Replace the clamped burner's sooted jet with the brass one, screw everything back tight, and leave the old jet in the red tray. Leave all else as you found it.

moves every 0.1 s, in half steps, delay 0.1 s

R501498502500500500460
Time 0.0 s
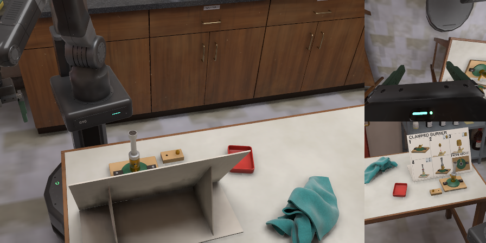C538 R379673458500600500590500544110e411567531

R517498502495510496460
R543496499490526487460
R571494499486542480460
R593492498484554475470
R605490498485560469500
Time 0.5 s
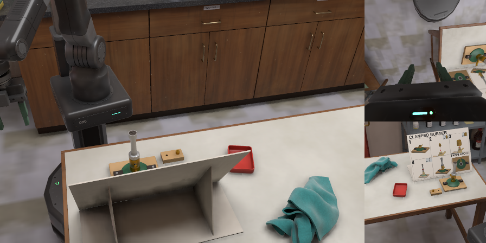C538 R396672457514598487599487511046e413565538

R609490498489564465500
R609490498495564466500
R609490498500562468500
R608490501506562469500
R607490502509562472500
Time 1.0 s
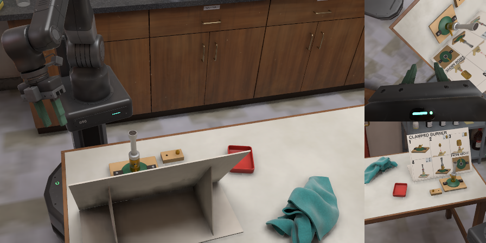C538 R423670456528592473584463460046e418563548

R602492502515560478500
R595494502521556484500
R589494503523552492500
R581496505527550499500
R580496508530552504500
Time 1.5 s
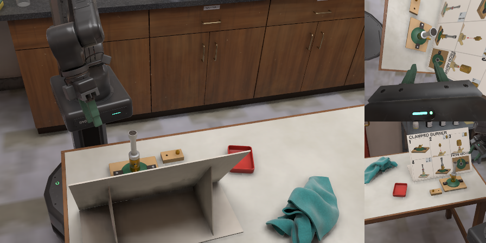C538 R448668457524594477547468418046e422563548

R582496507530554508500
R580500508530556513500
R573508507529560516500
R554516506525554516500
R530522504517542514500
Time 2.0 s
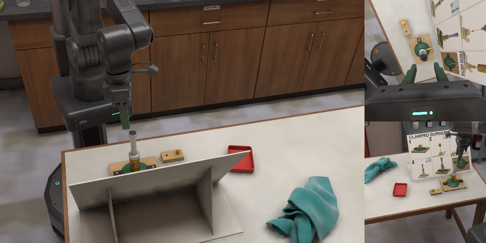C538 R469670459502600497496498400046e435567537

R511518503509526508500
hold
R497500504500502500500
hold
hold
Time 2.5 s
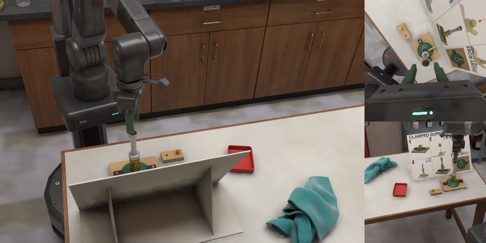C538 R469672459500600500487500401046e438568534

R498510501
R496524500
R497536499
R498540501
R499540503
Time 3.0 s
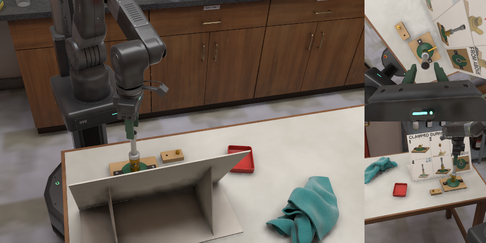C538 R469679459500600500488500401046e440569530

R499536503
R498528501
R498520501
R498510501
R499502503
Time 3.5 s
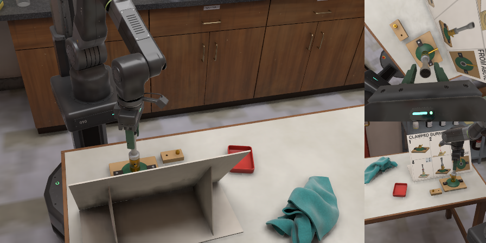C538 R469686459500600500488500401046e442571527

hold
hold
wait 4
R497498504
hold
R498498501
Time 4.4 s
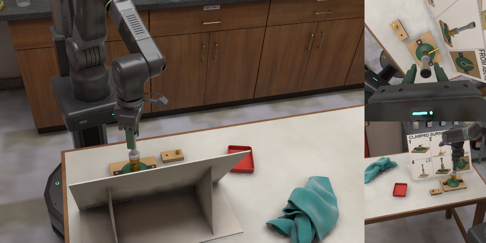C538 R469686459500600500488500401046e442571528

hold
R498498501500500500467
hold
hold
hold
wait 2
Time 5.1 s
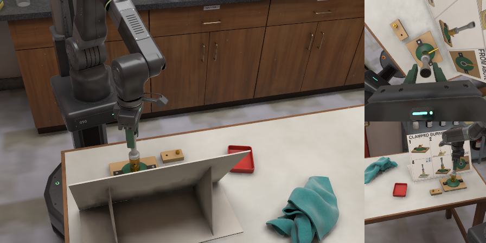C538 R468686459500600500488500401024e442571527

hold
hold
R499500503500496500500
R499500503500478500500
R499500503500452500500
R499500503500422500500
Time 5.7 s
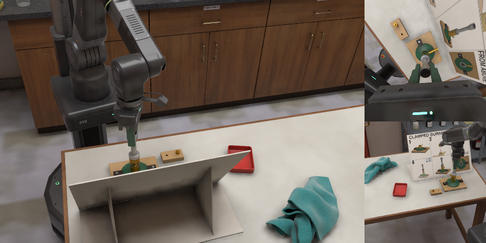C538 R468686459500600500505500400024e442571527

R499500503500400500500
R499500503500390500500
R500500504500388500500
R500500504500388500500
R500500504500390500500
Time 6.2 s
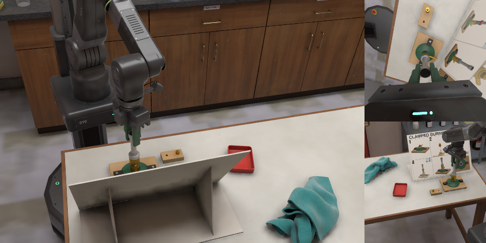C538 R469686459500600500581500442024e442571527

R497500504500390500500
R497500504501390502500
R497500504501388502500
R497500504501388502500
R497500504501390502500
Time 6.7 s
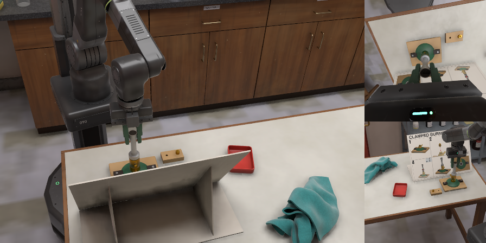C538 R469686459500600500591500541024e442571527

R497500504500390500500
R497500504500390500500
R497500504498390501500
R497500502498388501500
R497500502498388501500
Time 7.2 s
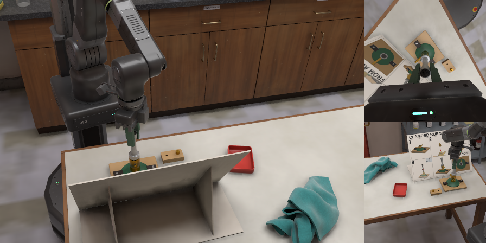C538 R469686459500600500511500599024e442571527

R497500502498390501500
R497500502498390501500
R497500502498390501500
R497500502498388501500
R497500502500388500500
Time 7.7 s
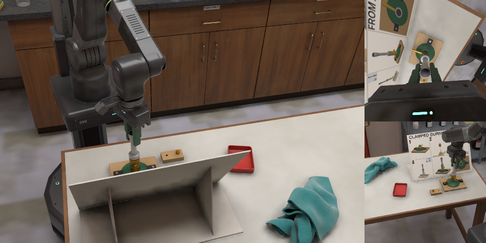C538 R469686459500600500420500559024e442571528

R498500501500390500500
R498500501500390500500
R498500501500400500500
R498500501500440500500
hold
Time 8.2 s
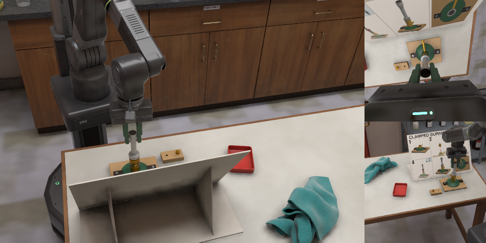C538 R469686459500600500405500467024e442571528

hold
R498500501500500500514
R498500501500500500510
hold
hold
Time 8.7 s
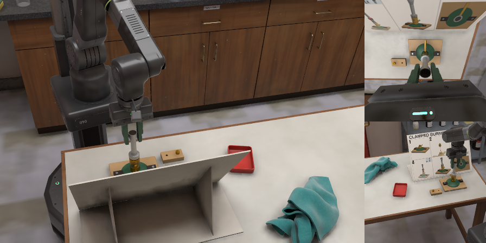C538 R469686459500600500407500464034e442571527

hold
R498498501500530500500
R498498501500578500500
R499498503500606500500
R501498502500612500500
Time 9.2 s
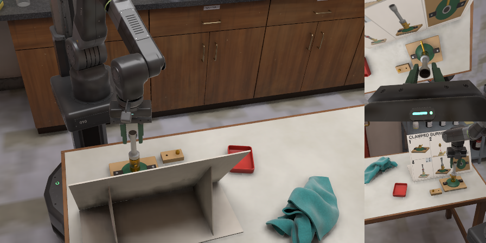C538 R468686459500600500401500512034e442571527

R500498500498614501500
R498500501498614501500
R499500503499614498500
R499498503499614498500
R498498501500614500500
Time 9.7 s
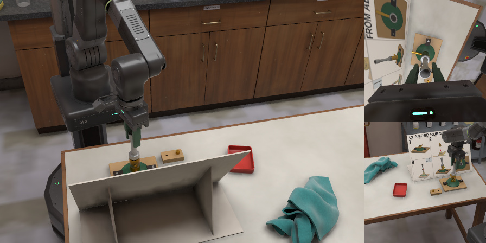C538 R469686459500600500464500593034e442571528

R498498501500614500500
R499500503500614500500
R499500503500612500500
R498498501502612499500
R498498501500614500500
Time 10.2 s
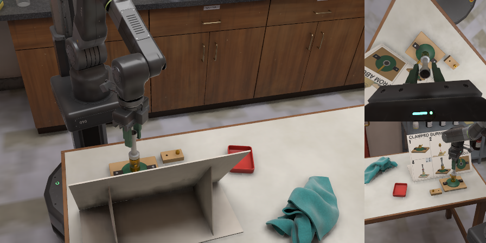C538 R469686459500600500565500576034e442571527

R499498503500614500500
R499500503499614498500
R498498501499614498500
R498498501500614500500
R500498500500614500500
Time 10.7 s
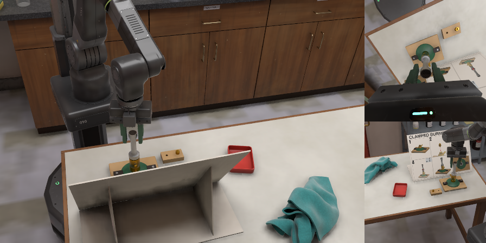C538 R468686459500600500598500478034e442571527

R501500502500614500500
R499500503499614498500
R499498503499614498500
R498498501500614500500
R498498501500614500500
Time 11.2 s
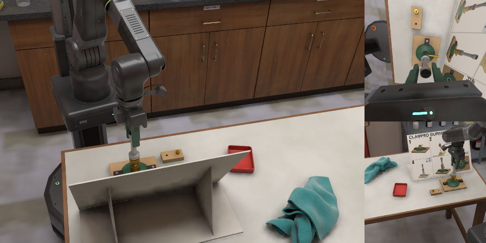C538 R469686459500600500515500401034e442571527

R498500501500584500500
R499498503500536500500
R499498503500508500500
hold
R498500501500500500479
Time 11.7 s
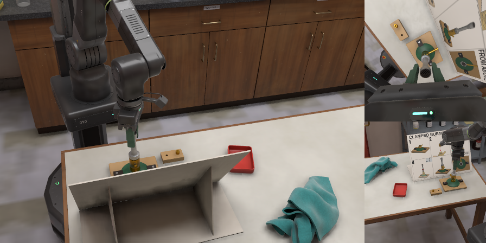C538 R469686459500600500488500401034e442571527

hold
hold
hold
hold
hold
hold
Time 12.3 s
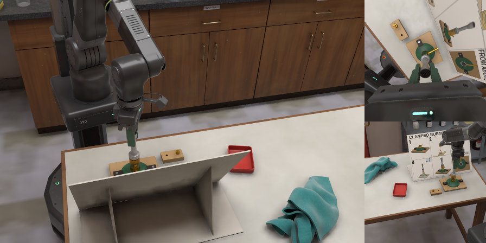C538 R468686459500600500488500401024e442571527

R499498503499470498500
R499498503499422498500
R499498503500394500500
R499498503500388500500
R499498503500386500500
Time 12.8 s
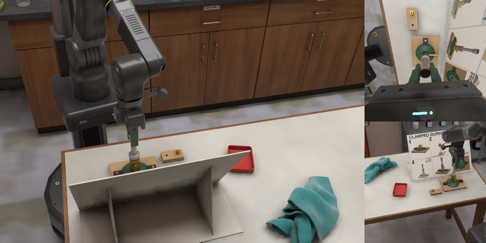C538 R469686459500600500555500416024e442571527

R499498503500386500500
R499498503500386500500
R499498503500386500500
R497498504500386500500
R497498504500386500500
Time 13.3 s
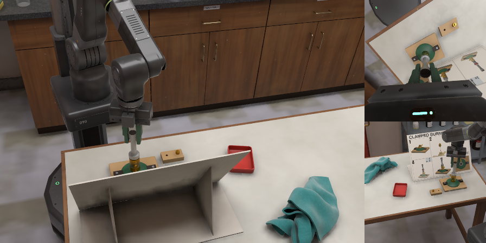C538 R469686459500600500598500520024e442571527

R497498504500386500500
R497498504500386500500
R497498504500386500500
R497498504500386500500
R497498504500386500500
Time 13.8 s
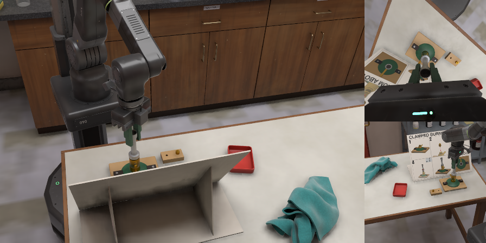C538 R469686459500600500538500592024e442571527

R497498504500386500500
R497498502500386500500
R497498502500386500500
R497498502500386500500
R497498502500386500500
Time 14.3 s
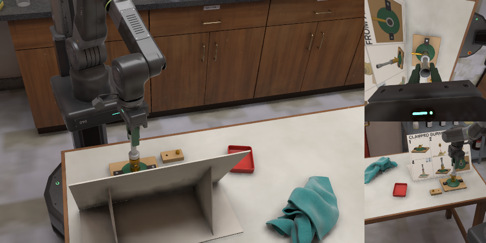C538 R469686459500600500429500570024e442571528

R497498502500386500500
R497498502500386500500
R498498501500386500500
R498498501500388500500
R498498501500416500500
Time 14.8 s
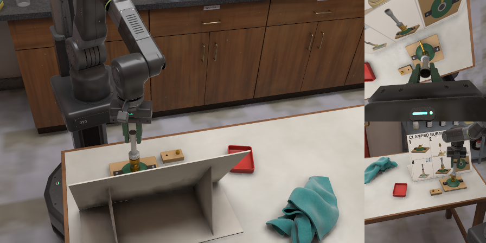C538 R469686459500600500402500481024e442571528

R498498501500462500500
hold
hold
R498498501500500500515
R498498501500500500510
hold
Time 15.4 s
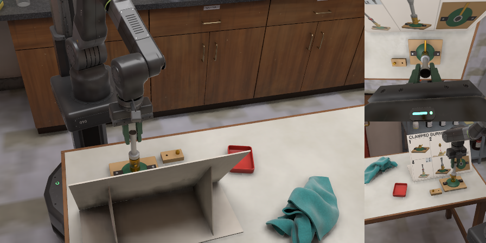C538 R469686459500600500407500464028e442571528

hold
R498498501500512500500
R499500503500552500500
R499500503500594500500
R498498501500610500505
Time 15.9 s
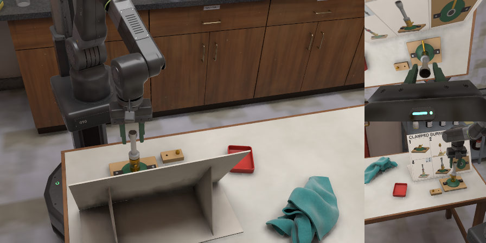C538 R469686459500600500401500512034e442571528

R498498501500612500500
R499498503500614500500
R499500503500614500500
R498500501500614500500
R498498501500614500500
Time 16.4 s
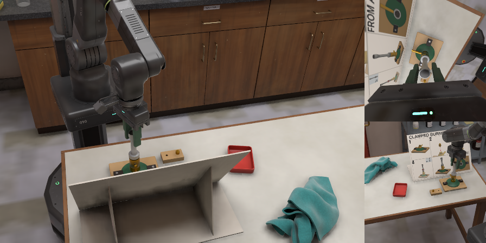C538 R468686459500600500464500593034e441571528

R499498503500614500500
R499498503500614500500
R500500500500614500500
R500498500500614500500
R499498503500614500500
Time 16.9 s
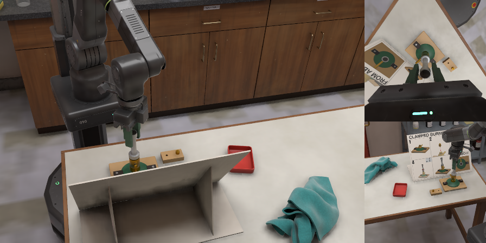C538 R469686459500600500566500575034e442571527

R499498503500614500500
R498500501500612500500
R498500501500612500500
R499498503499614498500
R499498503499614498500
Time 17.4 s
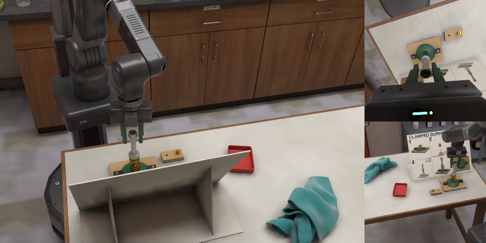C538 R469686459500600500599500489034e442571528

R498498501500614500500
R498500501500614500500
R501500502500614500500
R499498503499614498500
R498498501499614498500
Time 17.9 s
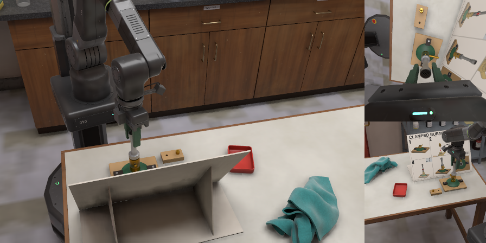C538 R469686459500600500536500407034e442571528

R498498501500602500500
R498500501500560500500
R499498503500520500500
R499498503
hold
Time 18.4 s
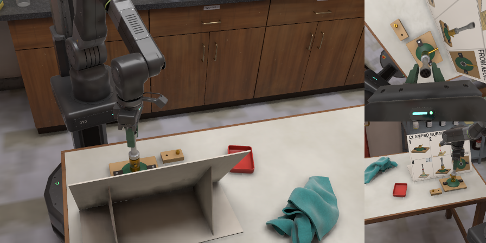C538 R469686459500600500488500401034e442571528

R500500500500500500479
hold
R498498501
hold
hold
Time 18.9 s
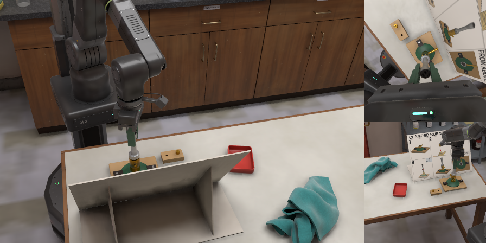C538 R469686459500600500488500401024e442571527

hold
R499498503499488498500
R499498503500446500500
R499498503500406500500
R499498503500390500500
R499498503500388500500
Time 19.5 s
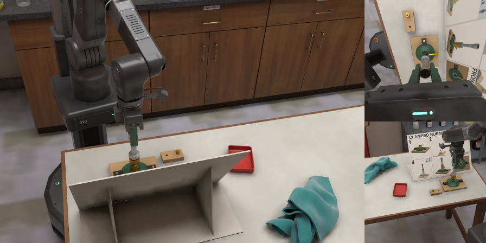C538 R469686459500600500546500411024e442571527

R499498503500386500500
R499498503500386500500
R497498504500386500500
R497498504500386500500
R497498504500386500500
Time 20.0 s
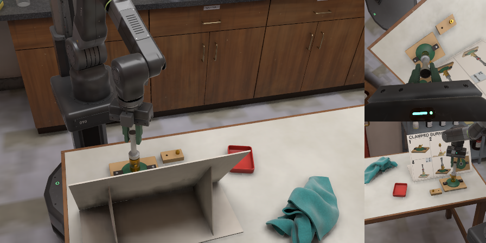C538 R469686459500600500600500499024e442571527

R497498504500386500500
R497498504500386500500
R497498504500386500500
R497498504500386500500
R497498504500386500500
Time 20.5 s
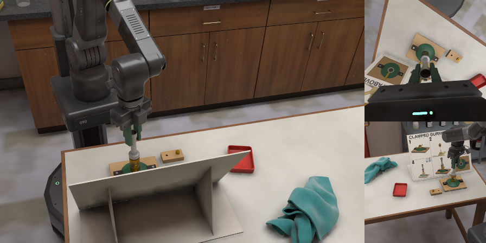C538 R469686459500600500548500588024e442571528

R497498504500386500500
R497498502500386500500
R497498502500388500500
R497498502500388500500
R497498502500386500500
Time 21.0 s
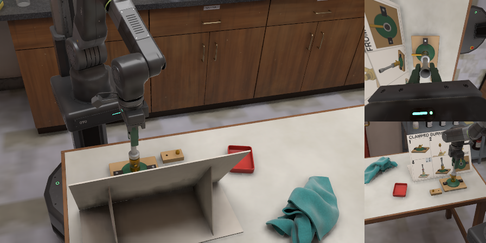C538 R469686459500600500437500578024e442571528

R497498502500386500500
R498498501500386500500
R498498501500386500500
R498498501500386500500
R498498501500398500500
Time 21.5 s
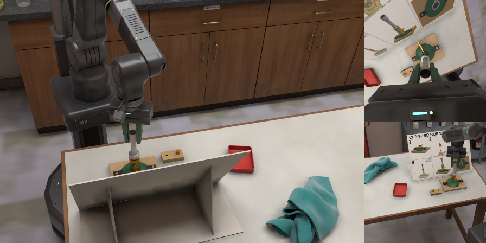C538 R469686459500600500402500482024e442571528

R498498501500438500500
hold
hold
R498498501500500500514
R498498501500500500510
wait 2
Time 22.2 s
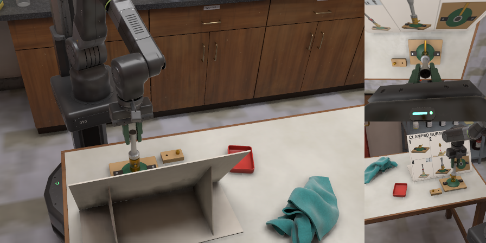C538 R469686459500600500406500465024e442571527

hold
R499498503
hold
R499498503500530500500
R498500501500576500500
R498500501498604501500
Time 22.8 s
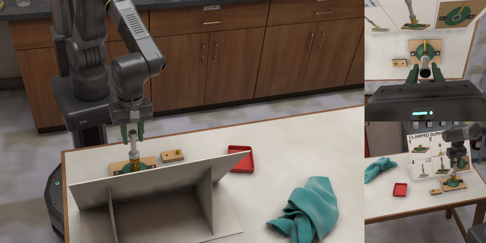C538 R469686459500600500400500491034e441571528

R499498503498614501500
R499498503500614500500
R498498501500614500500
R498500501500614500500
R499498503499614498500
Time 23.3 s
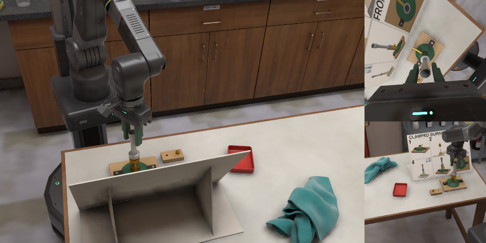C538 R469686459499600500445500584034e442571528

R499498503499614498500
R498498501500614500500
R498500501500612500500
R499500503500612500500
R499498503500614500500
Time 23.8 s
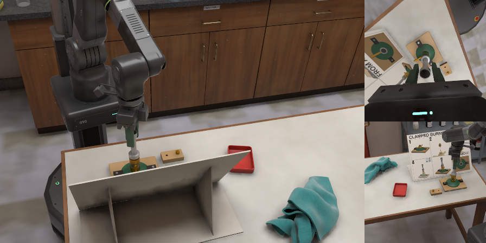C538 R469686459500600500538500593034e442571528

R498498501500614500500
R498500501500614500500
R499500503499614498500
R501498502499614498500
R498498501500614500500
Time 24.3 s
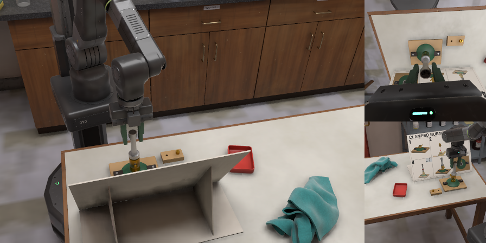C538 R469686459500600500600500499034e441571528

R498498501502614499500
R498498501499612498500
R499498503500612500500
R499500503500614500500
R500500500500614500500
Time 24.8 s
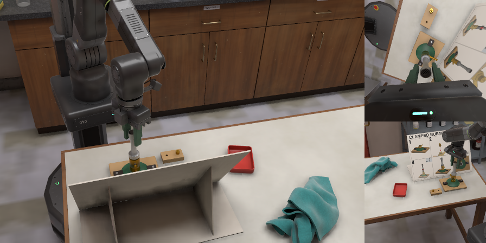C538 R468686459500600501556501417034e442571528

R500498500499614498500
R499498503499584498500
R499498503500538500500
hold
hold
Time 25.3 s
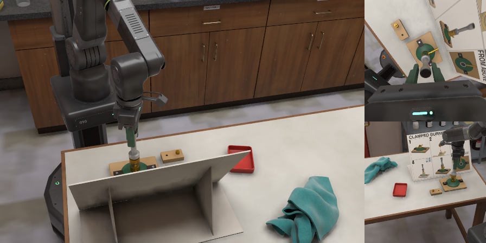C538 R469686459500600500488500401034e441571528

R498498501500498500479
hold
hold
hold
hold
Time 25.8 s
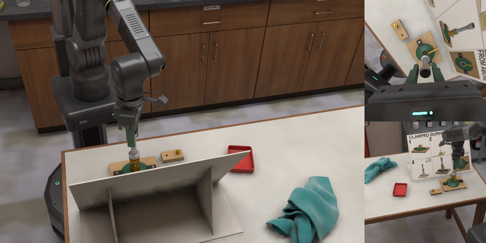C538 R469686459500600500489501401024e441571528

hold
hold
R499500503500470500500
R499500503500424500500
R499500503500396500500
R499500503500388500500
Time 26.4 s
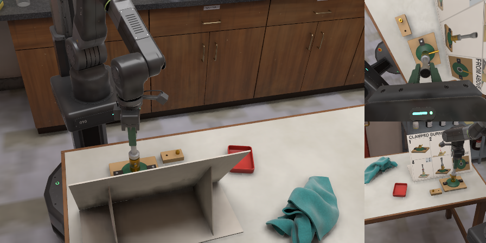C538 R469685459500600501536500407024e442571527

R499500503500386500500
R499500503500386500500
R499500503500386500500
R499500503500386500500
R497500504500386500500
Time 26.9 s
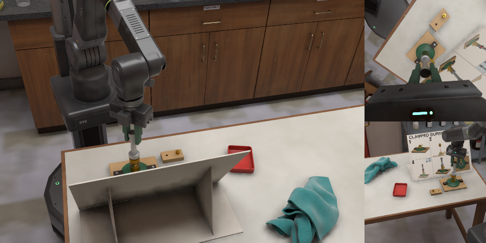C538 R469685459500600500597500477024e442571527

R497500504500386500500
R497500504500386500500
R497500504500386500500
R497500504500386500500
R497500504500386500500
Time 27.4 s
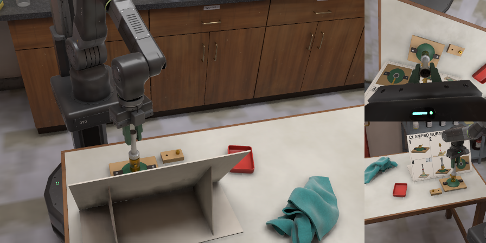C538 R469685459500600500557500582024e442571528

R497500504500386500500
R497500504500386500500
R497500502500386500500
R497500502500386500500
R497500502500386500500
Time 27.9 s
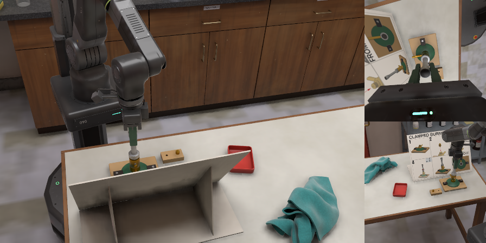C538 R469685459500600500454500589024e441571528

R497500502500386500500
R497500502500388500500
R497500502500388500500
R498500501500386500500
R498500501498386501500
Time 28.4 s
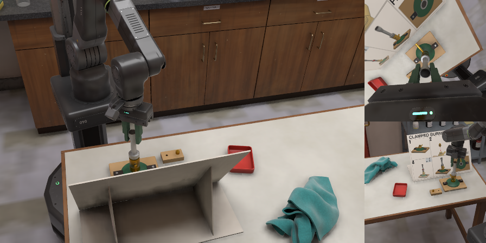C538 R469685459500600500401500513024e441571528

R498500501498416501500
R498500501500462500500
hold
hold
R498500501500500500515
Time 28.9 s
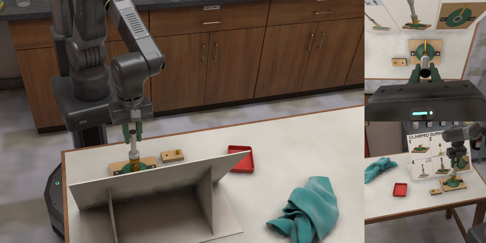C538 R469685459500600500407500464024e441571528

R498500501500500500510
hold
hold
hold
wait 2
R499498503500530500500
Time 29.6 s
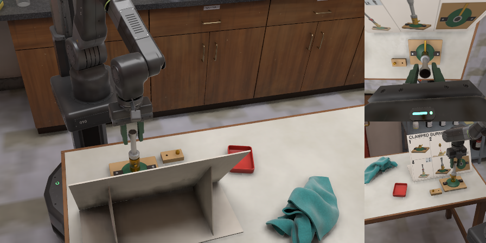C538 R469686459500600500406500465034e441571528

R499498503500576500500
R498498501500606500500
R498498501500614500500
R498500501500614500500
R499500503500612500500
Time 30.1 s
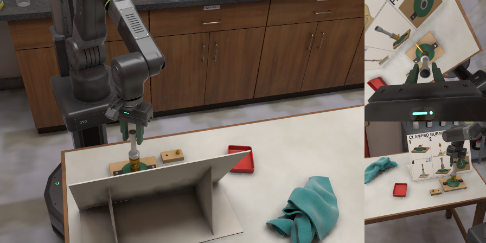C538 R468685459500600500415500553034e441571528

R499498503500612500500
R499498503500614500500
R498498501500614500500
R498500501500614500500
R498500501500614500500
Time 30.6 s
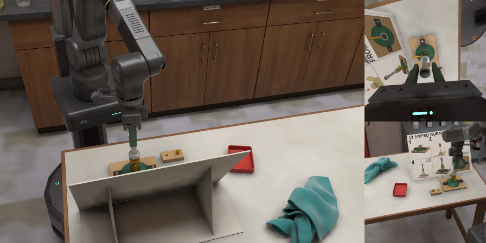C538 R468685459500600500517500599034e441571528

R501498502500614500500
R501498502500614500500
R499498503500612500500
R498498501500612500500
R498498501499614498500
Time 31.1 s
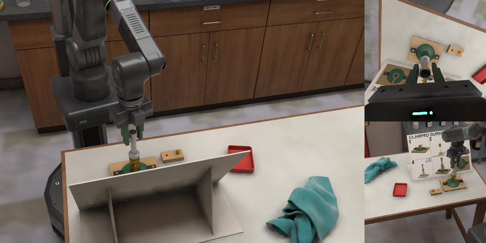C538 R469685459499600500591500542034e442571528

R498500501499614498500
R499500503500614500500
R499500503500614500500
R498498501500614500500
R498498501500614500500
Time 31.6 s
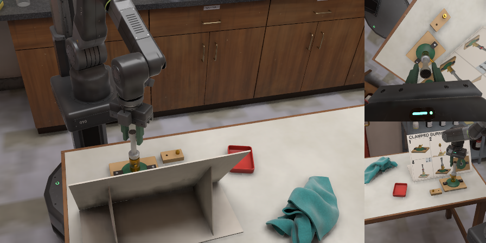C538 R468685459500600500579500439034e441571528

R500498500499612498500
R501498502499612498500
R499498503500614500500
R499500503500584500500
R498500501500538500500
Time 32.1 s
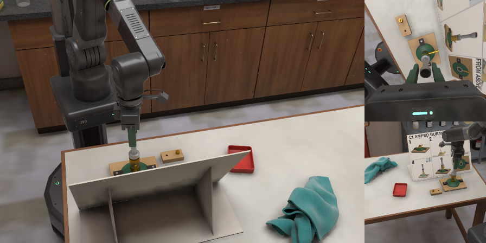C538 R469685459500600500493500400034e441571528

hold
hold
R499498503499498498479
hold
R498498501500500500500
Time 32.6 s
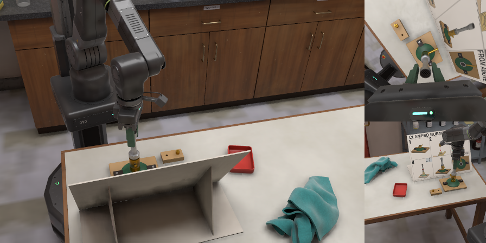C538 R469685459501600500489500401034e441571528

hold
hold
hold
hold
R499500503500470500500
R499500503500424500500
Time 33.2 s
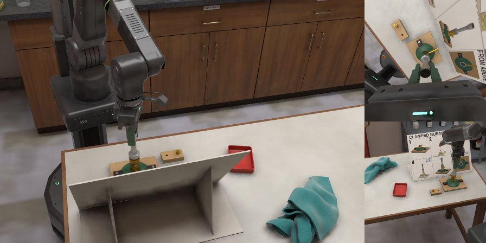C538 R469685459500600500498500400024e441571528

R499500503500394500500
R499500503500386500500
R499500503500386500500
R499500503500388500500
R499500503500388500500
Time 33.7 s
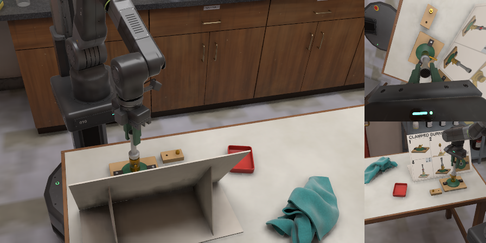C538 R469685459500600501590500457024e441571528

R497500504500386500500
R497500504500386500500
R497500504500386500500
R497500504500386500500
R497500504500386500500
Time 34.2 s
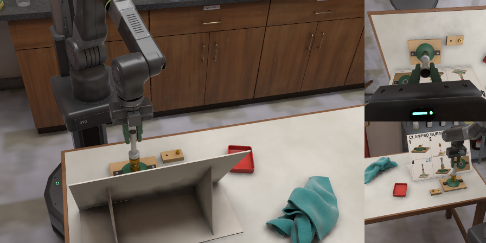C538 R469685459500600500586500551024e442571528

R497500504500386500500
R497500504500386500500
R497500504500386500500
R497500502500386500500
R497500502500386500500
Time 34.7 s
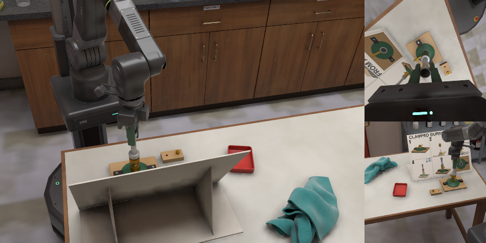C538 R469685459500600500496500600024e442571528

R497500502500386500500
R497500502500386500500
R497500502500388500500
R497500502500388500500
R497500502500386500500
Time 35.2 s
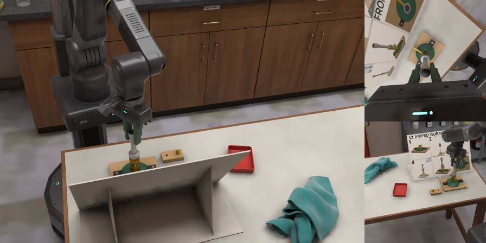C538 R469685459500600500406500534024e441571528

R498498501500386500500
R498494501500386500500
R498492501500416500500
R498494501500462500500
hold
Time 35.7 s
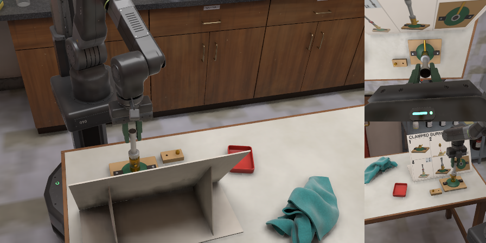C538 R468684459500600500406500465024e441571528

hold
R499478503500508500500
R499458503500516500500
R499446503499522498500
R493448495500524500500
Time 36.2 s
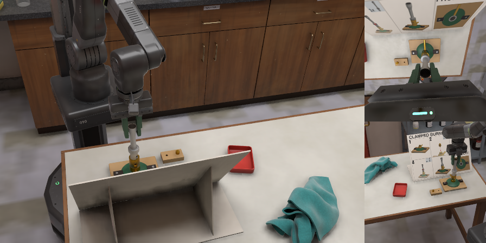C538 R469677459500600500403500474024e439569532

R460474465500524500500
R427502436500524500500
R416518424500524500500
R422524431498524501500
R439542449498526501500
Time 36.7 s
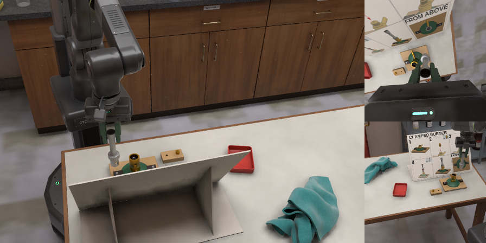C538 R450678442501600500400501500024e435572522

R460560465498528501500
R480570484498524501500
R494566497498520501500
R499552503500512500500
R500538504500506500500
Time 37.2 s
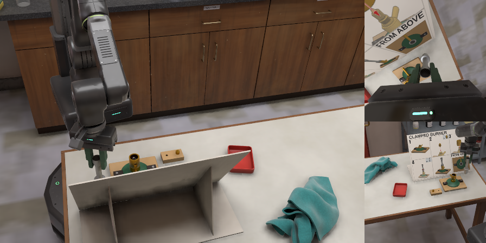C538 R446694439500600500401500517024e437578511

R499528503
R501522502
R501512502
hold
R499500503
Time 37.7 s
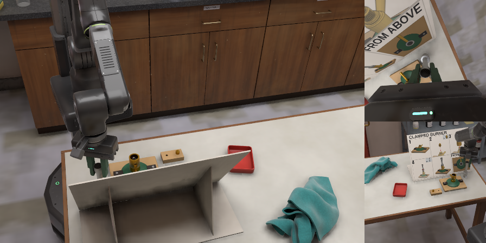C538 R446699439500600499402500518024e438579508

hold
R499500503500500500526
hold
hold
hold
R500494500
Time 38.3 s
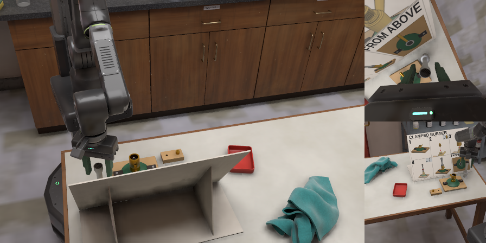C538 R446699439500600500402500518050e438579508

R500476500
R499454503
R499440503500498500500
R504442507496496500500
R528474533477498504500
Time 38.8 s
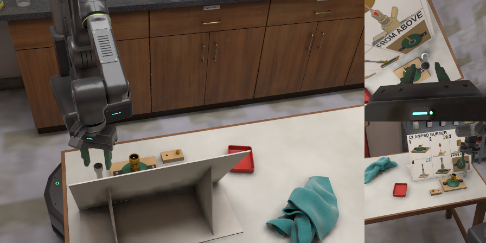C538 R447687440500600496401500517050e436575515

R552508560457500508500
R558522566452498509500
R550522557457496506500
R539520545467498503500
R532514537473498501500
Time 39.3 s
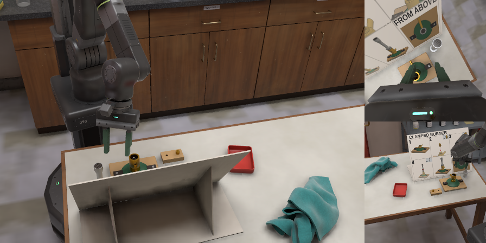C538 R460692454494592461401500516050e440569532

R527512531479498503500
R523512528480500502500
R522514527480500502500
R521514525480498502500
R519520517482498501500
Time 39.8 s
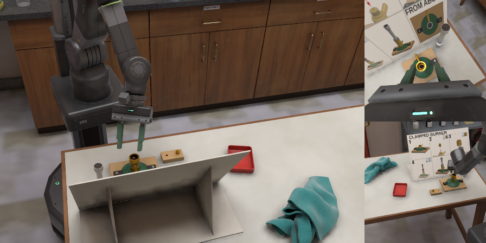C538 R466696461491582444401500514050e444570532

R516526507485500502500
R508534491491500500500
R502536478
R497532474
R497526479
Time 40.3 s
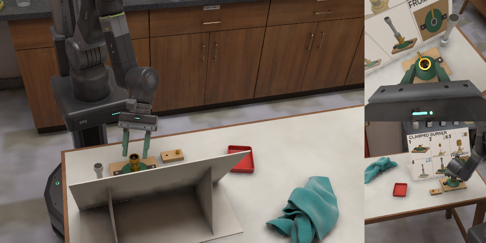C538 R469705458491578438401500514050e449576521

R496514489
R496504497498500501500
R498498501
hold
hold
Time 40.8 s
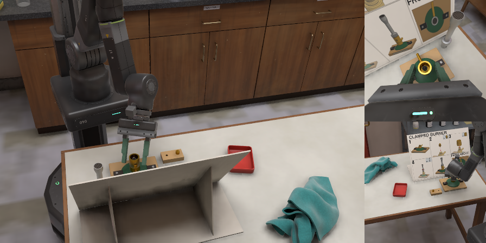C538 R468707457491578438401500514050e450577518

R499498498
R500498496
hold
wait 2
R498498501499500498470
hold
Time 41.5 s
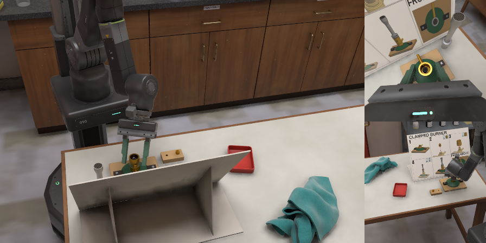C538 R468707456491578438401500514050e449577518

hold
hold
hold
hold
R501488502
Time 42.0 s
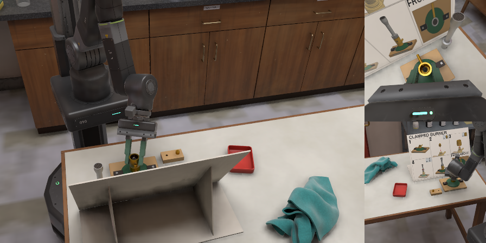C538 R468706456491578437401500514030e449577517

R501470502
R498452501
R497442502
R525454504
R574484509
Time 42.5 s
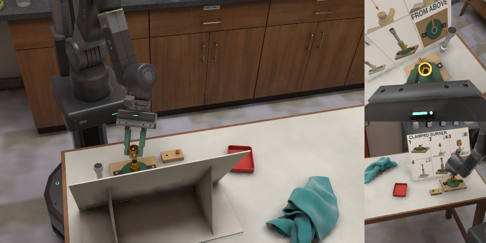C538 R472695457492578437401501514030e446572528

R604508510
R610516512
R601522512500498500500
R591530511
R568546507
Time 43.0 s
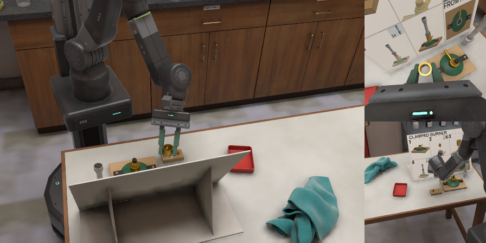C538 R498701459491578438401500514030e465580529

R537564504
R512566500
R498554501
R497538502
R497528502
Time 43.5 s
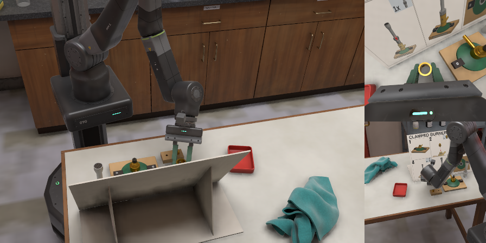C538 R503716460491578437401500514030e476590521

R498518501
R498508501
hold
hold
R497500502502500499514
R497500502500500500512
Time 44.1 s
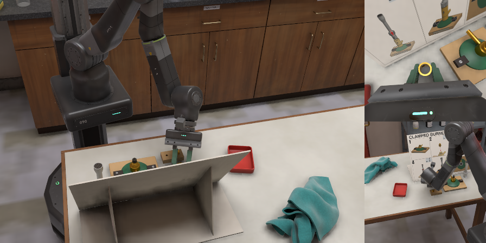C538 R503719460492578437401500514030e477591520

hold
R498500501
hold
hold
hold
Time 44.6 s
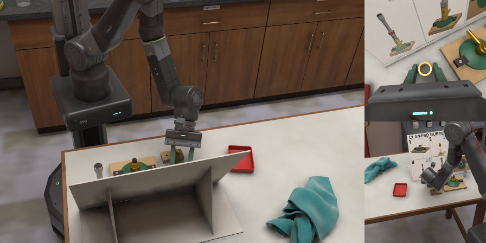C538 R503719460492578437401500514042e477592520

hold
R499490503500510491500
R498476505498530476500
R499462510495550459500
R498454513493568447500
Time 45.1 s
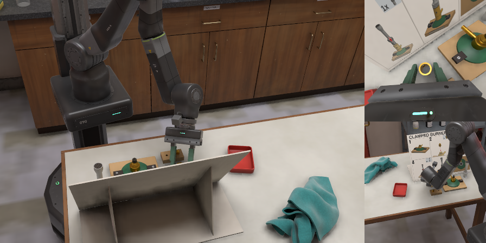C538 R503713461492578438411523540042e475588523

R490452510496578440500
R481458506501582437500
R467466503509586438500
R455476498515588441500
R449482494519590444500
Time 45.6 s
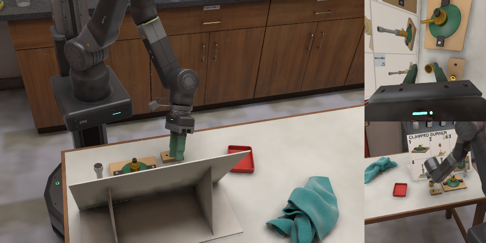C538 R497705462492585448480550584042e465580529

R446482494522592449500
R444482495522594453500
R445484496523598459500
R443484497524600466500
R445482496526600469500
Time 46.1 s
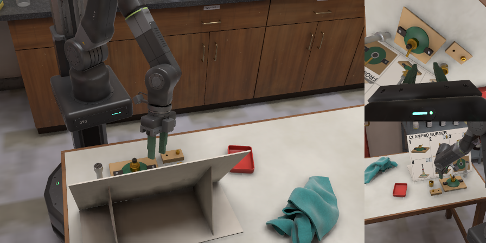C538 R482700460496596473573521565042e454575528

R445484496526602476500
R447484495526604481500
R455490498522604486500
R467498498517604490500
R479508500511604496500
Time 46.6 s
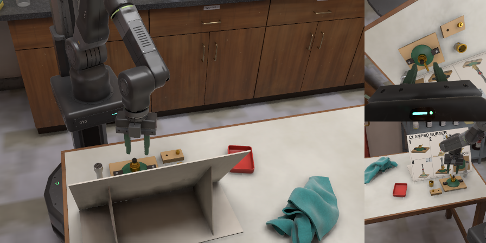C538 R470697459500600497597500475042e446574523

R489514501506604499500
R494518501502604499500
R497522502500604500500
R499522503500600500500
R501520502500594500500
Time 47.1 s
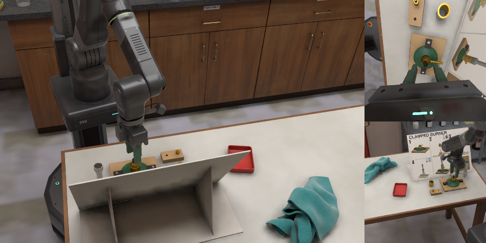C538 R469703459500600501525501403042e448576519

R498516501500580500500
R498512501499558498500
R498506501499534498500
R499502503500514500500
hold
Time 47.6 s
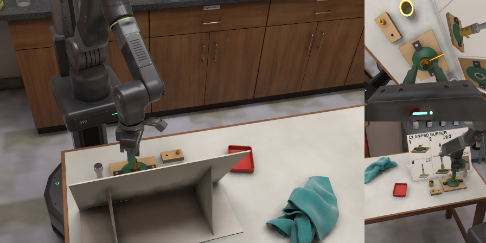C538 R469706459500600501486501401042e449578517

hold
R498498501
R498498501500500500460
R498498501500500500460
R499498503500500500460
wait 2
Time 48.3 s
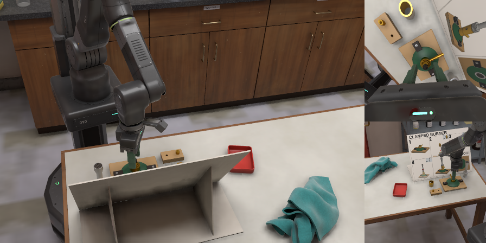C538 R469706459500600501486501401023e449578517

R498498501498500501477
hold
hold
R499498503500488500500
R499498503500468500500
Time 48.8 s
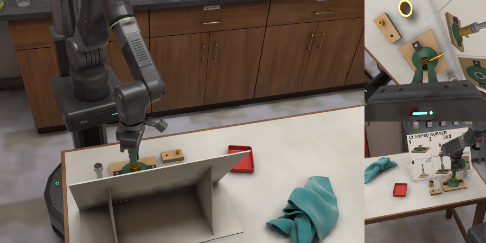C538 R469706459500600500493500400011e449578517

R499498503500442500500
R499498503500412500500
R499498503500396500500
R499498503502392499500
R499498503502390499500
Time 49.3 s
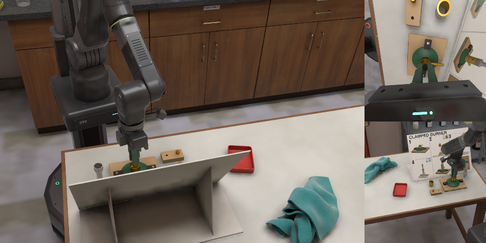C538 R469706459500600500573500431011e449578517

R499498503500390500500
R497498504500390500500
R497498504500390500500
R497498504500390500500
R497498504500390500500
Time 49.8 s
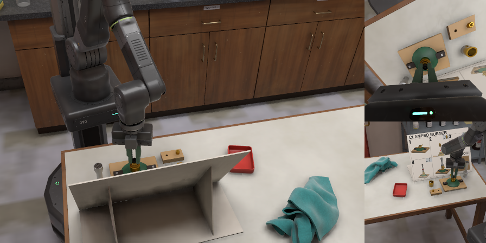C538 R469706459500600500598500518011e449577517

R497498504500390500500
R497498504501390502500
R497498504501390502500
R497498504500390500500
R497498504500390500500
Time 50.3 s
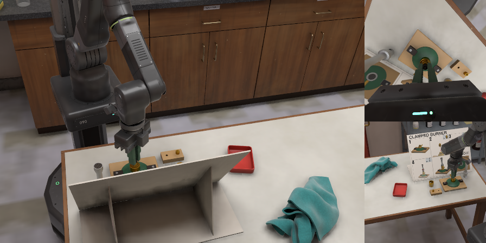C538 R469706459500600500533500594011e449577517

R497498502501390502500
R497498502501390502500
R497498502500390500500
R497498502500392500500
R497498502498392501500
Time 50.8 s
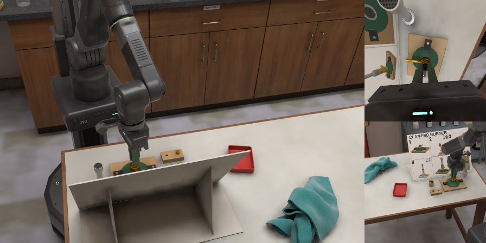C538 R469706459500600500435500576011e449578517

R497498502498390501500
R497498502500390500500
R497498502500390500500
R498498501500390500500
R498498501500414500500
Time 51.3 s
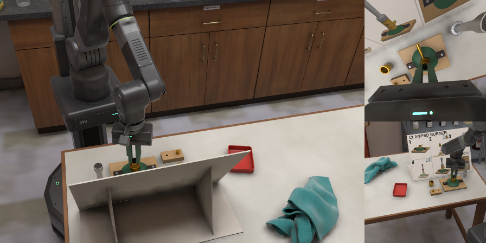C538 R469706459500600500402500483011e449577517

R498500501500460500500
R498500501500490500500
hold
hold
R498500501500502500514
R498500501500500500510
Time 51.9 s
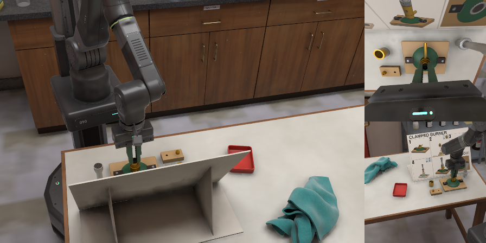C538 R469706459500600500406500465011e449578517

hold
hold
R499498503500526500500
R499498503500572500500
R499498503500604500500
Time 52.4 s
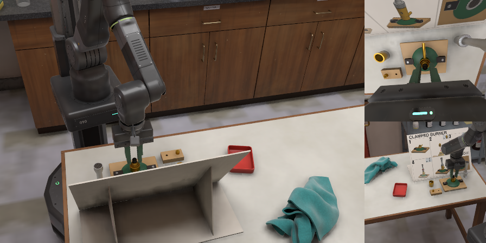C538 R469706459500600500400500500021e449578517

R498498501500614500500
R498498501498614501500
R498498501498614501500
R499498503500614500500
R499498503499614498500
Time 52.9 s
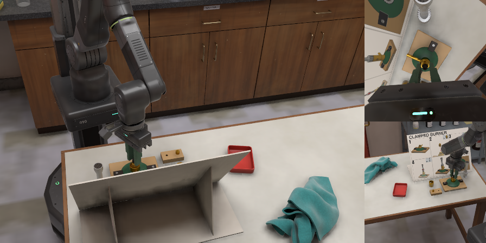C538 R469706459500600500453500588021e449578517

R498498501500612500500
R498498501500612500500
R498500501500614500500
R499500503500614500500
R499498503500614500500
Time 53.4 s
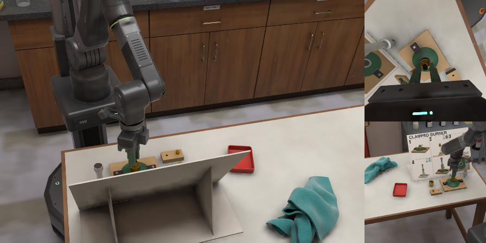C538 R468706459500600500546500589021e449578517

R499498503500614500500
R498498501499614498500
R500498500499614498500
R499498503500614500500
R499500503500614500500
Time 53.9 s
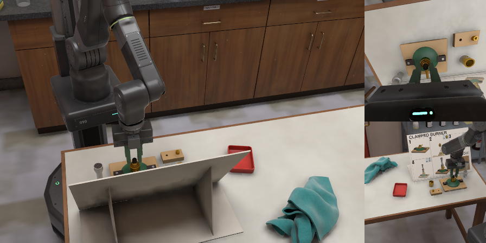C538 R469706459500600500600500501021e449577517

R498500501500614500500
R498498501500612500500
R499498503499612498500
R499498503499614498500
R498498501500614500500
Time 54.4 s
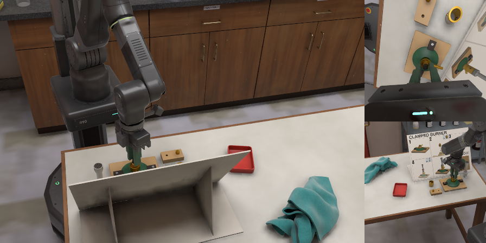C538 R468706459500600500548500412021e449577517

R500498500500614500500
R499500503500588500500
R499500503500542500500
hold
hold
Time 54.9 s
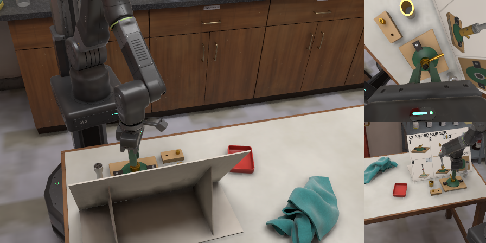C538 R469706459500600500488500401021e449578517

R498498501499500498479
hold
hold
hold
hold
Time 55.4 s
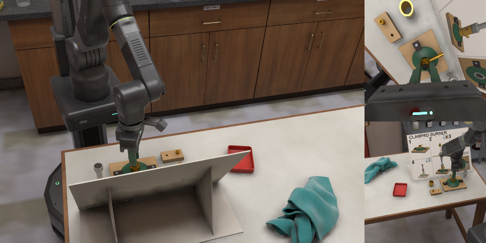C538 R468706459500600500488500401012e449577517

hold
R499498503500492500500
R499498503500452500500
R499498503498408501500
R499498503500390500500
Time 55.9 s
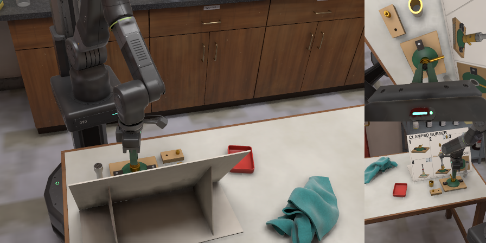C538 R469706459500600500534500406011e449577517

R499498503500386500500
R499498503500386500500
R499498503500386500500
R499498503500386500500
R497498504500386500500
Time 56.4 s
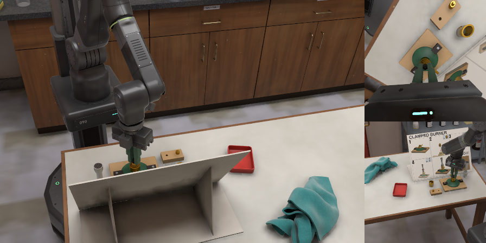C538 R469706459500600500597500475011e449578517

R497498504500386500500
R497498504500386500500
R497498504500386500500
R497498504500388500500
R497498504500388500500
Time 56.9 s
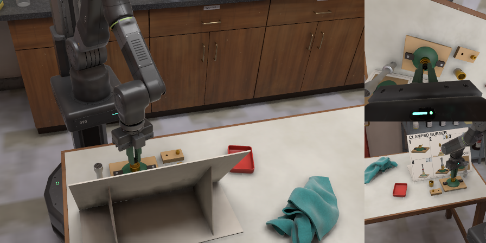C538 R469706459500600500559500580011e449578517

R497498504498386501500
R497498504498386501500
R497498502501386502500
R497498502501386502500
R497498502500386500500
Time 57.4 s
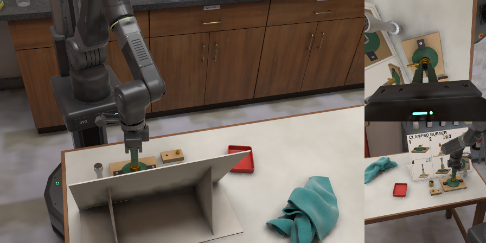C538 R469706459500600500457500590011e449578517

R497498502500386500500
R497498502500386500500
R497498502498386501500
R497498502498386501500
R497498502500386500500
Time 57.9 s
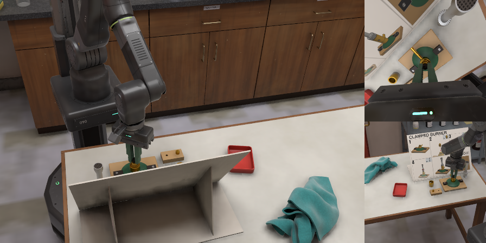C538 R469706459500600500400500504011e449577517

R498498501500394500500
R498498501500434500500
hold
hold
hold
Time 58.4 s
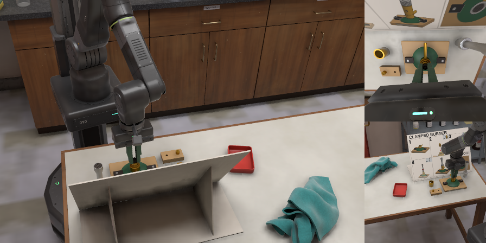C538 R469706459500600500406500465011e449577517

R498498501500500500514
R498498501500500500510
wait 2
R498498501500526500500
R498498501500572500500
R499500503498602501500
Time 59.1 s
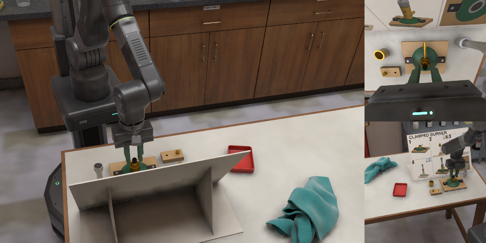C538 R468706459500600500402500480025e449577517

R499500503498612501506
R499498503500614500500
R498498501499614498500
R498498501500614500500
R499498503500614500500
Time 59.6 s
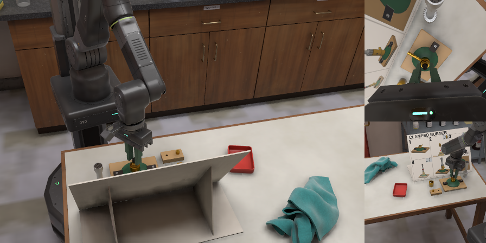C538 R468706459500600500435500576021e449577517

R501498502500612500500
R498498501500612500500
R498500501500614500500
R499500503500614500500
R499498503500614500500
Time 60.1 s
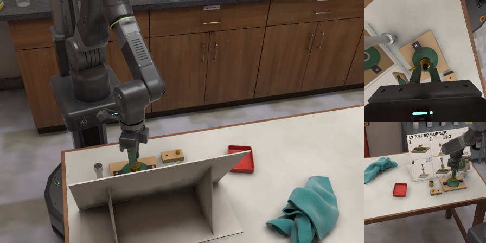C538 R469706459500600500546500589021e449578517

R498498501499614498500
R498498501499614498500
R499498503500614500500
R499498503500614500500
R498500501500614500500
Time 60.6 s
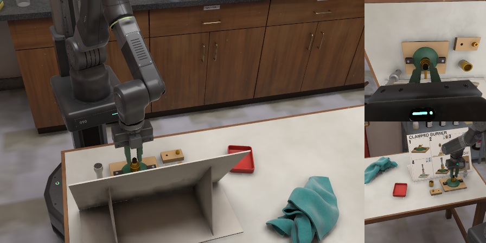C538 R469705459500600500599500512021e449577517

R498500501500614500500
R500498500499612498500
R499498503499612498500
R499498503500614500500
R498498501500614500500
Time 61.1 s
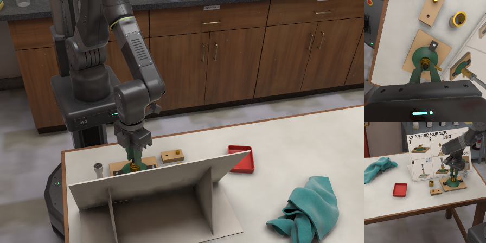C538 R468706459500600500558500418021e449577517

R498498501500614500500
R499498503499588498500
R499500503499542498500
hold
hold
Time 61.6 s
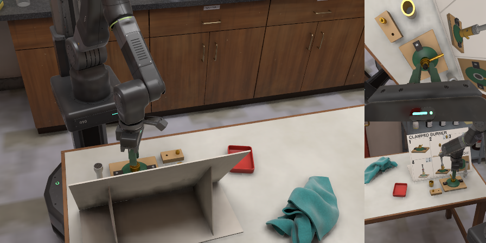C538 R468706459500600500489500401021e449577517

hold
R498498501500500500479
hold
hold
hold
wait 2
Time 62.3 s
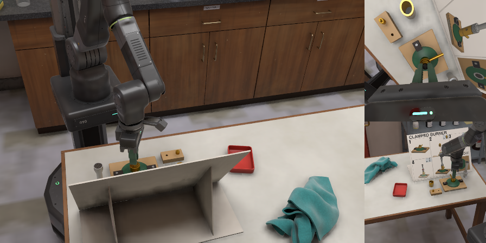C538 R468706459500600500489500401011e449577517

R499498503500474500500
R499498503500428500500
R499498503500398500500
R499498503500388500500
R499498503500386500500
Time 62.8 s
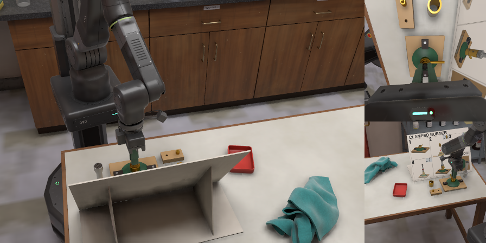C538 R468706459500600500553500415011e449577517

R499498503500386500500
R500498504500386500500
R498498505500384500500
R498498505500384500500
R498498505500386500500
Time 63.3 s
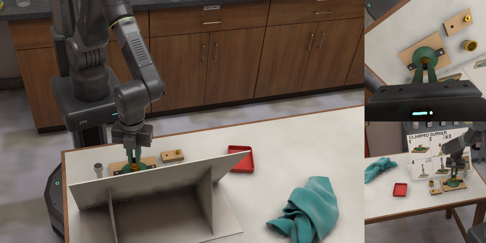C538 R469706459500600500600500507011e449577517

R497498504500386500500
R497498504501386502500
R496498505501386502500
R496498505500386500500
R496498505500386500500
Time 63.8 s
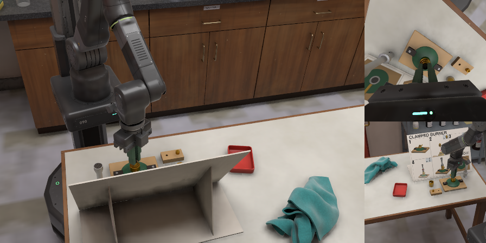C538 R469706459501600500531500595011e449577517

R496498505499386503500
R495498503499386503500
R497498502500386500500
R497498502500386500500
R497498502498384501500
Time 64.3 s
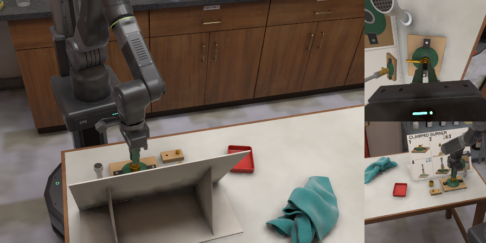C538 R469705459500600500439500579011e449577517

R497498502498384501500
R496498500500386500500
R496498500500386500500
R497498499498386501500
R498498501498412501500
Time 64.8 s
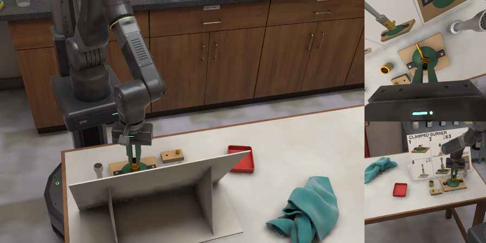C538 R469705459500600500403500475011e449577517

R498498501500458500500
R498498501500488500500
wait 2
R498498501500500500514
R498498501500500500510
hold
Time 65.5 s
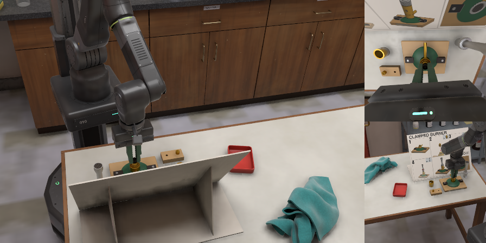C538 R469705459500600500406500465011e449577517

hold
hold
hold
R498500501499526498500
R498500501499572498500
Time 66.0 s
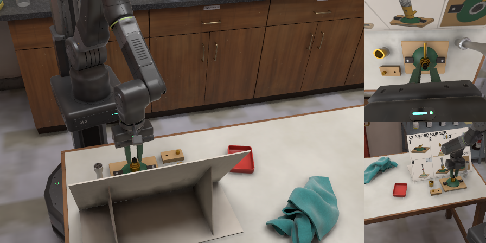C538 R468706459500600500402500480021e449577517

R499498503500604500500
R499498503500612500500
R498498501500614500500
R498498501500614500500
R501498502500614500500
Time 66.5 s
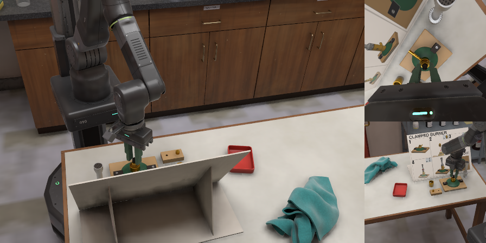C538 R468705459500600500435500576021e449577517

R499498503500614500500
R498500501500612500500
R498500501500612500500
R499498503500614500500
R499498503500614500500
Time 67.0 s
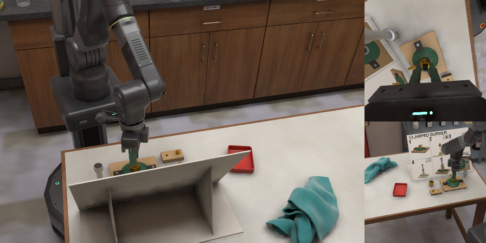C538 R469705459500600500526500597021e449577517

R498498501500614500500
R498498501500614500500
R499498503499614498500
R499500503499612498500
R498500501500612500500
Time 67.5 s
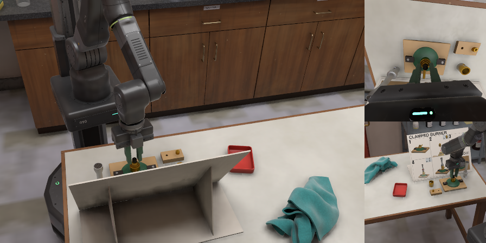C538 R468706459500600500599500513021e449577517

R500498500500614500500
R499498503500614500500
R499498503499614498500
R498498501499614498500
R498498501500614500500
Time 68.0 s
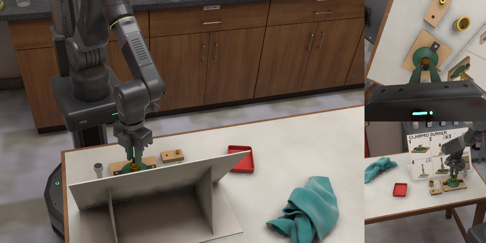C538 R468705459500600500557500418021e449577517

R499498503500614500500
R499500503500612500500
R498500501499586498500
R498498501499542498500
hold
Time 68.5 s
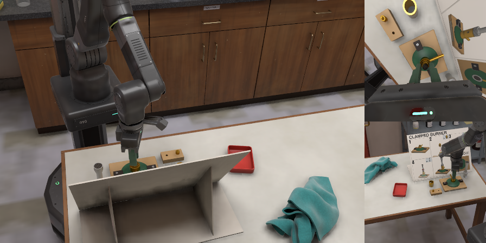C538 R468705459500600500489500401021e448577517

hold
R501500502500500500500
hold
R498498501
R498498501500500500479
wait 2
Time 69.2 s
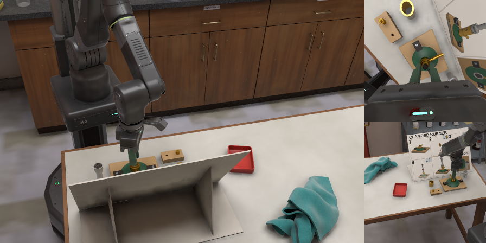C538 R469705459500600500489500401021e449577517

hold
hold
hold
R499498503500474500500
R499498503500428500500
R499498503500396500500
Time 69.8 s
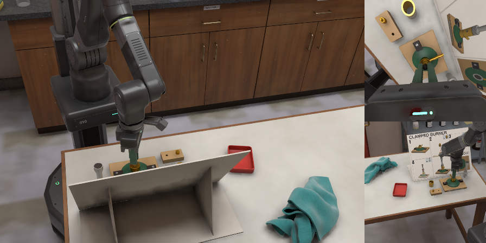C538 R469705459500600500504500400011e449577517

R499498503500388500500
R499498503500388500500
R499498503500386500500
R497498504500386500500
R497498504500386500500
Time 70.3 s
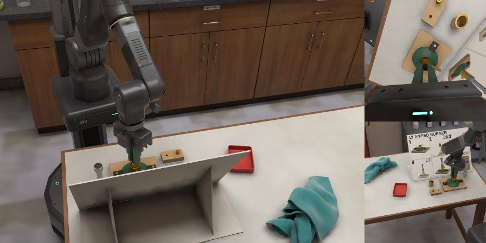C538 R469705459500600500594500465011e449577517

R497498504500386500500
R497498504500386500500
R497498504500388500500
R497498504500388500500
R497498504500386500500
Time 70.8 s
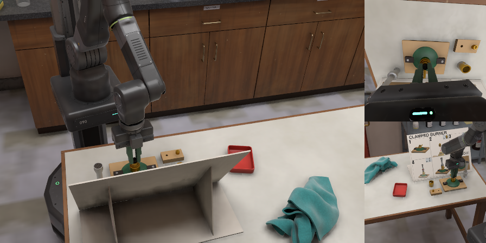C538 R469705459500600500575500566011e449577517

R497498504500386500500
R497498504498386501500
R497498502498386501500
R497498502501386502500
R497498502501386502500
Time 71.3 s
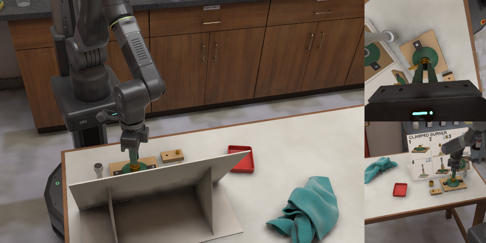C538 R469705459500600500488500599011e449577517

R497498502500386500500
R497498502500388500500
R497498502498388501500
R497498502498386501500
R497498502500386500500
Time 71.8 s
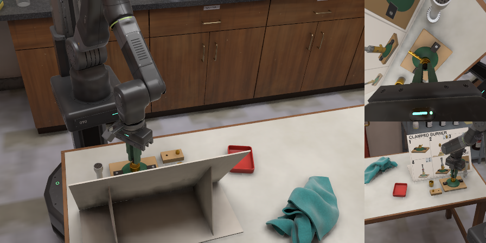C538 R469705459500600500407500536011e449577517

R497498502500386500500
R498498501500412500500
R498498501500458500500
hold
hold
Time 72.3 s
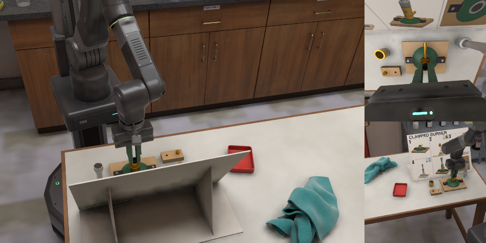C538 R469705459501600500406501465011e448577517

R498498501498500501515
R498498501498500501510
hold
hold
hold
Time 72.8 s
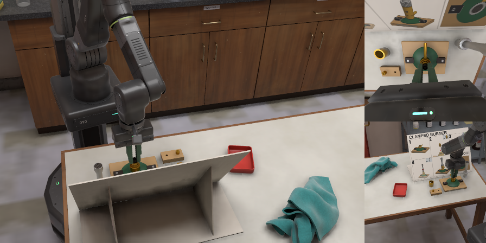C538 R469705459500600500406500465025e448577517

hold
R499500503500508500500
R499500503500548500500
R499498503500590500500
R498498501500610500500
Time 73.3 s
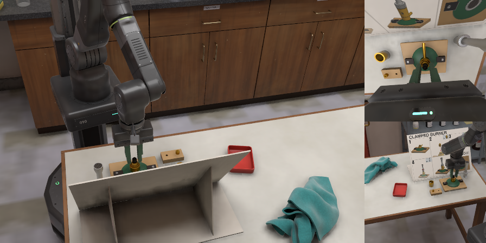C538 R469705459500600500401500489021e449577517

R498498501500614500500
R498498501500614500500
R499498503500614500500
R499498503500614500500
R499500503499614498500
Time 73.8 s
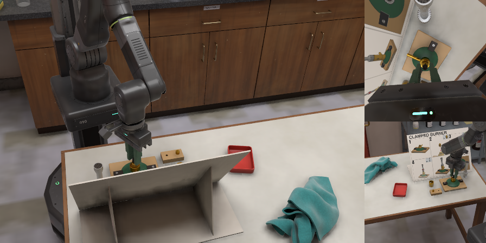C538 R469705459500600500444500583021e449577517

R498500501499614498500
R498498501500614500500
R498498501500614500500
R499498503500614500500
R499498503500614500500
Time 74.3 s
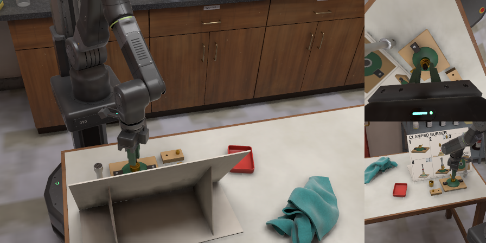C538 R468705459500600500556500583021e449577517

R498498501500612500500
R498500501500612500500
R499500503499614498500
R501498502499614498500
R498498501500614500500
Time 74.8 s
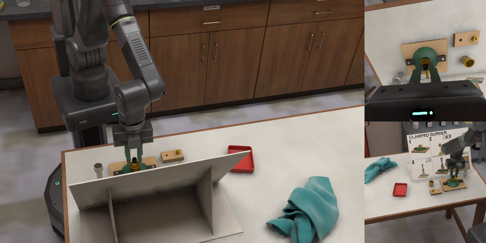C538 R469705459500600500600500490021e449577517

R498498501500614500500
R499498503499614498500
R499498503499614498500
R498498501500614500500
R498500501500614500500
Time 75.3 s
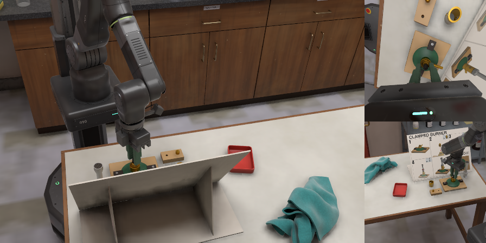C538 R469705459500600500548500412021e449577517

R499500503499606498500
R499498503499566498500
R498498501500522500500
hold
hold
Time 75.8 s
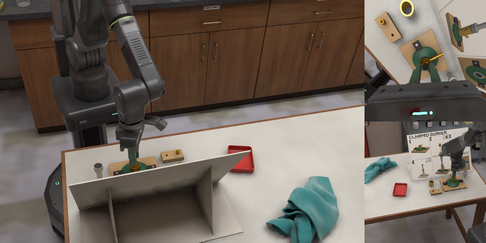C538 R468705459500600500488500401021e449577517

R499498503500500500479
hold
hold
hold
hold
hold
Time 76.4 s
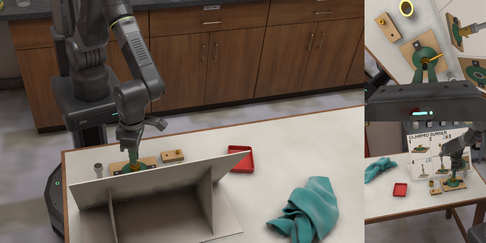C538 R469705459500600500488500401011e449577517

R499498503500492500500
R499498503500452500500
R499498503500408500500
R499498503500390500500
R499498503500386500500
R499498503500386500500
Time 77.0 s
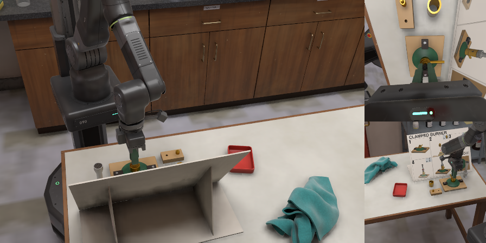C538 R469705459500600500553500415011e449577517

R499498503500386500500
R499498503500384500500
R497498504500384500500
R497498504500386500500
R497498504501386502500
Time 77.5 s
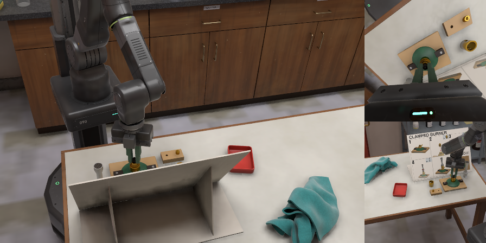C538 R469705459500600500599500517011e448577517

R497498504501386502500
R497498504500384500500
R497498504500384500500
R497498504501386502500
R497498504501386502500
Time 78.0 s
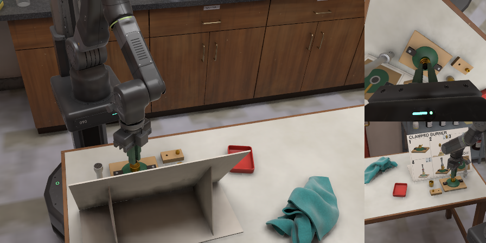C538 R469705459500600500541500591011e449577517

R497498502500386500500
R497498502500384500500
R497498502498384501500
R497498502498386501500
R497498502500386500500
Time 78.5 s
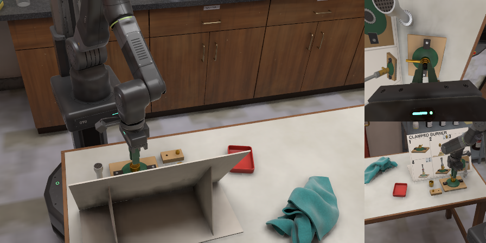C538 R469705459500600500439500579011e449577517

R497498502500384500500
R497498502498384501500
R498496501498386501500
R498494501500394500500
R498494501500434500500
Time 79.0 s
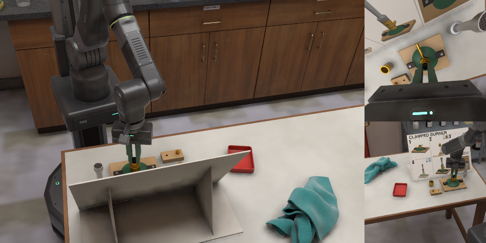C538 R469705459500600500403500474011e448577518

R498496501500478500500
hold
hold
R498474501500500500500
R505448502497498499500
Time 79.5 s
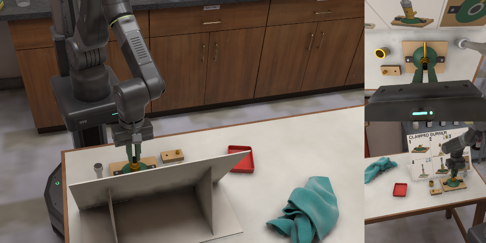C538 R468702459500600500406500465011e447576519

R537448509487498493500
R572466514475500489500
R594486516465500487500
R602502518462498485500
R603508520463498484500
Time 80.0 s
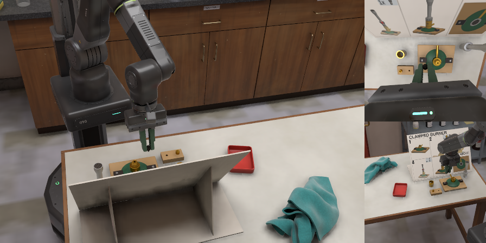C538 R485695462507598480407499464011e450572531

R599508518466498485500
R589508519472498486500
R580508519477498488500
R578508520481498490500
R582510520483498491500
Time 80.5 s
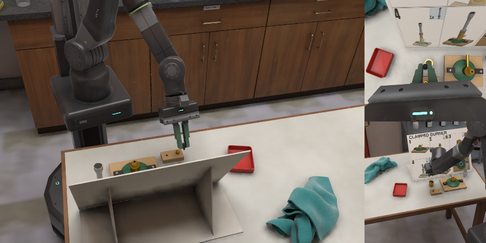C538 R512697467519586453407500463011e460575534

R592510521483498491500
R601510524484498493500
R604512526487498493500
R602512525488498495500
R593518523491498496500
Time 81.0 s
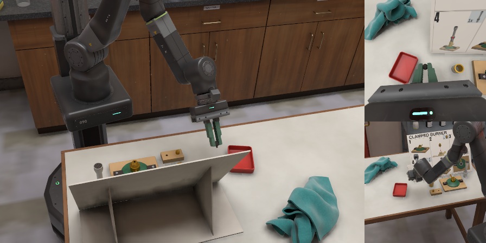C538 R537700473524579443408500461011e476584535

R581528521493500495500
R551536513494500497500
R522538506
R504522503
R498506501
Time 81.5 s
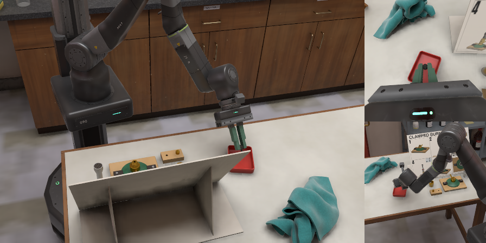C538 R552709477525575439408500461011e487593535

hold
hold
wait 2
R497498499
hold
hold
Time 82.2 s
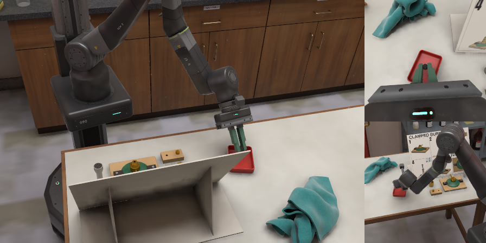C538 R552710476526575439408500461011e487593534

hold
R496510500
R496524500
R498530501
R498528501
R498524501
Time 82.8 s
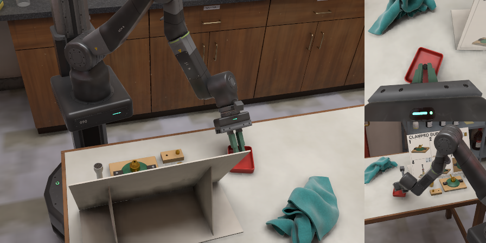C538 R552717476525575439408500461011e490597532

R498516501
hold
R496500500
hold
hold
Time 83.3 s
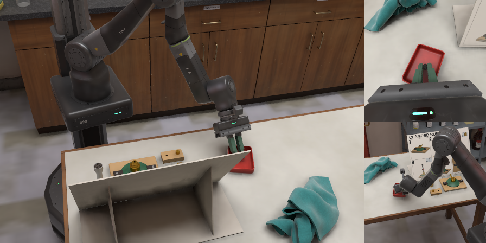C538 R552718476526575439408500461011e491598531

R498498501500500500516
hold
hold
hold
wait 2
R498494501501500497500
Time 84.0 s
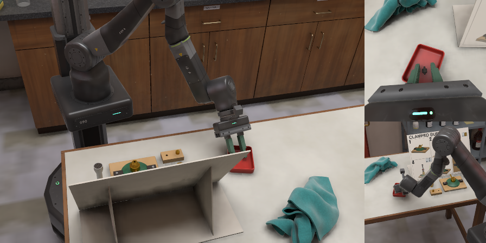C538 R552718476526575439408500461027e491598531

R498472501502508492500
R494448501506518485500
R473430509515530478500
R447430516525540475500
R418454514531544478500
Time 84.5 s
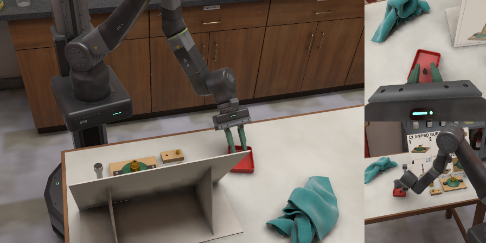C538 R548707477525577441404515478027e482588536

R402482505534542483500
R403496499534536490500
R416500501534532495500
R424502504534530499500
R426502503536530503500
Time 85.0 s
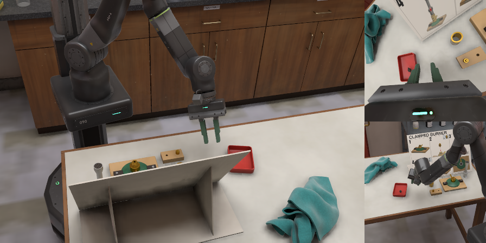C538 R522703479516591462406526523027e469578538

R425500505539530508500
R424502508541530511500
R427508509541530511500
R435518507536528512500
R456530504524518510500
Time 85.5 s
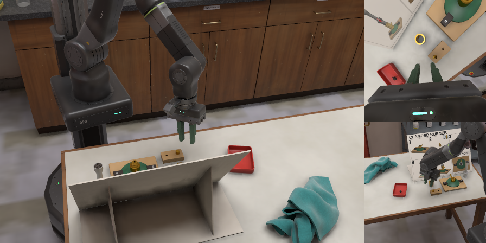C538 R505704480504600492415508552027e463577531

R480538502512508505500
R492526502
R496508500501500502500
hold
hold
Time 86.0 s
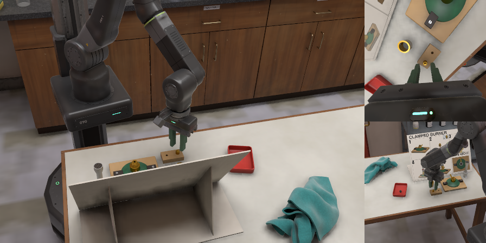C538 R501710481500600500418500557027e465580528

R498514501
R498528501
R500530500
R498522501
R498512501
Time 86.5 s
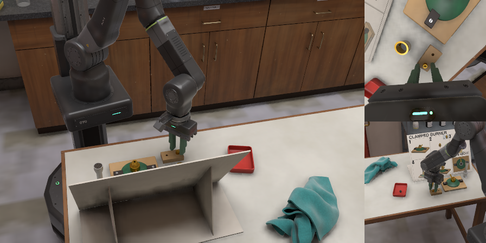C538 R501717481500600500418500557027e469583525

hold
hold
hold
R498498501500500500473
hold
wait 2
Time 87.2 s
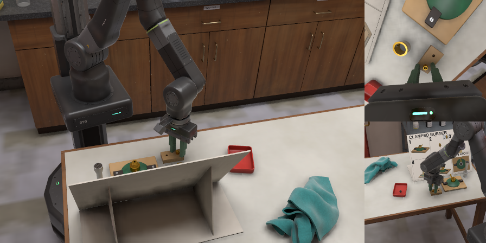C538 R501717481500600500418500557012e469583525

hold
hold
R497490502
R498476501
R491460496500496500500
R479452487500488500500
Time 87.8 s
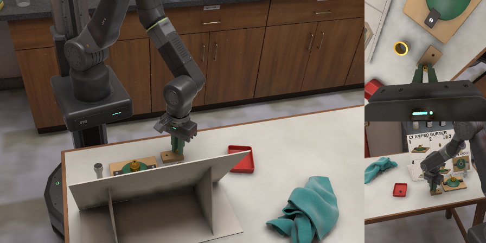C538 R501714481500600500418500557011e466581527

R458454475500476500500
R440464463500462500500
R425470453500454500500
R419474449500452500500
R419474449500452500500
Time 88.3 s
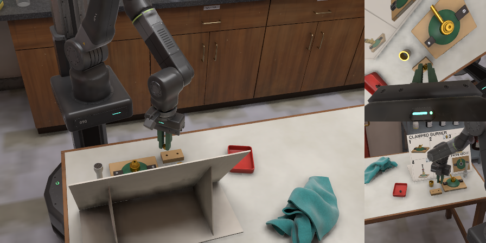C538 R486703471500600500404500528011e454576525

R421474450498452501500
R433482458498450501500
R450502468498446501500
R471516482500448500500
R489522492500460500500
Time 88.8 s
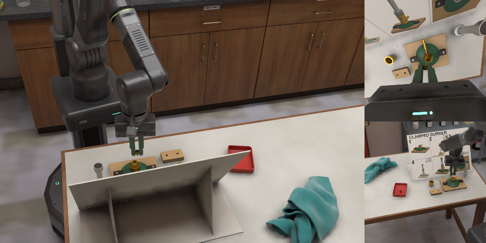C538 R469701459500600501403501476011e447576520

R497516499498474501500
R499508503
hold
hold
hold
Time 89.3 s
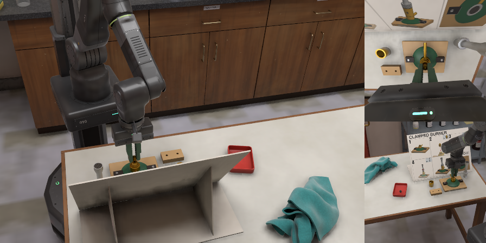C538 R469704459500600500406500465011e448577518

hold
hold
R499498503
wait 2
R501500502
R501504502
R498506501
R498506501
R498506501
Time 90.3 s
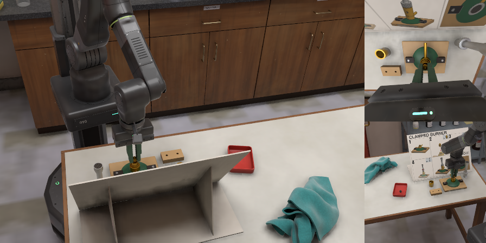C538 R469705459500600500406500465011e449577517

R499506503
hold
hold
R499504503502548499500
R499504503502598499500
R499504503500616500500
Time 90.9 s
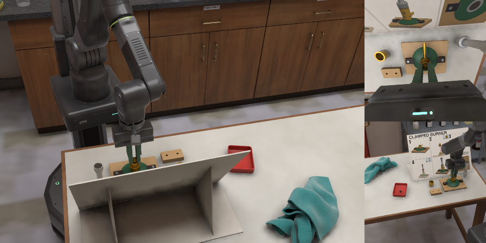C538 R469705459500600500401500489011e449577517

R499504503500618500500
R499504503500620500500
R499502503500620500500
R499502503500618500500
R499502503499618498500
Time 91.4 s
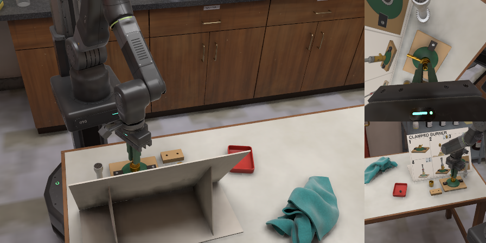C538 R469705459500600500446500584011e449577517

R499502503499618498500
R499502503500618500500
R499502503500620500500
R499502503500620500500
R499502503499618498500
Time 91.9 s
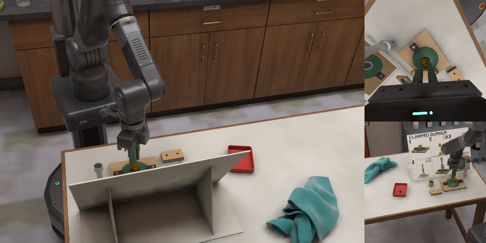C538 R469705459500600500552501585011e449577517

R499502503499618498500
R499502503500618500500
R497502504502618499500
R497502504500620500500
R497502504500620500500
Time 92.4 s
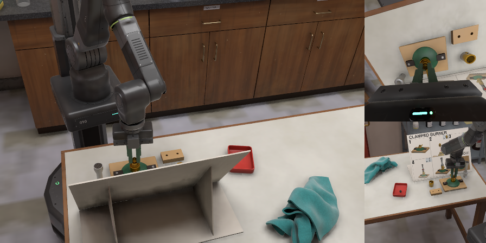C538 R469705459500600500600500491011e449577517

R499502503500618500500
R499502503500618500500
R497502504499618498500
R497502504499618498500
R497502504500620500500
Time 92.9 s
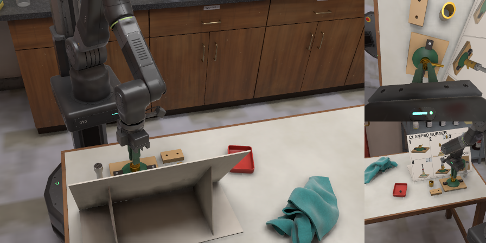C538 R469705459500600500536500407011e449577517

R497502504500620500500
R497502504500618500500
R497502504500610500500
R497502504500570500500
R497502504500526500500
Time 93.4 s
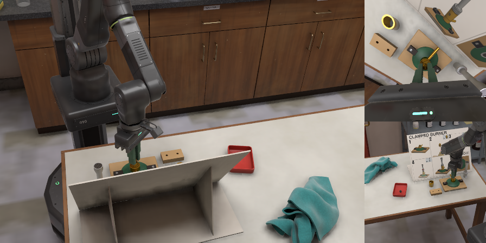C538 R469705459500600500435500424011e449577517

hold
hold
R498498501
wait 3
R498498501500500500514
R498498501500500500510
hold
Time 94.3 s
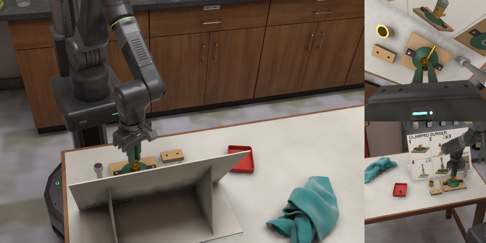C538 R469705459500600501434500425011e449578517

hold
R499498503500498500500
R499500503500462500500
R500502504500418500500
R499502503500396500500
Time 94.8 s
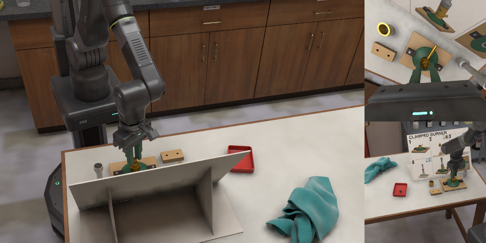C538 R469706459500600501459500409021e449578517

R499500503500390500500
R497498502500390500500
R499498503500390500500
R499498503500390500500
R498498501500390500500
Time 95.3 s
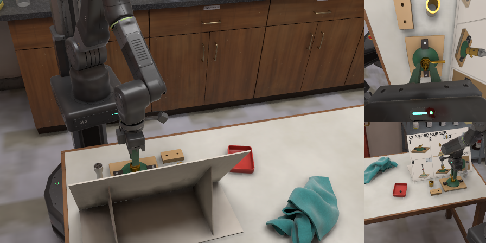C538 R469706459499600500550500413021e449578517

R498498501500390500500
R498498501500390500500
R499498503500388500500
R499498503500388500500
R498498501500390500500
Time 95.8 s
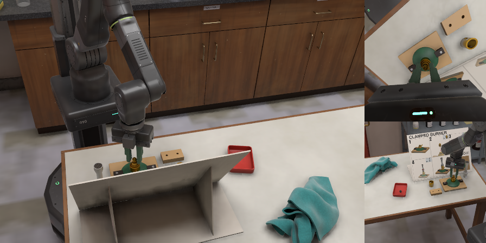C538 R469706459500600500600500500021e449577517

R498498501500390500500
R498498501500390500500
R499500503500390500500
R501500502500390500500
R501498502500390500500
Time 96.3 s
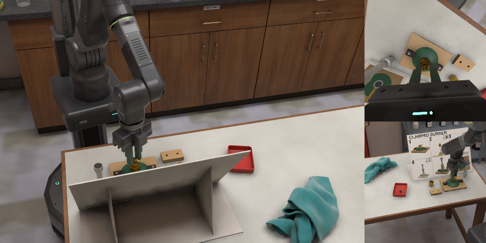C538 R469706459500600500541500591021e449577517

R498498501498390501500
R498498501498390501500
R499498503500390500500
R498498501500390500500
R498498501500390500500
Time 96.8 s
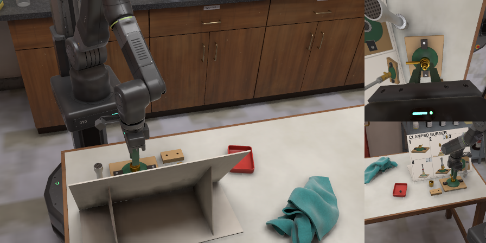C538 R469706459500600500450500587021e449577517

R499498503500392500500
R499498503500428500500
R498498501500472500500
hold
hold
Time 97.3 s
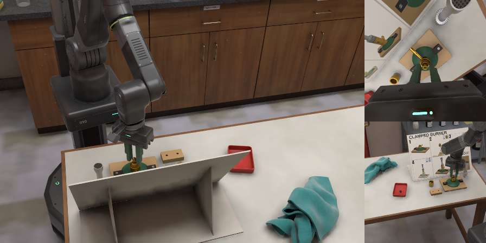C538 R469705459500600500408500539021e449577517

R499500503500500500479
hold
hold
hold
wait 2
R498498501500504500500
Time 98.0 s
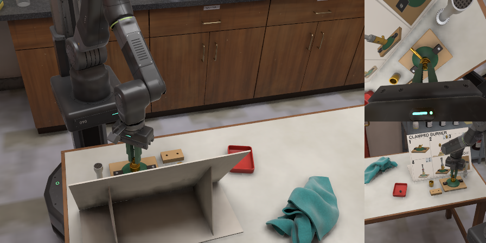C538 R469706459500600500408500539011e449577517

R498498501500538500500
R498498501500582500500
R498498501500604500500
R497498502500610500500
R497498502500610500500
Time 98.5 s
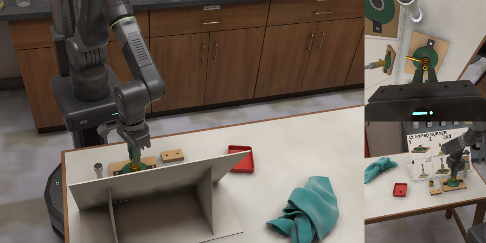C538 R469706459500600500457500590011e449577517

R497498502500610500500
R497498504500610500500
R497498504500610500500
R497498504500612500500
R496498505500612500500
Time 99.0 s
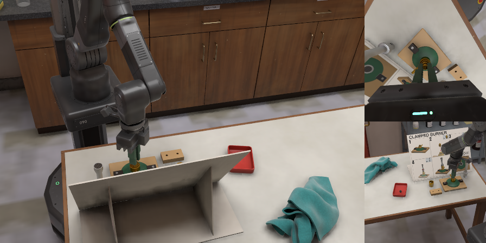C538 R469706459500600500566500576011e449577517

R496498505500610500500
R497498506500610500500
R497498506502610499500
R498498505502610499500
R498498505503610501500
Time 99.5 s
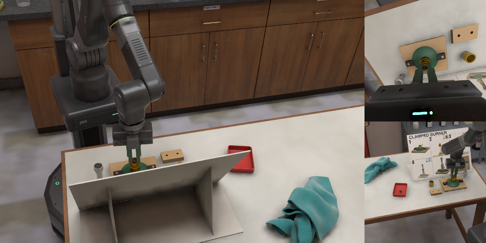C538 R469706459500600499598500481011e449577517

R498498505502610499500
R498498505500610500500
R498498505500612500500
R500498504502612499500
R500498504502610499500
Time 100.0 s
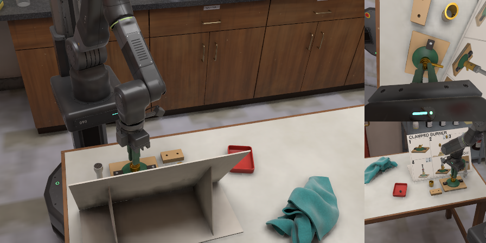C538 R468706459499600500542500409011e449578517

R500498504500610500500
R500498504499610498500
R500498504499610498500
R500498504500608500500
R500498504500572500500
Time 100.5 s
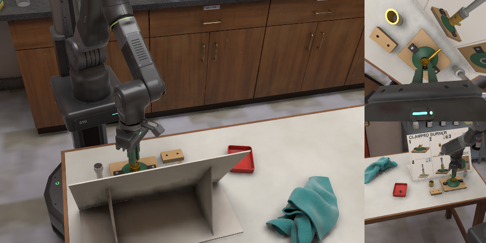C538 R468706459500600500438500422011e449577517

R501498502499528498500
hold
R501498502500500500500
hold
R499498503500500500514
R499498503499500498510
hold
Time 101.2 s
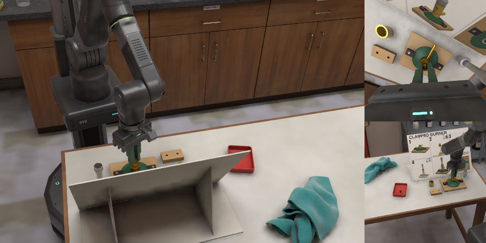C538 R468706459500600500433500426011e449577517

hold
hold
hold
R500500500500496500500
R500500500500462500500
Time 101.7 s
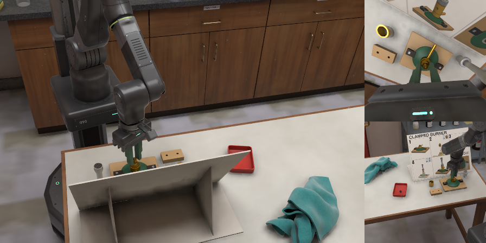C538 R469706459500600500434500425021e449577517

R499498503500418500500
R499498503500396500500
R499498503500390500500
R498498501500388500500
R498498501500390500500
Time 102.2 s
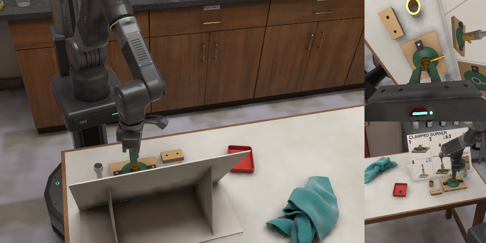C538 R469706459500600500520500402021e449577517

R498498501500390500500
R499500503500390500500
R499500503500390500500
R498498501500390500500
R498498501500388500500
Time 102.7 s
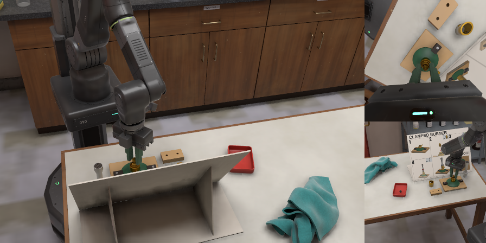C538 R469706459500600500598500478021e449577517

R498498501500388500500
R499498503500390500500
R499498503500390500500
R498498501498390501500
R498500501498390501500
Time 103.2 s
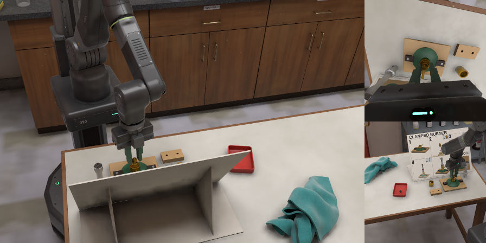C538 R469706459500600500575500567021e449577517

R501500502500390500500
R501498502500390500500
R498498501500390500500
R498498501500390500500
R498498501500390500500
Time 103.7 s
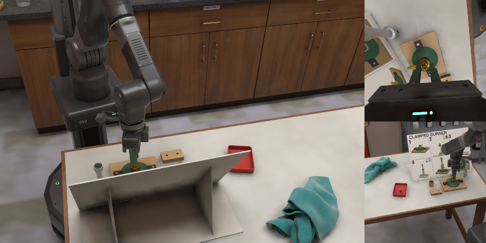C538 R469706459500600500480500598021e449577517

R499498503500388500500
R499498503500388500500
R498498501500392500500
R498500501500428500500
R499500503500472500500
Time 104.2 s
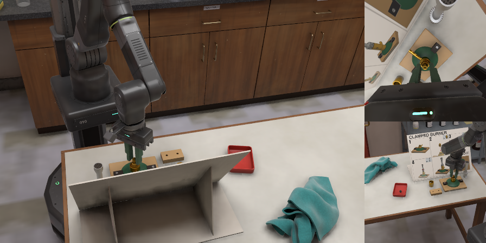C538 R469706459500600500409500541021e449578517

R499498503
hold
R498498501499500498479
hold
hold
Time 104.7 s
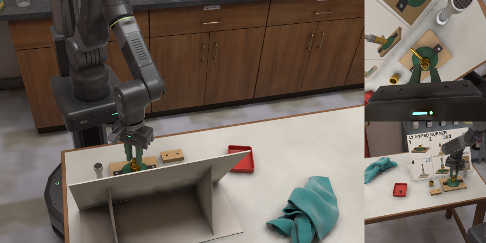C538 R469706459501600500408501539015e449577517

hold
R499498503500504500500
R499500503500538500500
R498500501500582500500
R498500501500606500500
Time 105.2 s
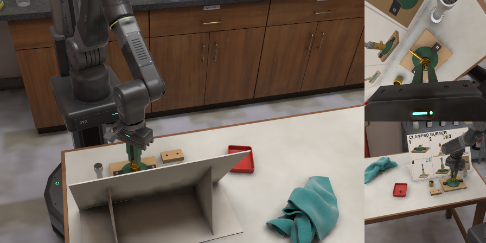C538 R469706459500600500424500565011e449577517

R497500502500610500500
R497500502500610500500
R497500504500610500500
R497500504500610500500
R497500504500612500500
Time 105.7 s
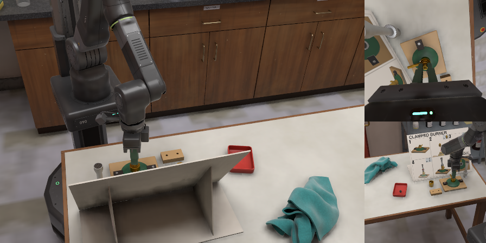C538 R469706459500600499518501598011e449577517

R497500504500612500500
R497500504500610500500
R497500504502610499500
R497500504502610499500
R498500505500610500500
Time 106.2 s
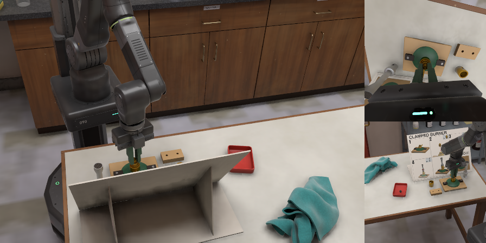C538 R469706459500600500597500523011e449578517

R498500505500610500500
R498500505502612499500
R498500505502612499500
R498500505500610500500
R498500505500610500500
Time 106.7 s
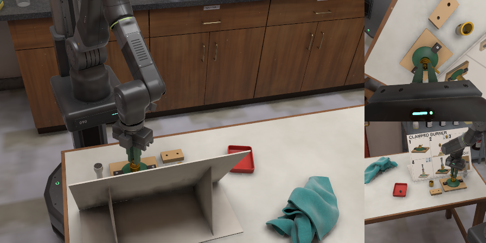C538 R469706459500600500575500434011e449578517

R500500504502610499500
R500500504502610499500
R500500504500610500500
R500500504500612500500
R500500504499612498500
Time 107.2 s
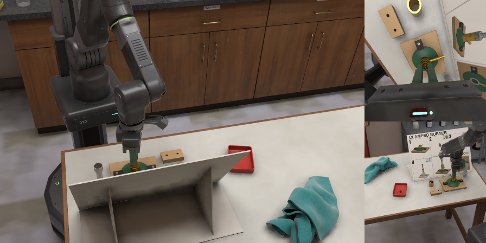C538 R468706459499600500480500402011e449578517

R500500504499608498500
R500500504500572500500
R499500503500528500500
hold
hold
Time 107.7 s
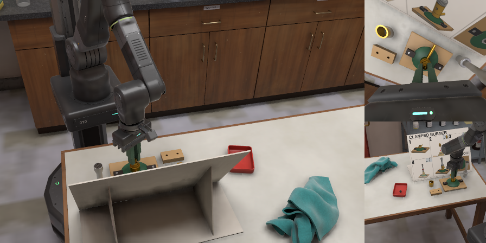C538 R469706459500600500433500426011e449577517

R499500503500500500514
R499500503500500500510
hold
hold
R501498502500482500500
R500498500500438500500
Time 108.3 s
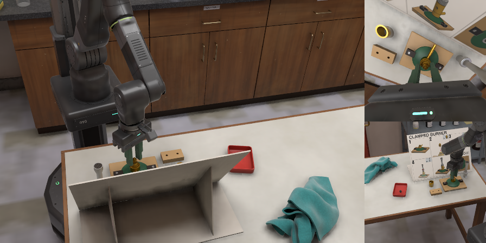C538 R469706459500600500437500423021e449578517

R498498501500404500500
R498498501500392500500
R499498503500390500500
R499498503500390500500
R499498503500390500500
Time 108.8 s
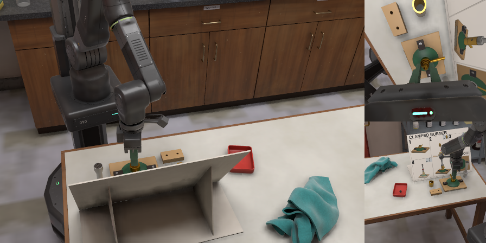C538 R469706459500600500529500404021e449578517

R498500501500390500500
R498500501500388500500
R498498501500388500500
R498498501500390500500
R499498503500390500500
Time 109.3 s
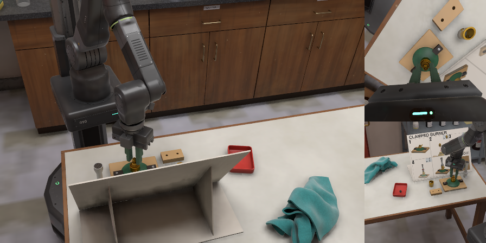C538 R469706459500600500598500478021e449578517

R499498503500390500500
R500498500500390500500
R500498500500390500500
R499500503500390500500
R499500503500390500500
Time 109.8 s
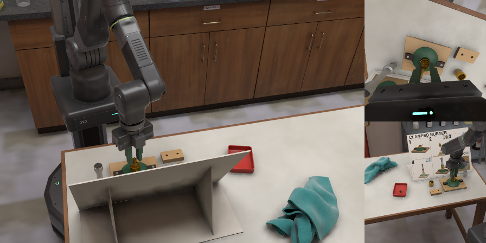C538 R469706459500600500560500580021e449578517

R498498501500390500500
R498498501498390501500
R498498501498390501500
R499498503500388500500
R499498503500388500500
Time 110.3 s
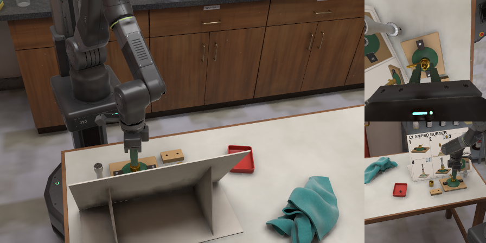C538 R469706459500600500470500595021e449577517

R498498501500390500500
R498498501500390500500
R498500501500408500500
R499500503500450500500
hold
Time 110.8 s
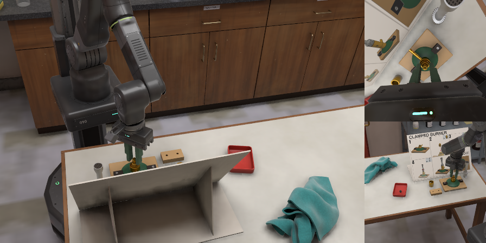C538 R469706459500600500409500540021e449578517

hold
R498498501500500500479
hold
hold
hold
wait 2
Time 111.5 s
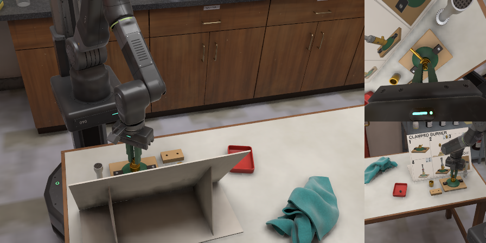C538 R469706459500600500408500540011e449578517

R499498503499504498500
R499498503500538500500
R499498503500582500500
R499498503500604500500
R497498504500610500500
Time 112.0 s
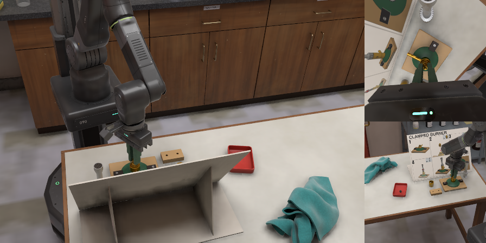C538 R469706459500600500448500585011e449577517

R497498504500612500500
R497498504500610500500
R497498504500610500500
R497500504500612500500
R497500504500612500500
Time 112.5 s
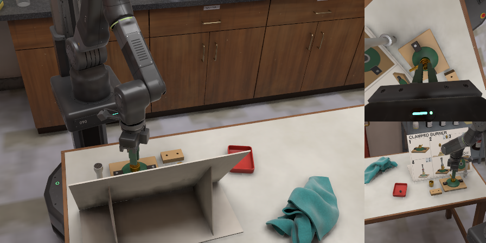C538 R469706459500600500539500592011e449577517

R497500504500610500500
R497500504500610500500
R497500504500610500500
R498500505500610500500
R498500505502612499500
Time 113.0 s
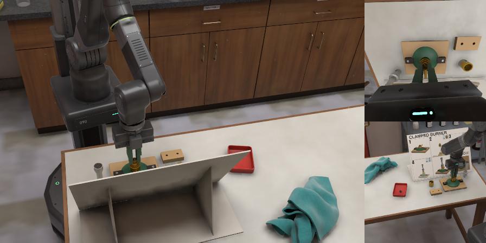C538 R469706459500600499600500502011e449577517

R498500505502612499500
R498500505500610500500
R498500505500610500500
R498500505502612499500
R498500505502612499500
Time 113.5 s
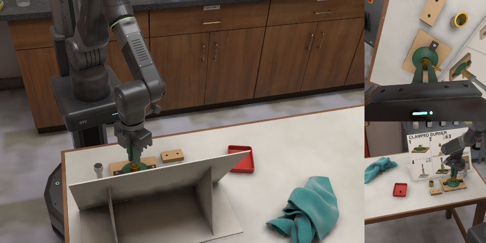C538 R469706459500600500551500414011e449578517

R500500504500610500500
R500500504500610500500
R500500504500610500500
R500500504500612500500
R500500504500608500500
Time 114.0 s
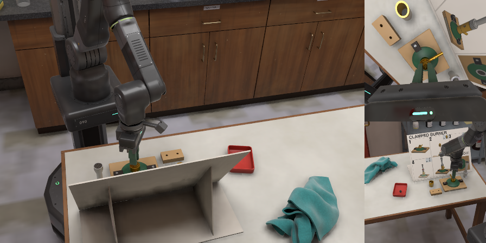C538 R469706459500600500451500413011e449578517

R499500503500572500500
R499500503500530500500
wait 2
R499500503500498500514
R499500503500500500510
R499500503500500500500
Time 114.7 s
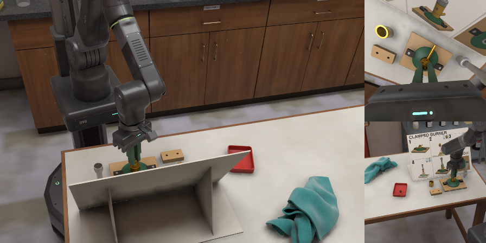C538 R469706459500600500433500426011e449578517

hold
R499498503500496500500
R499498503500462500500
R500498500500418500500
R498498501500396500500
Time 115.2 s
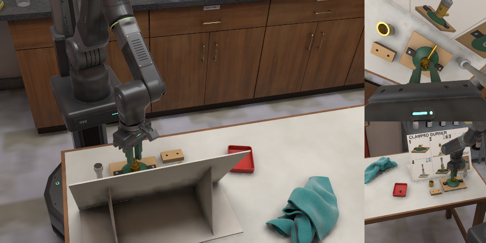C538 R469706459500600500459500409021e449578517

R498498501500390500500
R499498503500390500500
R499498503500390500500
R498498501500390500500
R498500501500390500500
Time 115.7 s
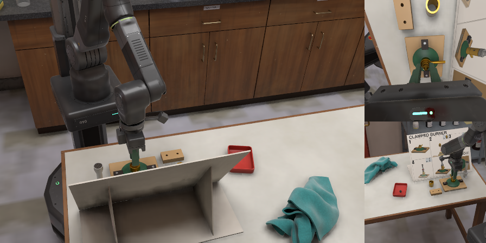C538 R469706459500600500558500418021e449578517

R498500501500390500500
R499498503500390500500
R499498503500390500500
R500498500500390500500
R500498500500390500500
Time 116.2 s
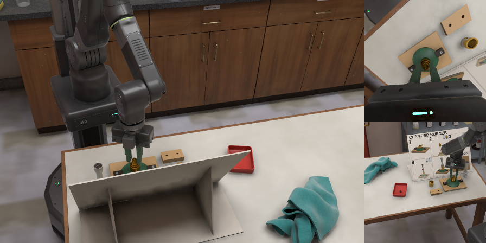C538 R469706459500600500600500499021e449578517

R498498501500390500500
R499498503500390500500
R499500503500390500500
R498500501500388500500
R498498501500388500500
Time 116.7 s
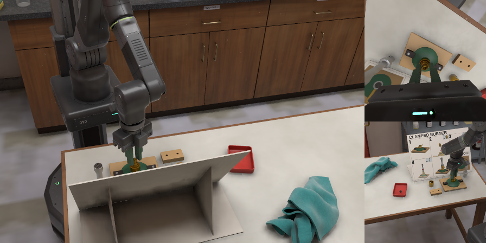C538 R469706459500600500541500591021e449578517

R498498501498390501500
R499498503498390501500
R499498503500390500500
R498498501500390500500
R498498501500390500500
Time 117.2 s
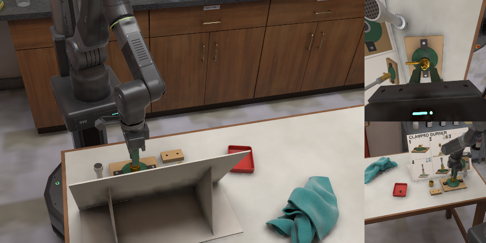C538 R469706459500600500451500587021e449577517

R499500503500394500500
R499500503500428500500
R499498503500470500500
hold
hold
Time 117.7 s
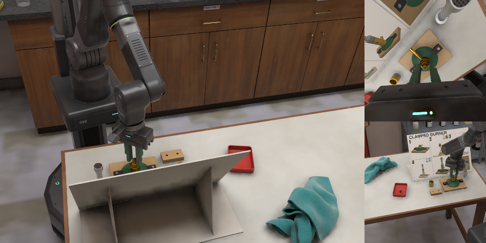C538 R469706459500600500408500540021e449578517

R498500501500502500479
hold
hold
hold
hold
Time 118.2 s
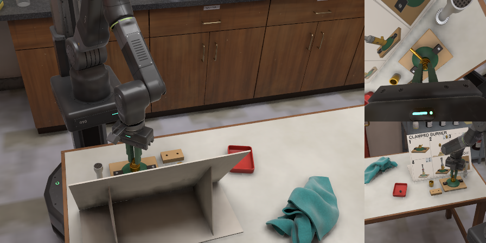C538 R469706459500600500409500540011e449578517

hold
R499498503500502500500
R498498501500540500500
R498498501500586500500
R498498501500610500500
R497498502500614500500
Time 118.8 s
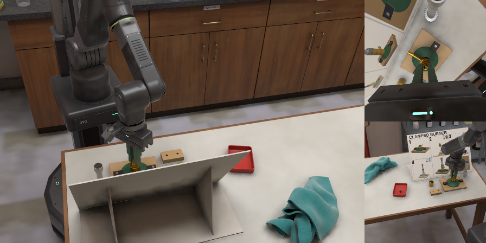C538 R469706459500600500433500575011e449578517

R497498504500616500500
R497498504500616500500
R497498504500616500500
R497498504500616500500
R497498504500616500500
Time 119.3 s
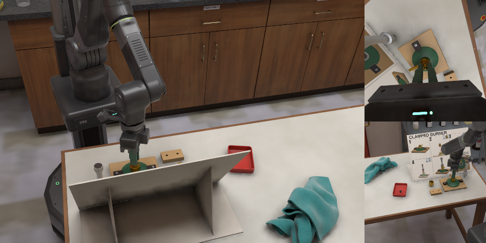C538 R469706459500600500546500589011e449578517

R497498504500616500500
R497498504500616500500
R498498505500614500500
R498498505500614500500
R498498505502616499500
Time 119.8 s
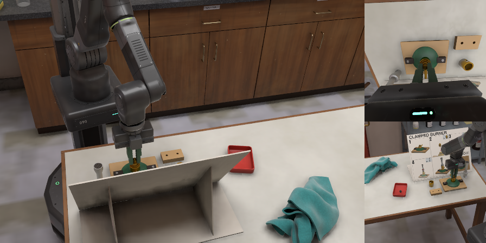C538 R469706459500600499599500510011e449578517

R498498505502616499500
R498498505500616500500
R498498505500616500500
R498498505502616499500
R500498504502616499500
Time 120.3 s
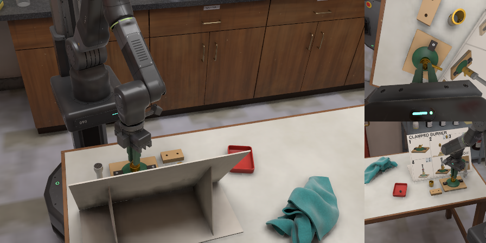C538 R468706459500600500545500411011e449578517

R500498504500616500500
R500498504500616500500
R500498504500614500500
R497498504500594500500
R498498505500568500500
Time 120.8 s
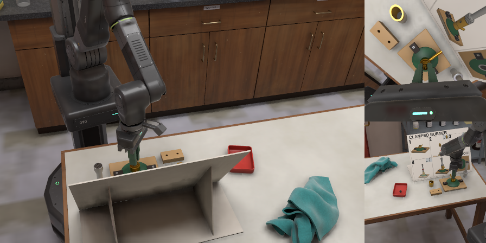C538 R469706459500600500453500412012e449578517

R500498504500538500500
R501498502500514500500
hold
hold
hold
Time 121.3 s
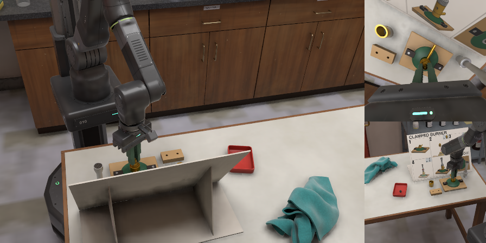C538 R468706459500600500433500426011e449578517

R501500502499500498539
hold
hold
R499498503500500500500
hold
hold
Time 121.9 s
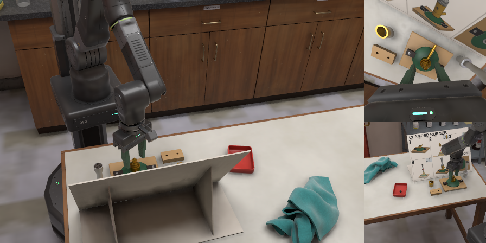C538 R469706459500600500433500426050e449578517

hold
R498492501500480500500
R498484501500456500500
R499476503500432500500
R501470502500412500500
R503470501498402501500
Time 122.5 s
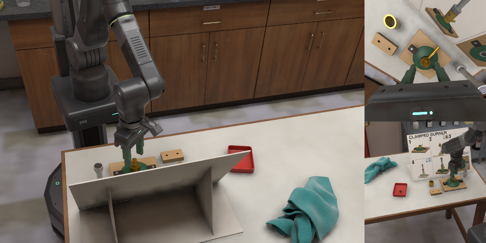C538 R469702459500600500467500406050e447576520

R506474503497400502500
R510482506495400503500
R515488506491398505500
R520496507491398508500
R524502510488398511500
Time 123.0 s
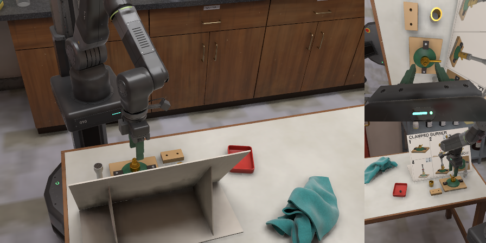C538 R472697460499600494558496419050e447574524

R527504508486400512500
R528506509487400514500
R528506509487400519500
R528508509487400521500
R529506511488400523500
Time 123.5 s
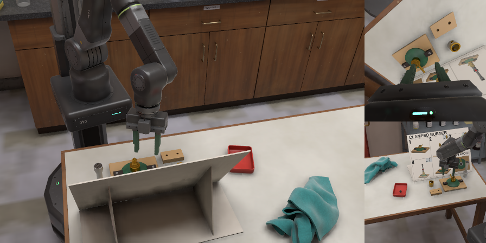C538 R479699462496598480600504501050e452574528

R528506509488402527500
R528506509487404530500
R530506508488404532500
R528506509490404535500
R528506509490406540500
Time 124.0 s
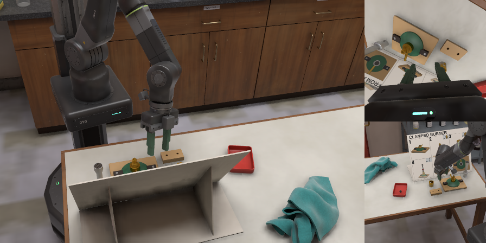C538 R488701464495593465554532578050e457575531

R528506509491408542500
R528506509490410543500
R526506510490410547500
R526506510491412549500
R528506509493414552500
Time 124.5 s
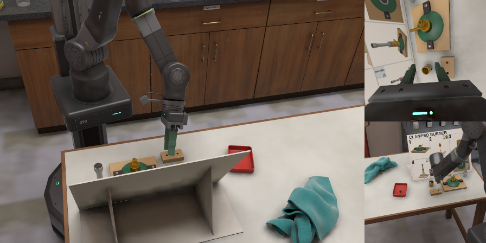C538 R496703467493587451460542581050e464578532

R528508509492414555500
R528512505492418555500
R523518501493426552500
R518526495496444541500
R508530489499466526500
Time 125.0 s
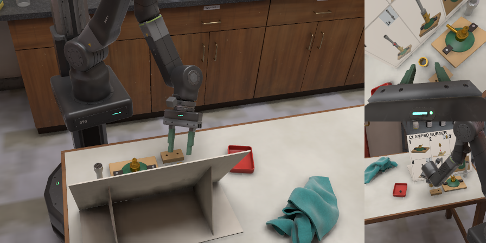C538 R504707468492579439403508524050e473583530

R501520490498484513500
R498508497
hold
hold
R498498501
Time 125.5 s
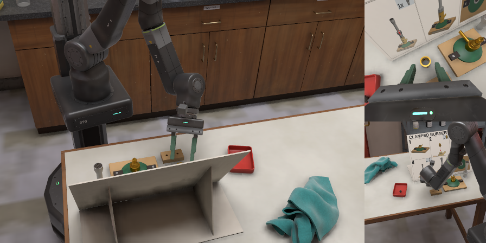C538 R504711466491578438401500514050e475586528

hold
R498502497
R496512489
R494524481
R493528476
R494524478
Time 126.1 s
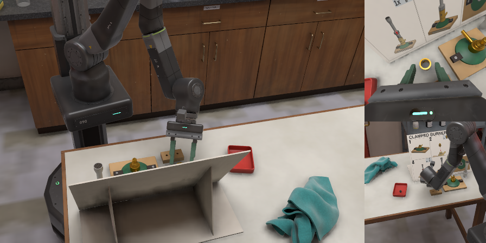C538 R504716462491578438401500514050e477589523

R497518486
R498510492
R496504497
hold
R498498501
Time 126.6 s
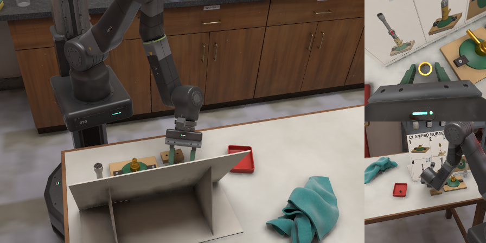C538 R503719460491578438401500514050e477591520

hold
R498498501500500500470
hold
hold
hold
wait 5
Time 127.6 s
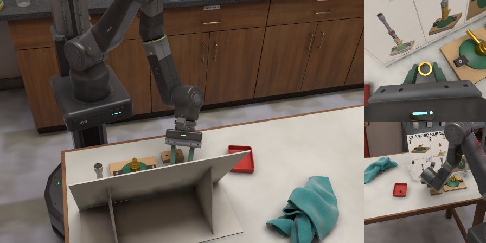C538 R503719460491578438401500514030e477591520

hold
R498492501
R498474501
R497448502
R491424500
R476416498
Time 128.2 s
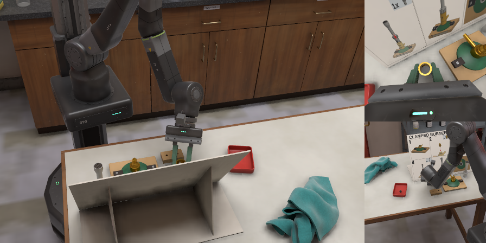C538 R503711460491578438401500513030e472585525

R445428496
R418448493
R401470491
R397484492
R404490492
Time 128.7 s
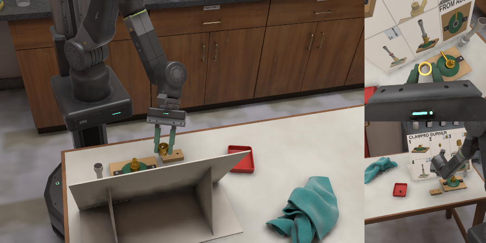C538 R484697458491578438401500513030e453574529

R418496493
R443510497
R469516499
R488510500
hold
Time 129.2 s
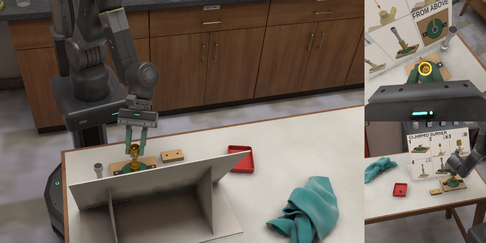C538 R468698457491578438401500514030e446573526

hold
R500512500
R499526498
R497532499
R498530501501500497500
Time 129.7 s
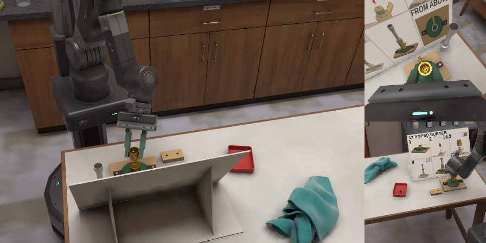C538 R468702456491578438401500514030e448575521

R499524503
R498516501
hold
hold
R499502503500500500516
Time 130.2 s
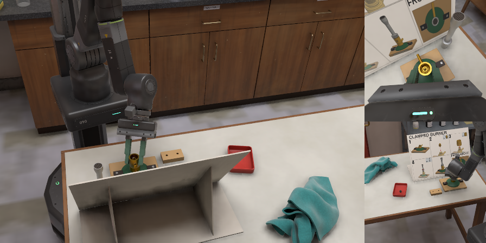C538 R468707456492578438401501514030e449577518

hold
hold
R500500500
R500494500
R500472504
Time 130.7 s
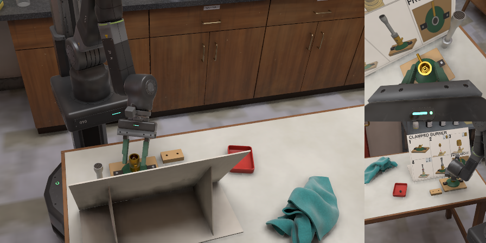C538 R468707456492578438401500514046e449577518

R499450510
R492440507504502500500
R486442496511502499500
R480456486516502496500
R475474480519502496500
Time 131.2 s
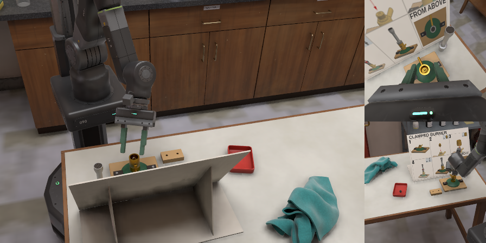C538 R466693456493582444401501515046e442570531

R473484476520502498500
R472486475520502498500
R466484473521502497500
R462482469526502497500
R455480461535502497500
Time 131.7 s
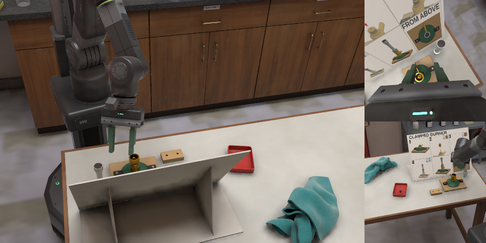C538 R457689448495592462401501517046e438569531

R450478457539502496500
R455482461540502494500
R462488469537500493500
R473500481529500495500
R487510493520502498500
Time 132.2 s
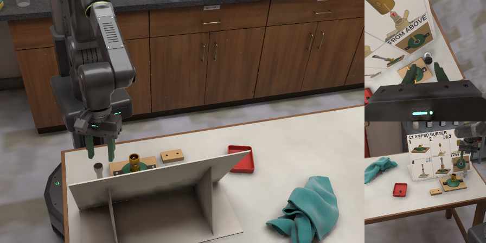C538 R447685439501600495402501518046e435574517

R497510502512502500500
hold
hold
hold
R498518501498498501500
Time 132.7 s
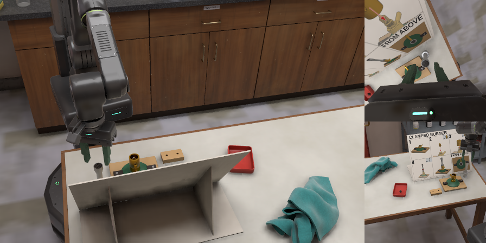C538 R446687438501600500402500518046e435576514

R498538501
R498546501
R499544503
R499534503
R499522503
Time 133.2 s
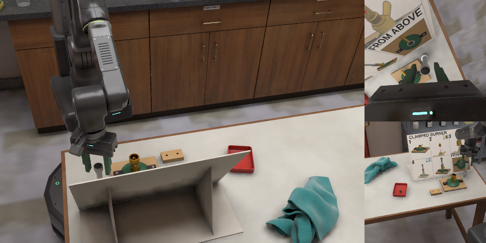C538 R446698439500600500402500518046e438579509

R501510502
hold
hold
R498498501
R498498501500500500467
hold
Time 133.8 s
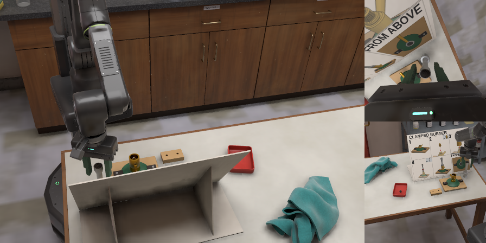C538 R446699438500600500402500518046e438580508

hold
hold
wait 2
R499496503
R499480503500502500500
R501456502500506500500
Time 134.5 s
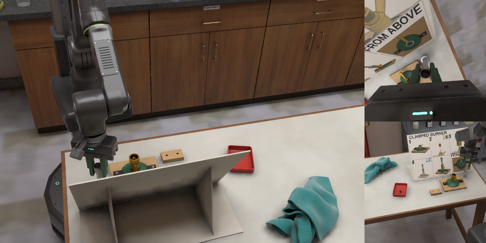C538 R446698439500600500402500518024e437579509

R501430502498508501500
R507414508498510501500
R523416524500512500500
R544430542500514500500
R563456559500512500500
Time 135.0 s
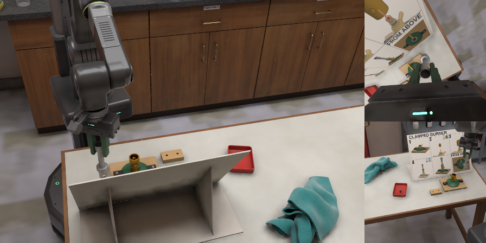C538 R451678443500600499404500529024e435572522

R571480568500512500500
R567492566502510499500
R556498555502510499500
R537510537502510499500
R520520519500508500500
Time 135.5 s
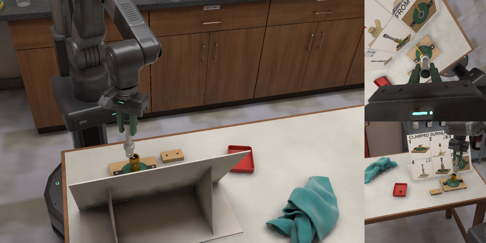C538 R467676458499600500408499538024e438569531

R507514508
R499504503499502498500
R498498501
hold
hold
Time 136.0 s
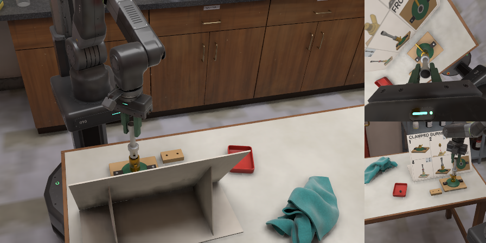C538 R468678459500600500408500540024e439569531

R499500503
R501502502
R501506502
R498508501
R498510501
R499510503
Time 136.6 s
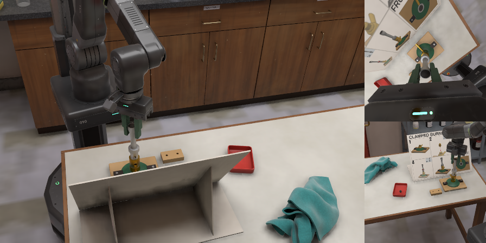C538 R469681459500600500408500540024e440570530

R499510503
R499508503
R498508501
R498508501
R498510501
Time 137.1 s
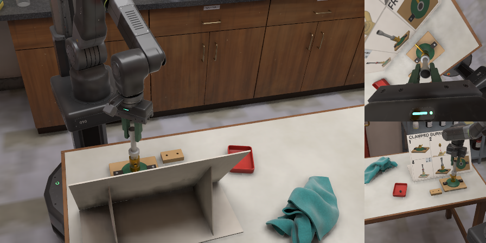C538 R469684459500600500408500540024e441570529

R499510503
R499508503
hold
hold
R499500503502546499500
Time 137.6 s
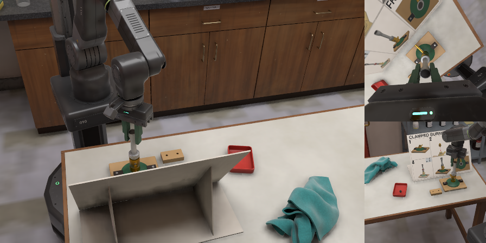C538 R469685459500600499408500540024e441571528

R499500503502592499500
R499500503500608500500
R499500503500610500500
R499500503500610500500
R499500503500610500500
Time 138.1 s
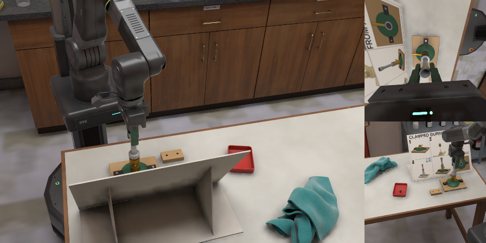C538 R469685459500600500491500600024e442571528

R499500503500610500500
R499500503499610498500
R499500503499610498500
R499500503500610500500
R499500503500610500500
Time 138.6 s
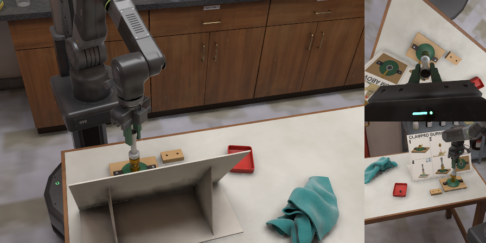C538 R469685459500600500575500566024e441571528

R499500503500610500500
R499500503500612500500
R499500503499612498500
R499500503499610498500
R499500503500610500500
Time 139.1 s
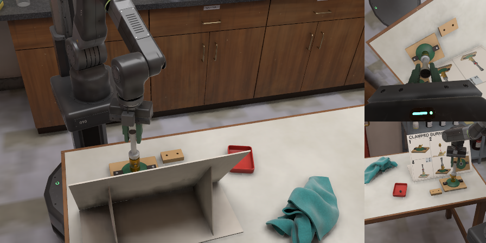C538 R469685459500600500594500467024e441571528

R499500503500610500500
R499500503499610498500
R499500503500610500500
R499500503500610500500
R499500503499610498500
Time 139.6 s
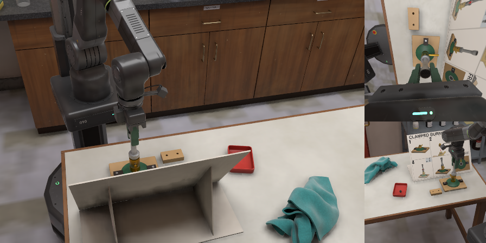C538 R469685459500600500519500402024e442571528

R499500503500610500500
R499500503500610500500
R497500504500602500500
R497500504500564500500
hold
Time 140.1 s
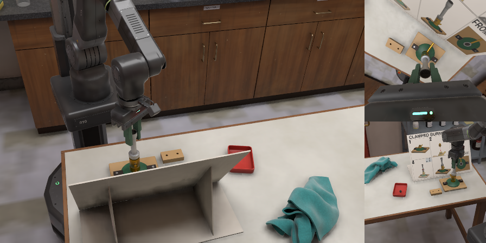C538 R469685459500600500435500424024e441571528

R499500503500504500500
hold
hold
R499498503500500500500
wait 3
R498498501500500500514
R498498501500500500510
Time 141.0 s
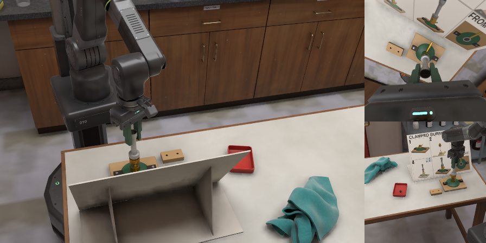C538 R469685459500600500433500426026e442571528

hold
hold
R501500502500496500500
R499500503500458500500
R499500503500412500500
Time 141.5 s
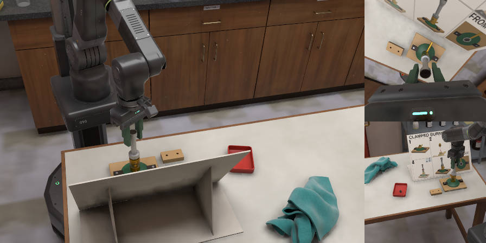C538 R469686459500600500443500418034e442571528

R497498502499390498500
R498498501499386498500
R499498503500386500500
R499500503498386501500
R498500501500386500500
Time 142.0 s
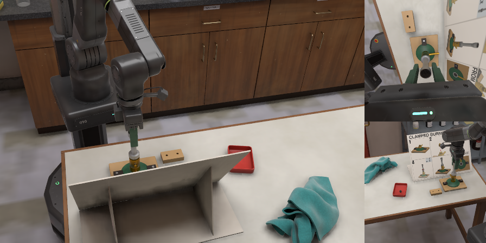C538 R469686459500600500545500411034e441571528

R498498501500386500500
R498498501500386500500
R499498503500386500500
R499498503500384500500
R499498503500384500500
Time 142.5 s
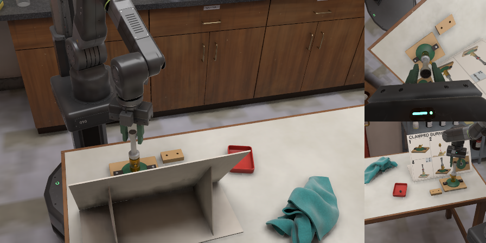C538 R469685459500600500600500509034e441571528

R498498501498386501500
R500500500498386501500
R499500503500386500500
R499498503500386500500
R498498501500386500500
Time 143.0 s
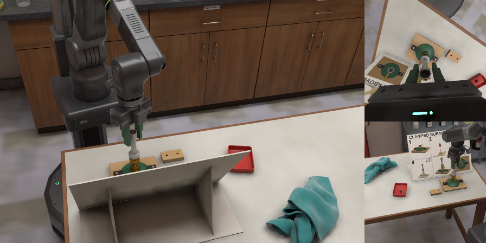C538 R469685459500600500548500588034e441571528

R498498501500384500500
R498498501500384500500
R498498501498386501500
R498500501498386501500
R501498502500386500500
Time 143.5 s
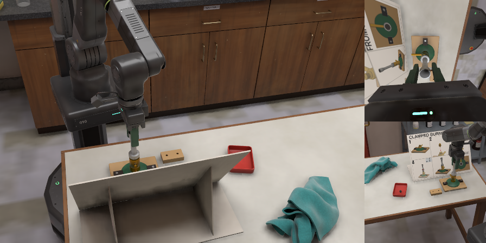C538 R469685459500600500444500583034e441571528

R501498502500386500500
R498498501500388500500
R498498501500424500500
R499500503500470500500
R499500503
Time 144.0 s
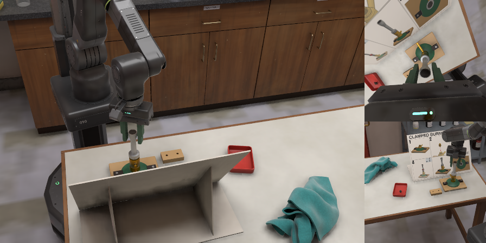C538 R469685459500600500402500520034e442571528

hold
R498498501499502498479
hold
R498498501500500500500
hold
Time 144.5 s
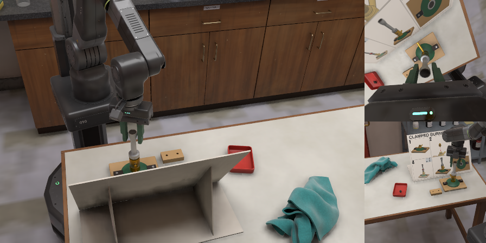C538 R469685459500600500402500521028e441571528

hold
hold
R499500503500504500500
R499500503500540500500
R499500503500584500500
R498500501500608500500
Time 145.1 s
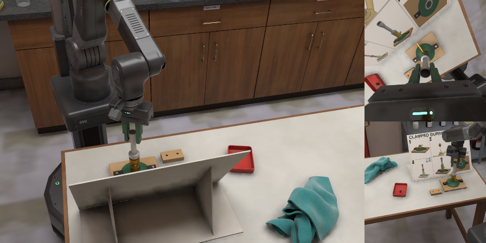C538 R469685459500600500413500550024e441571528

R498500501500614500500
R497500504500616500500
R497500504500616500500
R497500504500614500500
R497500504500614500500
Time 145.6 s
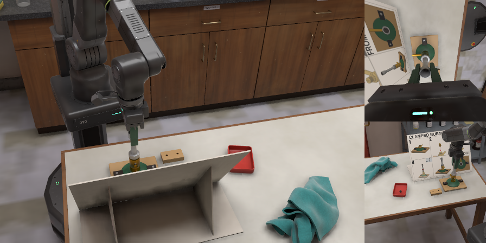C538 R469685459500600500493500600024e441571528

R497500504500616500500
R497500504500616500500
R497500504500614500500
R497500504500614500500
R497500504500616500500
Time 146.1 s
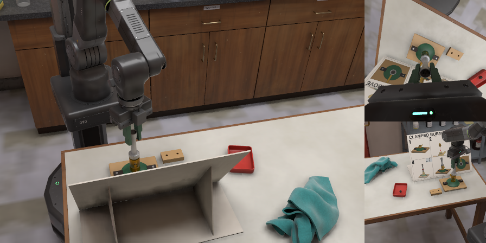C538 R469685459500600500590500543024e441571528

R497500504500616500500
R497500504500614500500
R497500504500614500500
R499500503500616500500
R499500503500616500500
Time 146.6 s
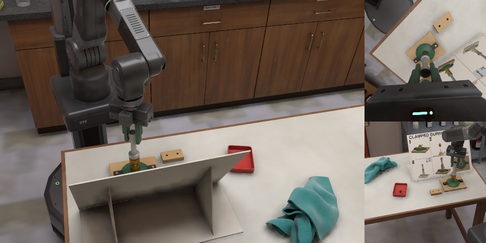C538 R469685459500600500579500439024e442571528

R499500503499614498500
R499500503499614498500
R499500503500616500500
R499500503500616500500
R499500503500614500500
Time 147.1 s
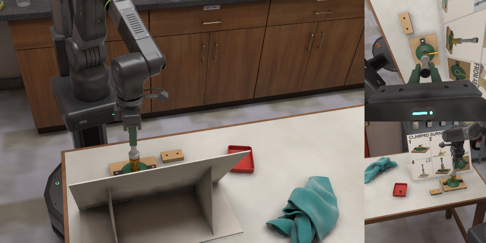C538 R469685459500600500493500400024e441571528

R499500503500612500500
R499500503500576500500
R499500503500530500500
hold
hold
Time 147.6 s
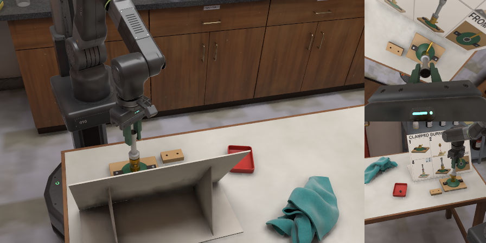C538 R469686459500600500433500426024e441571528

R499500503500500500514
R499500503500500500510
hold
hold
R498498501500496500500
R498498501500460500500
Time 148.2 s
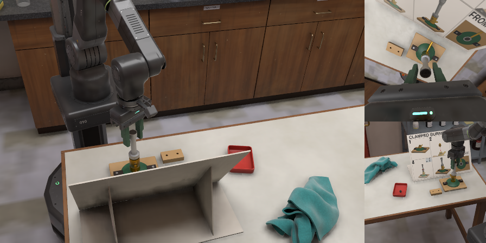C538 R469686459500600500433500426034e442571528

R500498500500416500500
R500498500498392501500
R499498503500386500500
R499498503500386500500
R498500501500386500500
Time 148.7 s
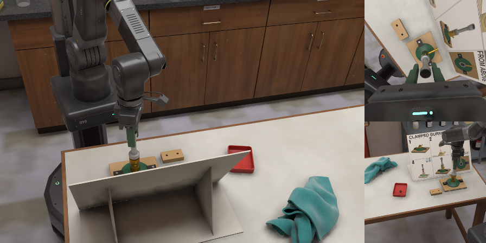C538 R469686459500600500512500401034e442571528

R498500501500384500500
R498498501500384500500
R499498503500386500500
R499498503500386500500
R499500503500386500500
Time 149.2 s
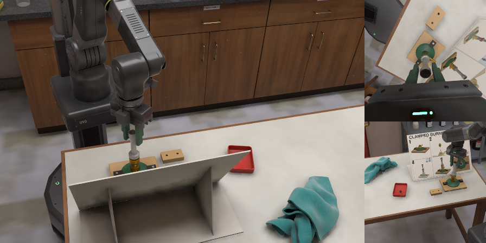C538 R469686459500600500594500465034e441571528

R498500501500386500500
R498498501500386500500
R498498501500386500500
R499498503500384500500
R499500503500384500500
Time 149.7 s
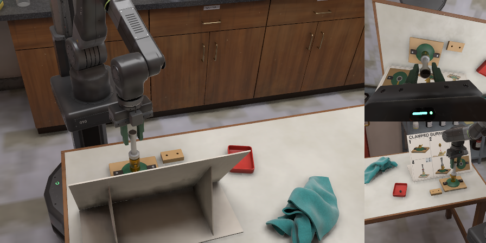C538 R469686459500600500575500567034e441571528

R498498501498386501500
R498498501498386501500
R499498503500386500500
R500500500500386500500
R500500500500386500500
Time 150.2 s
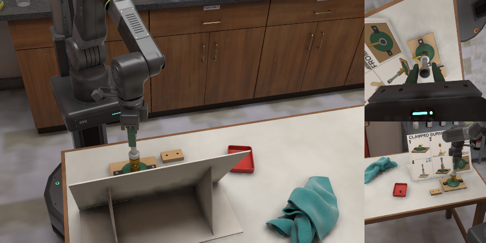C538 R469686459500600500476500597034e441571528

R498498501498384501500
R499498503498384501500
R499498503500388500500
R498500501500426500500
R498498501500472500500
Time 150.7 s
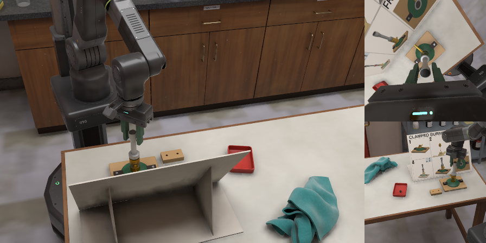C538 R469686459500600500404500527034e442571528

R499498503500494500500
hold
R498500501500500500479
hold
hold
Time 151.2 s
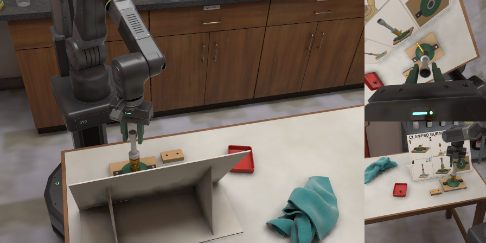C538 R469686459500600500402500521033e442571528

hold
hold
hold
R499498503500504500500
R499498503500540500500
R499498503500584500500
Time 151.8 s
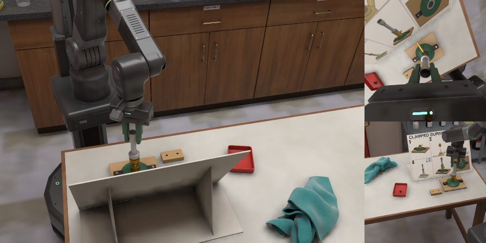C538 R469686459500600500404500526024e442571528

R498498501500608500500
R498498501500614500500
R499498503500616500500
R497498504500614500500
R497498504500614500500
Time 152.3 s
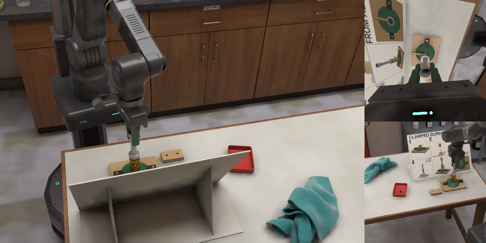C538 R469686459500600500483500599024e442571528

R497498504500614500500
R497498504500614500500
R497498504500616500500
R497498504500616500500
R497498504500614500500
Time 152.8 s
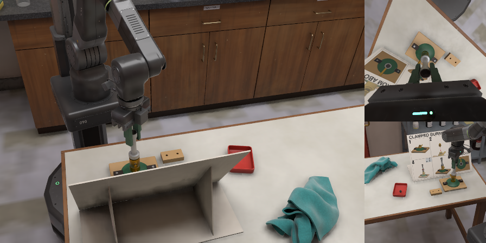C538 R469686459500600500580500561024e442571528

R497498504500614500500
R497498504500614500500
R497498504500616500500
R497498504500616500500
R499498503500614500500
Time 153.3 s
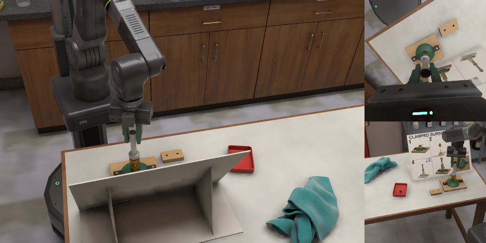C538 R469686459500600500591500458024e441571528

R499498503500614500500
R499498503500614500500
R499498503500614500500
R499498503500614500500
R499498503500616500500
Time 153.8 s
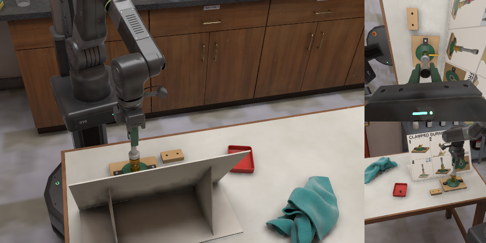C538 R469686459500600500505500400024e442571528

R499498503500616500500
R499498503500612500500
R499498503500574500500
R499498503500530500500
hold
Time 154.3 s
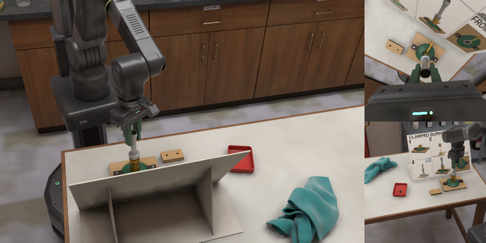C538 R469686459500600500434500425024e442571528

hold
R499498503500500500514
R499498503500500500510
hold
hold
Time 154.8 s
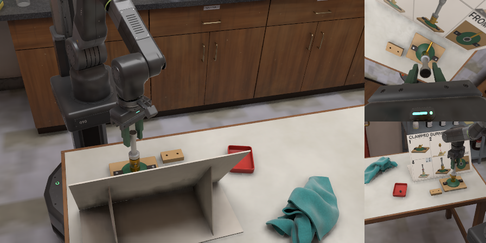C538 R469686459500600500433500426038e442571528

R498498501500496500500
R498498501500460500500
R498500501500414500500
R499500503500392500500
R499498503500386500500
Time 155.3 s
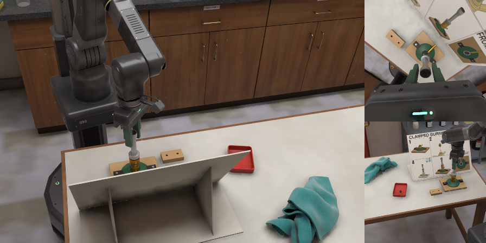C538 R469686459500600500480500402034e442571528

R498498501500384500500
R498498501500386500500
R500500500500386500500
R501498502500386500500
R499498503500386500500
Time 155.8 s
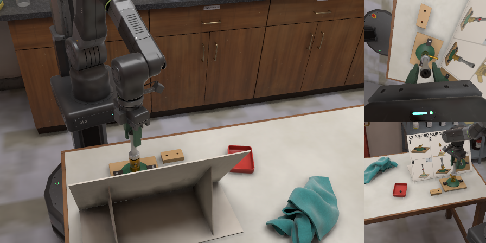C538 R469686459500600500584500446034e442571528

R499498503500384500500
R498500501500384500500
R498500501500386500500
R498498501500386500500
R499498503500386500500
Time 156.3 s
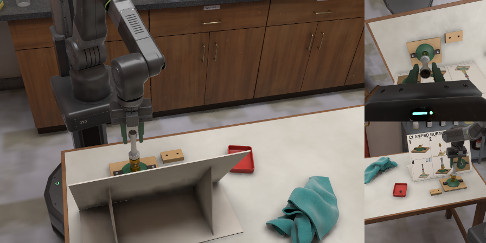C538 R469686459500600500587500550034e441571528

R499498503500386500500
R498498501498386501500
R498498501498386501500
R499500503500384500500
R499500503500384500500
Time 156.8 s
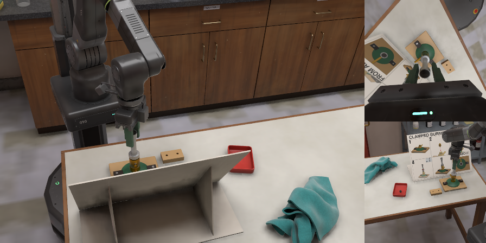C538 R469686459500600500496500600034e441571528

R498498501500386500500
R498498501500386500500
R498498501498386501500
R500498500498386501500
R501498502500388500500
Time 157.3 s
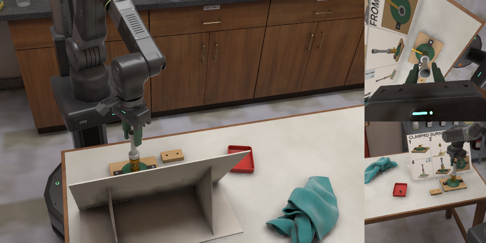C538 R469686459500600500410500543034e442571528

R499500503500424500500
R498500501500470500500
hold
hold
R499498503500500500479
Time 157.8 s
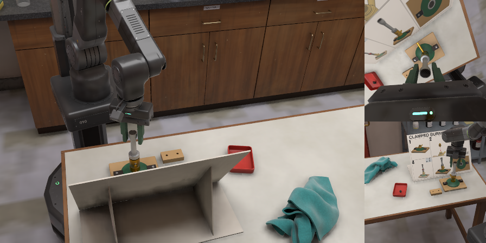C538 R469686459500600500402500520034e442571527

hold
hold
hold
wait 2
R498498501499504498500
R498498501499540498500
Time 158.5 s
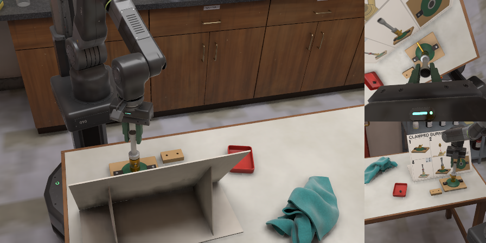C538 R469686459500600500402500522024e442571528

R498498501500586500500
R498498501500608500500
R498498501500614500500
R498498501500616500500
R497498502500614500500
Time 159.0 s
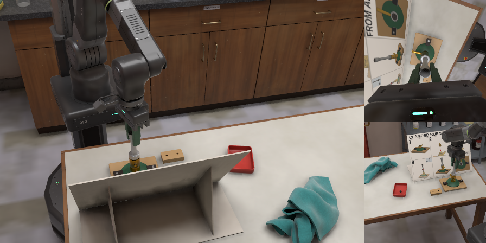C538 R469686459500600500472500596024e442571527

R497498502500614500500
R497500502500616500500
R497500504500616500500
R497500504500614500500
R497500504500614500500
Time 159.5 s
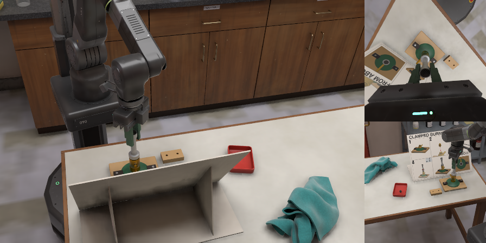C538 R469686459500600500564500577024e442571527

R497500504500616500500
R497500504500616500500
R497500504500614500500
R497500504500614500500
R498500505500616500500
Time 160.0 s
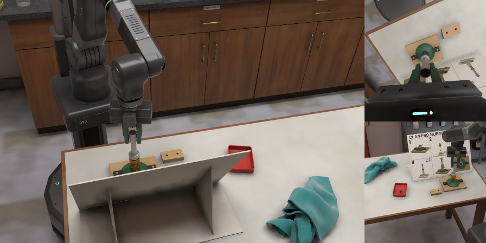C538 R469686459500600500598500479024e442571527

R498500505500616500500
R498500505500614500500
R500500504500614500500
R500500504500614500500
R500500504500614500500
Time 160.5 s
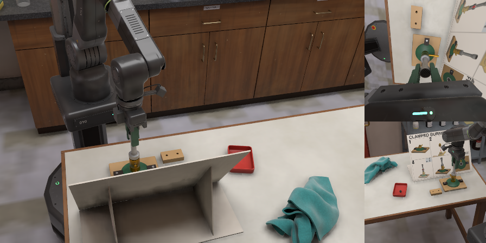C538 R468686459500600500526500404024e442571528

R500500504500616500500
R499500503500616500500
R499500503500612500500
R499500503500576500500
R501500502500530500500
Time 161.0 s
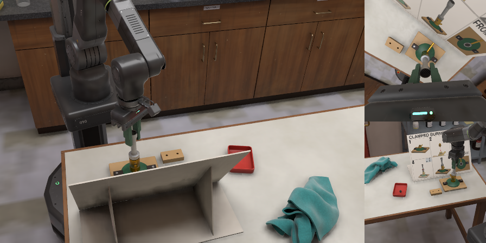C538 R469686459500600500433500425024e442571528

hold
hold
R501500502500500500514
R499500503500500500510
hold
hold
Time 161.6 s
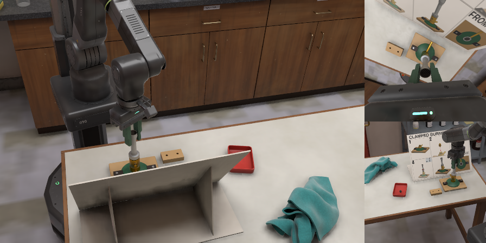C538 R469686459500600500433500426038e442571528

R500498500500480500500
R500498500500436500500
R498498501500400500500
R499498503500388500500
R499498503500386500500
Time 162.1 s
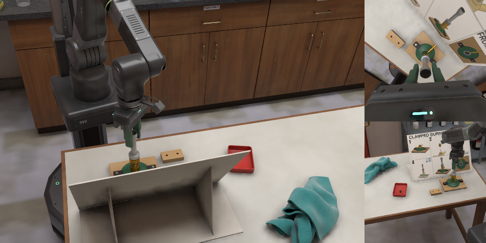C538 R469686459500600500491500400034e442571528

R498498501500386500500
R498498501500386500500
R498500501500386500500
R499500503500386500500
R499498503500386500500
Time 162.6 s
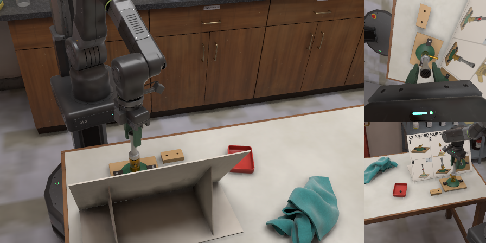C538 R469686459500600500577500437034e442571528

R499498503500384500500
R498498501500384500500
R498500501500386500500
R498500501500386500500
R499498503500386500500
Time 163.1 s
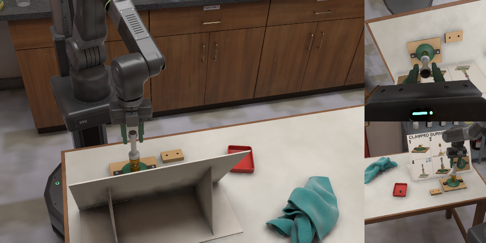C538 R469686459500600500592500539034e442571527

R499498503500386500500
R498498501498386501500
R498498501498384501500
R499498503500384500500
R501500502500386500500
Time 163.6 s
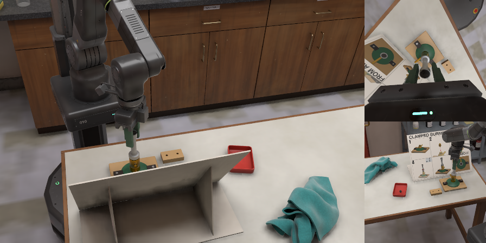C538 R469686459500600500496500600034e441571528

R500500500500386500500
R498498501500386500500
R498498501498386501500
R498498501498386501500
R499498503500404500500
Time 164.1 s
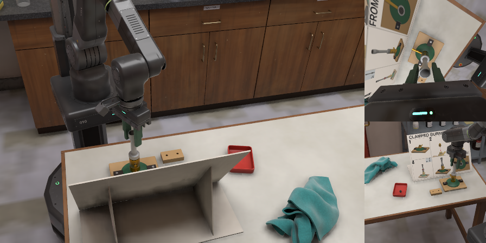C538 R469686459500600500410500544034e442571528

R499498503500448500500
R498500501500484500500
hold
hold
R499498503500500500479
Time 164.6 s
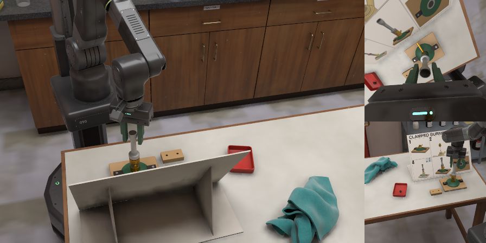C538 R469686459499600500402499521034e442571527

hold
hold
hold
hold
R498498501
R498498501500518500500
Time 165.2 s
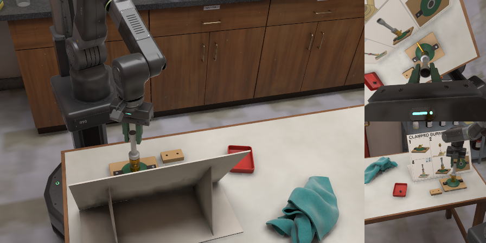C538 R469686459500600500402499521024e442571527

R498498501499562498500
R498498501499596498500
R498498501500608500500
R498498501500610500500
R497498502500610500500
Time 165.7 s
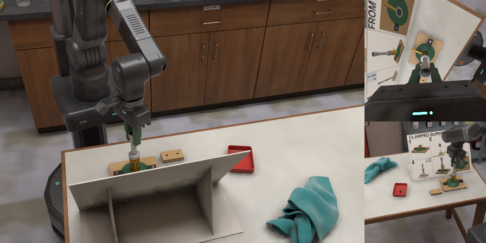C538 R469686459500600500459500591024e442571527

R497498502500612500500
R497498502500612500500
R497498502500610500500
R497498504500610500500
R497498504500610500500
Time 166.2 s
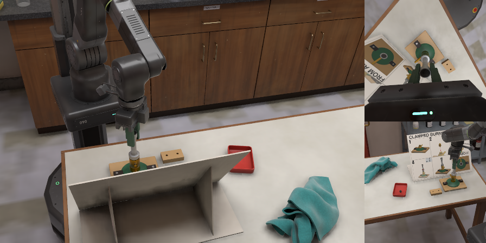C538 R469686459500600500559500581024e442571527

R497498504500610500500
R497498504500610500500
R497498504500612500500
R497498504500612500500
R498498505500610500500
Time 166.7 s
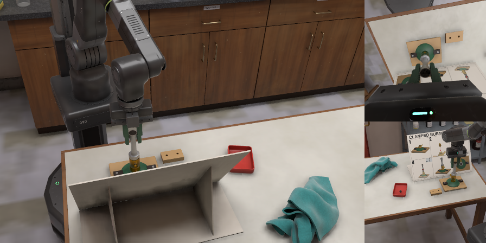C538 R469686459500600500600500500024e442571527

R498498505500610500500
R498498505500610500500
R498498505500610500500
R500500504500610500500
R500500504500610500500
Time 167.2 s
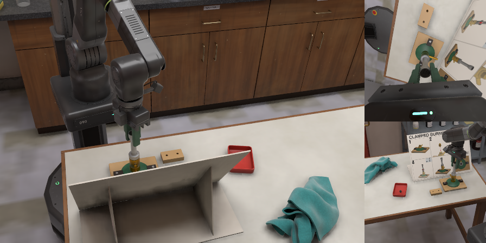C538 R468686459500600500541500409024e442571527

R500500504500610500500
R500500504500612500500
R499500503500612500500
R499500503500602500500
R499498503500580500500
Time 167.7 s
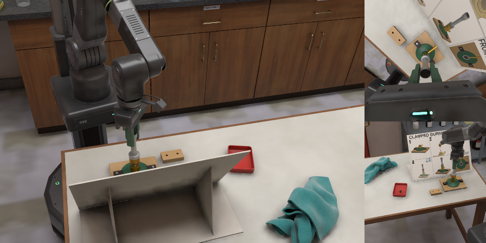C538 R469686459500600500453500412024e442571527

R499498503500552500500
R499498503500526500500
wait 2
R499500503500504500540
R499500503500504500540
R499500503500502500540
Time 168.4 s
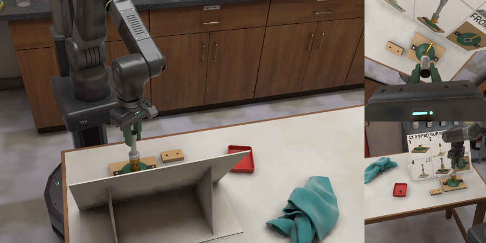C538 R469686459500600500434500425024e442571527

R499500503500502500540
R499498503500502500540
R498498501500502500524
hold
hold
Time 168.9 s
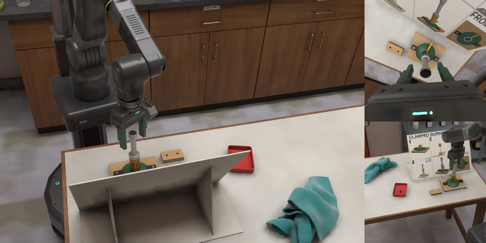C538 R469686459500600501433500426080e442571527

R498496501
R499476503
R499450503497500499500
R498428508494498494500
R494416517491494484500
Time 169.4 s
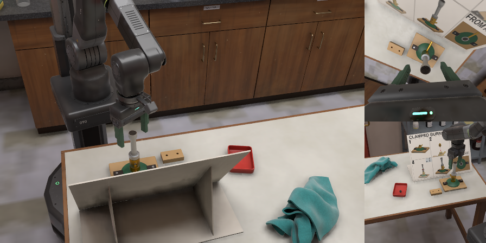C538 R469677460502600498434500425080e438568533

R489424529485490474500
R486442536480486468500
R486454540476486465500
R488456539475486464500
R488456539476486465500
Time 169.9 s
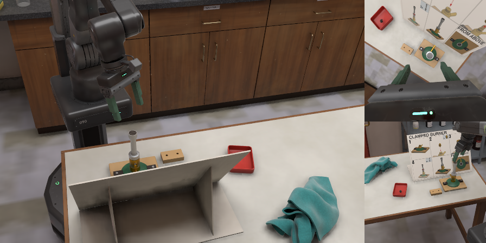C538 R465661469532593481444503417080e420562557

R487458537475488468500
R490464531479490475500
R492474523485492481500
R497486511491496489500
hold
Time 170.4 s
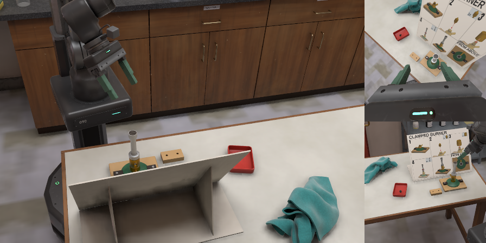C538 R463653476552580470451500413080e412562574

hold
hold
hold
hold
R500502500
hold
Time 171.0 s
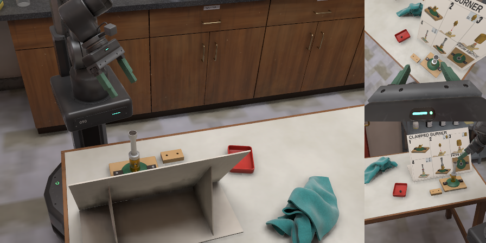C538 R463653476553580470451500413080e412562574

hold
hold
hold
hold
hold
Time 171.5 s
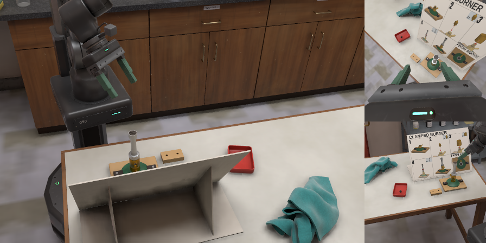C538 R463653476553580470451500413080e412562574

hold
hold
hold
hold
hold
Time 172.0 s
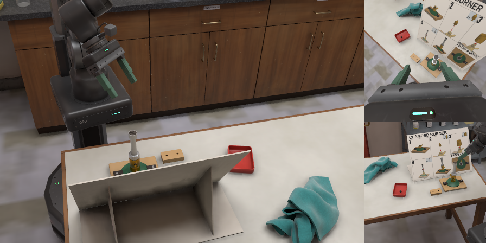C538 R463653476553580470451500413080e412562574

done
